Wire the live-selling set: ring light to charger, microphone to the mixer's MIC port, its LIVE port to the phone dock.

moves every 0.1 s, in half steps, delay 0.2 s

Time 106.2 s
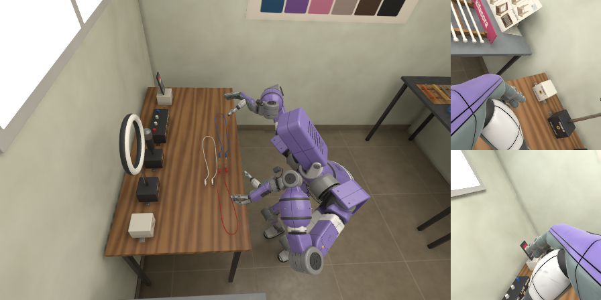C549 R511696490409542495486481597096t515488623i521606624m504606625r487607622e577709534 L524722390427534560544456578096t515512623i521394624m504394625r487393622e583731318

hold
E510502
E535507
E569513
E601520
E619523
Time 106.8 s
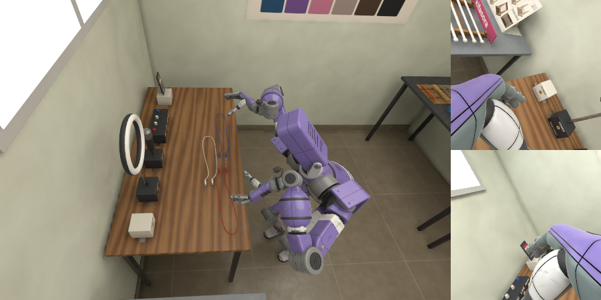C549 R511696490409542495486481597096t515488623i521606624m504606625r487607622e577709534 L524722390427534560544456578096t515512623i521394624m504394625r487393622e583731318

E619523
E600519
E565513
hold
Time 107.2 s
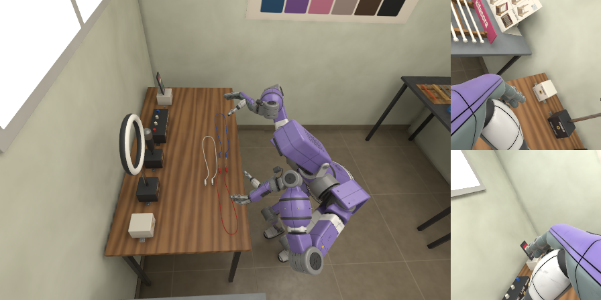C549 R511696490409542495486481597096t515488623i521606624m504606625r487607622e577709534 L524722390427534560544456578096t515512623i521394624m504394625r487393622e583731318

hold
hold
hold
hold
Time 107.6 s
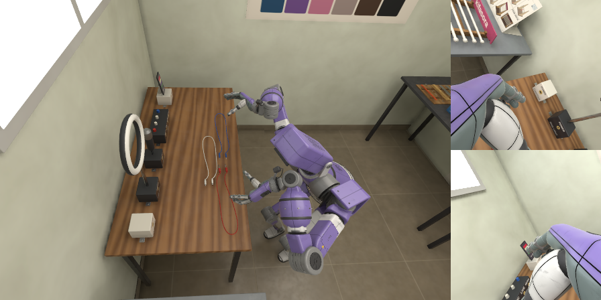C549 R511696490409542495486481597096t515488623i521606624m504606625r487607622e577709534 L524722390427534560544456578096t515512623i521394624m504394625r487393622e583731318

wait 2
R500492500e527478499 L500492500e492508507
R502480501e540458498 L502480501e486512518
R504466502e536446498 L502464501e483508523
R504456502e522444499 L502454501499500502500e484498526
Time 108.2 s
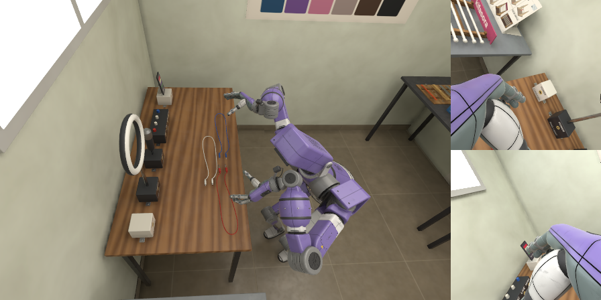C549 R511694490409542495486481597096t515488623i521606624m504606625r487607622e581705534 L524720390427534560544456578096t515512623i521394624m504394625r487393622e581732320

R502446501499500502500e521440496 L499446502e485488528
R500450500e516444498 L500450500e489484526
R500452500e512448499 L500454500e493480521
R500456500e509450500 L500458500e494480517
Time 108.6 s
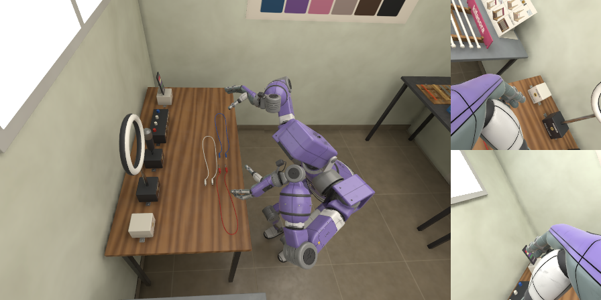C549 R512684491409541495486481597096t515488623i521606624m504606625r487607622e586692533 L524710390427533560544457578096t515512623i521394624m504394625r487393622e578730325

R500456500e509450500 L500456500e496476518
R500456500e510450498 L500456500e495478520
R500458500e510450498 L500458500e495478520
R500458500e507450499 L498458499e495478520
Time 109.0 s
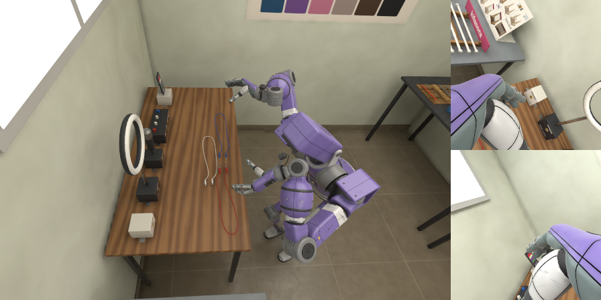C549 R511675491409541495486481597096t515488623i521606624m504606625r487607622e588682533 L525700390427534560544457578096t515512623i521394624m504394625r487393622e577725329

R498456499e507448499 L498456499e494478524
R498454499e510446498 L497456501e492480527
R499464497e510448498 L499464502e498480519
R498476499501500498500e506456501 L498478499e507484508
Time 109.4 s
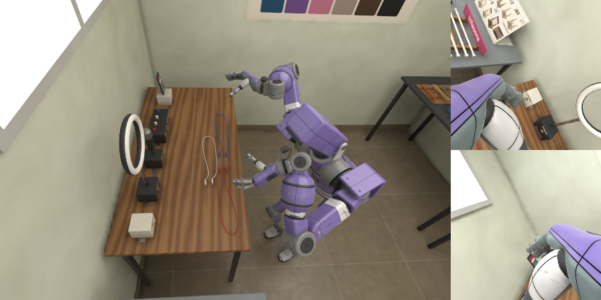C549 R511665491409541495486481597096t515488623i521606624m504606625r487607622e589671533 L524691390427534560544457578096t515512623i521394624m504394625r487393622e576721334

R498490499e502474501
Re500492500 L498500499501500498500
R498502499 L500502500
R500498500
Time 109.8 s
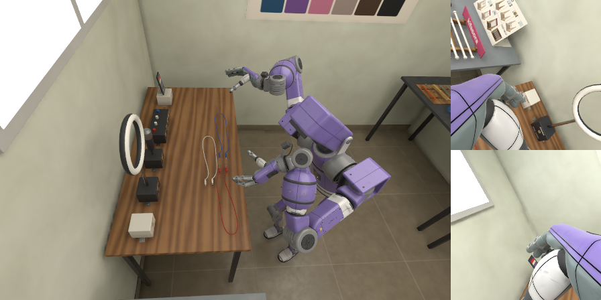C549 R511663490409542495486481597096t515488623i521606624m504606625r487607622e590665533 L524689389427534560544456578096t515512623i521394624m504394625r487393622e577719335

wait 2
Lr500502500
Li501500500m501500500r500520501
Li502500500r501551487
Li502500500m502500500r502562458
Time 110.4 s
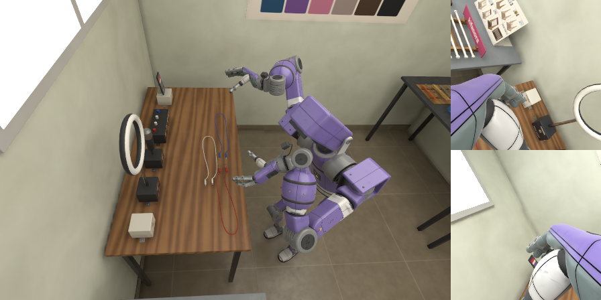C549 R511662490409542495486481597096t515488623i521606624m504606625r487607622e590665532 L524689390427534560544456578096t515512623i521394624m504394625r487399622e577719335

Lr502542447
Lr502516462
hold
Lr500500494
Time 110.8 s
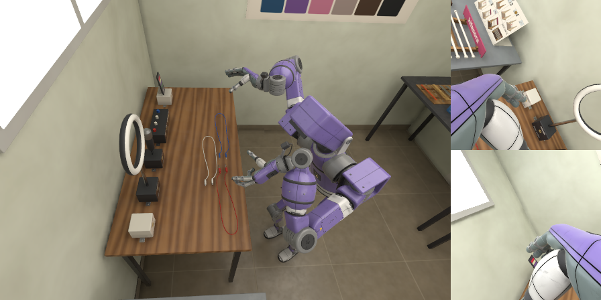C549 R511662490409542495486481597096t515488623i521606624m504606625r487607622e590665532 L524689390427534560544456578096t515512623i523394624m506394625r490460572e577719335

Lt500497501i501506501m500503500
Lt500492501i501511501m500508500
L500502500t500488501i500514501m500512500e504494491
Lt500488500i500512500m500512500e505492489
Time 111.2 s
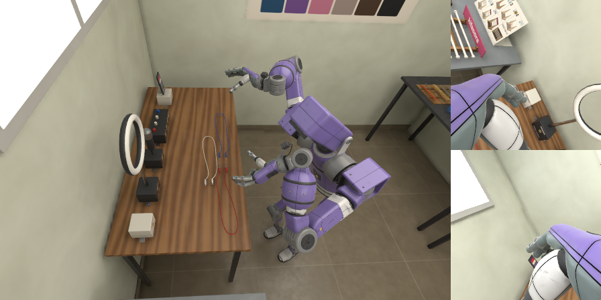C549 R511662490409542495486481597096t515488623i521606624m504606625r487607622e590665532 L524689390427534560544456578095t515509624i524401625m506397625r490460566e577719335

Lt500489500i500511500m500512500
Lt500488500i500511500m500512500
Lt500486500i500512500m500512500
Lt500488500i500512500m500512500
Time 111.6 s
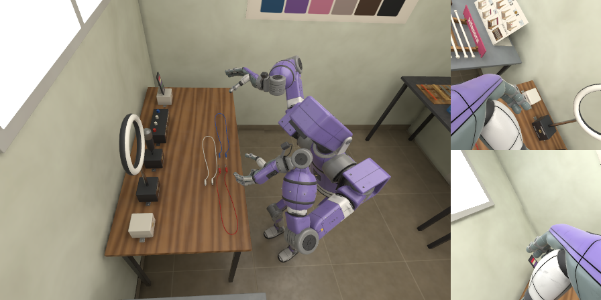C549 R511662490409542495486481597096t515488623i521606624m504606625r487607622e590665532 L524689390427534560544456578064t515494624i524416626m506413625r490460566e578718334

Lt500489500i500512500m500512500
Lt500490500i500511500m500512500
L499498502501500503500t500491500i500506500m500511500
L493494506499502506500t500492500i500504500m500505500
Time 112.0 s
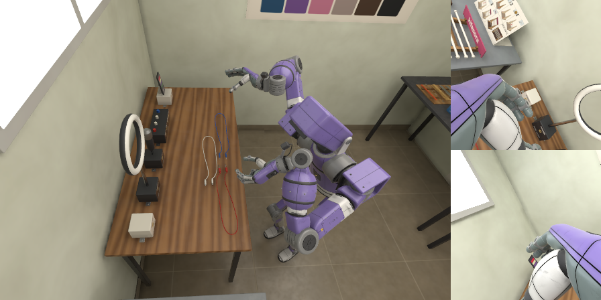C549 R511662490409542495486481597096t515488623i521606624m504606625r487607622e590665532 L524689390427534560544456578035t515479624i524431626m506428625r490460566e578718334

L487488510499504508500t500497500m500503500
L482484512499506513500t500500499e502498496
L478480514499508517500t500496499i500503499m500504499r500500499e505496494
L473476516497508521500t500498500i500500499m500501500r501500500e505498494
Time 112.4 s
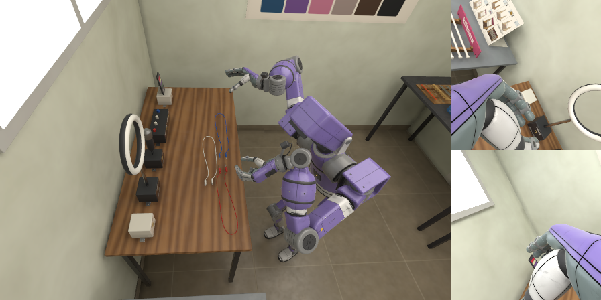C549 R511662490409542495486481597096t515488623i521606624m504606625r487607622e590665532 L522687391427530562549459577023t515473624i524435626m506434625r490460566e578718334

L470470522495510526500i500499500e504498495
L467466525493512530500r500500501e503500493
L469464525492514533500e505500494
L470462528487514538500e506500492
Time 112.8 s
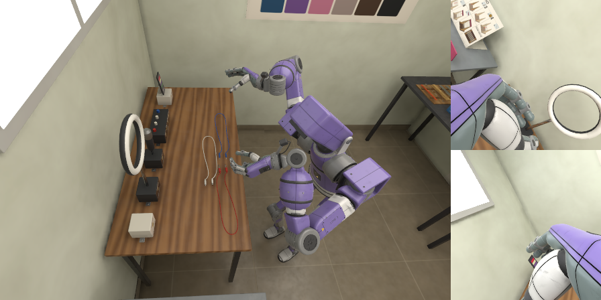C549 R511662490409542495486481597096t515488623i521606624m504606625r487607622e590665532 L515680396427519566560471575021t515471624i524435625m506436625r490460566e578717332

L471458531484516541500e506498492
L476460535480518544500e507498490
L483460538476520548500e509498491
L487464543471522550500e509500491
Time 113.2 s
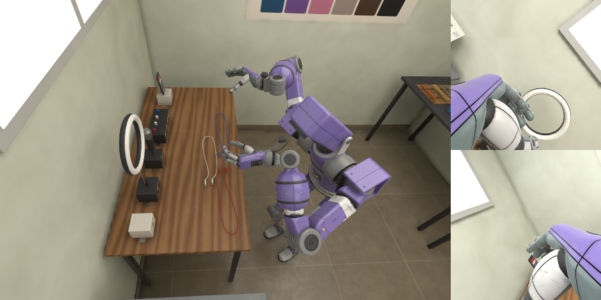C549 R511662490409542495486481597096t515488623i521606624m504606625r487607622e590665532 L510672402432507573573498569021t515471624i524435625m506436625r490460566e579716331

L497474547468522551500e509500491
L505484553462524555500e509500489
L512498556458526555500e509500489
L519514559451528555500e509498489
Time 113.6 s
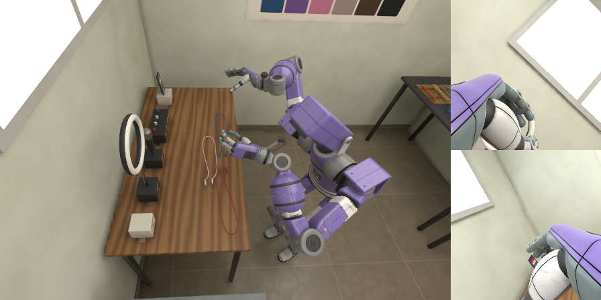C549 R511662490409542495486481597096t515488623i521606624m504606625r487607622e590665532 L509666413442502582575541552021t515471624i524435625m506435625r490460566e581716329

L529532561448530553500e510498487
L537552560446532552500e509498489
L542574554442534551500
L545596546439536547500
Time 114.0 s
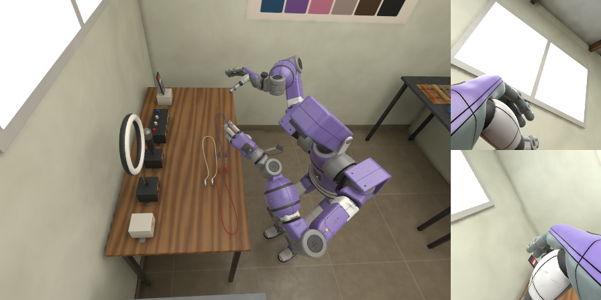C549 R511662490409542495486481597096t515488623i521606624m504606625r487607622e590665532 L515672426457515589558580515021t515471624i524435625m506435625r490460566e583715327

L549614537436540544500
L549632522435542541500e510494487
L552646506433544538500e510494487
L554654487433546531500e509492489
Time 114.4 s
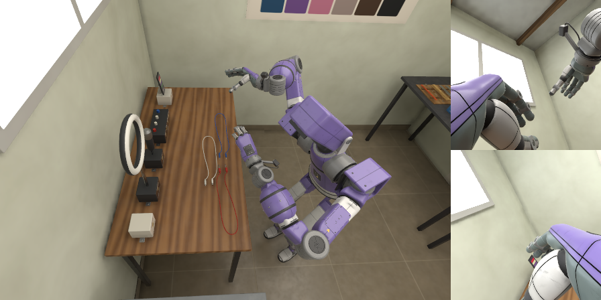C549 R511662490409542495486481597096t515488623i521606624m504606625r487607622e590665532 L525696433472542586527590464021t515471624i524435625m506435625r490460566e585715324

L554654467434546525500e512494488
L554654448436546520500
L553652432439546514500
L550636417441546509500e505490494
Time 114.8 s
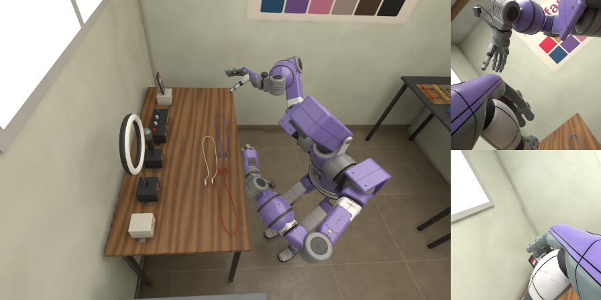C549 R511662490409542495486481597096t515488623i521606624m504606625r487607622e590665532 L537729427485574566492565425021t515471624i524435625m506435625r490460566e587715322

L551626407444546503500e504494495
L547608400447542500500e504494495
L546594398451540498500e504494495
L544580397455536493500e504494495
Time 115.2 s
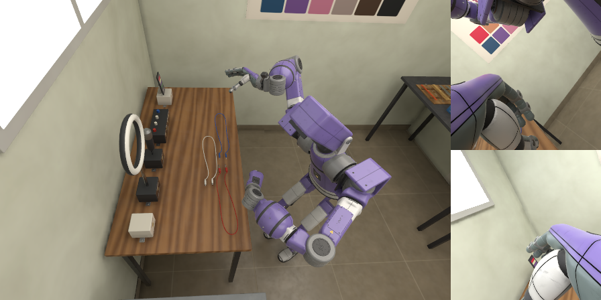C549 R511662490409542495486481597096t515488623i521606624m504606625r487607622e590665532 L548756407498593536463532413021t515471624i524435625m506435625r490460566e589714320

L540562402460532491500e504494495
L535550406463530490500e504494495
L531538417467526490500e501496498
L526528428472522490500e503498497
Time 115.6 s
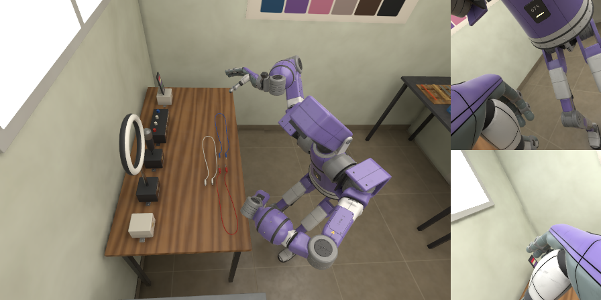C549 R511662490409542495486481597096t515488623i521606624m504606625r487607622e590665532 L557771386508599507444510418021t515471624i524435625m506435625r490460566e591713318

L520518441478518490500
L516512455484514493500
L512508468487508494500
L508504482493504497500
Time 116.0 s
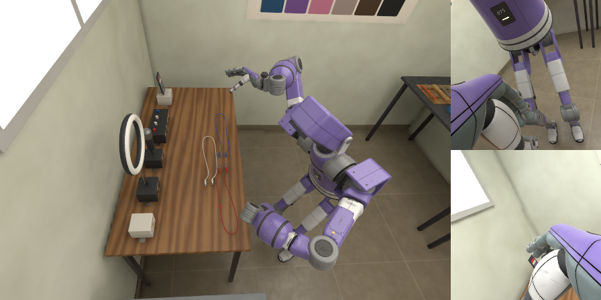C549 R511662490409542495486481597096t515488623i521606624m504606625r487607622e590665532 L561775372514598490434502425021t515471624i524435625m506435625r490460566e591713318

L501502494496502498500
hold
L500500500
hold
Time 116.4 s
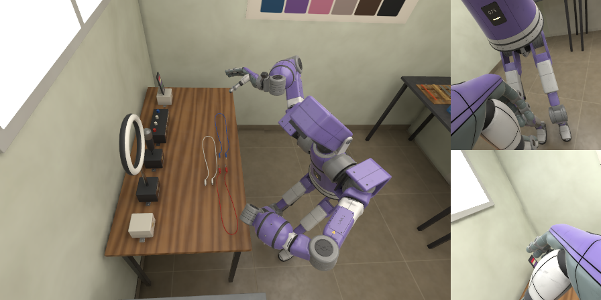C549 R511662490409542495486481597096t515488623i521606624m504606625r487607622e590665532 L562776369515598486432500427021t515471624i524435625m506435625r490460566e591712318

hold
B503499494
B507497483
B513495470
B518492459
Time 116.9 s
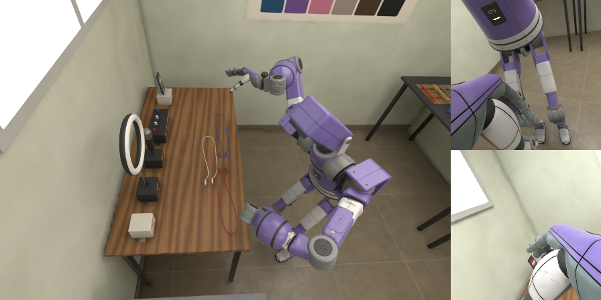C549 R511662493409542497488481597096t515488623i521606624m504606625r487607622e591665533 L560776370515598485431500428021t515471624i524435625m506435625r490460566e588712319

B523490448
B527488438
B530486430
B532485426
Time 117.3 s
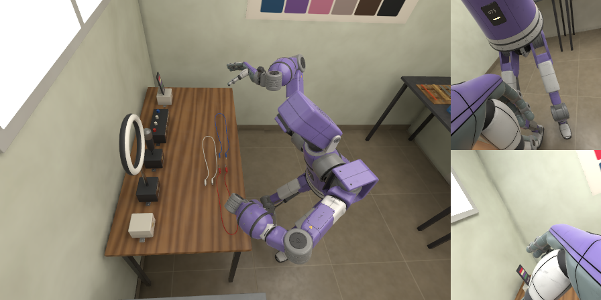C549 R512662509410542510502481598096t515488623i521606624m504606625r487607622e596665538 L543776381513598483421500439021t515471624i524435625m506435625r490460566e563712326

B533484421
B534484418
B533484420
B533484423
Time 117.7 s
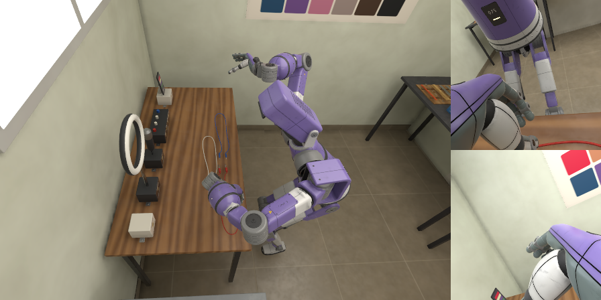C549 R517662535414542530524481595096t515488623i521606624m504606625r487607622e606665544 L519776403509598481409500458021t515471624i524435625m506435625r490460566e526712345

B532485425
B529487432
B526488439
B522490450
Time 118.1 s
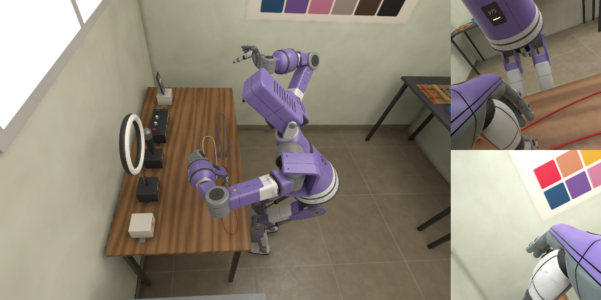C549 R527663557422542547544481588096t515488623i521606624m504606625r487607622e617665547 L501776429505598479402500478021t515471624i524435625m506435625r490460566e496712370

B517492460
B511495473
B506498485
hold
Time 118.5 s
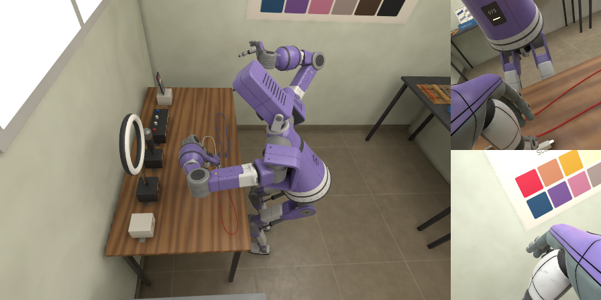C549 R535663569429542556554481582096t515488623i521606624m504606625r487607622e623665548 L494776444502598479400500490021t515471624i524435625m506435625r490460566e482712387

hold
hold
hold
hold
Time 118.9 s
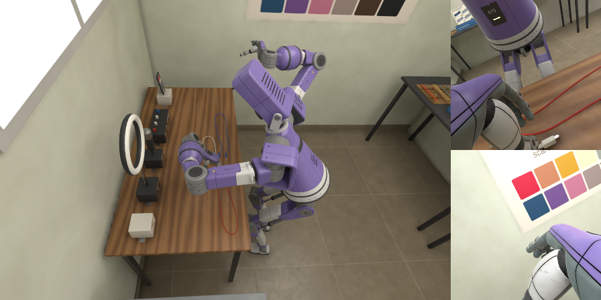C549 R536662569429542557555481582096t515488623i521606624m504606625r487607622e623665548 L493776445502598479400500491021t515471624i524435625m506435625r490460566e481712388

L501522496
L504542492500498500500
L505552490500496500500
L503550491
L502544493500498500500
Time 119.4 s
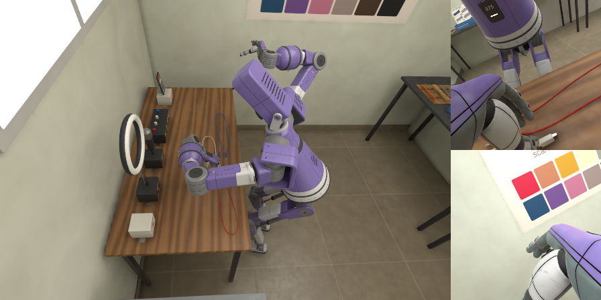C549 R536662569429542557555481582096t515488623i521606624m504606625r487607622e623665548 L494781444502598479400500490021t515471624i524435625m506435625r490460566e481716387

L501538496
L501526497
L500520500
hold
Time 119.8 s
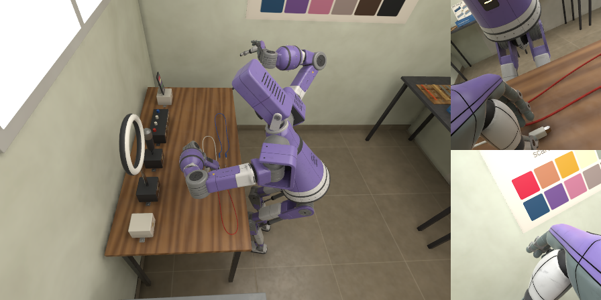C549 R536662570429542557555481582096t515488623i521606624m504606625r487607622e623665548 L494790443503598479401500489021t515471624i524435625m506435625r490460566e482720387

L500504500
hold
hold
L500502500
L501506502
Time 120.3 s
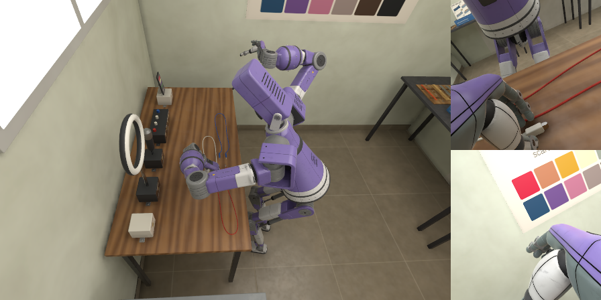C549 R536662570429542557555481582096t515488623i521606624m504606625r487607622e623665548 L494792443502598479401500489021t515471624i524435625m506435625r490460566e482721387

L501508502
L500510500
L500510500
L500510500
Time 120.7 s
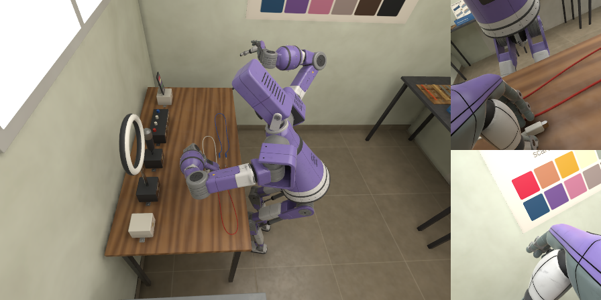C549 R536662570429542557555481582096t515488623i521606624m504606625r487607622e623665548 L494793443502598479401500489021t515471624i524435625m506435625r490460566e482721388

L500500500
L497498499m500498501
hold
hold
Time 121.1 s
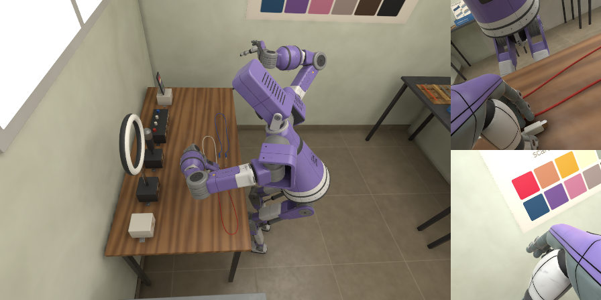C549 R536662570429542557555481582096t515488623i521606624m504606625r487607622e623665548 L494794443502598479401500489021t515471624i524435625m506436625r490460566e482722388

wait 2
Lt500496500i500505500m500504500
Lt500495500
L500498500i500506500m500505500
Lt500496500i500506500m500505500
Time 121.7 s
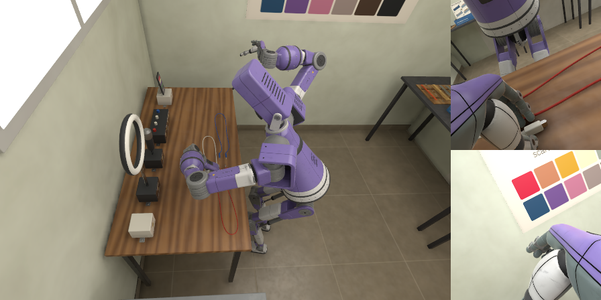C549 R536662570429542557555481582096t515488623i521606624m504606625r487607622e623665548 L494794443502598479401500489016t515469624i524438626m506438625r490460566e482722388

Lt500496500i500506500m500505500
Lt500496500i500506500m500505500
Lt500498500i500505500m500505500
Lt500497499i499503499m500501499
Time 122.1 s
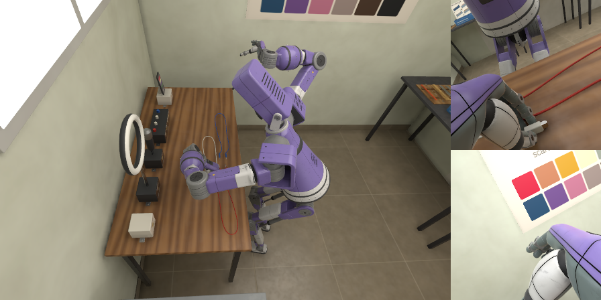C549 R536662570429542557555481582096t515488623i521606624m504606625r487607622e623665548 L494793443502598479401500489006t515465625i524444626m506443625r490460566e482721388

Lt501484494i498508496m500506496r500500498
L500502500t503472488i497513494m499511494r500500497
Lt504468485i496516493m499514493
Lr500500497
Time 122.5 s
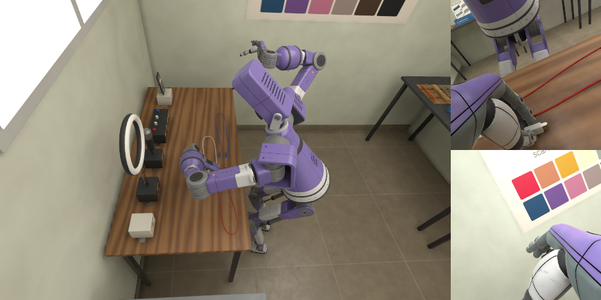C549 R536662570429542557555481582096t515488623i521606624m504606625r487607622e623665548 L494793443502598479401500489003t515463624i524446625m506444625r490460565e482721388

Lm499515492r500500497
Li496517492
Lt504469485r500500497
Lt504471487i498517493m498514493
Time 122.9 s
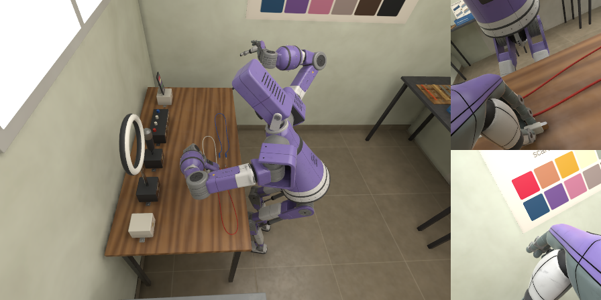C549 R536662570429542557555481582096t515488623i521606624m504606625r487607622e623665548 L494793443502598479401500489003t515463624i522445626m508444625r490460561e482721388

Lt503477491i502513495m498510495r500499497
Li502513495r500499497
hold
Lr500499498
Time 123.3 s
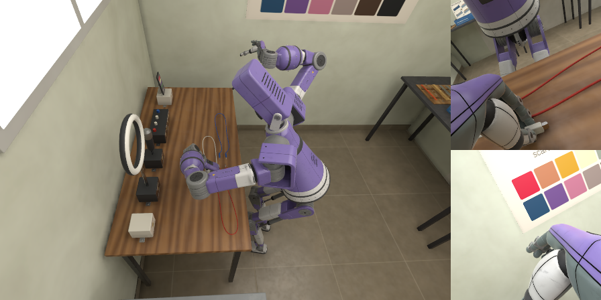C549 R536662570429542557555481582096t515488623i521606624m504606625r487607622e623665548 L494793443502598479401500489003t515463624i522446626m507445625r490459558e482721388

hold
hold
L498484494t503475490i498514495m499511495r500499500
L494468489501500502500i498514494m499512494
L492460482501508508500t503474489r500499500
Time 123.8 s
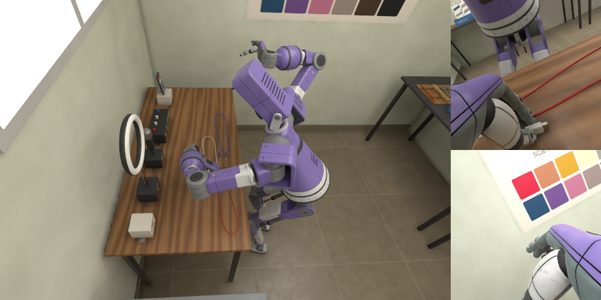C549 R536662570429542557555481582096t515488623i521606624m504606625r487607622e623665548 L494792442502598479401500489003t515463624i523446626m506445625r490458556e482721387

L489462472500516515500t503473488i496515493m499513493
L486466463500522521500t503472488
L481470454502524525500
L480474450504526526500t503470486i496516493m496514493
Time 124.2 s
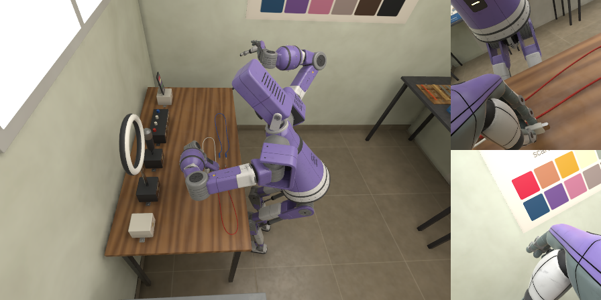C549 R536662570429542557555481582096t515488623i521606624m504606625r487607622e623665548 L491784437491598480400490499003t515463624i524447626m509445625r490457556e482714382

L477478449504528526500m496514493
L476482447507530527500t504468485m498515492
L476486447509528527500t506467484m501516491
L478490446508528525500
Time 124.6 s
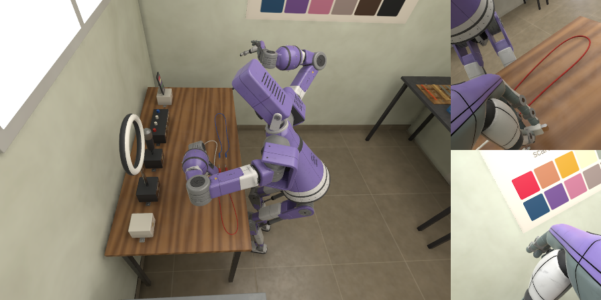C549 R536662570429542557555481582096t515488623i521606624m504606625r487607622e623665548 L486780427469594488406471517002t513463624i528449625m506444626r490457556e485708371

L476492445510528524500m496517491
L476494445512528525500e544486429
L476494445512528525500e552490426
L476496445514528523500e561494423
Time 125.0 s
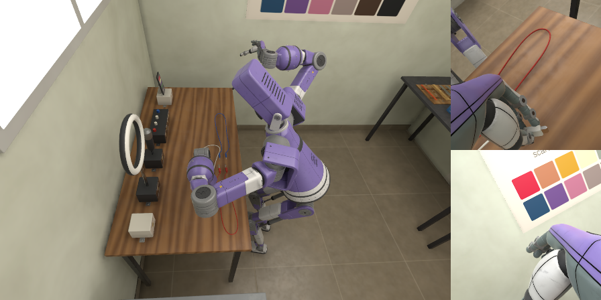C549 R536662570429542557555481582096t515488623i521606624m504606625r487607622e623665548 L480778416451587504418453532001t512463624i528450625m509444626r490457556e493705357

L474498445516528522500t506470487i492512495m495516492
L474498445516528522500t505476491i493509497m495514494
L474498445518528522500t506474490i494511496m496515493
L471502444519528519500t506476491m498515493
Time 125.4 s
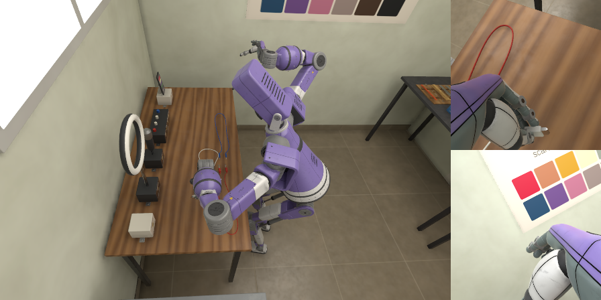C549 R536662570429542557555481582096t515488623i521606624m504606625r487607622e623665548 L474777405440577524435437541002t511462624i524448626m507443626r490457556e507705341

L472504446519528519500t506475490
L472504446521528519500i496513494
L470504447522528516500t507472488i496515494m498516492
L470506447524528515500t507469486i495516493m498518491
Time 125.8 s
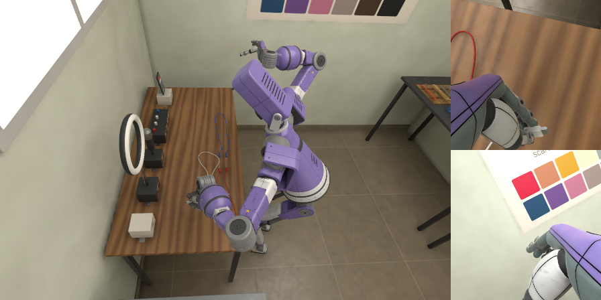C549 R536662570429542557555481582096t515488623i521606624m504606625r487607622e623665548 L468777395438563546453423543002t511463624i524448626m507443627r490457556e527706328

L471506448524528515500t508466484i494517492m499519490
L469508449523528513500
L467510450525528513500
L466510452525530511500
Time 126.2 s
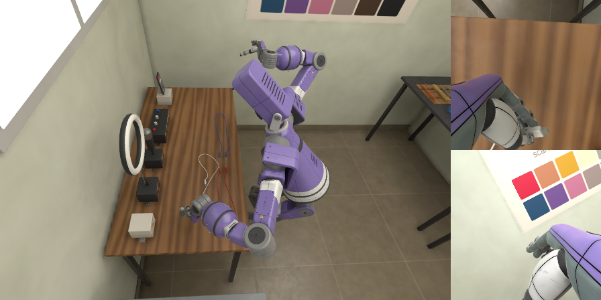C549 R536662570429542557555481582096t515488623i521606624m504606625r487607622e623665548 L462777385444547568469412536001t511463624i527451625m507444627r490457556e539706324

L466512452525530511500
L465514457526528508500
L467514462525526507500
L469514470523524507500
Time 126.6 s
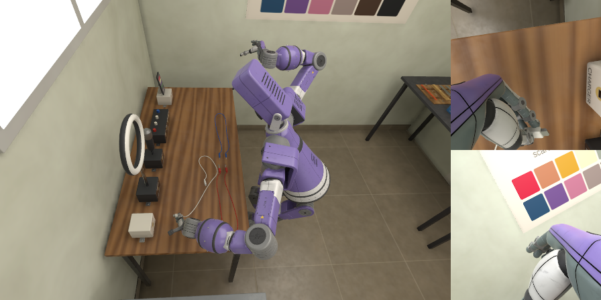C549 R536662569429542557555481582096t515488623i521606624m504606625r487607622e623665548 L456780376456530585481405524001t511463624i527451625m506444627r490457556e537707325

L474514477519522507500
L477516482516518503500
L480512492511512503500
L489508497507506502500
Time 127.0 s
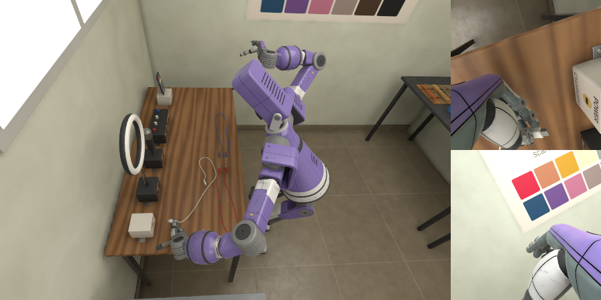C549 R536662569429542557555481582096t515488623i521606624m504606625r487607622e623665548 L450782371470516594487402512001t510463624i527451625m506444627r490457556e526709329

hold
hold
hold
hold
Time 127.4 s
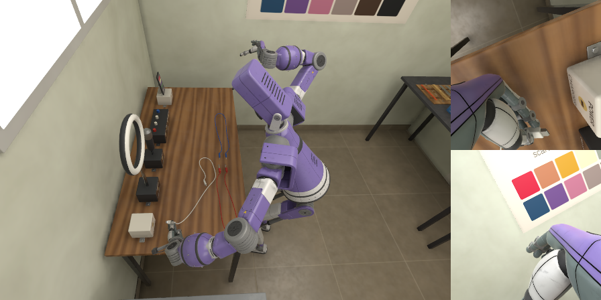C549 R536662570429542557555481582096t515488623i521606624m504606625r487607622e623665548 L449783370472512595489401510001t510463624i527451625m506444627r490457556e523710330

L502500499 B499501498
L506500498500498500500 B498504494
L509500495500496500500 B498507490
L512500492500494500500 B497510487
L514500491500494500500 B496512484
L516500492500492500500 B495513482
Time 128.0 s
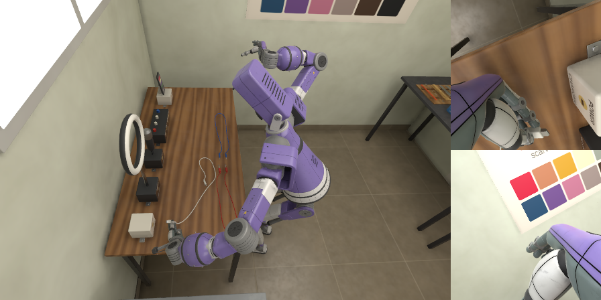C549 R539662569430542558556481580096t515488623i521606624m504606625r487607622e626665544 L449783371472513595489401510001t510463624i527451625m506444627r490457556e523709328

L518500491500492500500 B494513480
L519500493502492499500 B494514480
L519500493502492499500 B495514480
L516500491500494500500 B495513481
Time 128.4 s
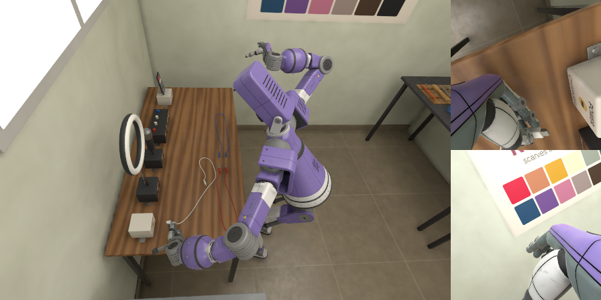C549 R546662565434542562561481577096t515488623i521606624m504606625r487607622e632665536 L449783370472513595489401510001t510463624i527451625m506444627r490457556e522709323

L514500492500494500500 B496511483
L512500497500496500500 B497509487
L510500498500496500500 B498507491
L504500498 B498504494
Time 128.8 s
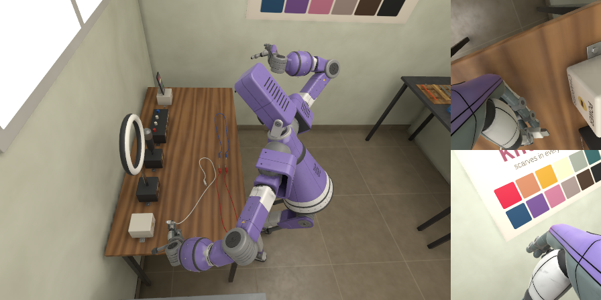C549 R553662561437542565564481574096t515488623i521606624m504606625r487607622e637665528 L449783370472512595489401509001t510463624i527451625m506444627r490457556e521708320

hold
hold
hold
hold
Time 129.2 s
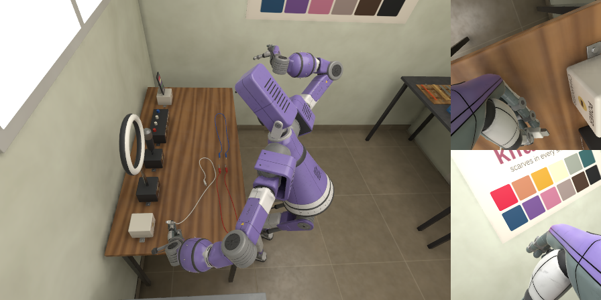C549 R555662560438542566566481573096t515488623i521606624m504606625r487607622e638665527 L449783370472512595489401509001t510463624i527451625m506444627r490457556e521708319

hold
hold
hold
L487504500500498491500
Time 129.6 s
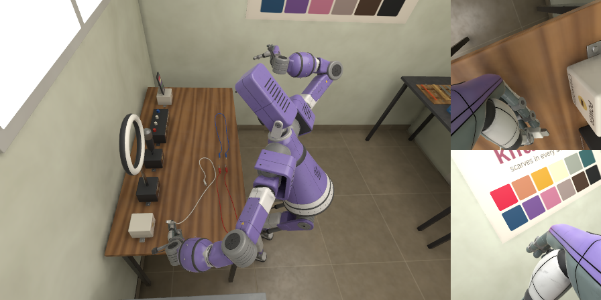C549 R555662561438542566566481573096t515488623i521606624m504606625r487607622e638665527 L449783370472512595489401509001t510463624i527451625m506444627r490457556e521708319

L473510500501498479500
L466514499501498475500
L466514499501498475500
L466514499500498473500
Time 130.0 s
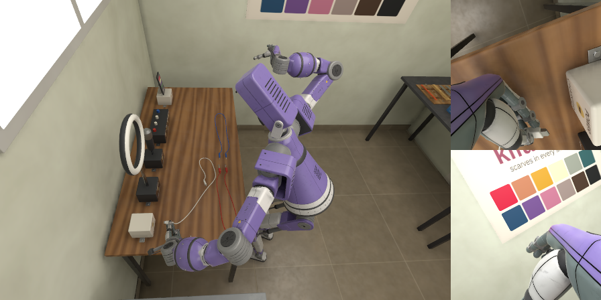C549 R555662561438542566566481573096t515488623i521606624m504606625r487607622e638665527 L445785370473515595477403508001t510463624i527451625m506444627r490457556e514709322

L466514499500498473500
L470508499499498485500
L476502501
L485500501
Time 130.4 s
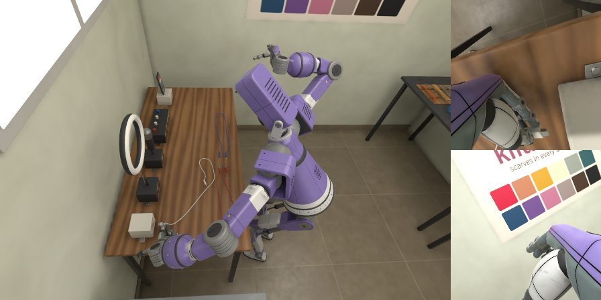C549 R555662561438542566566481573096t515488623i521606624m504606625r487607622e638665527 L438787370474519595462408508001t510463624i527451625m506444627r490457556e504712330

L493500499500500500500
hold
hold
L498500501
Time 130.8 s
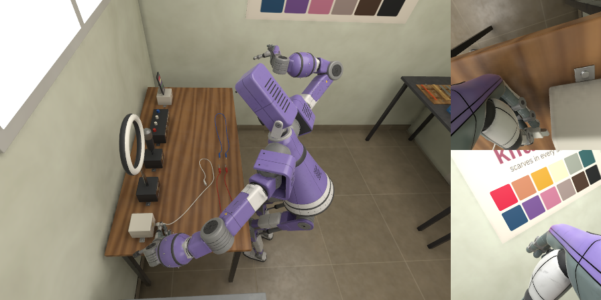C549 R555662561438542566566481573096t515488623i521606624m504606625r487607622e638665527 L436787370474519595462408508001t510463624i527451625m506444627r490457556e502713331

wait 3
L495500498500498496500
L488500497501498493500
L486500498
L487500500
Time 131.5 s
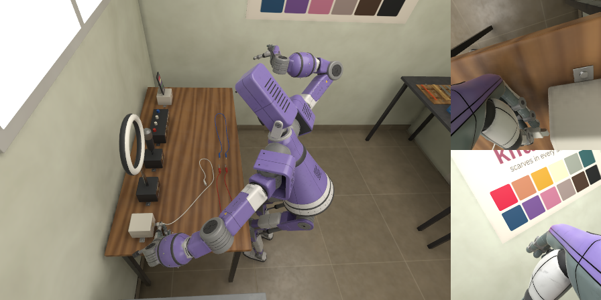C549 R555662561438542566566481573096t515488623i521606624m504606625r487607622e638665527 L435787370474519595460409507001t510463624i527451625m506444627r490457556e500713333

L491500500
L491500500
hold
hold
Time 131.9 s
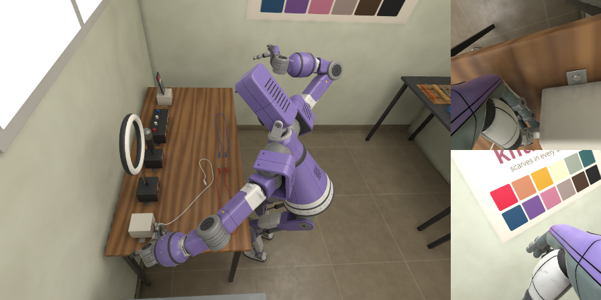C549 R555662561438542566566481573096t515488623i521606624m504606625r487607622e638665527 L433787370474519595458409507001t510463624i527451625m506444627r490457556e499714335

hold
L492498497
L488496499
L487494500
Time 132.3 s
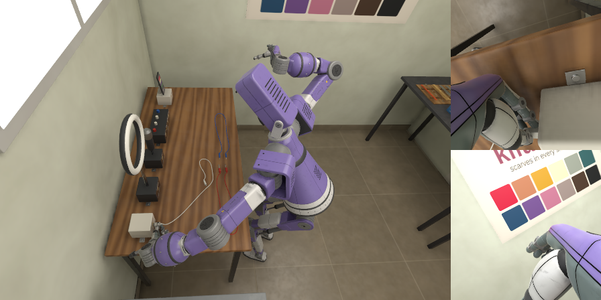C549 R555662561438542566566481573096t515488623i521606624m504606625r487607622e638665527 L433787370474519595458409507000t509463624i527451625m506443627r490457556e498715335

L486494498
L484492499
L482492500
L482492500
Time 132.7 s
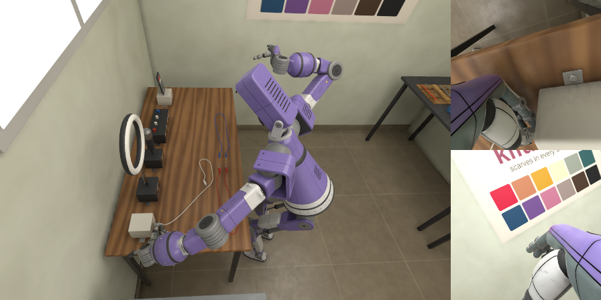C549 R556662561438542566566481573096t515488623i521606624m504606625r487607622e638665527 L432787370475520595458410508000t509462624i527451625m506443627r490457556e497715336

L480492501
L480492501
hold
hold
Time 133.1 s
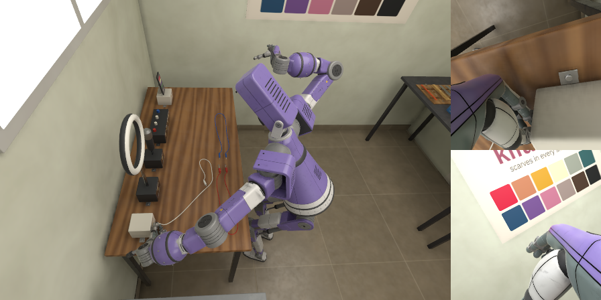C549 R555662560438542566566481573096t515488623i521606624m504606625r487607622e638665527 L431787369475520595458410508000t509461624i528450625m506442627r490457556e496715337

hold
L487492502
hold
L494494501
L499496503
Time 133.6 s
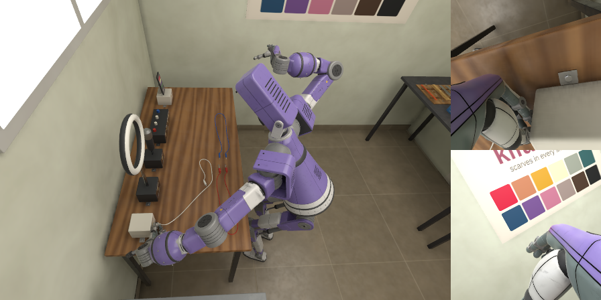C549 R556662560438542566566481573096t515488623i521606624m504606625r487607622e638665527 L431786369475520595458410508000t509461624i528450625m506442627r490457556e496715337

L502498504
L504498503
hold
hold
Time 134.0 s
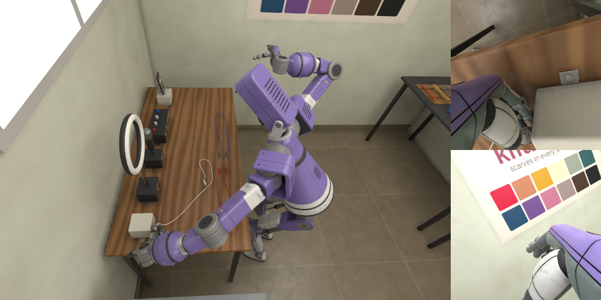C549 R555662560438542566566481573096t515488623i521606624m504606625r487607622e638665527 L431786369474519595458409507001t510462624i528450625m506443627r490457556e498715335

hold
Rm500499500
Ri498500500m500485500r500492501
Ri496500500m500453485r500462496
Ri495500500m501445465r502437471
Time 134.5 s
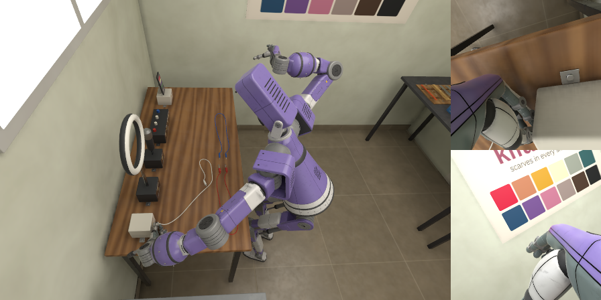C549 R555662560438542566566481573096t515488623i521606624m504603625r487605622e638665527 L431786370474519595458409507001t511462624i528450625m506443627r490457556e498715335

Rm502458453r502446450
Ri498500500m502482464r503473454
Rr501495473
Rr500500491
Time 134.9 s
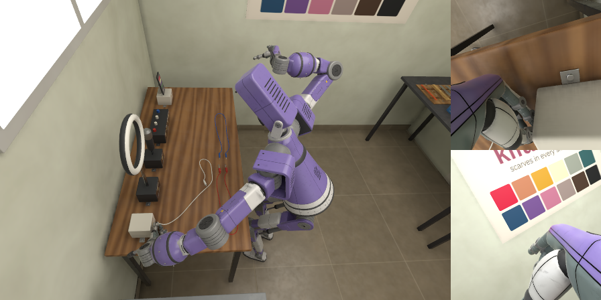C549 R555662560438542566566481573072t515488623i516604624m506545580r490540577e638665527 L431786370474519595458409507001t511462624i528450625m506443627r490457556e498715335

Rr500501495
Rt500505501i500495501 Lt507470486i492513494m499518490r500500501
R500502500t500511501i500489501e504492489 Lt506484493i494504497m499509494r500502504
Rt500512501i500489501e505490487 L500500500t505500499i497495500m501499498r500503507
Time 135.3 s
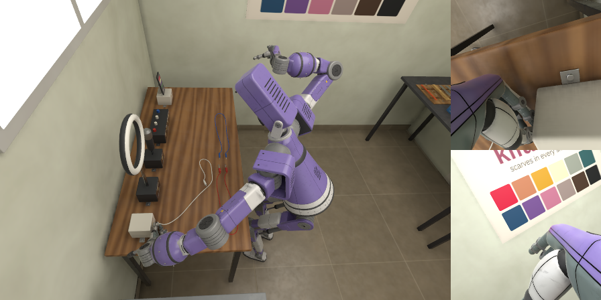C549 R555662560438542566566481573070t515489623i516604624m506543575r490540566e638665527 L431786370474519595459409507001t510462624i527449626m505443627r490457556e498714335

Rt500511500i500488496 L500500500t505505500i500490500m503494499r500501506
Rt500510494i500487487 Lt505506501i501490500m501494500r500501506
R499500498t500512487i500486483 Lt504506501i499492500m501496500
Rt501511483i501489487 L500500496t501502500i499498500m501499500
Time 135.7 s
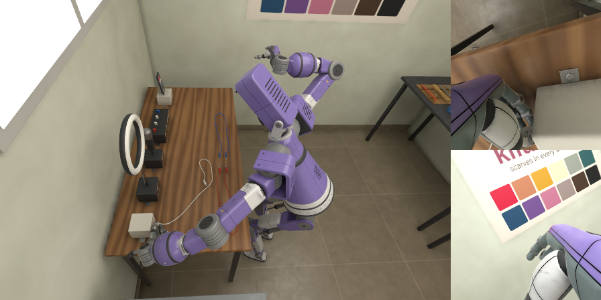C549 R555663561438542566566481573045t515504624i516586621m506543575r490541566e639664525 L431786370474519595459409507012t514467624i525440626m506439625r490459563e498715335

Rt501509487i501490494 L502500495r500500501
Rt501511494i501490499 L508498489
Rt501511498 L518494482
Rt501511499i501495500 L529486473496504502500
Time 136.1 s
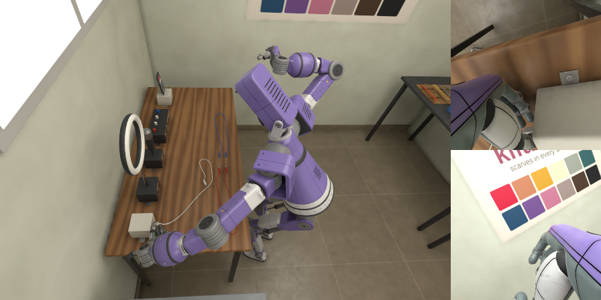C549 R555663560438542566566481573024t517518607i517571608m506543575r490541566e639664525 L432786369474519595459409507016t516469624i524438626m506437625r490460566e498714335

Rt500502499i500499499 L538476468488510503500
Rt499501498i501493497m500500498r500500498 L541468469478514506500
Rt499496500i500498500m500501500r500499500 L541462474473518509500
Rt500502501r500500501 L540460481471522509500
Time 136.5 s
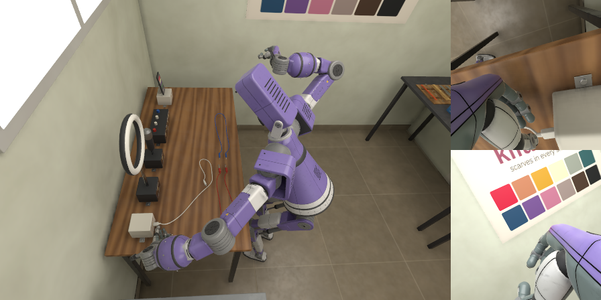C549 R555663560438542566566481573014t517526606i517566607m506543574r490541565e639664525 L439782362478526594461409516016t515469624i524438626m507438625r490460566e506710328

Rt501503501m500500501 L537460484471522509500
L532460489472522511500
Rt501504498i501495498m500500499r500500499 L529460491472522511500
Rt500501500i500499500m499500500r500500499 L526460494471522514500
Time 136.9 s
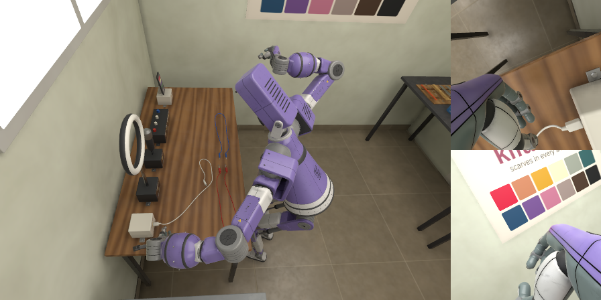C549 R555663560438542566566481573011t517528606i518565608m506543574r490540566e639664525 L447774359489544589473412540016t515469624i524438626m507438625r490460566e517706321

Ri500501500m500500501 L526462494472522516500
Rm500500501 L525464497474522515500
Rr500500501 L523464498475522517500e531508490
L522464500474522519500e531510491
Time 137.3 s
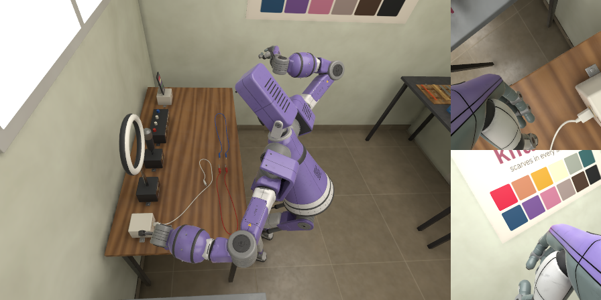C549 R555663560438542566566481573010t517529606i518565607m506543575r490540565e639664525 L453767357497560580489421560016t515469624i524438626m507438625r490460566e525706317

L521466501476520518500e530512492
L519466502476520520500e527506491
L519470502478520519500
L519474502478520519500
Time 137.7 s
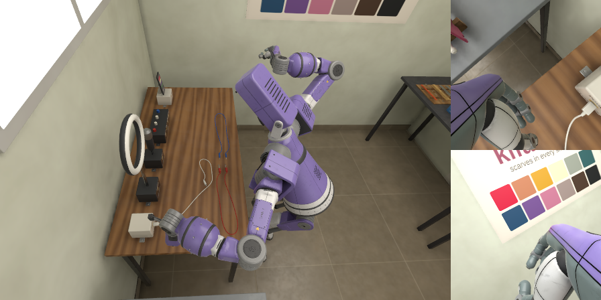C549 R555663560438542566566481573010t517529606i518565607m506543575r490540566e639664525 L457760357498574568510433573016t515469624i524438626m507438625r490460566e531708315

L512476503483520519500
L510484502485516516500
L508488503489512514500
L505494502493508508500
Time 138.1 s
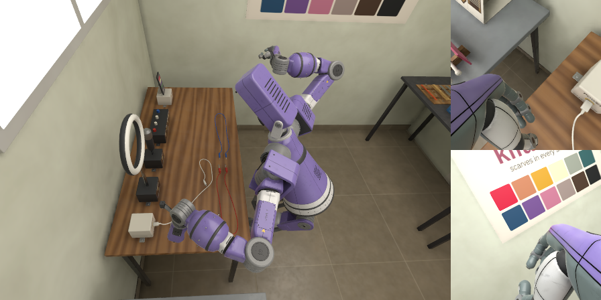C549 R555663560438542566566481573010t517529606i518565607m506543575r490540566e639664525 L460755356496582557528446579016t515469624i524438626m507438625r490460566e536709314

L501496502497504504500
hold
hold
hold
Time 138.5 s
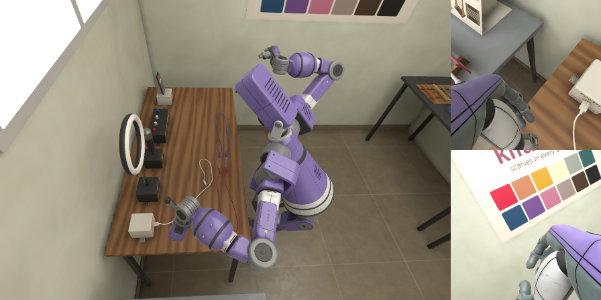C549 R555663560438542566566481573010t517529606i518565607m506543575r490540566e639664525 L460754357495584555534450580016t515469624i524438626m507438625r490460566e537709314

R498502501
R495506503497498499500
R486516509495492498500
R477528513491486495500
R465540515488482494500e487532537
R453550514486476494500e482544549
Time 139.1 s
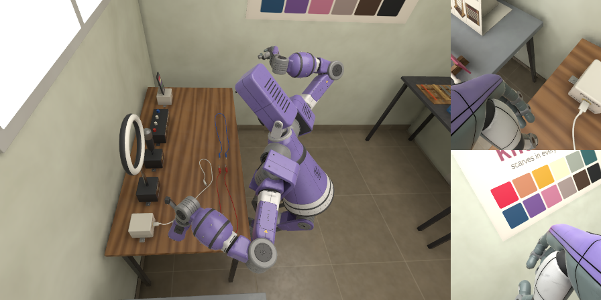C549 R553665561436544563563483576010t517529606i518565607m506543575r490540566e638666528 L460754357495583555533450580016t515469624i524438626m507438625r490460566e537709314

R440562514483470493500e475554554 L500502500
R429574510481464489500e468564558
R417586503482458486500e458572560
R407598492483454484500e447580561
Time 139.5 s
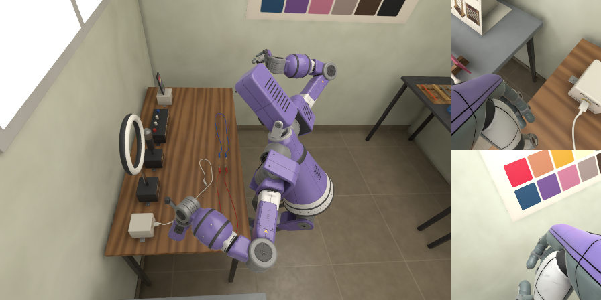C549 R542677563429554545547489588010t517529606i518565607m506543575r490540566e633677538 L460755357495583555533450580016t515469624i524438626m507438625r490460566e537709314

R401610479486450480500e438584556
R396626464490446474500e426592554
R395636449493442468500e415590545
R394654427500436462500e403594538
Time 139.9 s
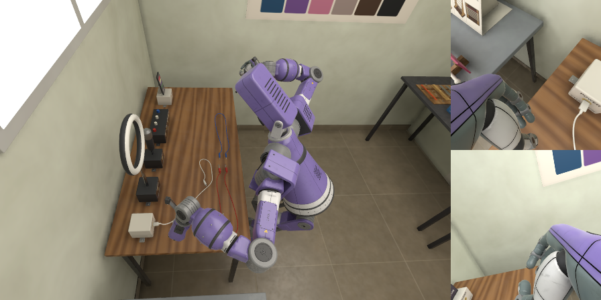C549 R523698560427567513513495599010t517529606i518565607m506543575r490540566e621694550 L460755357495583555533450580016t515469624i524438626m507438625r490460566e537709314

R402660408504432462500e405590524
R412660387509428464500e401588512
R426656369514426464500e399584502
R443640359516426470500e402580490
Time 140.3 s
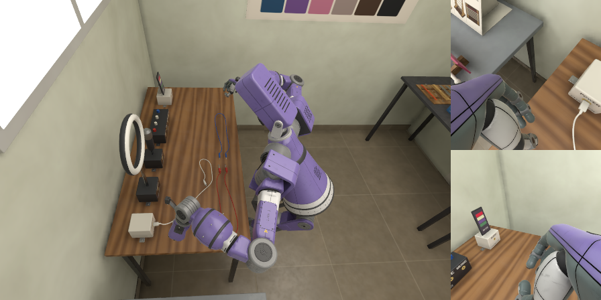C549 R502731542448584483466498594010t517529606i518565607m506543575r490540566e600714556 L460755357495584555533450580016t515469624i524438626m507438625r490460566e537709314

R456628350517424476500e405574479
R470612352517426481500e414566473
R485594358518430487500e423556469
R494582365517434489500e428548466
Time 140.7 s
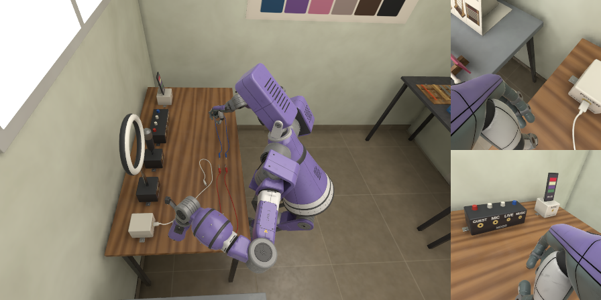C549 R492759512479594475422500563010t517529606i518565607m506543575r490540566e580729553 L460755357495584555533450580016t515469624i524438626m507438625r490460566e537709314

R502568381517442494500e440538467
R507550403514454497500
R509538422510462497500
R508528443506472499500
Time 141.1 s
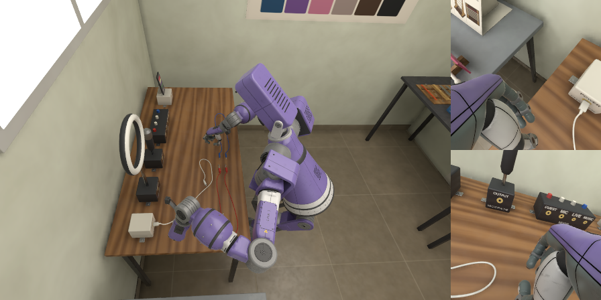C549 R492776486496598482403500523010t517529606i518565607m506543575r490540566e566738546 L460755357495584555533450580016t515469624i524438626m507438625r490460566e537708313

R504516467504482500500
R503506488
hold
hold
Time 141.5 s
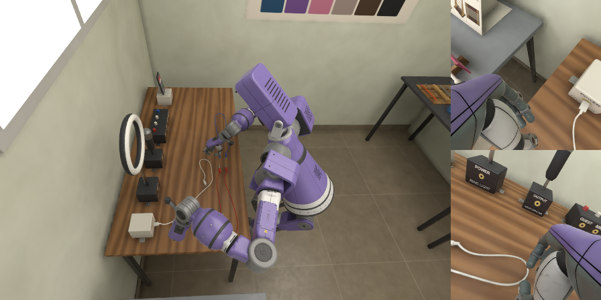C549 R493781476499599487400500505010t517529606i518565607m506543575r490540566e563740543 L460755357495583555533450580016t515469624i524438626m507438625r490460566e537708313

B500499502
B501497512
B501494527
B502490543
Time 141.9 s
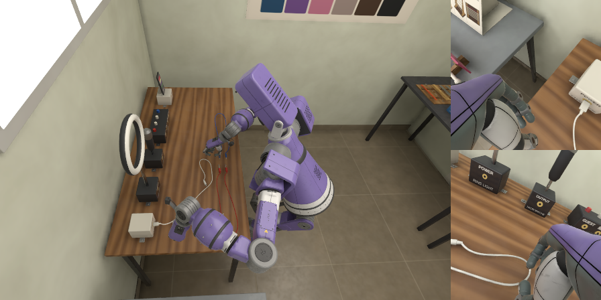C549 R493781475499599486400500504010t517529606i518565607m506543575r490540566e561740543 L461755356494583555533450580016t515469624i524438626m507438625r490460566e539708313

B503486556
B504484566
B504483572
B505482575
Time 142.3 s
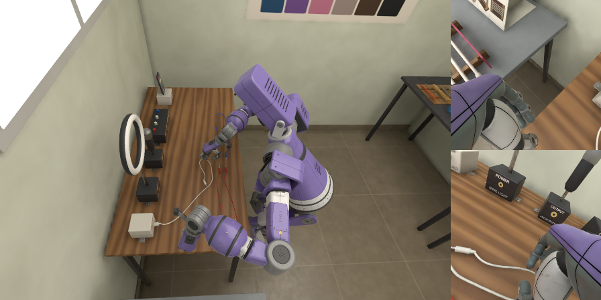C549 R487781466501599486401500489010t517529606i518565607m506543575r490540566e545740543 L474755343486583553520450584016t515469624i524438626m507438625r490460566e557708312

B504483571
R500500500 B504484565
B503487555
B502490541
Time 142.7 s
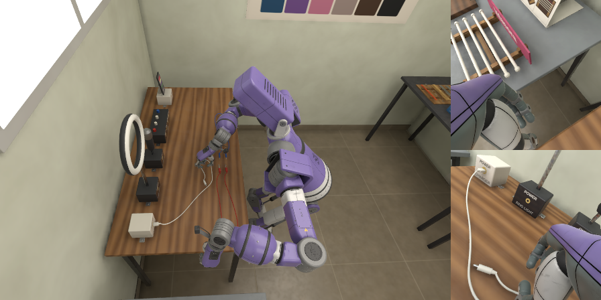C549 R483781452504599487405500469010t517529606i518565607m506543575r490540566e524740539 L495755329475583549503450586016t515469624i524438626m507438625r490460566e582708316

B501494526
hold
hold
hold
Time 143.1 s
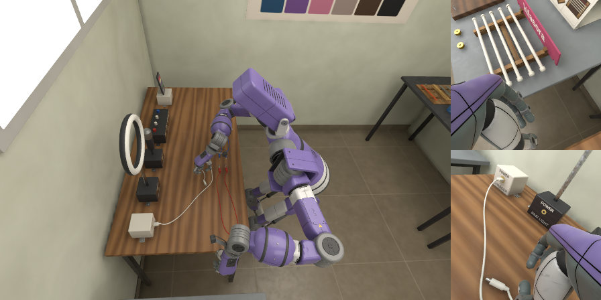C549 R482781445505599487408500461010t517529606i518565607m506543575r490540566e515740536 L504754324471583547495450586016t515469624i524438626m507438625r490460566e593708319

hold
hold
R504522492
R506544484500498500500
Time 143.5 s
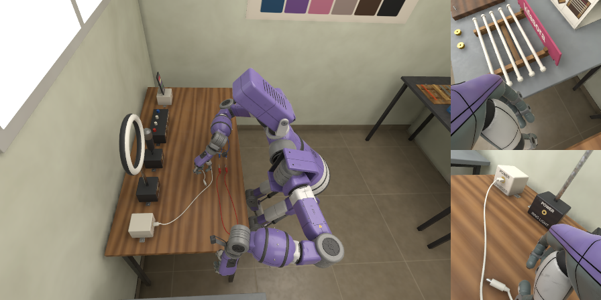C549 R482780445505599487408500461010t517529606i518565607m506543575r490540566e515740536 L504755324471583547495450586016t515469624i524438626m507438625r490460566e592708319

R508558480
R506558482500498500500
R506550486
R502538494
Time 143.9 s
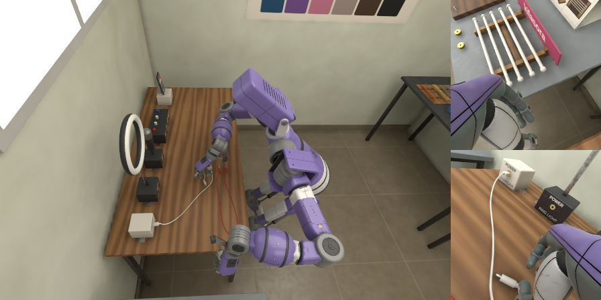C549 R483791442506599487408500460010t517529606i518565607m506543575r490540566e516746533 L504755324471583547495450586016t515469624i524438626m507438625r490460566e592708319

R502530498
R500522500
R500516500
R500510500
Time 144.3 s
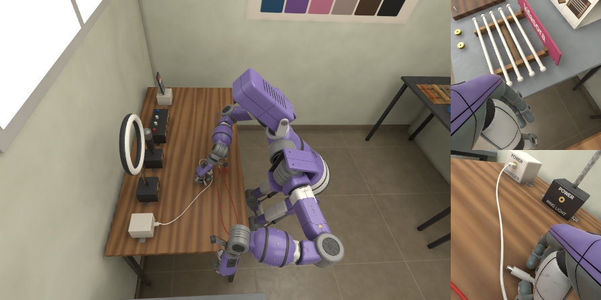C549 R483798441506599487408500460010t517529606i518565607m506543575r490540566e518749532 L504755324471583547495450586016t515469624i524438626m507438625r490460566e592708319

hold
hold
Rt500505501i500496501
hold
Ri500496500
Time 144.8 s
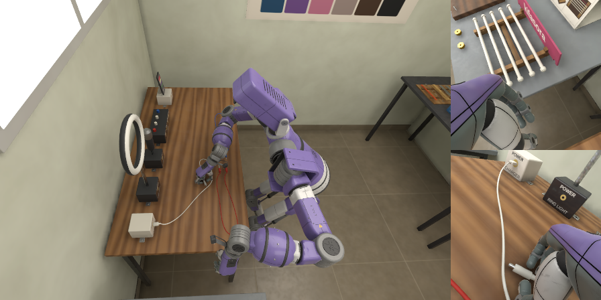C549 R483799441506599487408500460010t517529606i518565607m506543575r490540566e518749532 L504755324471583547495450586016t515469624i524438626m507438625r490460566e592708319

Ri500495500
Rt500501500i500495500
Rt500501500i500495500
Rt500502500i500495500
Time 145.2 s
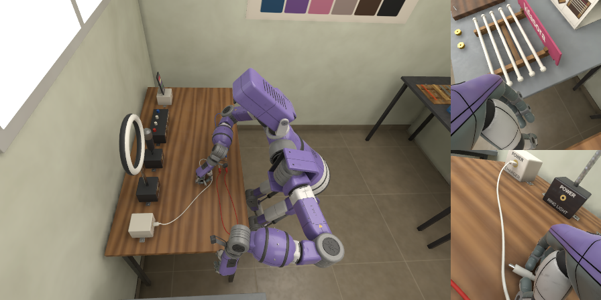C549 R483798441506599487408500460003t517534606i518560608m506543575r490540566e518749532 L504755324471583547495450586016t515469624i524438626m507438625r490460566e592708319

Rt500501499i500498499
Rt501508495i501492495m500500497r500500497
Rt502514492i503487491
Rt502515491i503485491m500500497r500500497
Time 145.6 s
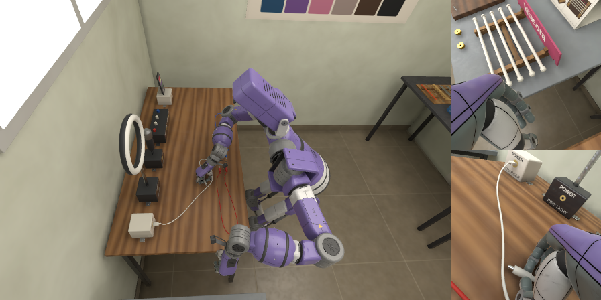C549 R483798441505599487408500460001t517535606i518557608m506543575r490540566e518749532 L504755324471583547495450586016t515469624i524438626m507438625r490460566e592708319

Rt502516492m500500497r500500497
Ri503485491m500500497r500500497
Rm500500497r500500497
R500502500m500500497r500500497
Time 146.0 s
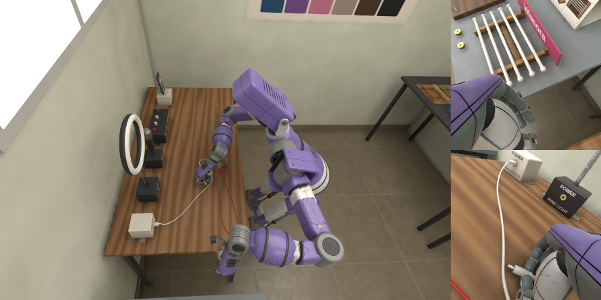C549 R483799441506599487408500460000t517537605i519556607m506544570r490541562e518749532 L504755324471583547495450586016t515469624i524438626m507438625r490460566e592708319

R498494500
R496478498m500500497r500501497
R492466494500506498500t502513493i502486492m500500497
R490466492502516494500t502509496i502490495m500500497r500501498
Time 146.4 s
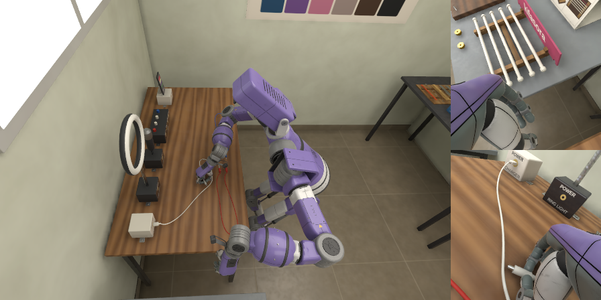C549 R483798441506599487408500460000t517537605i519556607m506544567r490541559e518748532 L504755324471583547495450586016t515469624i524438626m507438625r490460566e592708319

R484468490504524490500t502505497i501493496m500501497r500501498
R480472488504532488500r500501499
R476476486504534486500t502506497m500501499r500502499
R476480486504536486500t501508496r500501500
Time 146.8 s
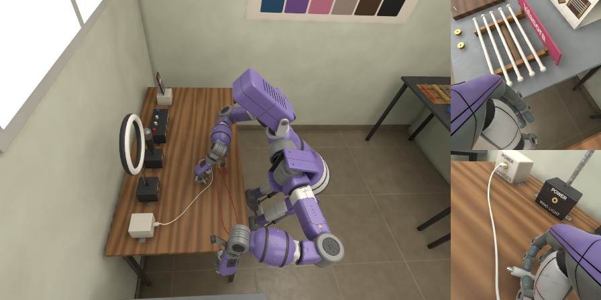C549 R481791439509599488404505471000t517536606i521555608m506544563r490542556e513748526 L504755324471583547495450586016t515469624i524438626m507438625r490460566e592708319

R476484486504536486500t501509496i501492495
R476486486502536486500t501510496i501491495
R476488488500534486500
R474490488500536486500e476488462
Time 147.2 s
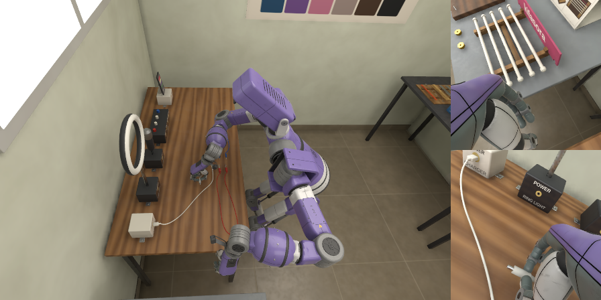C549 R476787436516598486401516497000t518536605i519555607m506545562r490543556e508748516 L504755324471583547495450586016t515469624i524438626m507438625r490460566e592708319

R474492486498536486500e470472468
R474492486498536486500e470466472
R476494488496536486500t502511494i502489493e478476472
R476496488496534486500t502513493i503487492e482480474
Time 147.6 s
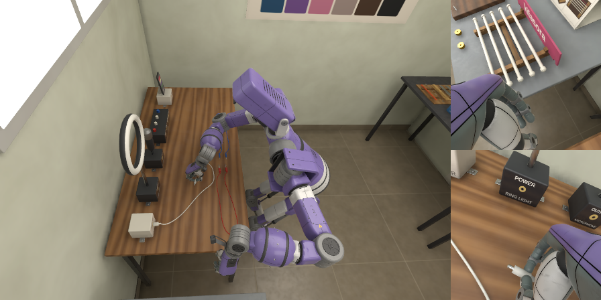C549 R471785433522596480406526522000t517536606i519556608m506545562r490543556e503744509 L504755324471583547495450586016t515469624i524438626m507438625r490460566e592708319

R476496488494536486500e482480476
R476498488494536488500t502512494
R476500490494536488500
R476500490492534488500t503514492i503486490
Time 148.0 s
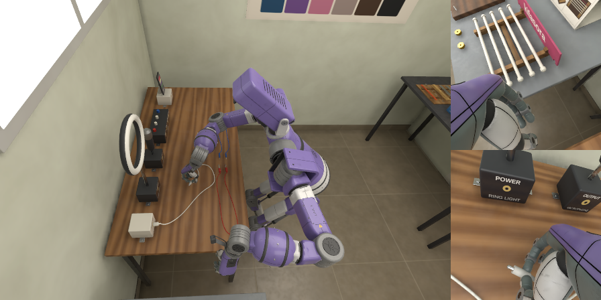C549 R466784431525592471418537544000t517536606i519555608m506545562r490543556e499740504 L504755324471584547495450586016t515469624i524438626m507438625r490460566e592708319

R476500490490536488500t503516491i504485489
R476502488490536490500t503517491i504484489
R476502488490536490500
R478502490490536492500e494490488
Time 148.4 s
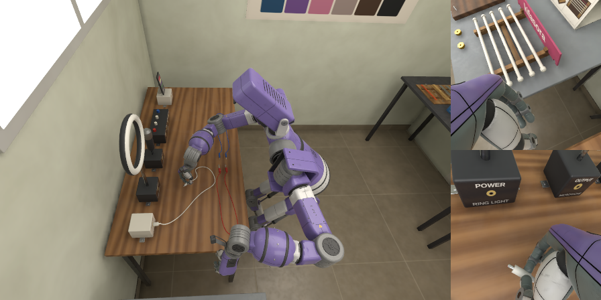C549 R461784428524588459435546561000t518537605i519555608m506545562r490543556e499741499 L504755324471583547495450586016t515469624i524438626m507438625r490460566e592708319

R478504490488536492500e490482494
R476504490488536492500e490480496
R476506490486536492500
R478506490486536494500
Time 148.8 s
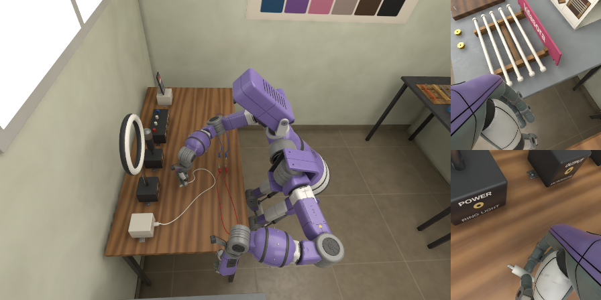C549 R456784425518583447456555571000t518537605i519556608m506545562r490543556e497738497 L504755324471583547495450586016t515469624i524438626m507438625r490460566e592708319

R478508492486536494500
R478508492488534496500
R480510494488530498500t502515492i504483488
R482512494488528498500
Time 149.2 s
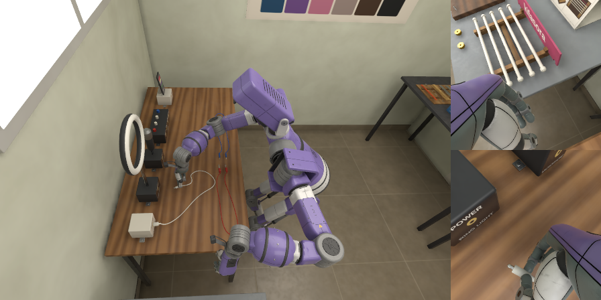C549 R451786423506576436478564574000t518537605i519556608m506545562r490543556e498740495 L504755324471583547495450586016t515469624i524438626m507438625r490460566e592708319

R486512496490524498500
R488510496494518500500
R492508498496512500500
hold
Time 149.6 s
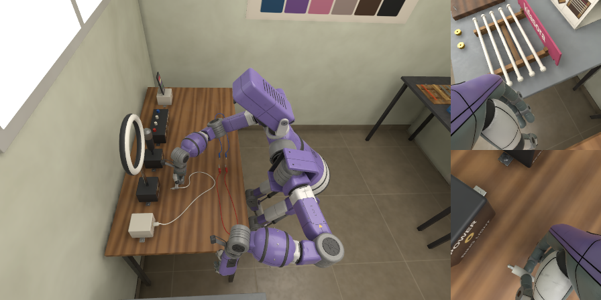C549 R447788421495571430493570571000t518537605i519556608m506545562r490543556e499742494 L504755324471583547495450586016t515469624i524438626m507438625r490460566e592708319

hold
hold
R468500498500502498500
R438498496500504498500
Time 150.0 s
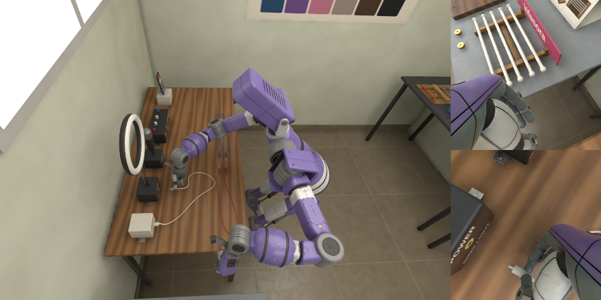C549 R446788421492570429495571571000t518537605i519556608m506545562r490543556e499742494 L504755324471583547495450586016t515469624i524438626m507438625r490460566e592708319

R434496496500504498500
R454498498
R470498498i504483487
R478498498
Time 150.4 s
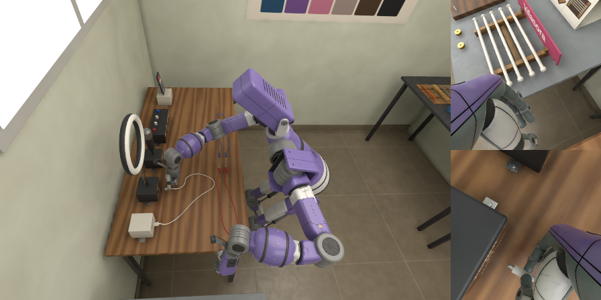C549 R435788421492570429498571571000t518537606i519556608m506545562r490543556e496736485 L504755324471583547495450586016t515469624i524438626m507438625r490460566e592708319

R484500500
R486500500
R488500498
R488500500
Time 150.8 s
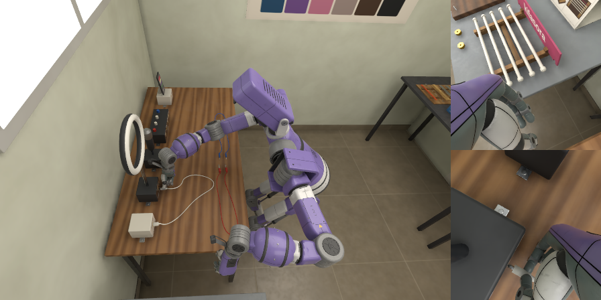C549 R431788421492570429498571571000t518537606i519556608m506545562r490543556e495734481 L504755324471583547495450586016t515469624i524438626m507438625r490460566e592708319

hold
R490498500
R490498500500500500500
hold
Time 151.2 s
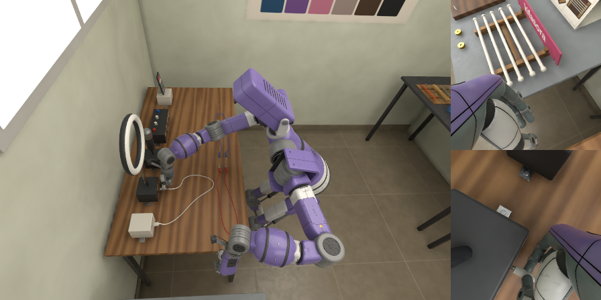C549 R430788420492570429498571571000t517538605i519556608m506545562r490543556e495733481 L504754324471583547495450586016t515469624i524438626m507438625r490460566e592708319

hold
R498498500
R506498500
R512500500
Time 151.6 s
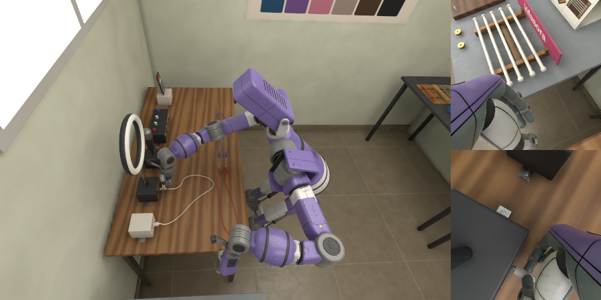C549 R430788420492570429498571571000t516538606i519556608m506545562r490543556e495733481 L504754324471583547495450586016t515469624i524438626m507438625r490460566e592708319

R516500500
R512500500
hold
Rt502514493i504482486
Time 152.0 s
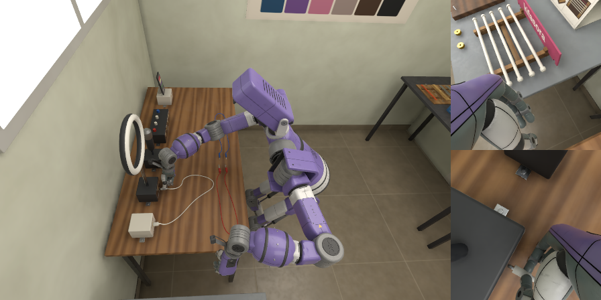C549 R433788420492570429498571571000t518537606i519556608m506545562r490543556e496735484 L504755324471583547495450586016t515469624i524438626m507438625r490460566e592708319

hold
R498500502500500498500
R494500500500496492500
R488500498502494484500
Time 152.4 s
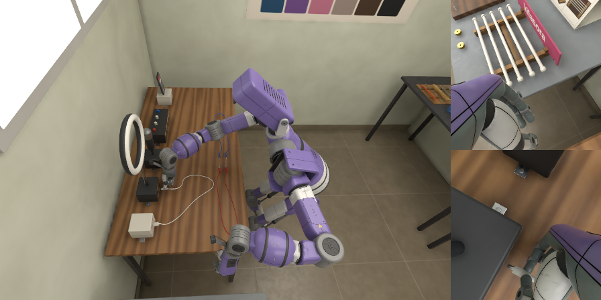C549 R433788420492570429498571571000t518537606i519555608m506545562r490543556e496735483 L504755324471583547495450586016t515469624i524438626m507438625r490460566e592708319

R488500496
R490500498
R490500502500500500500
R488498502t502513493i504484487e496478486
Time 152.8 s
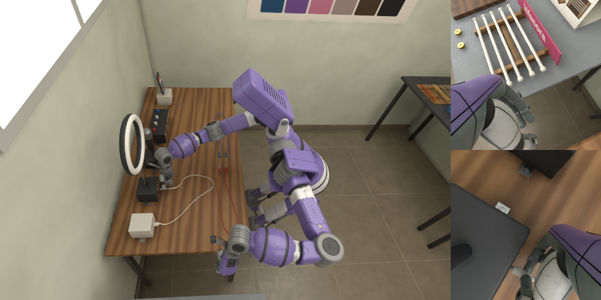C549 R431788420499571430502570571000t518537606i519555608m506545562r490543556e495730475 L504755324471583547495450586016t515469624i524438626m507438625r490460566e592708319

Rt503515492i504482486
hold
hold
R498500500
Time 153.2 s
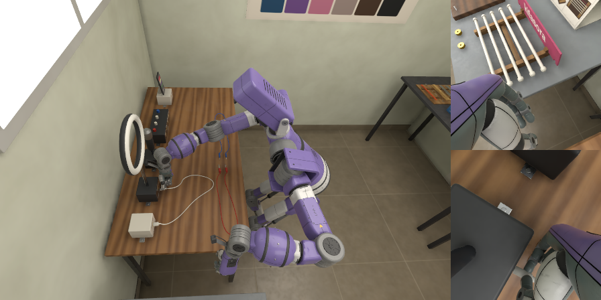C549 R430788420500571430502570571000t517537606i519556608m506545562r490543556e494727474 L504754324471583547495450586016t515469624i524438626m507438625r490460566e592708319

R506500502
R512500502
R514500502e496504530
R512500500t501511495i503486489
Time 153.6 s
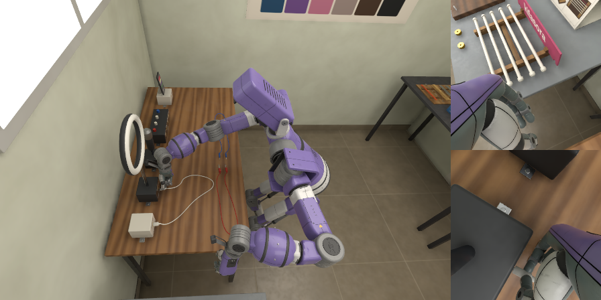C549 R431788420499571430502570571000t518537606i519555608m506545562r490543556e494729478 L504755324471583547495450586016t515469624i524438626m507438625r490460566e592708319

Rt500507498i502489492
hold
Rt501507497
Ri499489491
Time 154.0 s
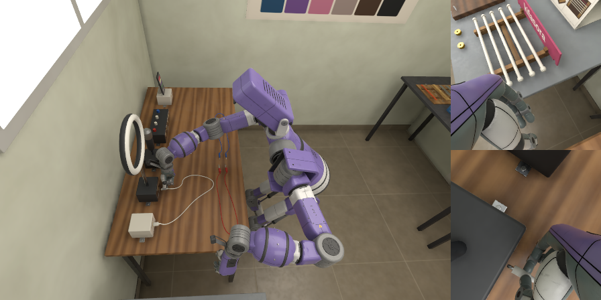C549 R433788420499571430502570571000t518536607i521555608m506545562r490543556e494729480 L504755324471583547495450586016t515469624i524438626m507438625r490460566e592709319

Rt502506497i499491493
R498500500500500506500t502507497
R496500500498504516500i498491493
R494500500498506522500
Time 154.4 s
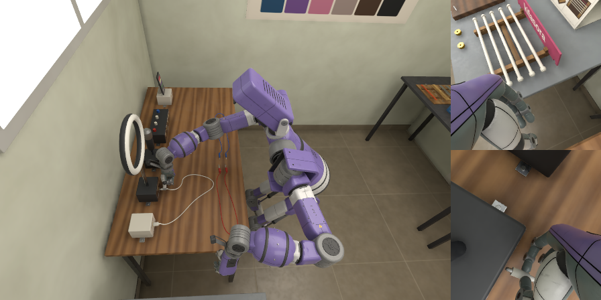C549 R433788420499571430501570571000t518535607i525554607m506545562r490543556e494729481 L504755324471583547495450586016t515469624i524438626m507438625r490460566e592709319

R496498500498506522500
R494498498498502516500
R490500498t504508496i495492494
R488500500500500502500
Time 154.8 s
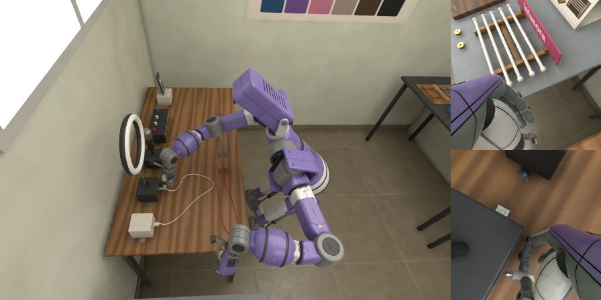C549 R432788420487569429494571570000t517535607i526553607m506545562r490543556e494732488 L504755324471583547495450586016t515469624i524438626m507438625r490460566e592709319

R488500500
Rt504509496i495491494
Rt505511494i495489492
R496498500t506513493i497487490
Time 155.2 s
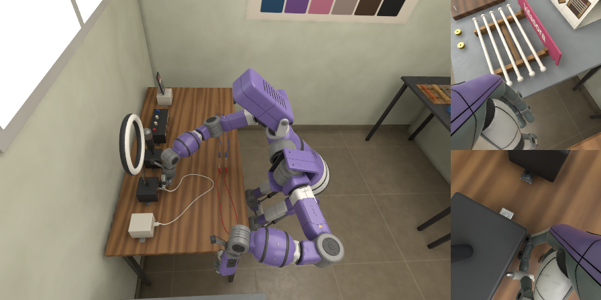C549 R430788420486569429492571570000t517535607i526553607m506545562r490543556e494732486 L504755324471583547495450586016t515469624i524438626m507438625r490460566e592709319

Rt507515492
Rt507517491i502485488
R498500502t508518490i503484487
R506500502t508518491
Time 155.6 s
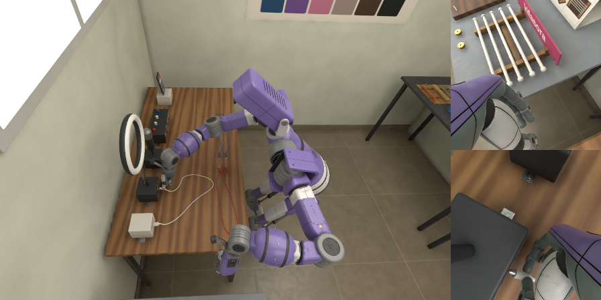C549 R430788420485569429492571570000t515535606i520555608m506545562r490543556e494732486 L504755324471583547495450586016t515469624i524438626m507438625r490460566e592709319

R514502502i504484488
R520502502
R526500502t502514493i503486491
R530500502500500500500t500509496i502490494
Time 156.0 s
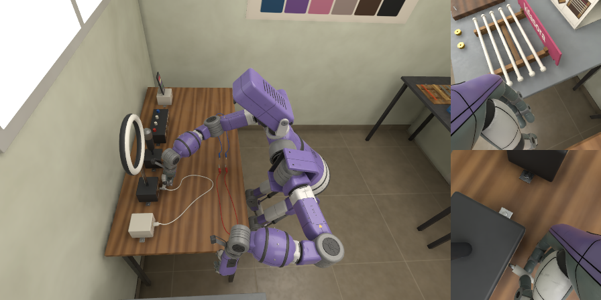C549 R432788420485569429492571570000t521536606i519555608m506545562r490543556e494733489 L504755324471583547495450586016t515469624i524438626m507438625r490460566e592709319

R528500502t499507497i501493495
R526500502
R516500502i502492495
hold
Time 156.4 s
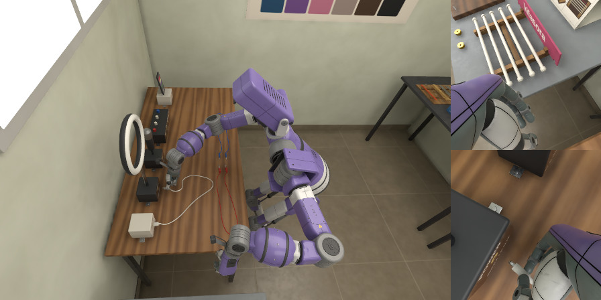C549 R437788421485569429492571570000t521536607i519555608m506545562r490543556e495735494 L504755324471583547495450586016t515469624i524438626m507438625r490460566e592709319

R502500500
hold
hold
R512494500502500500500
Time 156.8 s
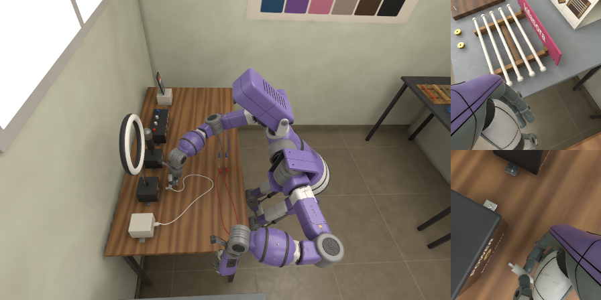C549 R439788421485569429492571570000t520536607i520556608m506545562r490543556e495735495 L504755324471583547495450586016t515469624i524438626m507438625r490460566e592709319

R532486498508498500500
R544480494516494500500
R544482492524492498500
R536488488532490500500t500509495i501490493
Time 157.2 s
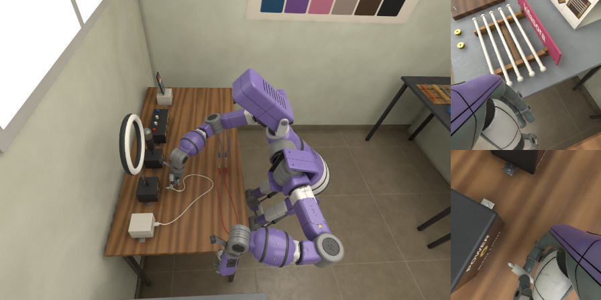C549 R443786421486571432491568573000t520536607i520556608m506545562r490543556e495734496 L504755324471583547495450586016t515469624i524438626m507438625r490460566e592709319

R530494488536488500500t500511494i501488492
R526498486538488500500t500509495i501490493
R524504486538488502500t500508496i501491494
R520510484536488504500
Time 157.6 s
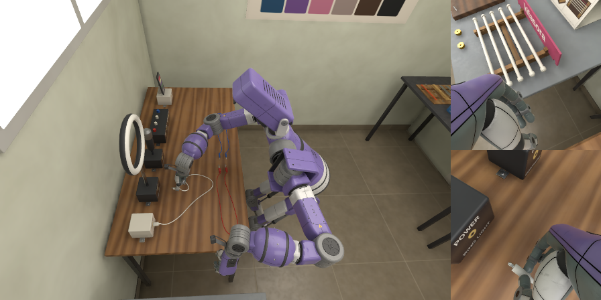C549 R451785419490585449485550585000t520536607i520556608m506545562r490543556e493729486 L504755324471583547495450586016t515469624i524438626m507438625r490460566e592708319

R516514484536488504500t500507497i502492495
R514518486536488504500
R514522488534488504500
R510524490530490504500
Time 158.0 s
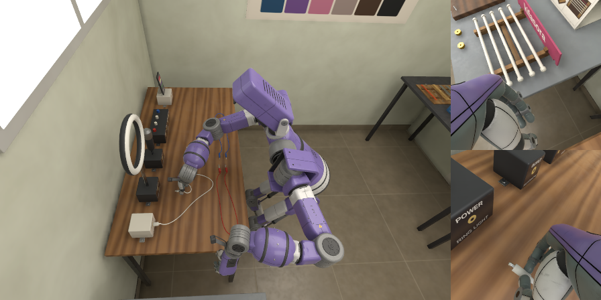C549 R455787417491595471477526594000t519536607i519556608m506545562r490543556e495727473 L504755324471584547495450586016t515469624i524438626m507438625r490460566e592708319

R506526492524492504500
R506530492520494504500
R504530496514496504500
R502520498508498502500
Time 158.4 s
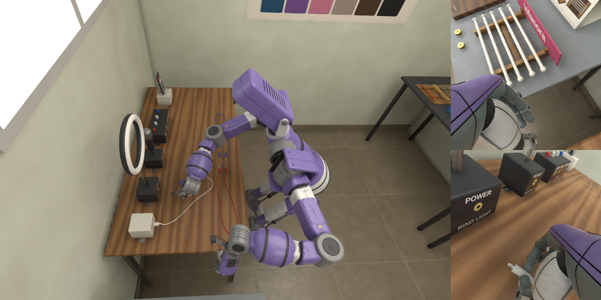C549 R456793416490599491470506595000t519536607i520556608m506545562r490543556e499728461 L504755324471584547495450586016t515469624i524438626m507438625r490460566e592708319

R500508500
hold
hold
R500502500
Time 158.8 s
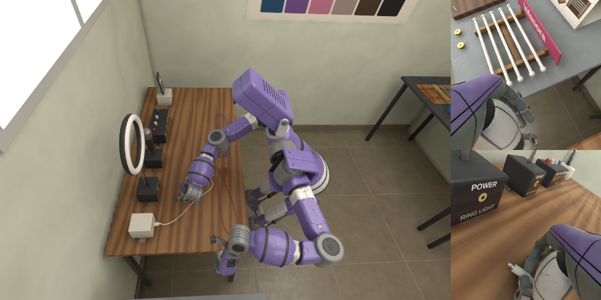C549 R457796416489599496468500595000t519536607i520556608m506545562r490543556e500729459 L504755324471583547495450586016t515469624i524438626m507438625r490460566e592708319

R500506500
R500508500
R500508498
R500510498
R500510500
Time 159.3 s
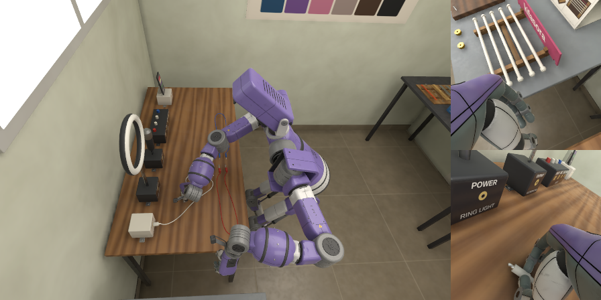C549 R457797416489599496469500595000t519536607i520556608m506545562r490543556e501730458 L504755324471583547495450586016t515469624i524438626m507438625r490460566e592709319

R500500500
Rt500509496i501490494
hold
hold
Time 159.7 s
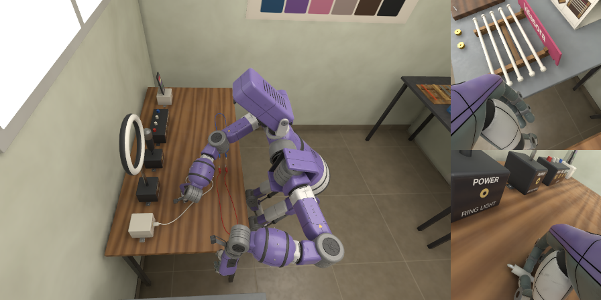C549 R457798415489599496468501595000t519536607i520555608m506545562r490543556e501730458 L504755324471583547495450586016t515469624i524438626m507438625r490460566e592709319

hold
hold
hold
Rt500504498i501495497
Rt500499500i499500500
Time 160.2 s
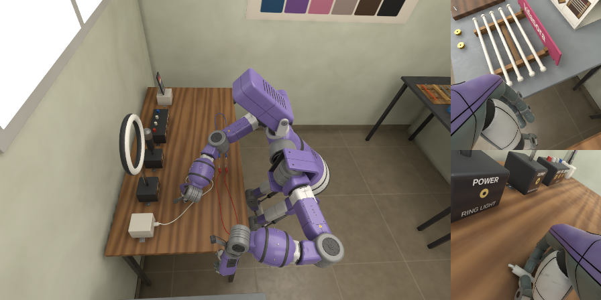C549 R457798415489599496468501595000t519536606i519555608m506545562r490543556e501730458 L504755324471583547495450586016t515469624i524438626m507438625r490460566e592709319

Ri500501500
Rt500498500i500502500
Rt500498500i500502500
Rt500496501i499503500
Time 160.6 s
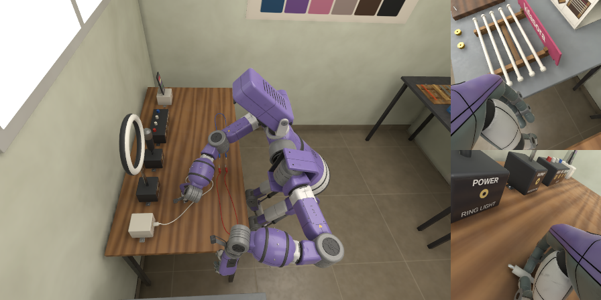C549 R457798415489599496468501595002t519534607i518557608m506545562r490543556e501730458 L504755324471583547495450586016t515469624i524438626m507438625r490460566e592709319

Rt500494500i499507500m500499505r500498504
Rt499496500m500498507r500499505
Rt499499499m500498508r500499505
Rm500500506r500499506
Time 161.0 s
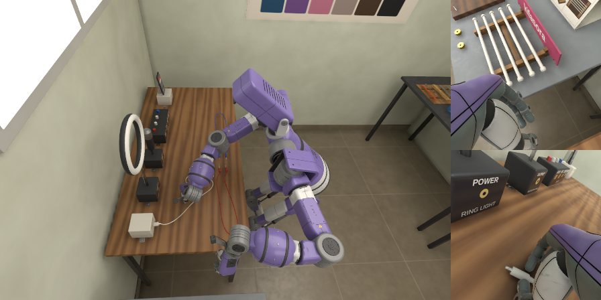C549 R457798415489599496468501595010t518529607i518563608m506544567r490542559e501730458 L504755324471583547495450586016t515469624i524438626m507438625r490460566e592709319

Rm500501505
Rr500499504
R500494500
R500484502
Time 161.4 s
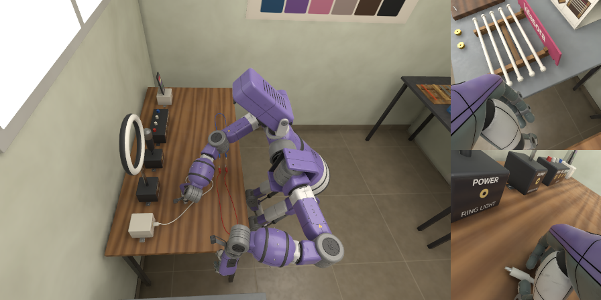C549 R457798415489599496468501595010t518530606i518565608m506544574r490541565e501730458 L504755324471583547495450586016t515469624i524438626m507438625r490460566e592709319

R500468502
R500452500
R500442500
R500444500
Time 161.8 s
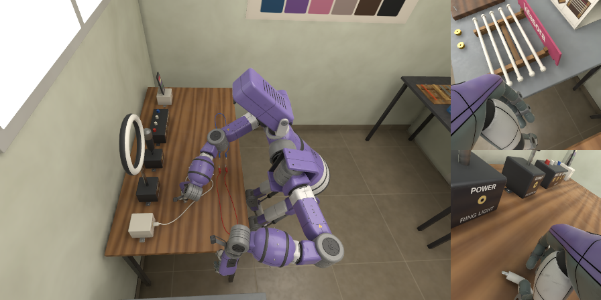C549 R457792416489599496468500595010t518530606i518565608m506544574r490540566e499727460 L504755324471583547495450586016t515469624i524438626m507438625r490460566e592709319

R500460498
hold
R500496500
hold
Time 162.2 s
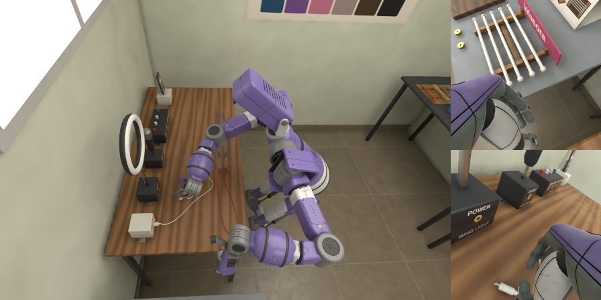C549 R457783415489599496468501595010t518530606i518565608m506544574r490540566e497723461 L504755324471583547495450586016t515469624i524438626m507438625r490460566e592708319

hold
R500514500500496502500
R500536498500492504500
R500546498500492502500
R498540498500492502500
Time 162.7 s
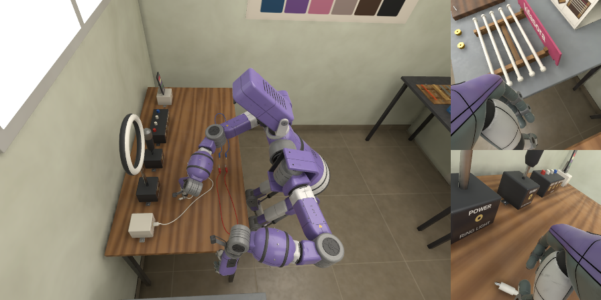C549 R457787415488599495466500594010t518530606i518565608m506544574r490540566e498725461 L504755324471583547495450586016t515469624i524438626m507438625r490460566e592709319

R500534498500494502500
R500532498500496502500
R500530500
R500524500e510520496
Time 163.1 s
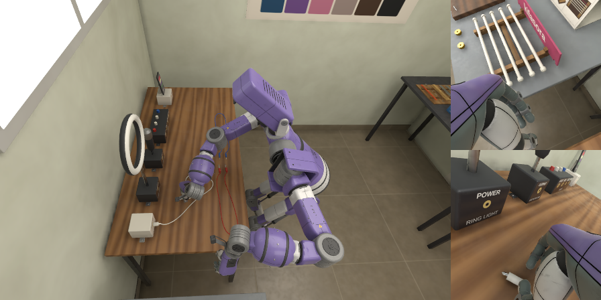C549 R456795415487599495462499592010t518530606i518565608m506544574r490540566e499728460 L504755324471583547495450586016t515469624i524438626m507438625r490460566e592709319

R500518500e508520498
R500514500e508518500
R500508500e504512500
hold
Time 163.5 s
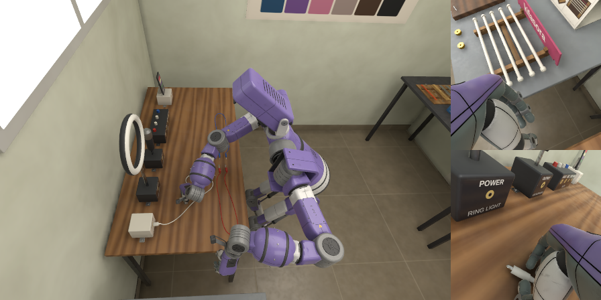C549 R456798415487599495462499592009t518530606i518565608m506544574r490540566e501732460 L504755324471583547495450586016t515469624i524438626m507438625r490460566e592709319

Rt500499501
hold
Rt500500501
Rt500504500i501495500
hold
Rt500504500
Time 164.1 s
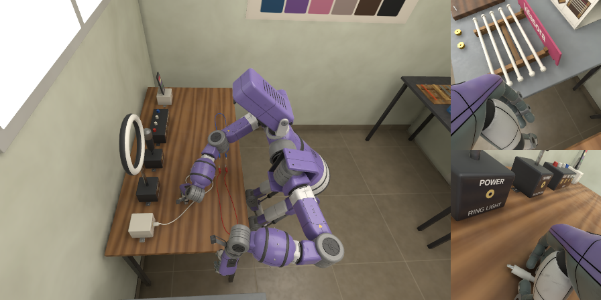C549 R456798415487599495462499592009t518530606i518564608m506544574r490540566e501732460 L504755324471583547495450586016t515469624i524438626m507438625r490460566e592709319

Ri500495500
Rt500502501
Rt500502501i500496501
Rt500499500i500500501
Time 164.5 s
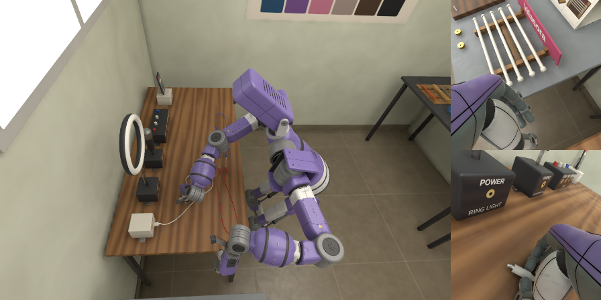C549 R456799415487599495462500592002t518534606i518558607m506544574r490540566e501732460 L504755324471583547495450586016t515469624i524438626m507438625r490460566e592709319

Rt500505497i501494497m500500499r500500499
Rt501512493i502489492m500500497r500500497
R500504500t502516491i503485490
Ri503487492m500500497r500500497
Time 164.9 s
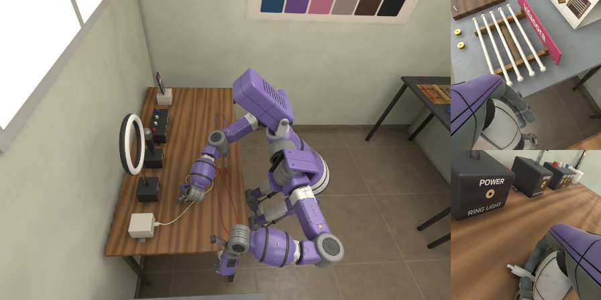C549 R456799415487599495462499592000t518536605i519556607m506544573r490540565e501733460 L504755324471583547495450586016t515469624i524438626m507438625r490460566e592709319

Rt502515493i503485492m500500497r500500497
Rm500500497
Rm500500497r500500497
Rt502515492i503485491m500500497r500501497
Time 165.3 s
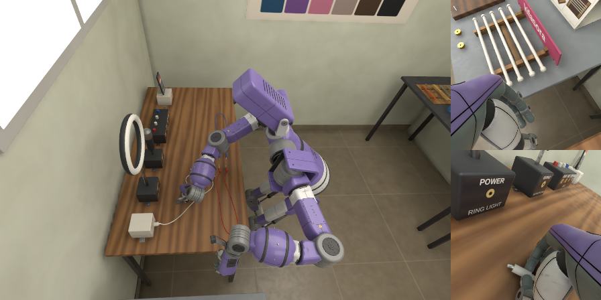C549 R456799415487599495462499592000t518536605i519556607m507544569r490541561e501732460 L504755324471583547495450586016t515469624i524438626m507438625r490460566e592709319

R500492500
R498478500498500498500m500500497r500501498
R496464504492502496500t502513493i503487492m500500497r500501498
R494460506484506494500t501508496i502491495r500501498
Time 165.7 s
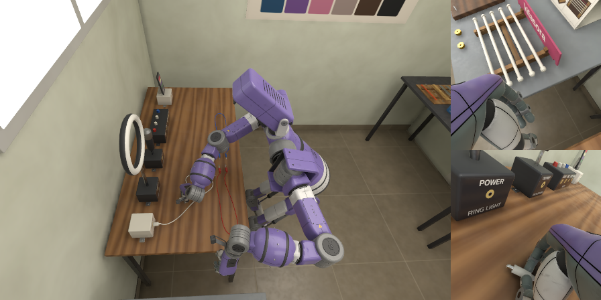C549 R456797415487599495462500592000t518536605i519555607m507544566r490542558e500732461 L504755324471583547495450586016t515469624i524438626m507438625r490460566e592709319

R492462510476508492500t501505498i502494497m500501498
R490468512472510488500i501493496r500501499
R488474514468512488500t501506497e478484560
R488480514466512488500e482486560
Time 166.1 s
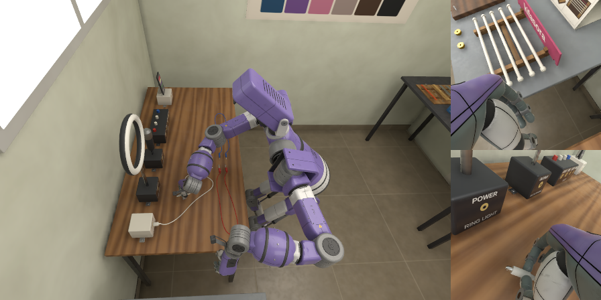C549 R455789416492598480467516593000t518535606i520555607m507545563r490543556e496729470 L504755324471583547495450586016t515469624i524438626m507438625r490460566e592709319

R488484514466512488500t501508496
R488490512466512488500t501509496i501492496
R488496512464512490500t502510495i502491495
R488498514464512492500
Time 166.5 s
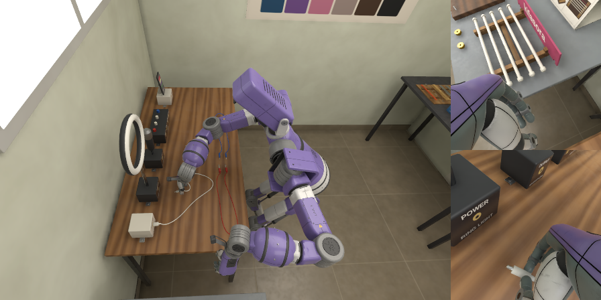C549 R453785418497591458477540589000t518535606i519555607m507545562r490543555e493728482 L504755324471583547495450586016t515469624i524438626m507438625r490460566e592708319

R488500514464510492500
R486504512464510492500
R486506510466512494500
R486510512466512494500
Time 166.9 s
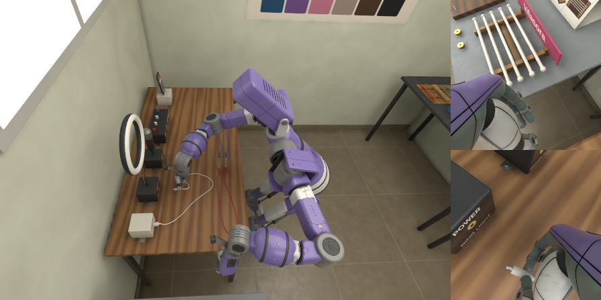C549 R450785419498577436487563577000t518536606i520555608m507545562r490543555e494732494 L504755324471583547495450586016t515469624i524438626m507438625r490460566e592708319

R486512510468510496500t501510495i501490494
R486512508472508496500
R488512504478508498500
R488514504482506498500
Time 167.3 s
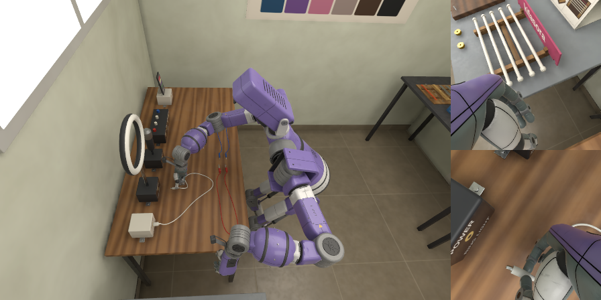C549 R447786421495561421494579561000t518536606i519555608m507545562r490543555e497737502 L504755324471583547495450586016t515469624i524438626m507438625r490460566e592708319

R490510502488504498500
R496506502
hold
hold
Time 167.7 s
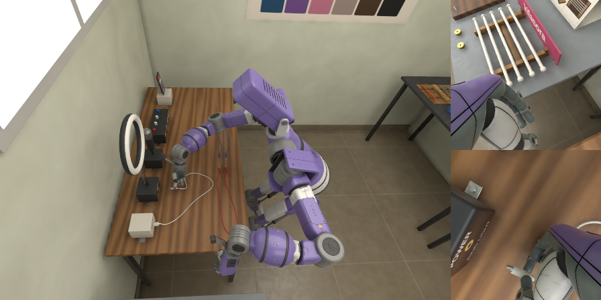C549 R445788421493554416497584554000t518536606i519555607m507545562r490543555e499740504 L504755324471583547495450586016t515469624i524438626m507438625r490460566e592708319

R494500500
R470500498500502498500
R444498496500504494500
R442496494502506492500
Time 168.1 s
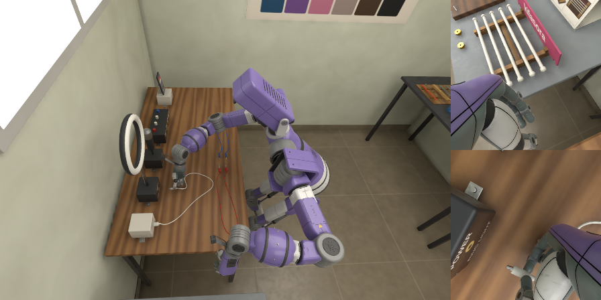C549 R443788421493554416498584554000t518536606i519555607m507545562r490543555e498739502 L504755324471583547495450586016t515469624i524438626m507438625r490460566e592708319

R456498496502504494500t502512494i502488493
R472498498t502514493i502487492
R478498500500502500500t503515492i503485491
R482500498
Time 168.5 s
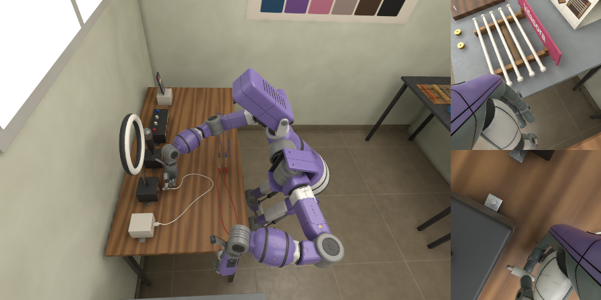C549 R434788420493555417503584555000t518536606i519555608m507545562r490543555e495735492 L504755324471583547495450586016t515469624i524438626m507438625r490460566e592708319

R486502498
R488500498t501511495i502489493
R488498500t502511495
Rt502513494i502488492
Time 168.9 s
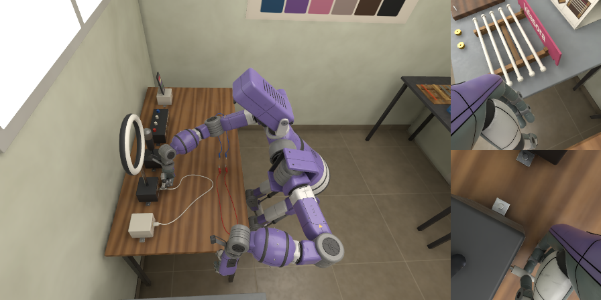C549 R431788420493555417503584555000t517536606i519555608m507545562r490543555e495733489 L504755324471583547495450586016t515469624i524438626m507438625r490460566e592708319

R492498500t503514492i501486490
Rt503516491i501484489
Rt504517490
hold
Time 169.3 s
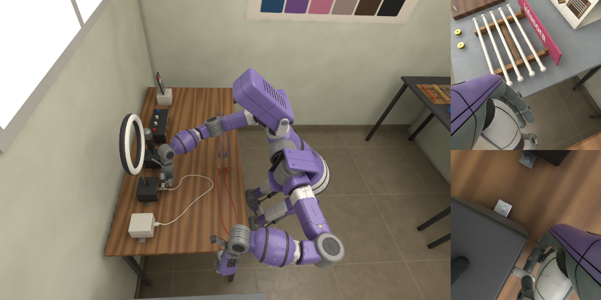C549 R430788420492555417503584555000t517536606i519555608m507545562r490543555e495733488 L504755324471583547495450586016t515469624i524438626m507438625r490460566e592708319

hold
R492498500
R488498500
R484498500
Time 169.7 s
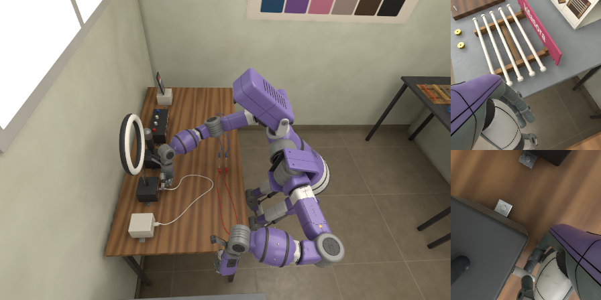C549 R430788420493555417503584555000t516536606i519555608m507545562r490543555e495733488 L504755324471583547495450586016t515469624i524438626m507438625r490460566e592708319

R484498498
R482496498
R480496500t506516491
R482496500t505516491
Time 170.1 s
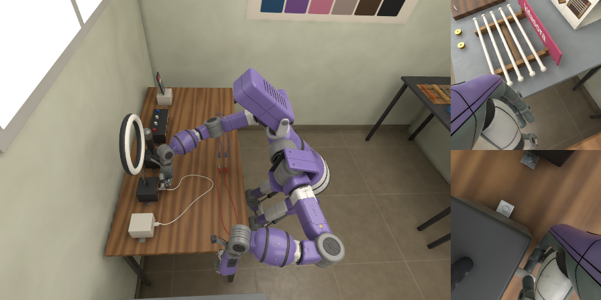C549 R429788419493555417504583555000t515537605i519555608m507545562r490543555e495732485 L504754324471583547495450586016t515469624i524438626m507438625r490460566e592708319

hold
hold
R496498500
R502498500
R504500500
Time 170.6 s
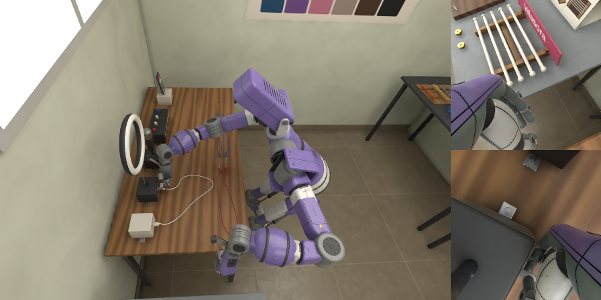C549 R428788420492555417504584555000t515537605i519555608m507545562r490543555e494732485 L504754324471583547495450586016t515469624i524438626m507438625r490460566e592708319

R506500502
hold
R504502500t503512493i503487492
Rt502513493
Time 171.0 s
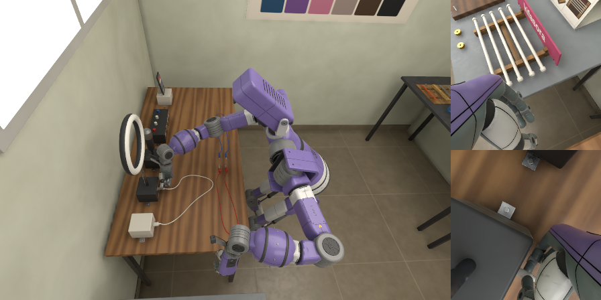C549 R429787420492555417503584555000t517536606i519555608m507545562r490543555e494732487 L504755324471583547495450586016t515469624i524438626m507438625r490460566e592708319

Rt502515491i503485490
Rt503517490i504484489
hold
Rt502513493i502488492
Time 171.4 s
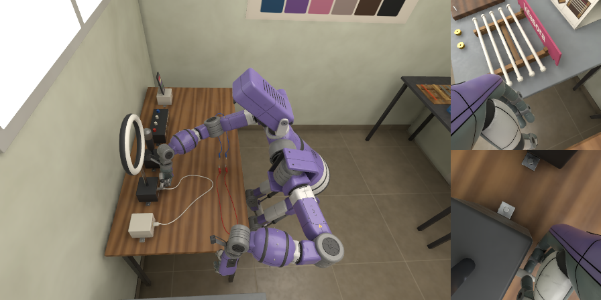C549 R429788420492555417503584555000t517536606i519555608m507545562r490543555e494732487 L504755324471583547495450586016t515469624i524438626m507438625r490460566e592708319

Rt501504498i501495498
R502500500t500499500i500501500
R500500500t500498500i499501500
Rt500498500i499502499
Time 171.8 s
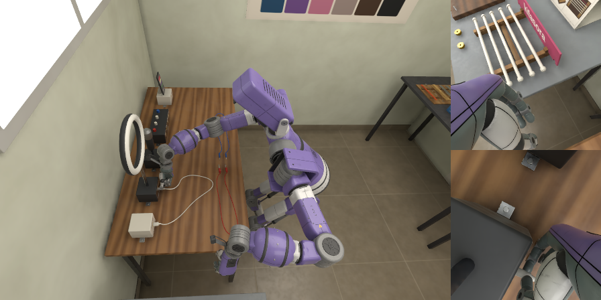C549 R429788420492555417503584555000t517535606i519556609m507545562r490543555e495732487 L504755324471583547495450586016t515469624i524438626m507438625r490460566e592708319

R500500500t500497501i500502500
Rt500494500i499507499m500499502r500499502
R500498502t500494501i499509499m500499506r500499505
R502496506t501497500i499506500m500499508r500499506
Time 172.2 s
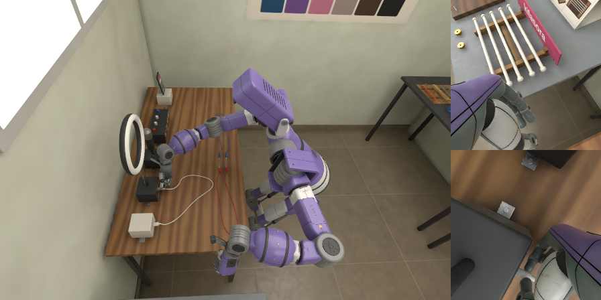C549 R429788420492555417503584555006t516531606i519559608m507545563r490543556e494732487 L504755324471583547495450586016t515469624i524438626m507438625r490460566e592708319

R510490514t501500500m500499507r500499505
R520484522m500500506r500499505
R532472528r500499504
R542462530r500499503
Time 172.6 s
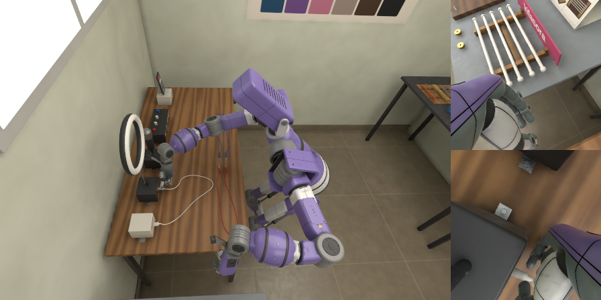C549 R431786422492555417503584555011t517529606i518566608m507543572r490541563e495733492 L504755324471583547495450586016t515469624i524438626m507438625r490460566e592708319

R552452530
R558448526
R558448518
R550456512
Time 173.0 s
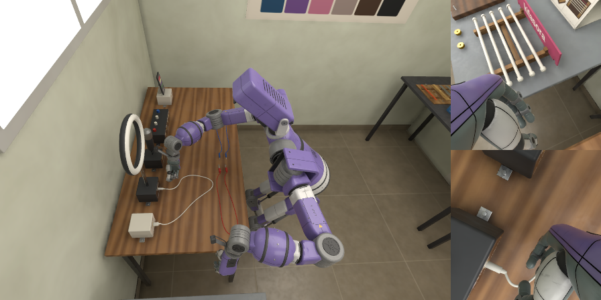C549 R441776428492555417503584555011t517529606i518566608m507544574r490540566e497733507 L504755324471583547495450586016t515469624i524438626m507438625r490460566e592708319

R530472506
hold
hold
hold
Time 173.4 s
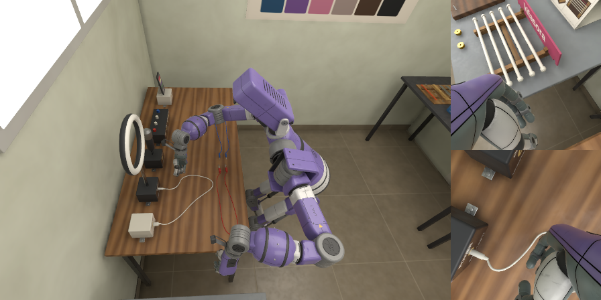C549 R448770430492555417503584555011t517529606i518566608m507544574r490540566e498732513 L504755324471583547495450586016t515469624i524438626m507438625r490460566e592708319

R502500498500500498500
R508502496500502494500
R520506490502508488500
R536512484504514480500e494490494
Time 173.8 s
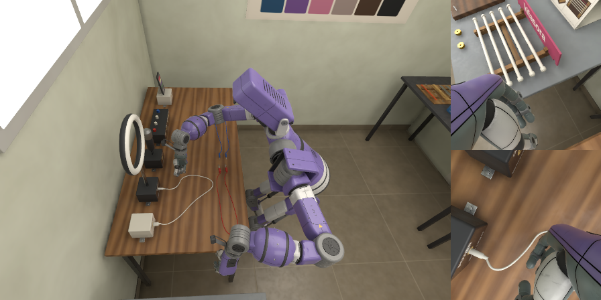C549 R448770430493555417505583555011t517529606i518566608m507544574r490540566e498732512 L504755324471583547495450586016t515469624i524438626m507438625r490460566e592708319

R554516480508520472500e488478494
R566520484514526466500e486472490
R580526490520532460500e486472486
R588528502528538456500e486466486
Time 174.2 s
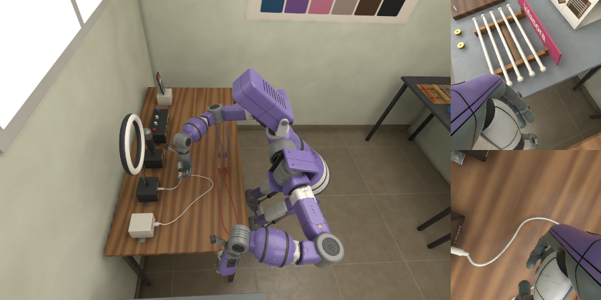C549 R459774426492561421528577557011t517529606i518566608m507544574r490540566e496729511 L504755324471583547495450586016t515469624i524438626m507438625r490460566e592709319

R594532516538544452500e486464484
R596530530546548452500e486460484
R598528544554552456500e486460484
R592520556560552462500e488460486
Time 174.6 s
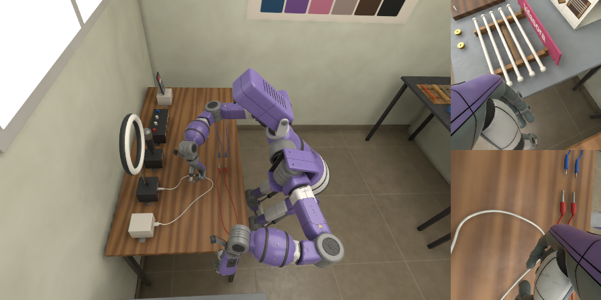C549 R478781430493581441567547558011t517529606i518566608m507544574r490540566e493722508 L504755324471583547495450586016t515469624i524438626m507438625r490460566e592708319

R584514564562550466500e490462486
R576506568564548470500e492464488
R564500562558542478500e494468490
R552494554552536484500e496474492
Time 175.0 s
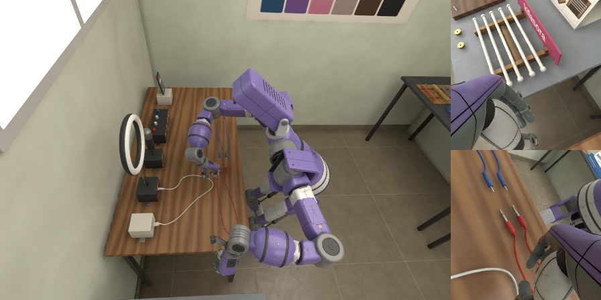C549 R496785444500598482592507539011t517529606i518566608m507544574r490540566e491714506 L504755324471583547495450586016t515469624i524438626m507438625r490460566e592709319

R540492544544530488500e496478490
R528492532532522492500e498486494
R514496518518512494500e498492494
R506498508e500498500
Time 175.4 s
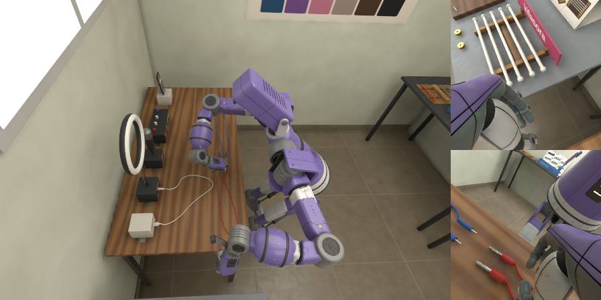C549 R505784455508599512598490517011t517529606i518566608m507544574r490540566e490709505 L504755324471583547495450586016t515469624i524438626m507438625r490460566e592708319

hold
hold
hold
R496522508
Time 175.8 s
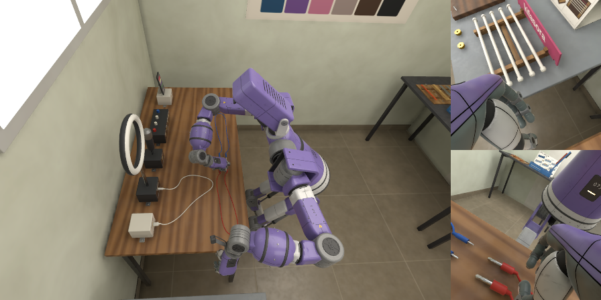C549 R506783456510598515598488515011t517529606i518566608m507544574r490540566e490709505 L504755324471583547495450586016t515469624i524438626m507438625r490460566e592708319

R494542518
R494544520
R496536514500498502500
R498532508
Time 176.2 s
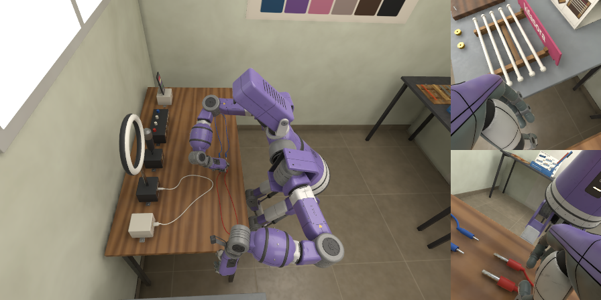C549 R505790458510598515598487515011t517529606i518566608m507544574r490540566e491713506 L504755324471583547495450586016t515469624i524438626m507438625r490460566e592708319

R498530504
R500528502
R500522500
R500516500
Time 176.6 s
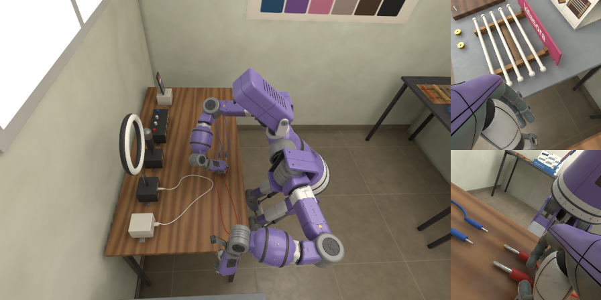C549 R504796460510598515598488516011t517529606i518566608m507544574r490540566e491716505 L504755324471583547495450586016t515469624i524438626m507438625r490460566e592708319

R500510500
R500506500
Ri500499500
Rt500499501
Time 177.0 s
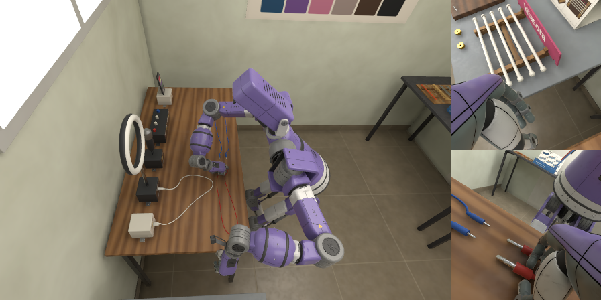C549 R504798460509598515598488516010t517529605i518566608m507544574r490540566e491717504 L504755324471583547495450586016t515469624i524438626m507438625r490460566e592708319

hold
Rt500499502
hold
hold
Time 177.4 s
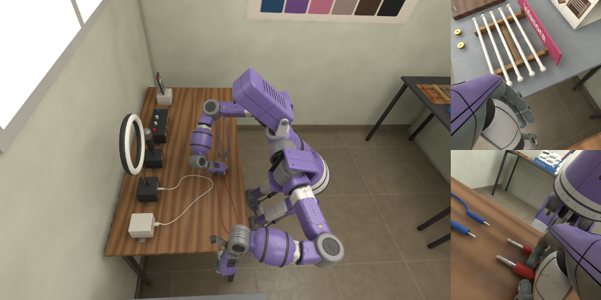C549 R504798460509598515598489516010t518529605i518565608m507544574r490540566e491717504 L504755324471583547495450586016t515469624i524438626m507438625r490460566e592708319

Rt500500502i500498500
Rt500504501i501495500
Ri501495500
R502504500i501495500
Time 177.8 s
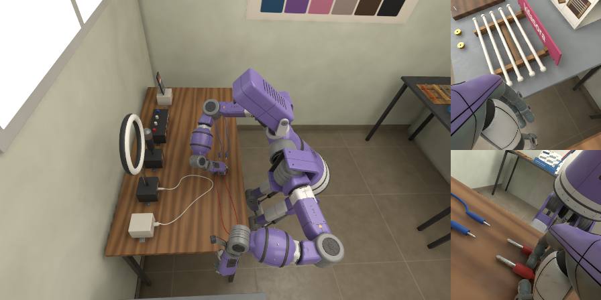C549 R504798460509598515598489516008t518530606i518563608m507544574r490540566e491717504 L504755324471583547495450586016t515469624i524438626m507438625r490460566e592708319

Rt500502501i501495500
Rt500499500i500498499
Rt500505497i501493495m500500499r500500499
Rt501512493i502487491m500500497r500500497
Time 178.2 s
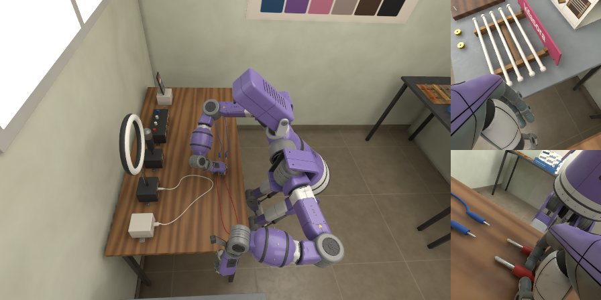C549 R504798459509598515598489516003t518533606i519559609m507544574r490540566e491717504 L504755324471583547495450586016t515469624i524438626m507438625r490460566e592708319

Rt502516492i503485491
Rt502514493m500500497r500500497
Rt502516492i501484491m500500497r500500497
Rm500500497
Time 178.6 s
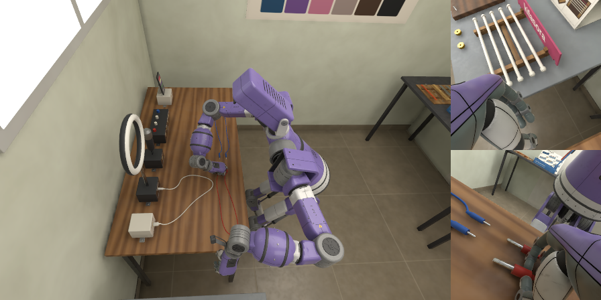C549 R504798460509598515598488516001t518535605i519557607m507544571r490540562e491718504 L504755324471583547495450586016t515469624i524438626m507438625r490460566e592708319

Rt501514493i503486492m500500497r500500497
R500500500t502515492i503484491m500500497r500501497
R498488500m500500497
R492472502i503485491m500500497r500501498
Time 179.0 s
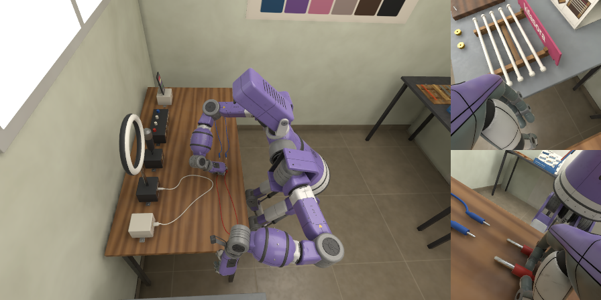C549 R504798460509598515598488516000t518535605i519557607m507544567r490541559e491718504 L504755324471583547495450586016t515469624i524438626m507438625r490460566e592708319

R482460504500492502500t501510495i502489493m500500497r500501498
R474458508500480504500t501508496i502491495m500501498
R462462510500472506500r500501499
R454468512498466506500
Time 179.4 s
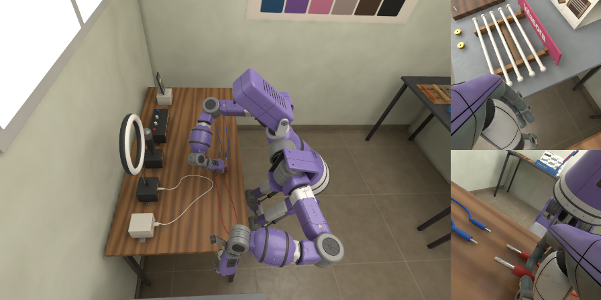C549 R501791460507599516597490522001t518535605i518557608m507544563r490542556e491713505 L504755324471583547495450586016t515469624i524438626m507438625r490460566e592708319

R450474514498464506500
R448478516498462506500
R446484516498462506500
R444488516496462506500
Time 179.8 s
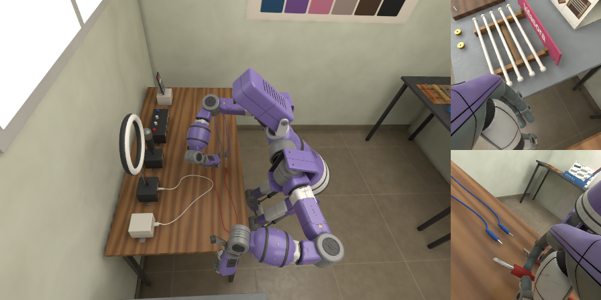C549 R491786463499599515589494546001t518535606i520557608m507545563r490543556e490708503 L504755324471583547495450586016t515469624i524438626m507438625r490460566e592708319

R446492516496462506500t501510495i501489493e498480492
R446492516494462508500e498476494
R446494516494462506500
R444496518494462506500
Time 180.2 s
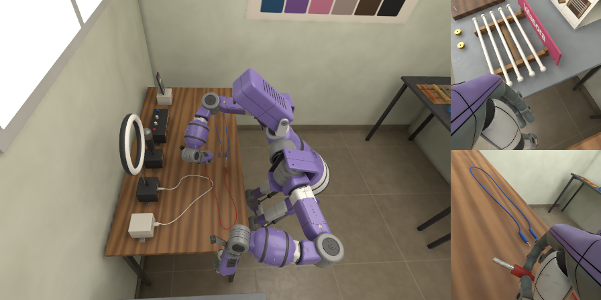C549 R479784466491599510573499568001t518535606i520557608m507545563r490543556e490704501 L504755324471583547495450586016t515469624i524438626m507438625r490460566e592709319

R444500518494462506500t502511495i501488493
R444500516494462506500t502512494
R444500516494462504500t502513493i502486491
R444502516494462504500t502514492
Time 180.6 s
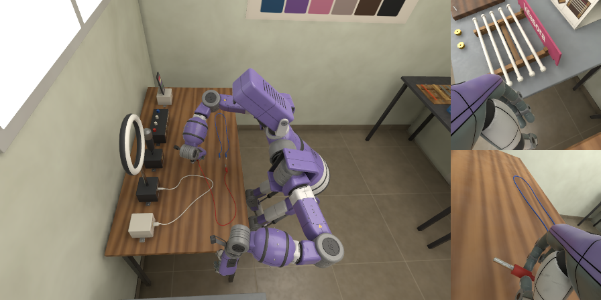C549 R467783470486599502552505585001t518535606i518557608m507545563r490543556e490701503 L504755324471583547495450586016t515469624i524438626m507438625r490460566e592709319

R446506516494462504500t502516491i504484489
R444508516492462504500
R446510514492464502500
R448510514494464502500
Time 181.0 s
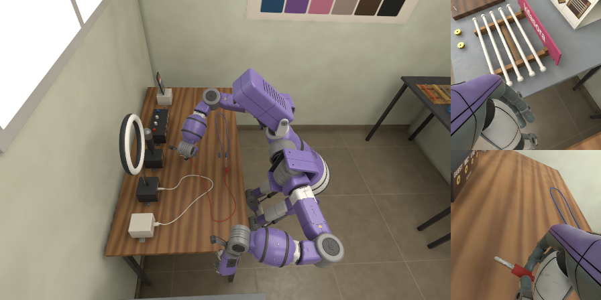C549 R455784473485599493526510596001t518535605i518557608m507545563r490543556e490700506 L504755324471583547495450586016t515469624i524438626m507438625r490460566e592709319

R452512510494466502500
R460514508494472502500
R468516506494478500500
R474514504496482500500
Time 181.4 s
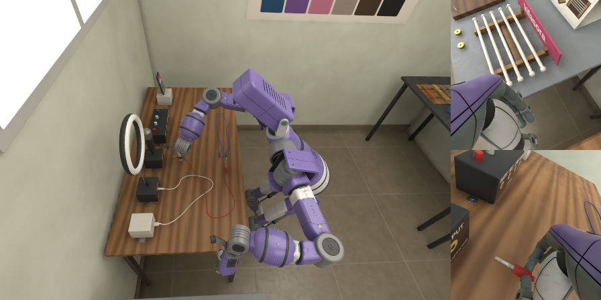C549 R446787475487598486503515599001t518535605i518557608m507545563r490543556e491701508 L504755324471583547495450586016t515469624i524438626m507438625r490460566e592709319

R486508502498490502500
hold
R500500500
R500500500500500500500
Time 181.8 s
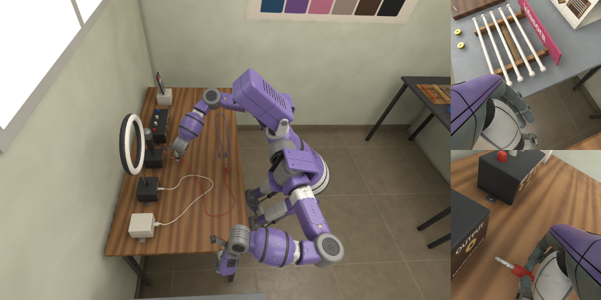C549 R442789475488598483495517598001t518535605i518557608m507545563r490543556e491703509 L504755324471583547495450586016t515469624i524438626m507438625r490460566e592709319

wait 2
R492500500500498500500
R480500498
R472500498498498500500
R466500498498496500500
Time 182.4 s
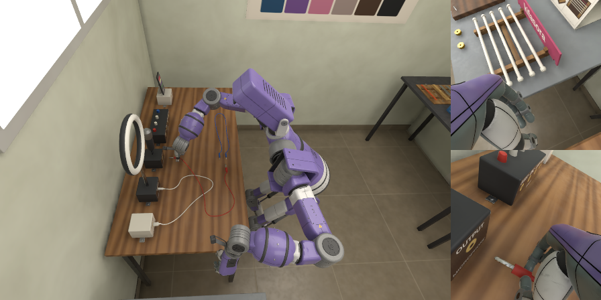C549 R441789475488598483494517598001t518535605i518557608m507545563r490543556e491703508 L504755324471583547495450586016t515469624i524438626m507438625r490460566e592709319

R470500498
R476500496
R482500498
R486500500
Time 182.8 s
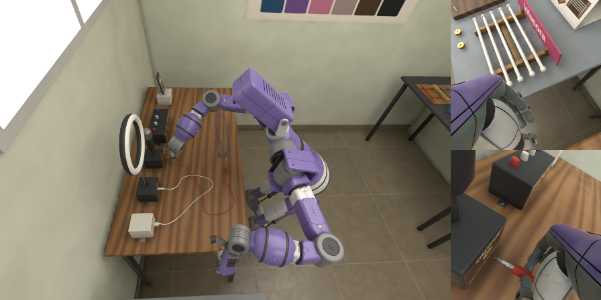C549 R435789475489598482492518598001t518535605i518557608m507545563r490543556e490705505 L504755324471583547495450586016t515469624i524438626m507438625r490460566e592709319

R490500500
R490500500
hold
Rt501515492i503485490
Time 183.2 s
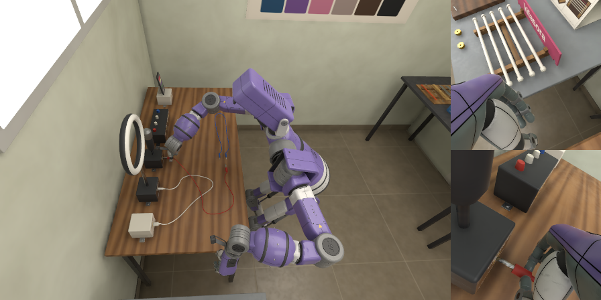C549 R432789474488598482492518598001t518535605i518557608m507545563r490543556e490706503 L504755324471583547495450586016t515469624i524438626m507438625r490460566e592709319

Rt500510495i502489493m500501499r500501499
Rt500506497i502493496
R498500500
R492500500
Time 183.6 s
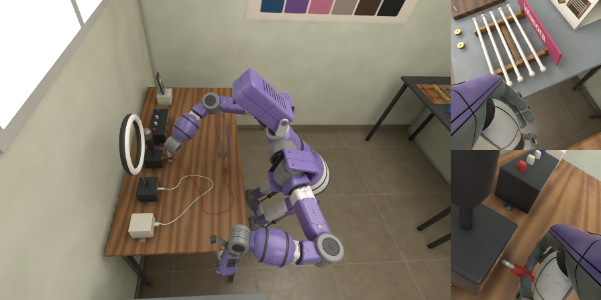C549 R431789474488598482492518598001t518535605i518557608m507545562r490543555e490706503 L504755324471583547495450586016t515469624i524438626m507438625r490460566e592709319

R486500498i501492495r500500501
R482500496t500507497i500491495m500500501
R478498498t501509496i501489494
R478498498t502511495i503488493
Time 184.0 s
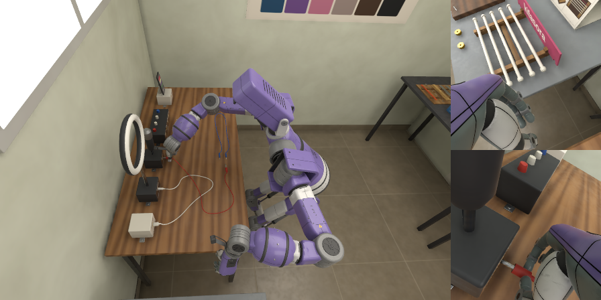C549 R430789474488598482492517598002t518535605i519557608m507546562r490544555e490707501 L504755324471583547495450586016t515469624i524438626m507438625r490460566e592709319

R484502498t502512494i503486492
R484500496t503514492i501485490
R484498496t504516492i498483488
R484500496
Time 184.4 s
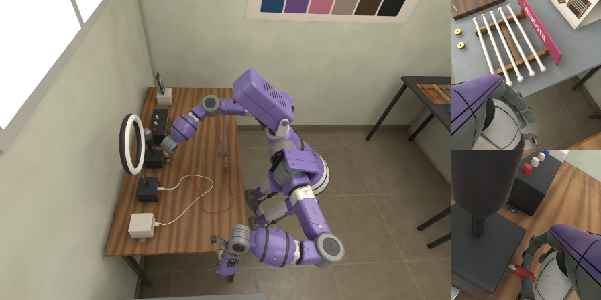C549 R428789474488598482492517598001t516535605i522557608m507546563r490544556e490708499 L504754324471583547495450586016t515469624i524438626m507438625r490460566e592709319

R484500496i503484489
R482500496
R482500496
R484500496
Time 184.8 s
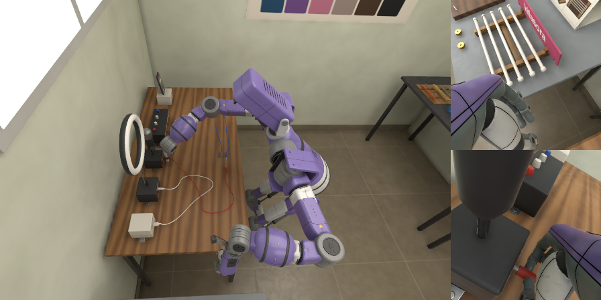C549 R426789474488598482492517598001t514535605i518557608m507546563r490544556e489709498 L504754324471583547496450586016t515469624i524438626m507438625r490460566e592709319

R486500494
R488500494
Rt507515492
R492500496
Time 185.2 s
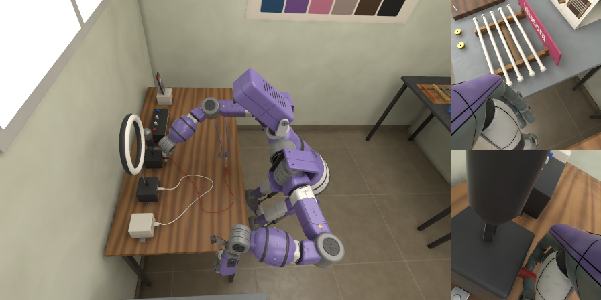C549 R424789474488598482492517598001t514535605i518557608m507546563r490544556e489709496 L504754324471583547495450586016t515469624i524438626m507438625r490460566e592709319

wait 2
R498500496
R502500498
R504500498
R506500498
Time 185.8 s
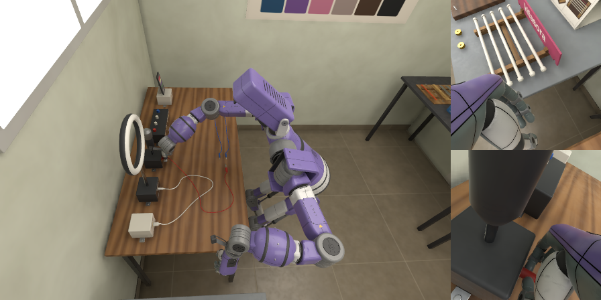C549 R424789474488598482492517598001t516535605i518557608m507546563r490544556e489709497 L504755324471583547495450586016t515469624i524438626m507438625r490460566e592709319

hold
hold
hold
R502500498t503508496i502492495
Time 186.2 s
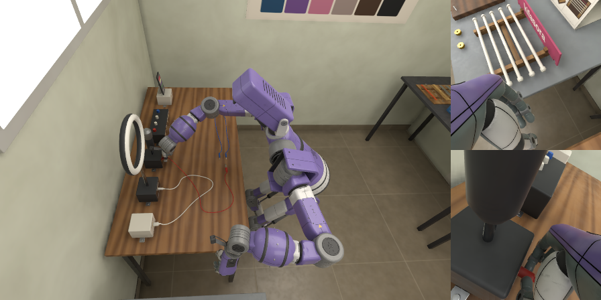C549 R425789474488598482492517598001t517535605i519557608m507546563r490544556e489709498 L504755324471583547495450586016t515469624i524438626m507438625r490460566e592709319

Rt499500500i500499500
R500500498t500499500i500501500
Rt500498500i499501500
Rt501497501i500501499
R500500500t501496501i500502499
R500498500t500493500i499508499m500499504r500498504
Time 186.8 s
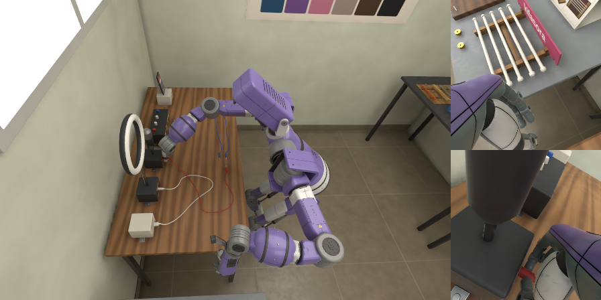C549 R425789474488598482492518598004t517533605i518559608m507546563r490544556e489709497 L504755324471583547495450586016t515469624i524438626m507438625r490460566e592709319

R502494500t500496500i499508500m500498507r500497506
R512484502i499505500m500498507r500497507
R526476504m500499507r500499505
R546470502502510500500i500499500r500500504
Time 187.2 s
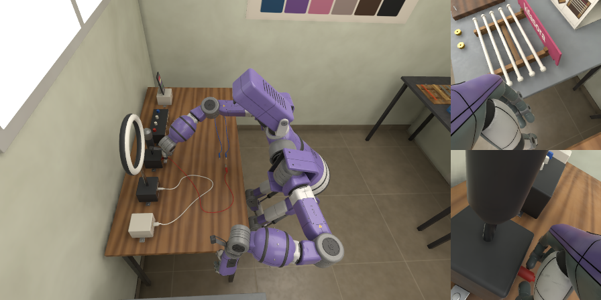C549 R425788473488598482492518598013t517527606i517567607m507544568r490541561e489707499 L504755324471583547495450586016t515469624i524438626m507438625r490460566e592709319

R564468496502520500500e504458526
R578470490502528498500
R590474488504534498500m499500501
R592478486506538498500
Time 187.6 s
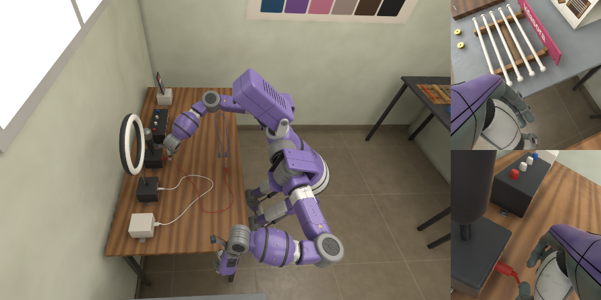C549 R436782473486598484501516599013t517527606i517567607m507543573r490541565e490699505 L504755324471583547495450586016t515469624i524438626m507438625r490460566e592709319

R592484486506540498500m500500501
R590488482504540496500
R590490482504540496500
R588492480504540496500
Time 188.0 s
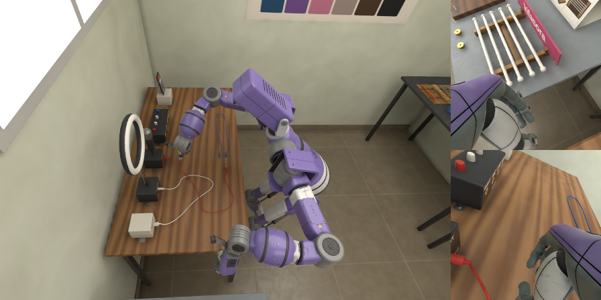C549 R454777471483598491527513595012t517527606i517567607m506543574r490541565e491696507 L504755324471583547495450586016t515469624i524438626m507438625r490460566e592709319

R586494480504538496500e500494496
R586498480504540494500
R584498480504540494500
R582502480504540494500
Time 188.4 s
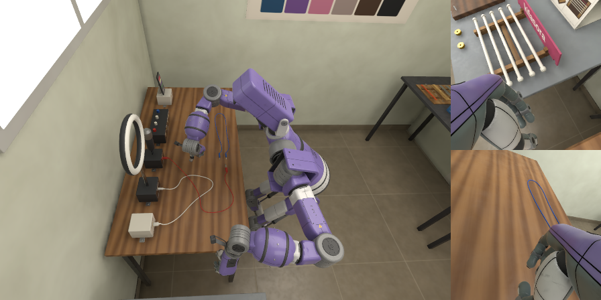C549 R472776467483598498552510585012t517527606i517567607m506543574r490541565e491696506 L504755324471583547495450586016t515469624i524438626m507438625r490460566e592709319

R580502480504538496500
R578504480504540496500
R578506480502540494500
R572508482502540494500
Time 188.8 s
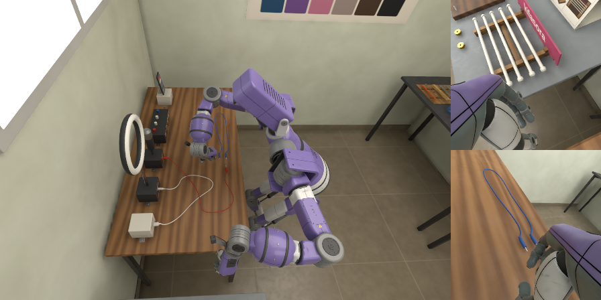C549 R489776464486599506574507567012t517527606i517567607m506543574r490541565e491698506 L504755324471583547495450586016t515469624i524438626m507438625r490460566e592709319

R570510482502540494500
R566512482502538494500e500512502
R562516484502536494500
R550518488500534496500
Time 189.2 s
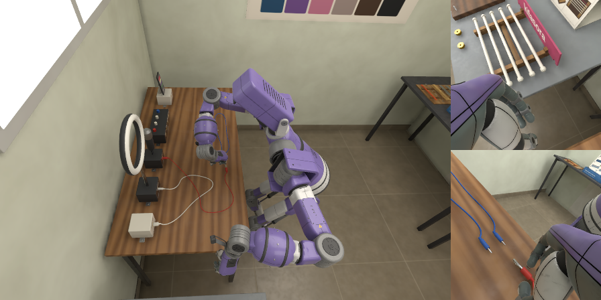C549 R504778460491599511590503544012t517527606i517567607m506543574r490541565e491701506 L504755324471583547495450586016t515469624i524438626m507438625r490460566e592709319

R540520490500530496500
R526520494500524496500
R514520496500518498500
R506514498500510498500
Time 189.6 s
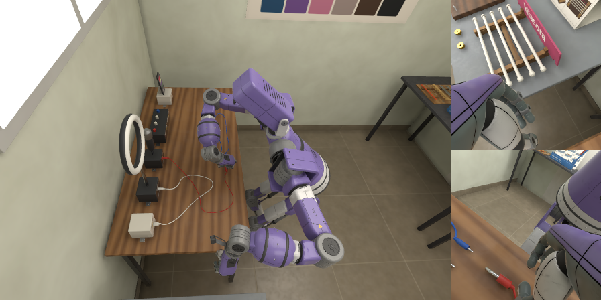C549 R515781458496599514597500522012t517527606i517567607m506543574r490541565e491705508 L504755324471583547495450586016t515469624i524438626m507438625r490460566e592708319

hold
R500500500
hold
R500502502
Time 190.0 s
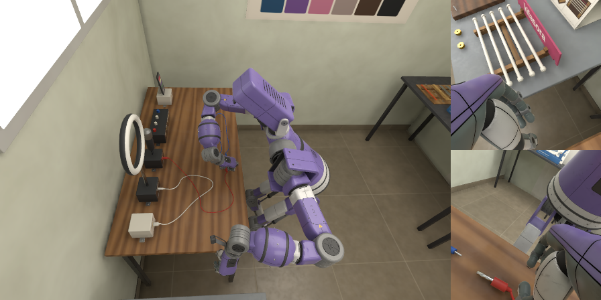C549 R516784457499599514599499516012t517527606i517567607m506543574r490541565e491706508 L504755324471583547495450586016t515469624i524438626m507438625r490460566e592708319

R496520510500502500500
R494540518500502502500
R494544520500502502500
R496538516
R498534510
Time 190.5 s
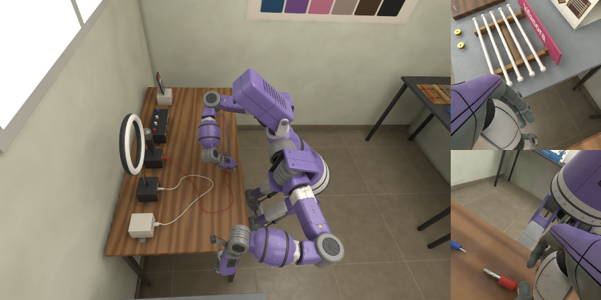C549 R515790460498599514599500515012t517527606i517567607m506543574r490541565e492709510 L504755324471583547495450586016t515469624i524438626m507438625r490460566e592708319

R498532504
R500526500
R500522500
R500516500
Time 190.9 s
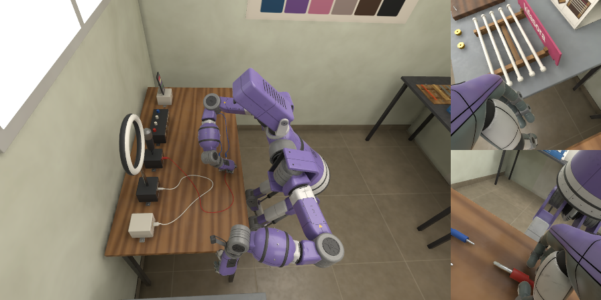C549 R515796461498599514599500515012t517527606i517567607m506543574r490541565e492713510 L504755324471583547495450586016t515469624i524438626m507438625r490460566e592708319

R500510500
hold
R500502500
hold
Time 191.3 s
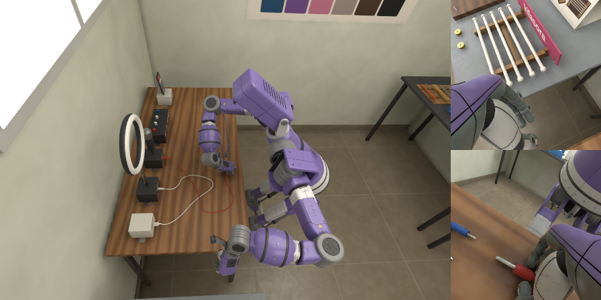C549 R515799461498599514599500515012t517528606i517566607m506543574r490541565e492715510 L504755324471583547495450586016t515469624i524438626m507438625r490460566e592708319

hold
Rt500505501i500496501
hold
Ri500495500
Rt500502500i500495500
Ri501495500
Rt500502500i500495500
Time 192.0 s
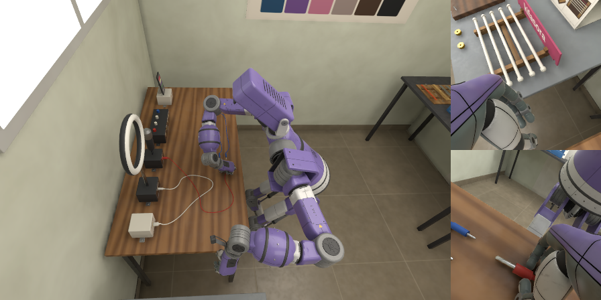C549 R515799461498599514599500515005t517532607i518561608m507543574r490541565e492715510 L504755324471583547495450586016t515469624i524438626m507438625r490460566e592708319

Rt500503500i500495500
Rt500502499i500497499
Rt501508495i502492495m500500497r500500498
Rt502515492i503486491r500500497
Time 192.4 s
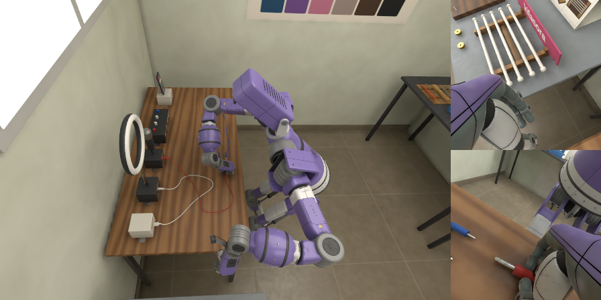C549 R515798461498599514599500515003t517533607i518558608m507543574r490541565e492715510 L504755324471583547495450586016t515469624i524438626m507438625r490460566e592708319

Rt502516491i503485490m500500497
Rt502516492i503484491m500500497r500500497
Rt502516492m500500497r500500497
Rm500500497
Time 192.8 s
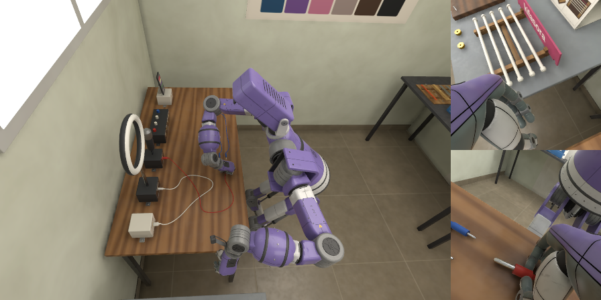C549 R515799461498599514599500515000t517535605i519557607m507543571r490541562e492715510 L504755324471583547495450586016t515469624i524438626m507438625r490460566e592708319

Rm500500497r500501497
R498492502
R496478506m500500497r500501497
R488462516498496500500
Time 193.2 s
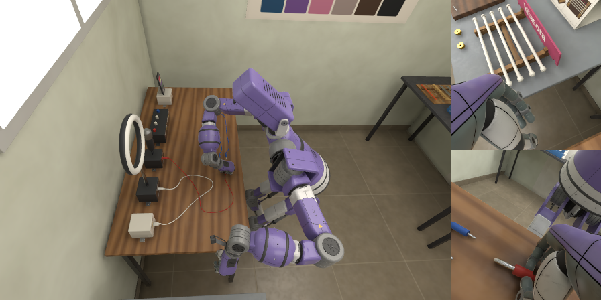C549 R515798462498599514599500515000t517535605i519557607m507543567r490541559e492714510 L504755324471583547495450586016t515469624i524438626m507438625r490460566e592708319

R474454530498488502500t502512494i502488493m500500497r500501498
R460456546500476504500t502508497i502492496r500501498
R448460560500468504500t502507497m500501498e508454530
R440466572500464504500t503509496i497491495e512456536
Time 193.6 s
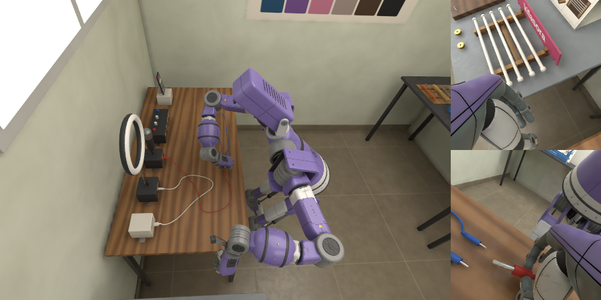C549 R510790467495599512597502523000t516535606i524556608m507543564r490543556e493708515 L504755324471583547495450586016t515469624i524438626m507438625r490460566e592708319

R434472578500462504500t503511494i500489493m500502499e516462540
R432480578500460504500t502513493i501487492m500501500
R430484578498460504500t502514492i500486491
R432490576498462504500t503516492i499485490
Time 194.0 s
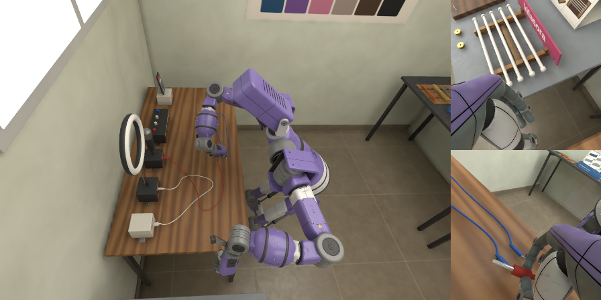C549 R496784483490599509587505548001t517535606i523557608m507545562r490543555e496700523 L504754324471583547495450586016t515469624i524438626m507438625r490460566e592708319

R430492580498460506500t504516491i502484489
R432496578498460506500i502484490
R432498576498462504500e522484532
R430500574498462504500e524490534
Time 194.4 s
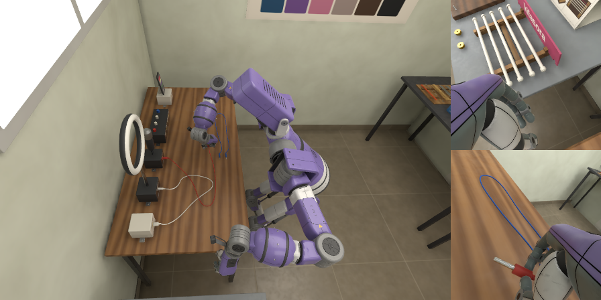C549 R482782498485599503570509571001t519535606i519557607m507545563r490543555e501697532 L504755324471583547495450586016t515469624i524438626m507438625r490460566e592708319

R428500574498460504500e528510540
R430504576498460504500
R430506574498462504500e528516536
R430508572496462504500e526520532
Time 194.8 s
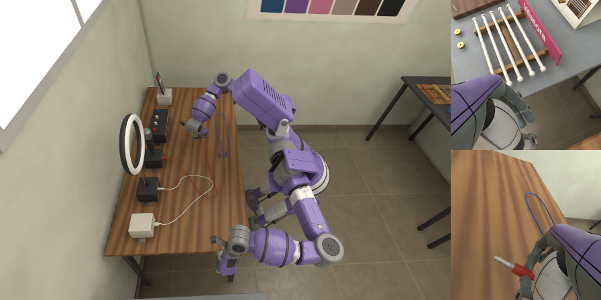C549 R468782513484599496548511587001t519535606i519557607m507545563r490543555e507697540 L504755324471583547495450586016t515469624i524438626m507438625r490460566e592709319

R430510570496460504500e522516526
R430514568496460504500
R432516562496462502500
R436518554496466502500
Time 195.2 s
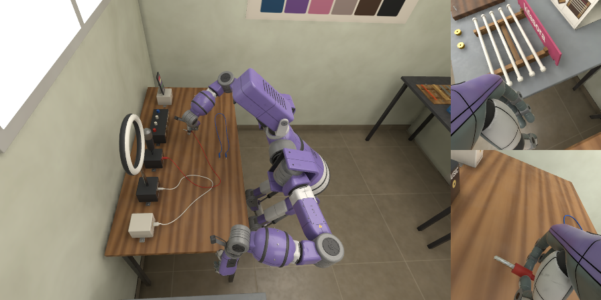C549 R453784528484598489522515596001t519535606i519557607m507545563r490543555e511700545 L504755324471583547495450586016t515469624i524438626m507438625r490460566e592709319

R444518542496470502500
R454520528498474502500
R462520516498480502500
R476516508498486502500
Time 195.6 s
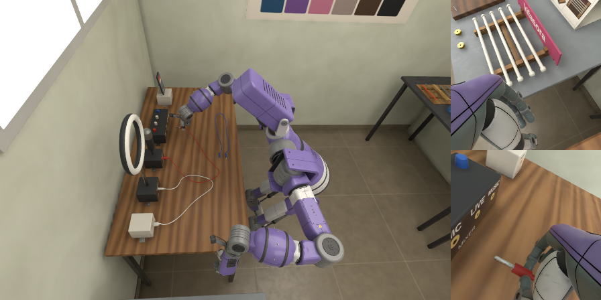C549 R442788537488598483501517599001t519535606i519557607m507545563r490543555e511703545 L504755324471583547495450586016t515469624i524438626m507438625r490460566e592709319

R488508502
Rt501512494i502488492
R500500500500500502500t501507497i501492495m500500499r500501500
Ri501493496
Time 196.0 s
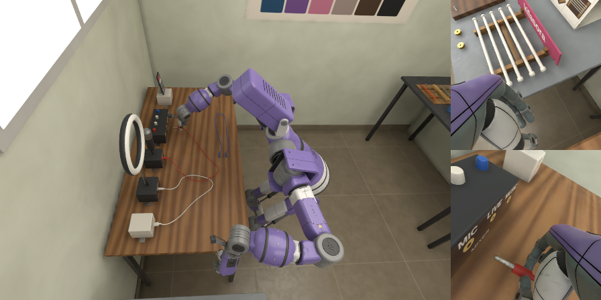C549 R439790538488598481495518598001t519534606i519557607m507545563r490543555e510705544 L504755324471583547495450586016t515469624i524438626m507438625r490460566e592709319

R500500500t500507497
hold
R498500498
R488500496500498500500
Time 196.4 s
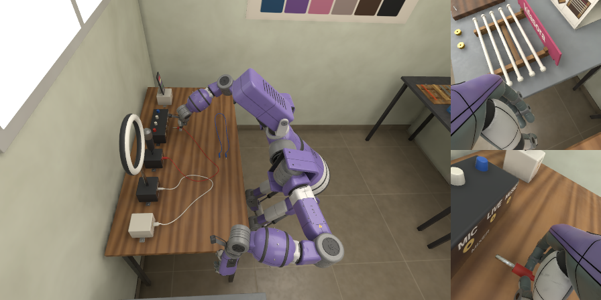C549 R439790538487597481494518598002t519534606i518557608m507545562r490544555e510705544 L504755324471583547495450586016t515469624i524438626m507438625r490460566e592709319

R476498494500494500500
R468498494502492502500
R466498496502492502500
R472498496
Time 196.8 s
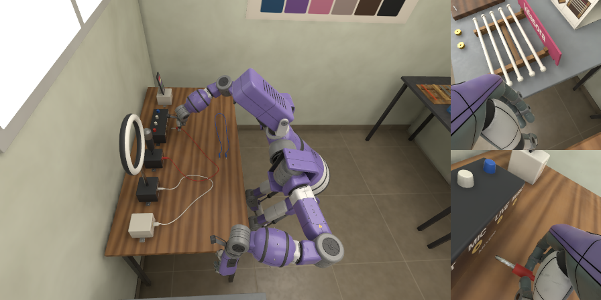C549 R435789537488597481491518598002t518534606i518557608m507545562r490544555e508705541 L504755324471583547495450586016t515469624i524438626m507438625r490460566e592709319

R478498498
R484500498
R488500498
R490500500
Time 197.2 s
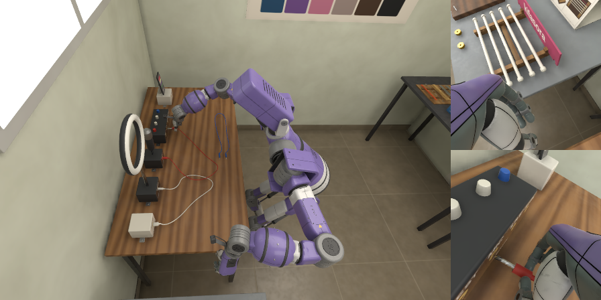C549 R430789536488598481489517598002t518534606i518557608m507545562r490544555e505707538 L504755324471583547495450586016t515469624i524438626m507438625r490460566e592709319

R490500500
Ri502491495m500500501
hold
hold
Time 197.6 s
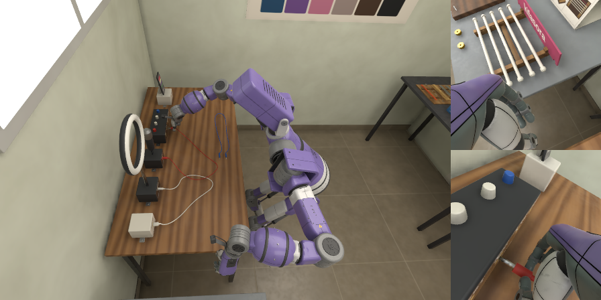C549 R428789536488597481489517598002t519534606i518557608m507545562r490544555e504707536 L504755324471583547495450586016t515469624i524438626m507438625r490460566e592709319

R492500500i501492496
R484500498t500509496i501490495
R478500496t500508496i502491495
R478498496t501509496i502490494
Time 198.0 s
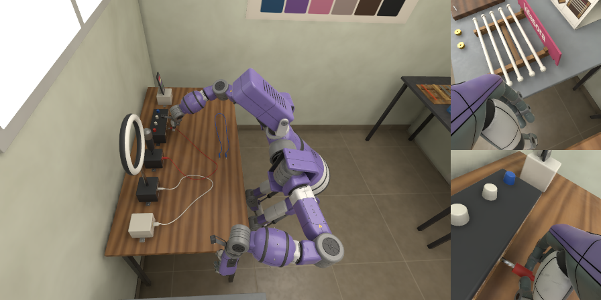C549 R427789536488598482489517598002t518534606i518557608m507545563r490544555e503708535 L504755324471583547495450586016t515469624i524438626m507438625r490460566e592709319

R480498496t501510495i502488493
R484498496t501512494i502487492
R484498496t502514493i503486491
R484498494t503515492i503484490
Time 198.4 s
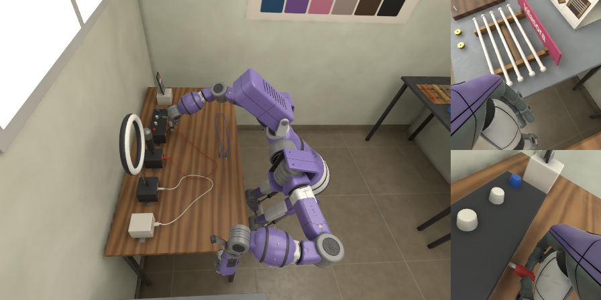C549 R424789536488598482490517598002t517534606i519557608m507545563r490544555e501709532 L504754324471583547495450586016t515469624i524438626m507438625r490460566e592709319

R484498494t504516491i502483489
R482498494t505516492
R482498492i503484490
R484498492
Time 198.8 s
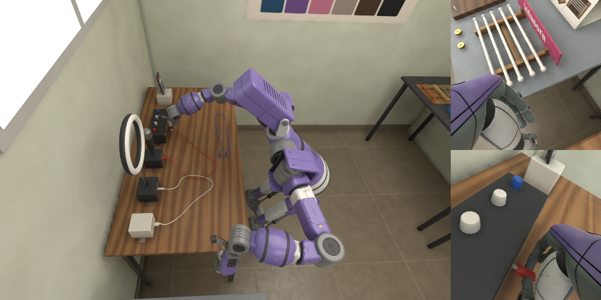C549 R422789536488598482490517598001t516535605i519557607m507545563r490544555e500710531 L504754324471583547495450586016t515469624i524438626m507438625r490460566e592709319

R486498494
R486498494
hold
hold
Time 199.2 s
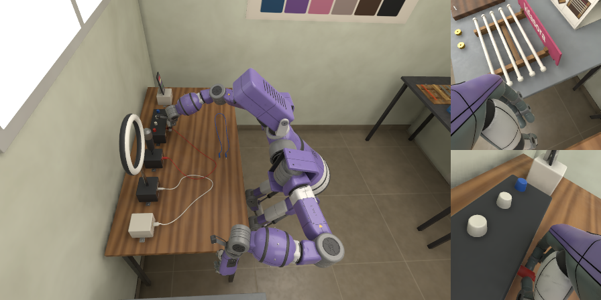C549 R421789536488598482490517598001t516535606i519557607m507545563r490544555e499710529 L504754324471583547495450586016t515469624i524438626m507438625r490460566e592709319

hold
R494498494
R500498496
R502498496
R502498496
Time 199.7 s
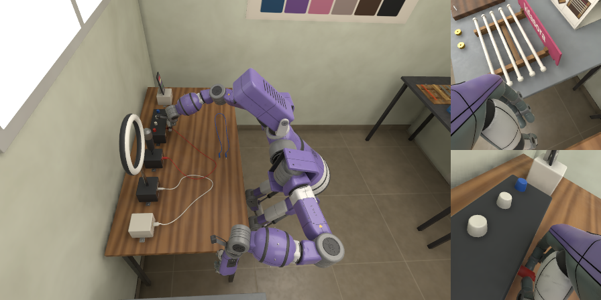C549 R421789536487597482490517598001t517535606i519557607m507545563r490544555e500710530 L504755324471583547495450586016t515469624i524438626m507438625r490460566e592709319

R502498496
hold
hold
Rt502512494i502487493
R498500498t501504498i501495498
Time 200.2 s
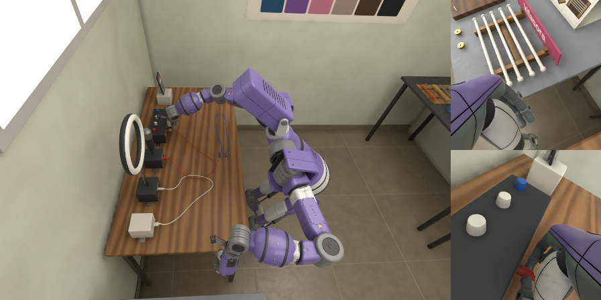C549 R421789536488597482489517598001t518535606i519557607m507545563r490544555e500710530 L504755324471583547495450586016t515469624i524438626m507438625r490460566e592709319

Rt500499500i499500500
Ri497501500
R496498496t500498500i499501499
R498498498t500497501i499501499
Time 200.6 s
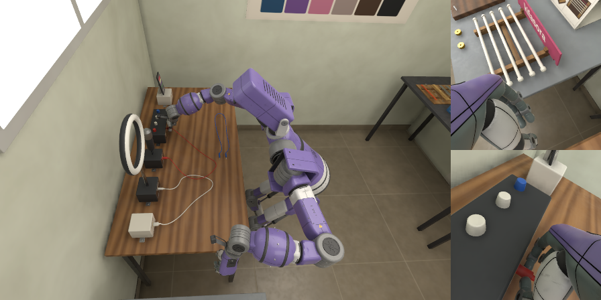C549 R421789536488597482489517598004t518534606i519559608m507545563r490544555e500710530 L504755324471583547495450586016t515469624i524438626m507438625r490460566e592709319

R500496500t500495501i499503499
R504494500t500498500
R514486496t500500499
R526478490500498500500
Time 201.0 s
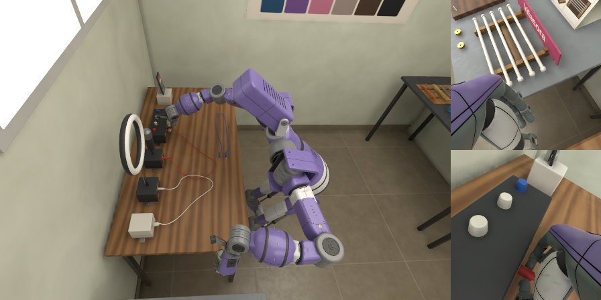C549 R421788536487597481489517598009t518529607i518563608m507545563r490544555e500709530 L504755324471583547495450586016t515469624i524438626m507438625r490460566e592709319

R538470474500492500500i500499500e522460536
R550470456502486500500
R558472436504480500500i500501500m500499504r500498503
R564476420504476500500i500501500m500499506r500497506
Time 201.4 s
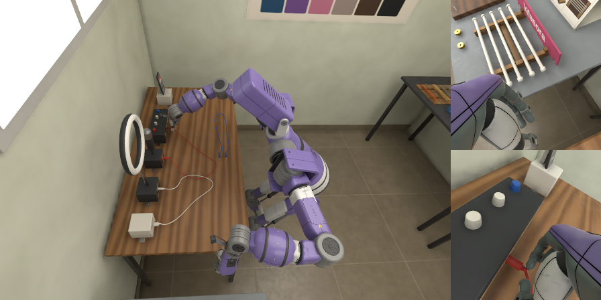C549 R429783530488598482484516597008t518531606i518563607m507545563r490544555e504702537 L504755324471583547495450586016t515469624i524438626m507438625r490460566e592708319

R566478412504474500500t500499500m500500506r500498507
R566482408504472500500m500500506r500498506
R564484406504472500500m500499505r500499505
R562486404504472500500m500499504e492480488
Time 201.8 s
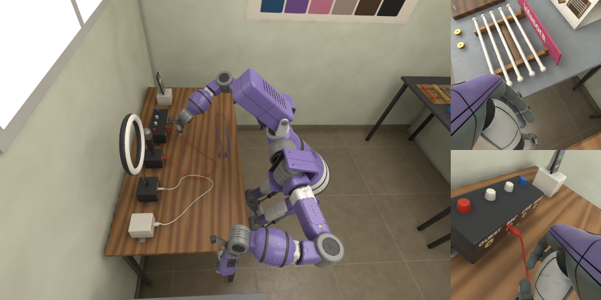C549 R442778513490598483466513593009t518530606i518564608m507544570r490541562e508697542 L504755324471583547495450586016t515469624i524438626m507438625r490460566e592708319

R562488402502472500500e486482480
R562490402502472500500e480486472
R562492402504472500500r500500501
R562494400504470502500
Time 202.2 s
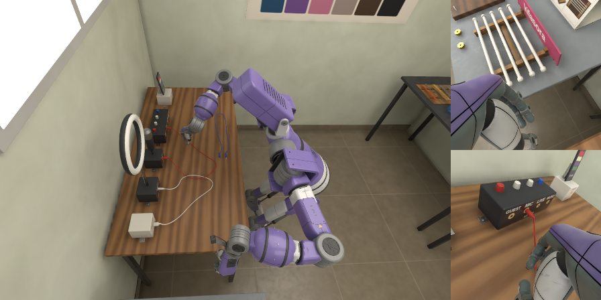C549 R455776493492598484448510585009t518530606i518564608m507543574r490540565e506694538 L504755324471583547495450586016t515469624i524438626m507438625r490460566e592708319

R560496402504472502500
R560494398502472502500
R560496398502470502500e464496430
R560498400502470502500e464494418
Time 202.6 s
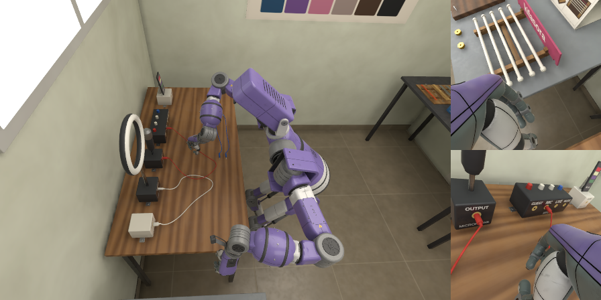C549 R468774473494599486432506573009t518530606i518564608m507543574r490540566e499693527 L504755324471584547495450586016t515469624i524438626m507438625r490460566e592708319

R558498402502472502500
R560498400504470504500
R560498398502470504500
R560504400502470504500
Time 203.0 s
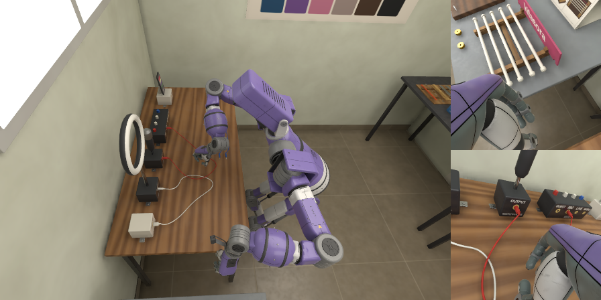C549 R480774452494599487418502557009t518530606i518564608m507543574r490540566e492693509 L504754324471583547495450586016t515469624i524438626m507438625r490460566e592709319

R558504398502468504500
R556506402502468504500
R558508400502466504500
R556512404500466504500e510530408
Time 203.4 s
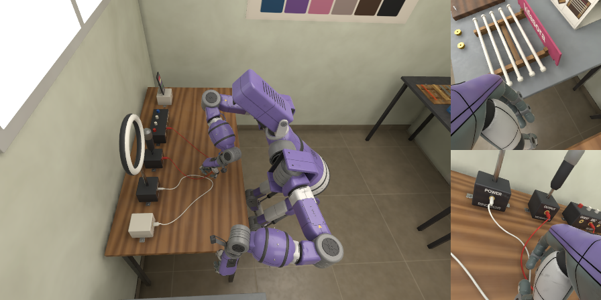C549 R492774431494599488407499537009t518530606i518564608m507543574r490540566e489696488 L504755324471584547495450586016t515469624i524438626m507438625r490460566e592709319

R548514416500468504500e508548436
R540518430500472504500e508564456
R528522452500476504500e506564476
R518520470500480504500e504550492
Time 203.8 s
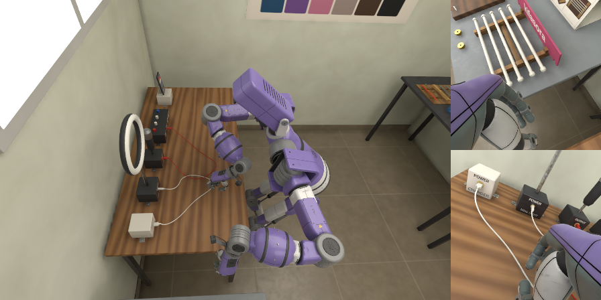C549 R503777414494599488401496515009t518530606i518564608m507543574r490540566e491705473 L504755324471584547495450586016t515469624i524438626m507438625r490460566e592708319

R508514486e502528500
hold
R500500500498500500500
R500500502
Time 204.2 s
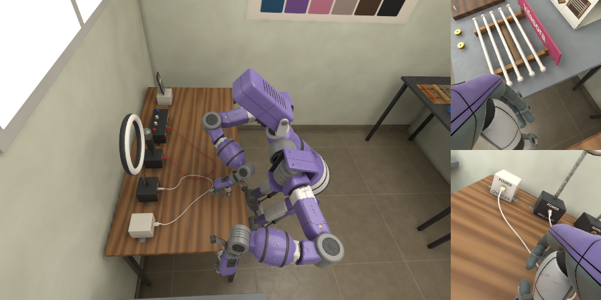C549 R505780409493599487400494506009t518530606i518564608m507543574r490540566e492711471 L504755324471583547495450586016t515469624i524438626m507438625r490460566e592708319

hold
hold
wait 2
B500497501
B499493502
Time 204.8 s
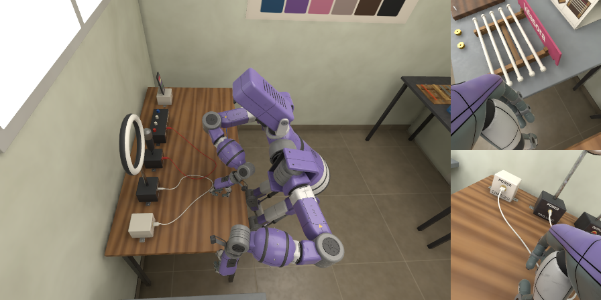C549 R505780409493599486400494506009t518530606i518564608m507543574r490540566e492711472 L504755324471583547495450586016t515469624i524438626m507438625r490460566e592708319

B498490502
B498487503
B497483504
B497480505
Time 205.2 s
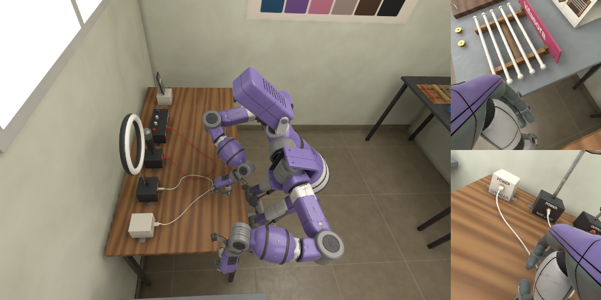C549 R505780413493599486400494506009t518530606i518564608m507543574r490540566e492711475 L505755327471583547495450586016t515469624i524438626m507438625r490460566e593708322

B496477506
B496474507
B496471507
B495470507
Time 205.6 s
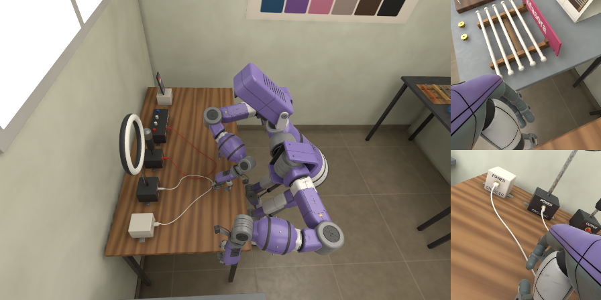C549 R507780421493599486400494504009t518530606i518564608m507543574r490540566e492711483 L508755335470583546493450586016t515469624i524438626m507438625r490460566e596708332

B495467508
B495465509
B495464509
B494461510
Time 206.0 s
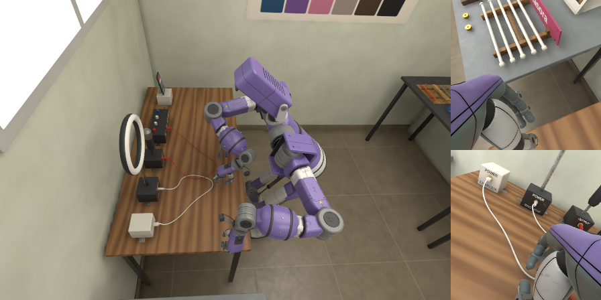C549 R509780432494599486400494502009t518530606i518564608m507543574r490540566e493711494 L512755347469583546491450586016t515469624i524438626m507438625r490460566e600708346

B494460510
B493460510
B493459510
B494460510
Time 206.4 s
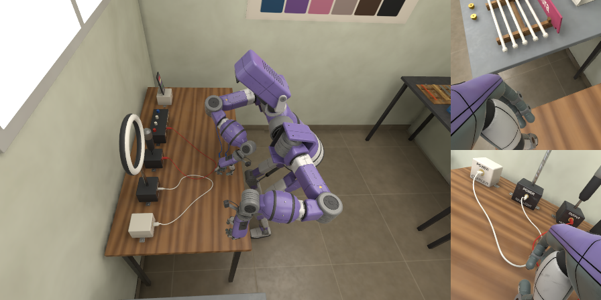C549 R511780447494599486400494499009t518530606i518564608m507543574r490540566e493711508 L516755361468583545489450586016t515469624i524438626m507438625r490460566e605708363

B494459511
B494459511
B494459510
B494461509
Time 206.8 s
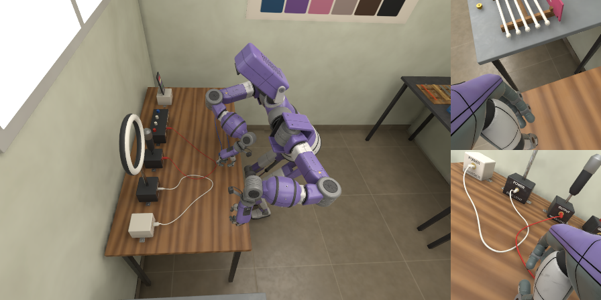C549 R512780461495599486400494496009t518530606i518564608m507543574r490540566e492711522 L520755376466583544486450585016t515469624i524438626m507438625r490460566e609708380

B494462509
B494463510
B495466509
B495467508
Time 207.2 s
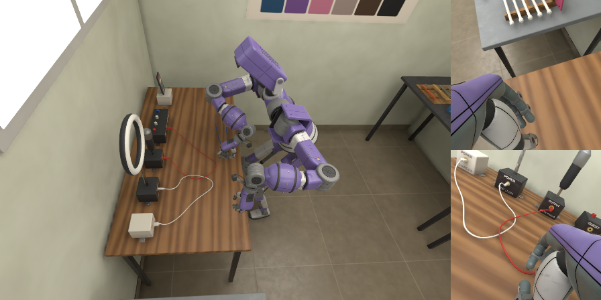C549 R513780475495599486400494493009t518530606i518564608m507543574r490540566e492711535 L524755391465583543484450585016t515469624i524438626m507438625r490460566e612708397

B495470507
B495472507
B496475507
B497477506
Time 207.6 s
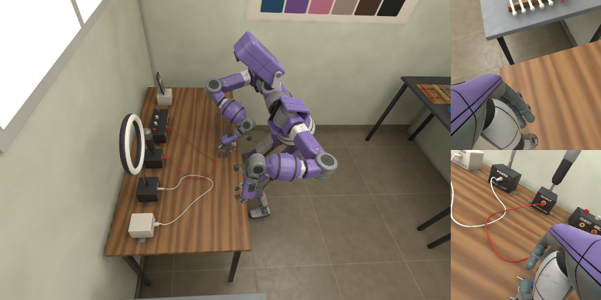C549 R514780487495599485401494491009t518530606i518564608m507543574r490540566e491711546 L526755402464583542482450585016t515469624i524438626m507438625r490460566e614708410

B497481505
B498484504
B498487503
B498490502
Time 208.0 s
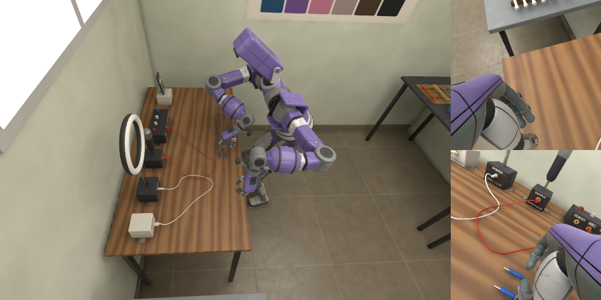C549 R514780494495599485401494489009t518530606i518564608m507543574r490540566e490711553 L527755410464583541481450584016t515469624i524438626m507438625r490460566e615708419

B499494501
hold
hold
hold
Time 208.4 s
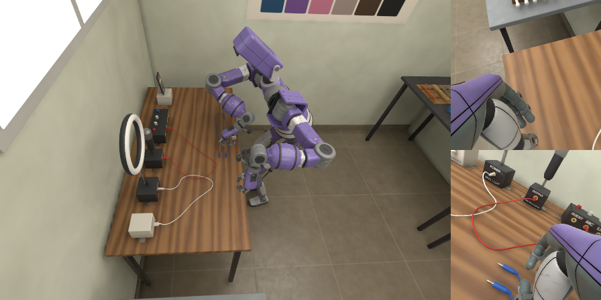C549 R514780497495599485401494489009t518530606i518564608m507543574r490540566e490711556 L528754412463583541481450584016t515469624i524438626m507438625r490460566e616708422

hold
hold
R501522496e504528501
R500544490500502500500e508558503
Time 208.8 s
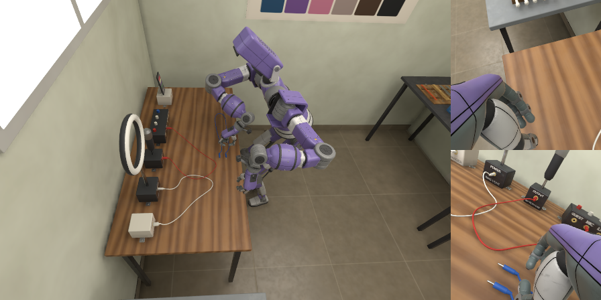C549 R514780496496599485401494489009t518530606i518564608m507543574r490540566e490711555 L528755412464583541481450584016t515469624i524438626m507438625r490460566e616708422

R500558486e513578504
R500558486500502500500e516582511
R499552492500502500500e518574513
R500538498e516556515
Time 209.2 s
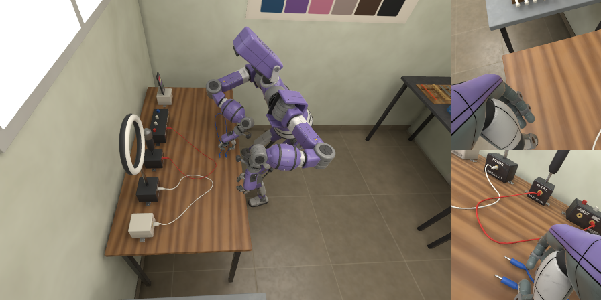C549 R514791494496599486401494490009t518530606i518564608m507543574r490540566e493726557 L528755412464583541480450584016t515469624i524438626m507438625r490460566e616708422

R500528500e512542514
R500522500e510530512
R500516500e508526510
R500510500e507520507
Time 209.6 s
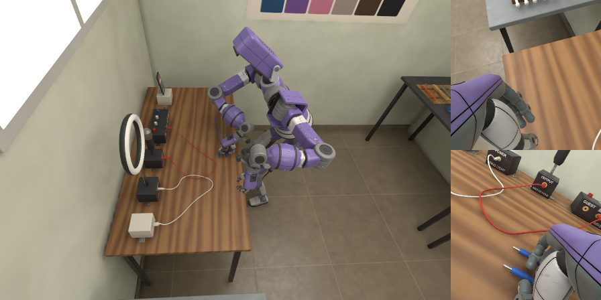C549 R514797493496599486401494491009t518530606i518564608m507543574r490540566e495735559 L528755412464583541481450584016t515469624i524438626m507438625r490460566e616708422

R500506500
hold
Rt500500501
hold
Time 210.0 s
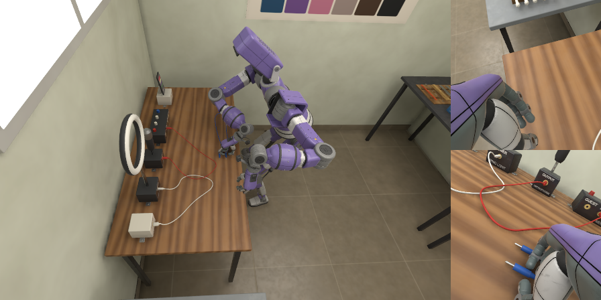C549 R514798493496599486401494491008t518530606i518564608m507543574r490540566e496738560 L528755412464583541481450584016t515469624i524438626m507438625r490460566e616708422

Rt500502501i500498500
Rt500505500i501495500
hold
Ri501495500
Ri500495500
Rt500501501
Rt500499501i499500500
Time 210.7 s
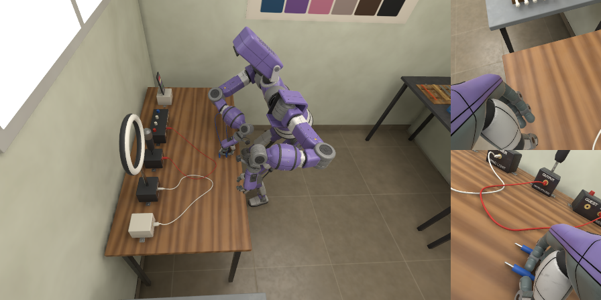C549 R514799493496599486401494491001t518535606i519558608m507543574r490540566e496738560 L528755412464583541481450584016t515469624i524438626m507438625r490460566e616708422

Rt500504498i501495497m500500499r500500499
Rt501510494i502489493m500500497r500500497
Rt502515491i504485490
Ri503486491m500500497r500500497
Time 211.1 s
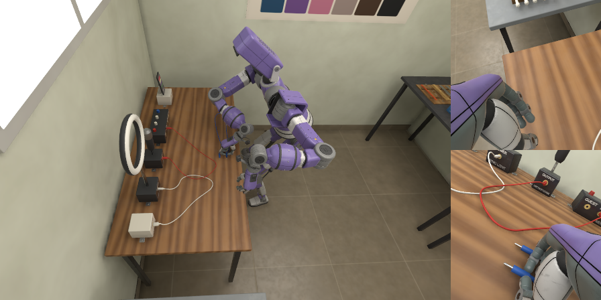C549 R514799493496599486401494491000t518536606i519556607m507543573r490540566e496738560 L528755412464583541481450584016t515469624i524438626m507438625r490460566e616708422

Rt502516492i504484491m500500497r500500497
Rm500500497r500500497
Rm500500497r500500497
Ri504485489m500500497r500501497
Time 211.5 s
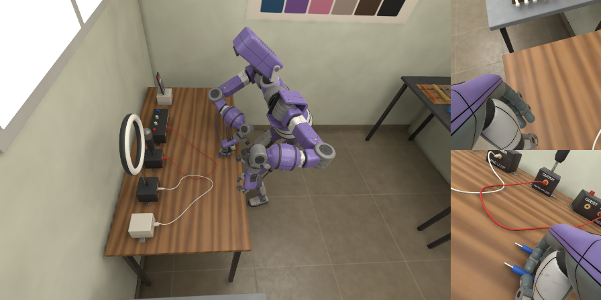C549 R514799493496599486401494491000t518537605i519555608m507543569r490540562e496738560 L528755412464583541481450584016t515469624i524438626m507438625r490460566e616708422

R500498500
R495484503t502515491m500500497r500501498e499504508
R490468508500502500500
R478458519501512496500m500501498r500501498e481470513
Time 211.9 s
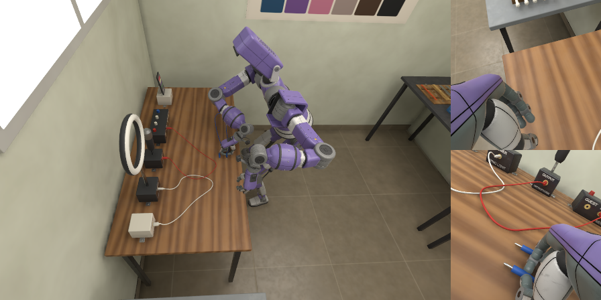C549 R514798493496599486401494491000t518537605i519555608m507543566r490541558e496738561 L528755412464583541481450584016t515469624i524438626m507438625r490460566e616708422

R465456528501522494500e471444513
R452458540500530490500e465434524
R445466547500534488500r500501499e466434535
R438472552498536486500e469440547
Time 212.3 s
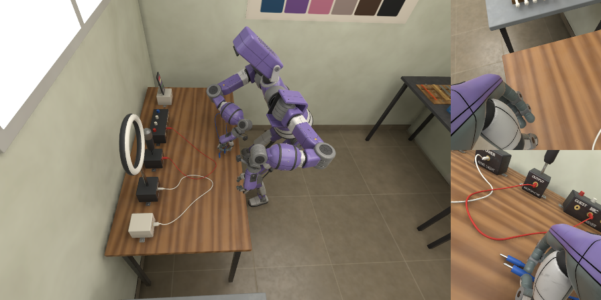C549 R509790498497599486400497501000t518537605i519555608m507544563r490542556e491729565 L528755412463583541481450584016t515469624i524438626m507438625r490460566e616708422

R436476554498538486500
R438482554498538486500
R435486556496538487500e487478563
R435490556496538487500e487468561
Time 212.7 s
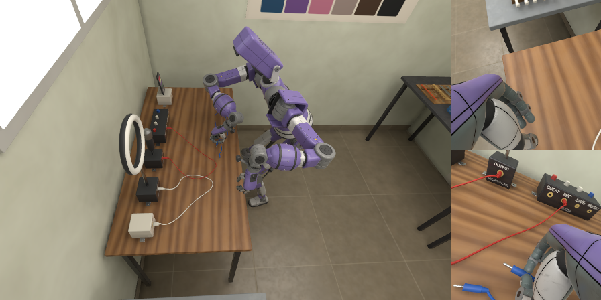C549 R496784509503599484404507527000t518537605i519555608m507544563r490543556e486720576 L528755412463583541481450584016t515469624i524438626m507438625r490460566e616708422

R438492554496538487500e494478560
R438494552494538489500e497488562
R436496554492538488500e501496563
R436498554492536490500
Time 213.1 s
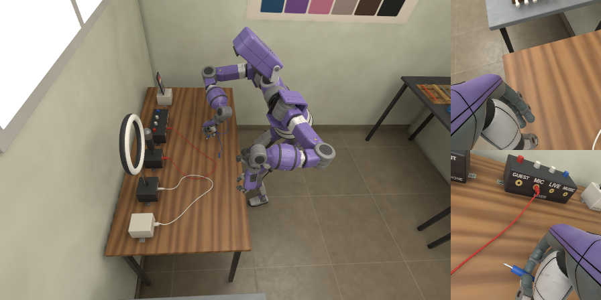C549 R483782520508598480416517552000t518537605i519555608m507544563r490543555e484716589 L528754412463583541481450584016t515469624i524438626m507438625r490460566e616708422

R438498554492536490500
R438502554492538490500
R438504554492538490500
R436504552489538492500
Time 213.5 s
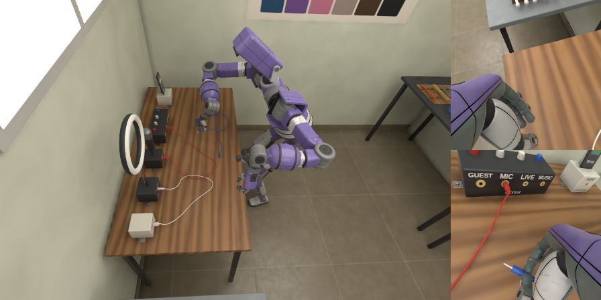C549 R470781531508595471434527570000t518537605i519555608m507544563r490543555e485716601 L528755412464583541481450584016t515469624i524438626m507438625r490460566e616709422

R436506552489538494500
R438508552489538494500
R438510550487538496500
R441512545487536496500
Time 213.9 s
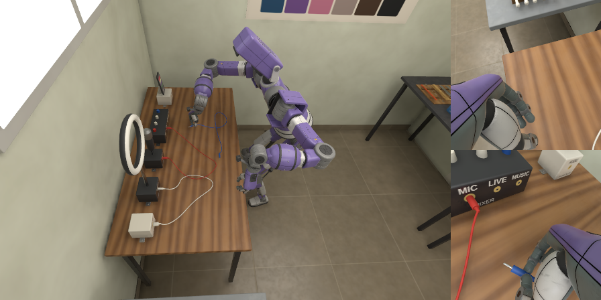C549 R457782541505592462457536583000t518537605i519555608m507544563r490543555e487717609 L528755412463583541481450584016t515469624i524438626m507438625r490460566e616709422

R444516541489536496500
R449516534490532498500
R459516525490528500500
R467516517492522501500t501514492i504484488m500501499
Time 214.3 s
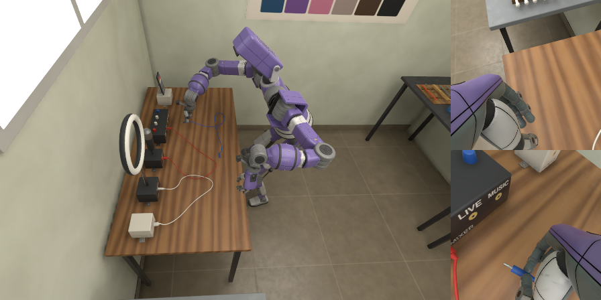C549 R445785550497589454481545587000t518537605i519555608m507544563r490543555e489719613 L528755412464583541481450584016t515469624i524438626m507438625r490460566e616709422

R476516510494516499500
R487510504498510500500
hold
hold
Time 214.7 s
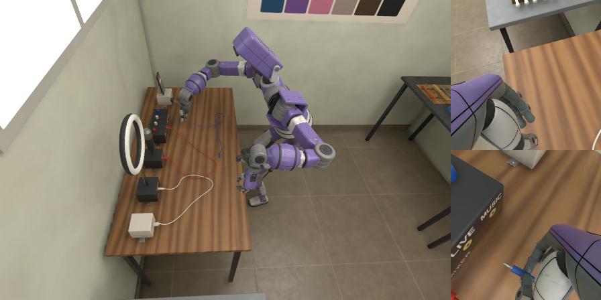C549 R438788553490586450495550587000t518537605i519555608m507545562r490543555e489721613 L528755412464583541481450584016t515469624i524438626m507438625r490460566e616708422

hold
R500500500
R496500499
R475500494498500498500
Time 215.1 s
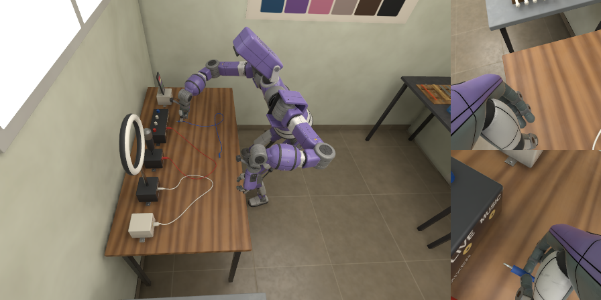C549 R438788553489586450495549587000t518537605i519555608m507545562r490543555e489721613 L528755412464583541481450584016t515469624i524438626m507438625r490460566e616708422

R453498490498502498500
R449498487
R459500491500502500500
R470500495500502500500
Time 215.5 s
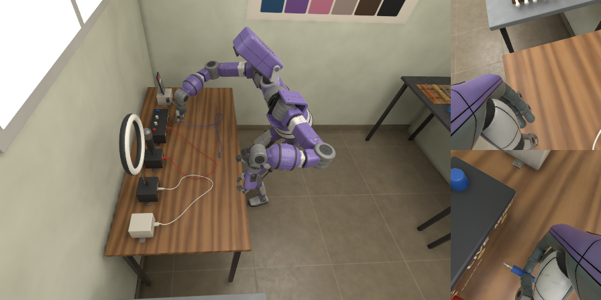C549 R430788551490586450496550586000t518537605i519555608m507545562r490543555e487721606 L528755412464583541480450584016t515469624i524438626m507438625r490460566e616708422

R478500498
R482500499
R486500500
R490500498
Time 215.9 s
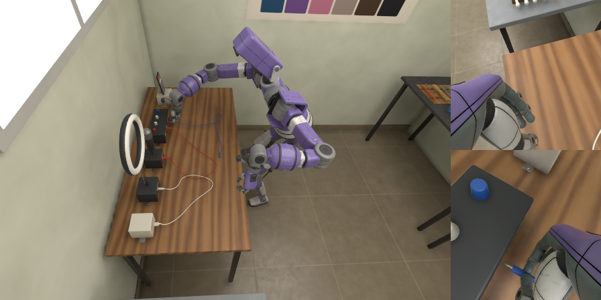C549 R425788551490586450497550586000t518537605i519555608m507545562r490543555e486721601 L528755412464583541481450584016t515469624i524438626m507438625r490460566e616708422

R492500501
R494500501
hold
hold
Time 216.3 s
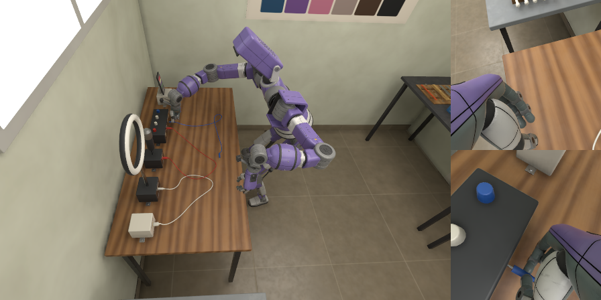C549 R424788551490586450497550586000t518537605i519555608m507545562r490543555e486721600 L528755412464583541481450584016t515469624i524438626m507438625r490460566e616708422

R492500499
R488498498
R486498498
R489500496
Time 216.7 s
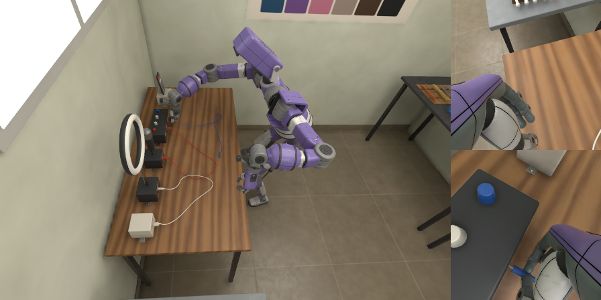C549 R423788551490586450497550586000t517537605i519555608m507545562r490543555e486721599 L528755412464583541481450584016t515469624i524438626m507438625r490460566e616708422

R489498496
R486498498
R484498497
R482498497
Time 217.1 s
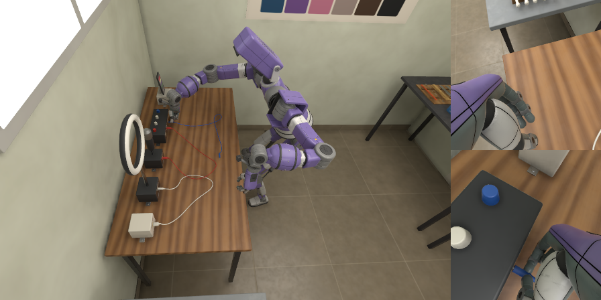C549 R422788550490586450498550587000t516537605i519555608m507545562r490543555e486721598 L528754412463583541481450584016t515469624i524438626m507438625r490460566e616708422

R481496495
R485498495
hold
hold
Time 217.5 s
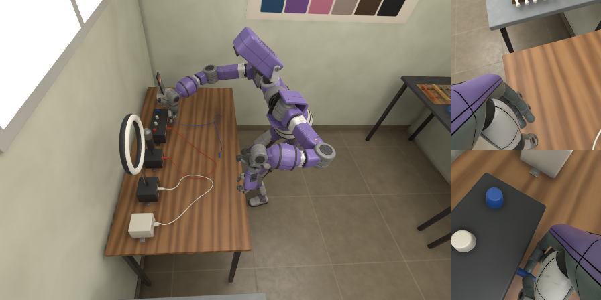C549 R421788550490586450498550587000t515537605i519555608m507545562r490543555e485721596 L528754412463583541481450584016t515469624i524438626m507438625r490460566e616708422

hold
R494498497
R500498498
R504498499
R506498499
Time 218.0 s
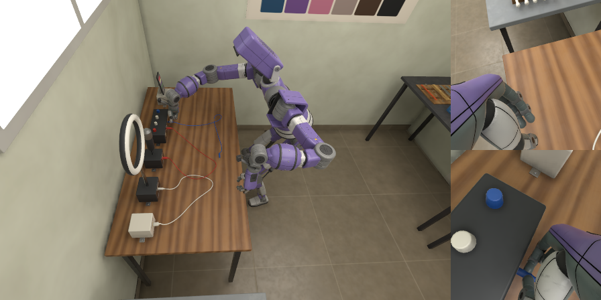C549 R421788550489586450498550586000t516537605i519555608m507545562r490543555e485721597 L528755412463583541481450584016t515469624i524438626m507438625r490460566e616708422

Rt503515491i504484489
hold
hold
R500500498t501508496i502491495
Rt499500500i500499500
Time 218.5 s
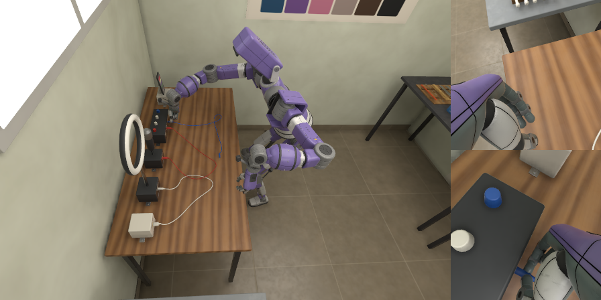C549 R421788550490586450497550586000t517537605i519555608m507545562r490543555e485721598 L528755412464583541480450584016t515469624i524438626m507438625r490460566e616708422

R500500498t500499500i500501500
R498500498t500498500i499501500
R498500498t500497500i499502499
R500498500t500496501i499502499
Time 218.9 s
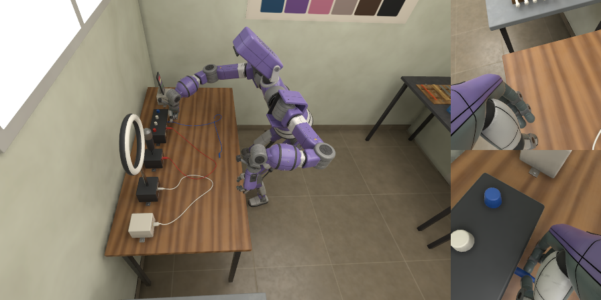C549 R421788550490586450497550586001t517536605i519557608m507545562r490543555e486721597 L528755412464583541481450584016t515469624i524438626m507438625r490460566e616708422

Rt500494501i499508499m500499504r500499504
R502494502t500496500i499508499m500499506r500499505
R513486506i499505500r500499506
R527478507500498498500t501500500m499500506r500499506
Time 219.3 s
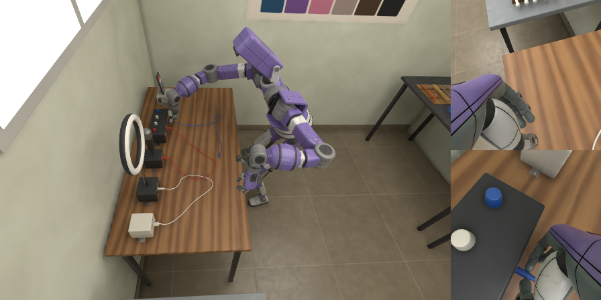C549 R421787550490586450497550586009t517530606i518564607m507544566r490542559e485721598 L528755412464583541481450584016t515469624i524438626m507438625r490460566e616708422

R543472497504490499500m499500506r500499505
R557472486506478501500i500499500m500499505
R568474471510470502500m500500502r500499502
R571478464510466502500m500500501
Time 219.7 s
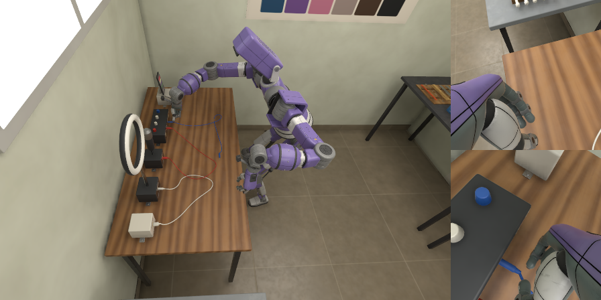C549 R430782550493587451490548587010t518530606i517565608m506544573r490541565e486718605 L528755412464583541481450584016t515469624i524438626m507438625r490460566e616708422

R575480454512462502500m500500501
R573484452512462502500
R572488450511462504500
R570490449510462504500
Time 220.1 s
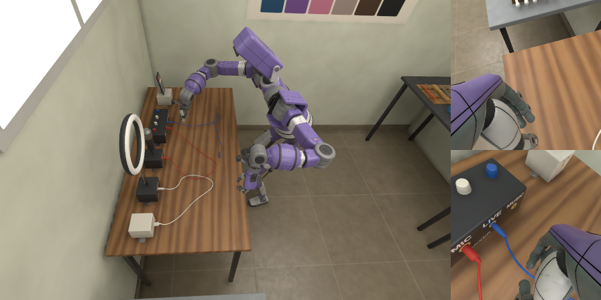C549 R445778541503591458467540585009t518530606i518565608m506543574r490540566e486716606 L528755412464583541481450584016t515469624i524438626m507438625r490460566e616708422

R570492449510462504500
R568494447509462506500
R566494447509462508500
R566496447509462508500
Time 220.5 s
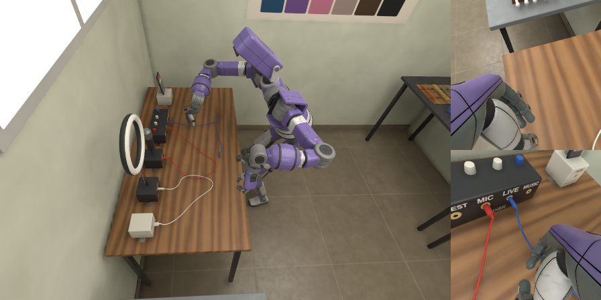C549 R460777531509594467443533576009t518530606i518565608m506543574r490540566e485715601 L528755412464583541481450584016t515469624i524438626m507438625r490460566e616708422

R566498447509462508500
R566500447507462509500
R566500447507462509500
R564500448507462509500
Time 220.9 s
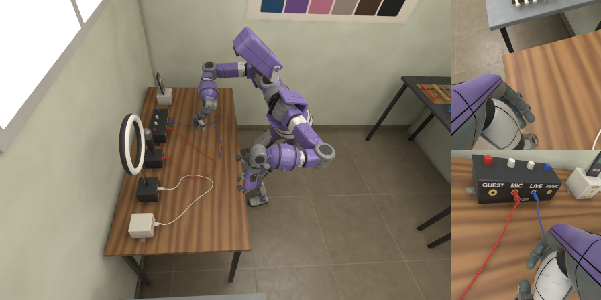C549 R474776520511596475423524558009t518530606i518565608m506543574r490540566e484714591 L528755412464583541480450584016t515469624i524438626m507438625r490460566e616708422

R564502446504462511500
R562504448504462511500
R560508449504462511500
R557508451502462511500
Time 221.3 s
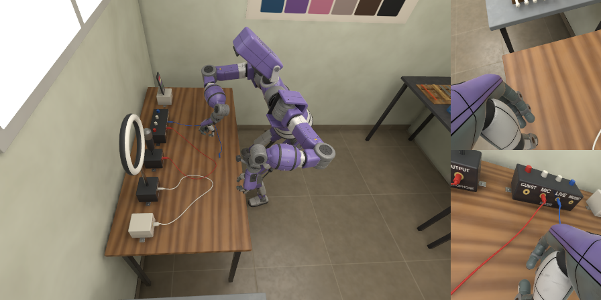C549 R487777510509598482408515536009t518530606i518565608m506543574r490540566e484714580 L528755412464583541480450584016t515469624i524438626m507438625r490460566e616708422

R555512455500462512500
R550514458500464512500
R543516463500466510500
R533518471501472508500
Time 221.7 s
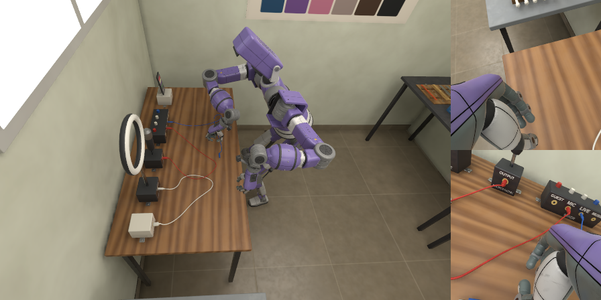C549 R498779500505599486401507510009t518530606i518565608m506543574r490540566e486714569 L528755412464583541480450584016t515469624i524438626m507438625r490460566e616708422

R523520482499476508500
R514518490499482506500
R507510495500490502500
R502504498
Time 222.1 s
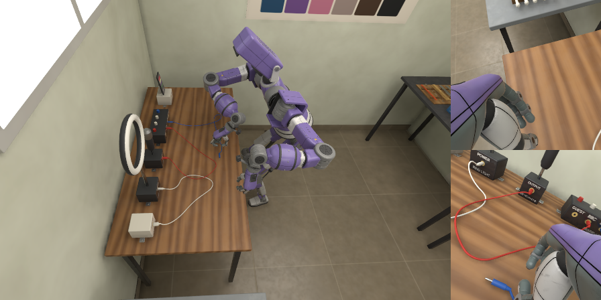C549 R503783496502599486400501492009t518530606i518565608m506543574r490540566e487715564 L528755412464583541481450584016t515469624i524438626m507438625r490460566e616708422

hold
hold
R497520491500500502500
R496542485
R497546483
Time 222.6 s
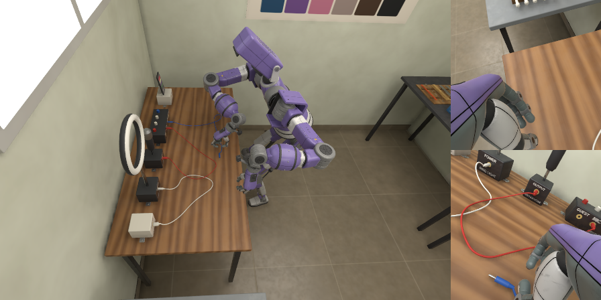C549 R504784496502599486400501491009t518530606i518565608m506543574r490540566e487716564 L528755412464583541481450584016t515469624i524438626m507438625r490460566e616708422

R498538486
R500534490e508534499
R501532496
R500528500
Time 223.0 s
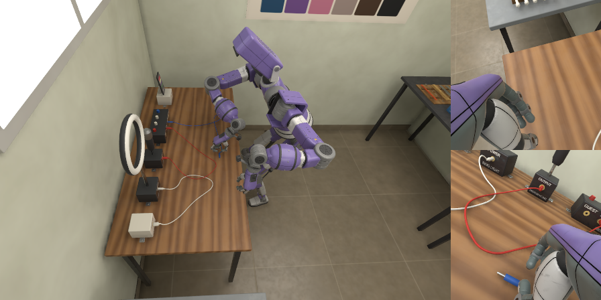C549 R503792492501599487400500491009t518530606i518565608m506543574r490540566e490722561 L528755412464583541480450584016t515469624i524438626m507438625r490460566e616708422

R500522500
R500516500
R500510500
R500506500
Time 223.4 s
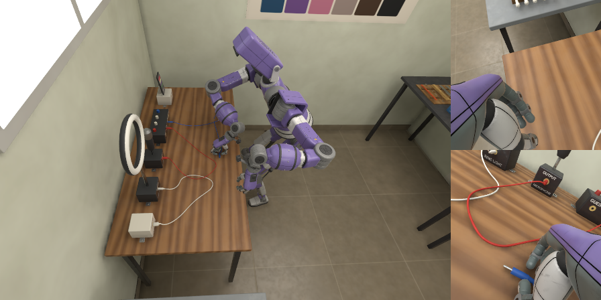C549 R503798492501599486400500491009t518530606i518565608m506543574r490540566e491725561 L528755412464583541481450584016t515469624i524438626m507438625r490460566e616708422

hold
hold
Rt500505500i501495500
hold
hold
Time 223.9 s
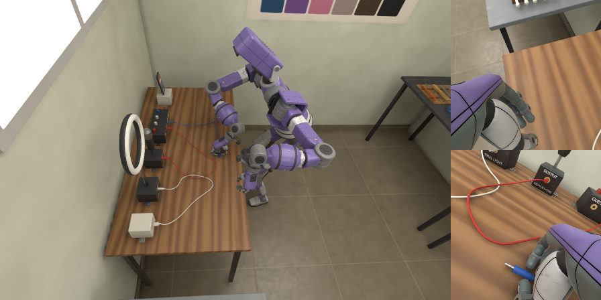C549 R503799492501599486400500491008t518530606i518564607m506543574r490540566e491726561 L528755412464583541481450584016t515469624i524438626m507438625r490460566e616708422

Ri500496500
Ri500496501
Rt499501501i500496501
Rt500502500i500500501
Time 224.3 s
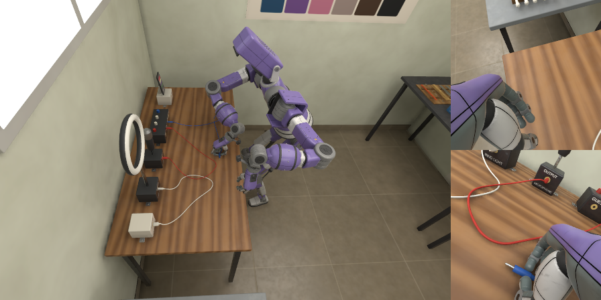C549 R503799492501599486400500491001t518535606i518558607m506543574r490540566e491726561 L528755412464583541481450584016t515469624i524438626m507438625r490460566e616708422

Rt500502498i500497498
Rt501508495i502491494m500500497r500500498
Rt502514491i503486490r500500497
Rt502515491i503486491m500500497
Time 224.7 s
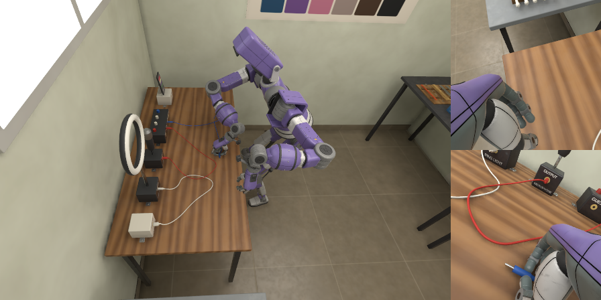C549 R503799492501599486400500491000t518536605i519556607m506543573r490540566e491726561 L528755412464583541481450584016t515469624i524438626m507438625r490460566e616708422

Rt502515492i503485491m500500497r500500497
Rm500500497r500500497
Rm500500497
Rt502515492m500500497r500500497
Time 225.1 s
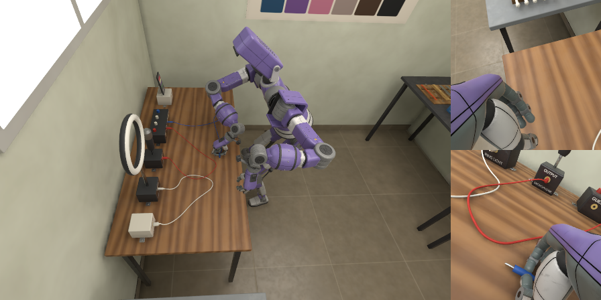C549 R503799492501599486400500491000t518537605i519555607m507544569r490540562e491726561 L528755412464583541481450584016t515469624i524438626m507438625r490460566e616708422

R500492502
R497476508m500500497r500501497
R490462521498504500500
R481454539498512498500
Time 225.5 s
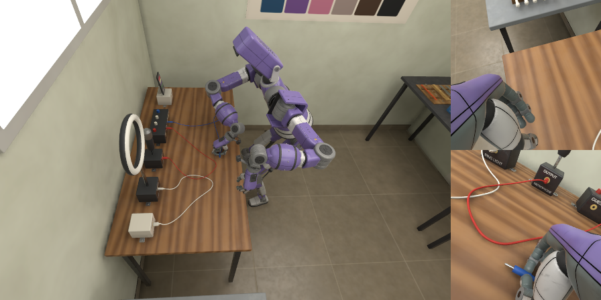C549 R503797493501599486400500491000t518537605i519555607m507544566r490540558e490725562 L528755412464583541481450584016t515469624i524438626m507438625r490460566e616708422

R471454562501520494500m500501498r500501499
R459458582502526490500
R453464595500530488500
R452472601500532488500r500501499
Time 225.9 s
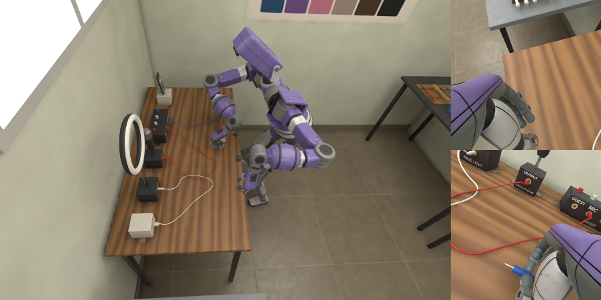C549 R497788505503599486400504503000t518537605i519555607m507544563r490542557e486719573 L528755412463583541481450584016t515469624i524438626m507438625r490460566e616708422

R451478605500534490500
R449482605498534489500
R450486603498534489500
R449488605498534489500
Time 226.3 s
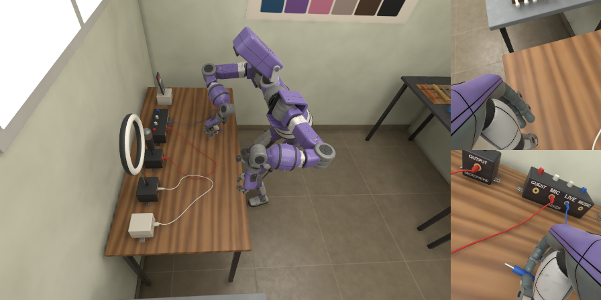C549 R488782526508598483404512527000t518537605i519555607m507545563r490543556e484715596 L528755412463583541481450584016t515469624i524438626m507438625r490460566e616708422

R449492607498534489500
R449494605496534489500
R449496605495534491500
R447496606495534491500
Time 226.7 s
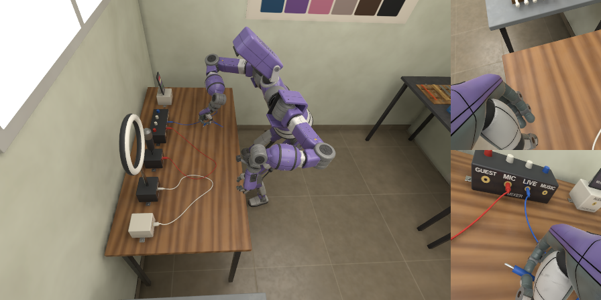C549 R477780547510597478415520548000t518537605i519555607m507545563r490543556e490712619 L528755412463583541481450584016t515469624i524438626m507438625r490460566e616708422

R447500608493534491500
R447500608493536491500e552484574
R449502605493534493500
R447502604493534493500
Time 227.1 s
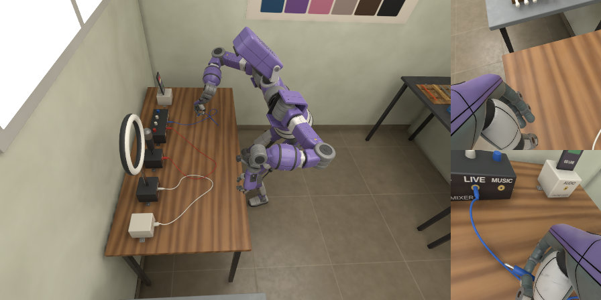C549 R466780569511595471431528567000t518537605i519555607m507545563r490543556e501709636 L528755412463583541481450584016t515469624i524438626m507438625r490460566e616708422

R447506604491536492500
R445508606491538492500
R445510604491536494500
R446512602490536496500
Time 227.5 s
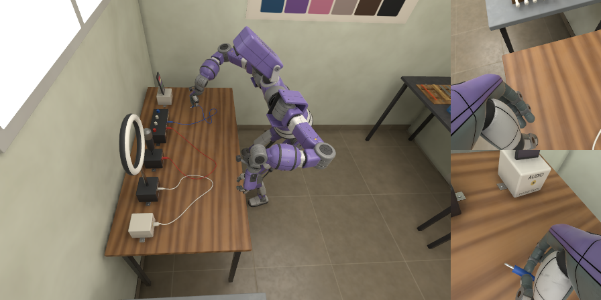C549 R455781591507592462452537580000t518537605i519555607m507545563r490543556e510708646 L528755412463583541481450584016t515469624i524438626m507438625r490460566e616708422

R444514600490538496500
R445518592490536496500e504500503
R449520580490534498500e493500495
R454520563492530499500
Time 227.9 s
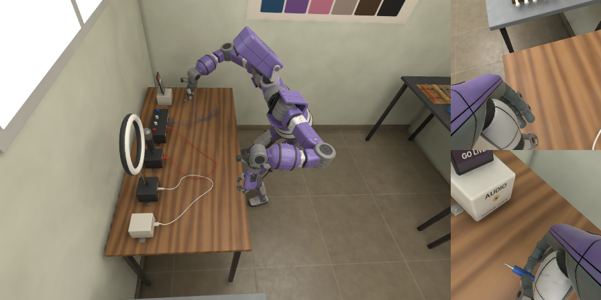C549 R443784611500589454475544586000t518537605i519555607m507545563r490543556e512709648 L528755412464583541481450584016t515469624i524438626m507438625r490460566e616708422

R462520544492526499500
R469522527494520501500
R479516515496514501500
hold
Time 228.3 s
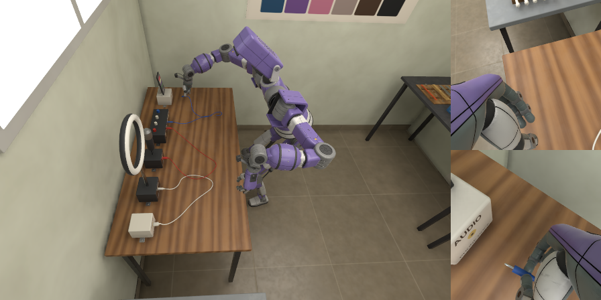C549 R435788621492586450492550586000t518537605i519555607m507545563r490543556e509711645 L528755412464583541481450584016t515469624i524438626m507438625r490460566e616708422

R498502502
R500500500
hold
R486498498
R462496495500504498500
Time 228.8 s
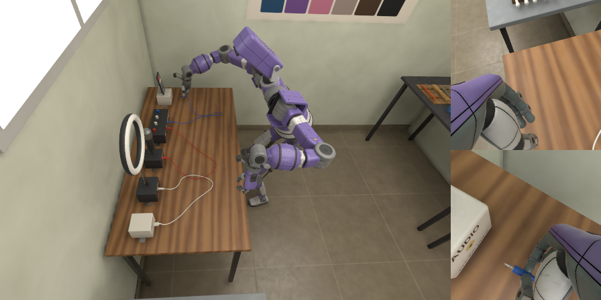C549 R433789621490586449494550586000t518537605i519555607m507545563r490543556e509711645 L528755412464583541481450584016t515469624i524438626m507438625r490460566e616708422

R448496493
R452498494503504496500
R466498498
R474498499
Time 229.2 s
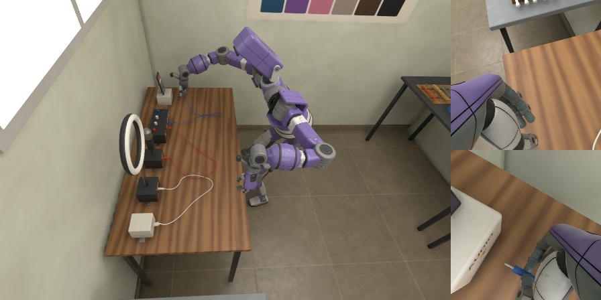C549 R426789621490586449497550586000t518537605i519555607m507545563r490543556e502713637 L528755412464583541480450584016t515469624i524438626m507438625r490460566e616708422

R480500500t502515492i503485489
R486500498
R490500498
R490500500
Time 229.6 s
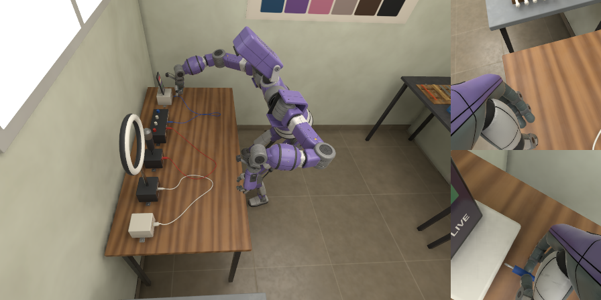C549 R421788620491586450498550587000t518537605i519555607m507545563r490543556e498714632 L528755412464583541481450584016t515469624i524438626m507438625r490460566e616708422

R492500501
hold
hold
R492500497
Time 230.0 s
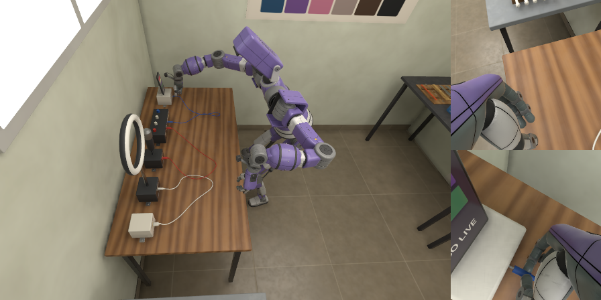C549 R419788621490586450498550587000t518537605i520555607m507545563r490543556e497714631 L528755412464583541481450584016t515469624i524438626m507438625r490460566e616708422

R489500496
R487498496
R488500498
R489498496
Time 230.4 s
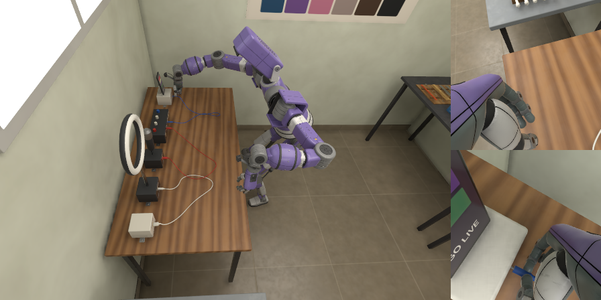C549 R418788620490586451498549587000t517537605i520555607m507545563r490543556e496715629 L528755412464583541481450584016t515469624i524438626m507438625r490460566e616708422

R487498496
R485498493
R483498493
R483498493
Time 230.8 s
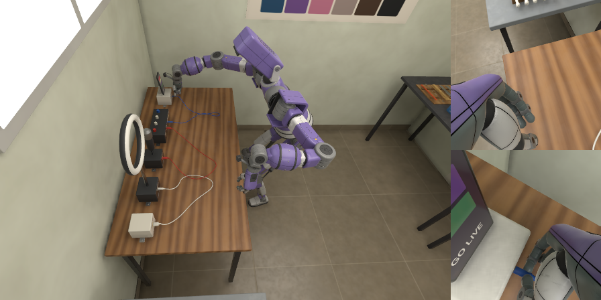C549 R417788620491587451498549587000t516537605i519555608m507545563r490543556e495715628 L528754412463583541481450584016t515469624i524438626m507438625r490460566e616708422

R483498493t505514493
hold
hold
Rt504515491
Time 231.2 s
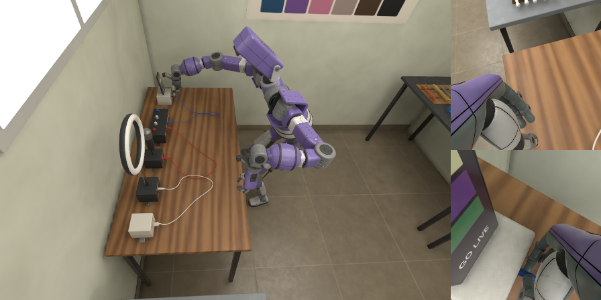C549 R416788620491587451499549587000t516538605i519555608m507545563r490543556e494715626 L528754412463583541481450584016t515469624i524438626m507438625r490460566e616708422

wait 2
R495498495
R501500496
R504500499
R506500499
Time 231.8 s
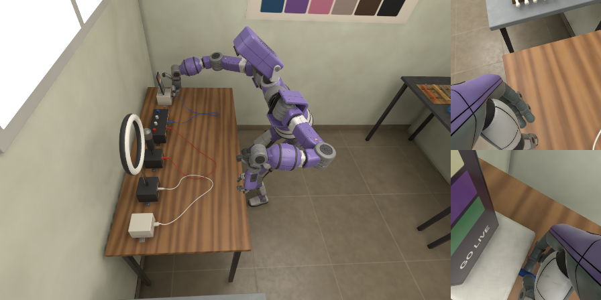C549 R416788620490586451498549587000t516538605i519555608m507545563r490543556e495715627 L528755412463583541481450584016t515469624i524438626m507438625r490460566e616708422

hold
hold
hold
Rt501508496i501492495
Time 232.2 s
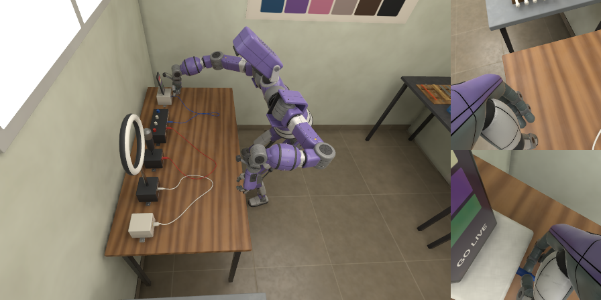C549 R417788620490586450498550587000t517537605i520555607m507545563r490543556e495715628 L528755412464583541480450584016t515469624i524438626m507438625r490460566e616708422

R500500498t499500500i500499500
Rt500499500i500501500
R498500500t500498500i500501500
Rt500498501i500502500
R500500500t500497500i500502500
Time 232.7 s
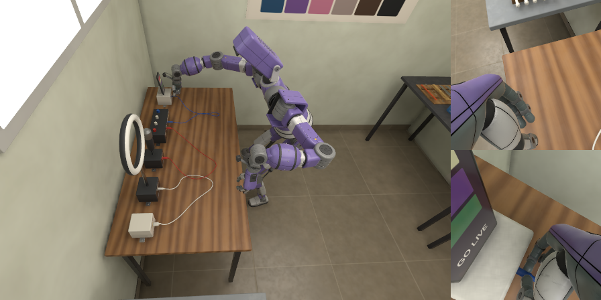C549 R417788620490586450498550587000t517536605i520557608m507545563r490543556e495715628 L528755412464583541481450584016t515469624i524438626m507438625r490460566e616708422

R502498500t500492500i499510499m500499504r500499504
R502494502t500493500i498509499m500500506r500499505
R508486510i498506500m500500506r500499505
R516478513m500500506r500499505
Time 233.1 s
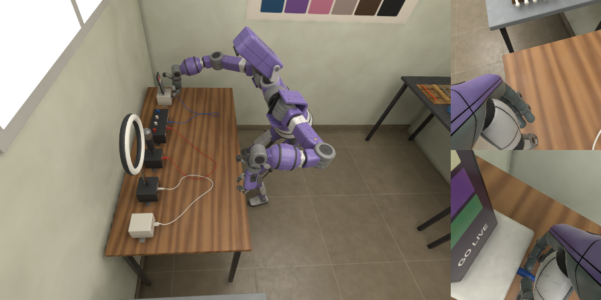C549 R417788620490586450498550587008t517530605i519563607m507544565r490542558e495715628 L528755412464583541481450584016t515469624i524438626m507438625r490460566e616708422

R527466519m500499505r500499505
R533454522
R540442527m500500502
R546434528498500500500r500500501
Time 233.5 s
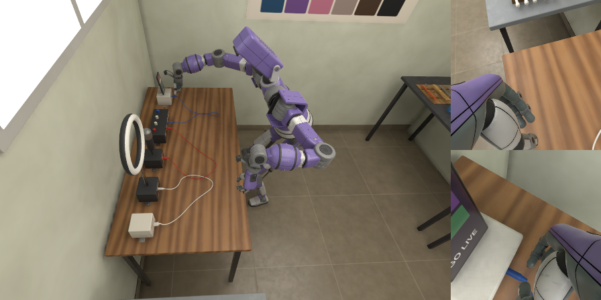C549 R421782623490586451498549587013t517527606i517567608m507543573r490540564e501711636 L528755412464583541481450584016t515469624i524438626m507438625r490460566e616708422

R549428531
R547428531
R544434526
R537444521
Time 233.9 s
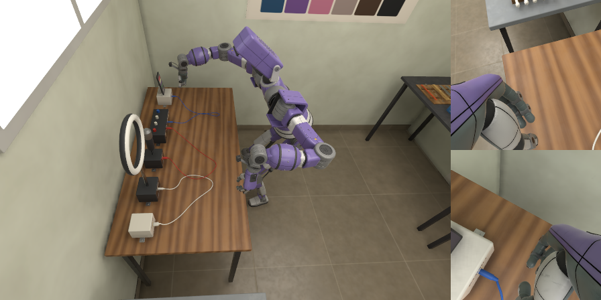C549 R430769629489586450498550587013t517527606i517567608m507544574r490540566e511705647 L528755412464583541481450584016t515469624i524438626m507438625r490460566e616708422

R529454517
R524464514
R515480507
hold
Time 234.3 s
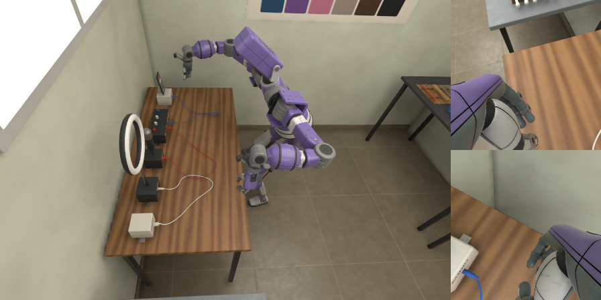C549 R438758633490586450498550587013t517527606i517567608m507544574r490540566e518702652 L528755412464583541481450584016t515469624i524438626m507438625r490460566e616708422

hold
hold
hold
hold
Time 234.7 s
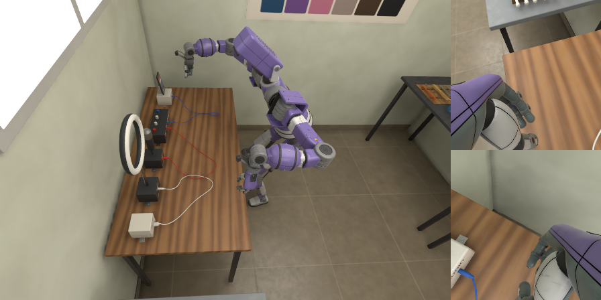C549 R439756634490586450498550587013t517527606i517567608m507544574r490540566e518702653 L528755412464583541481450584016t515469624i524438626m507438625r490460566e616708422

hold
hold
hold
hold
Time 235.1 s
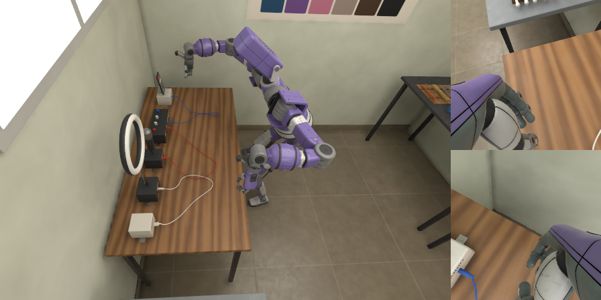C549 R439756634490586450498550587013t517527606i517567608m507544574r490540566e518702653 L528755412464583541481450584016t515469624i524438626m507438625r490460566e616708422

hold
hold
hold
hold
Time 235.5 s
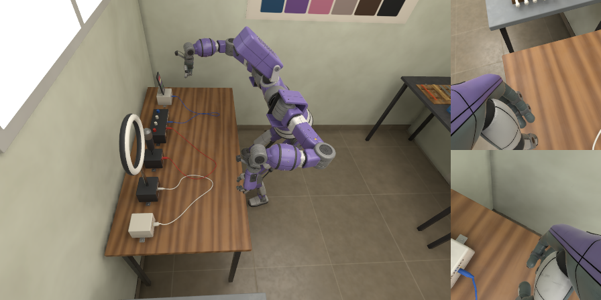C549 R439756634490586450498550587013t517527606i517567608m507544574r490540566e518702653 L528755412464583541481450584016t515469624i524438626m507438625r490460566e616708422

done
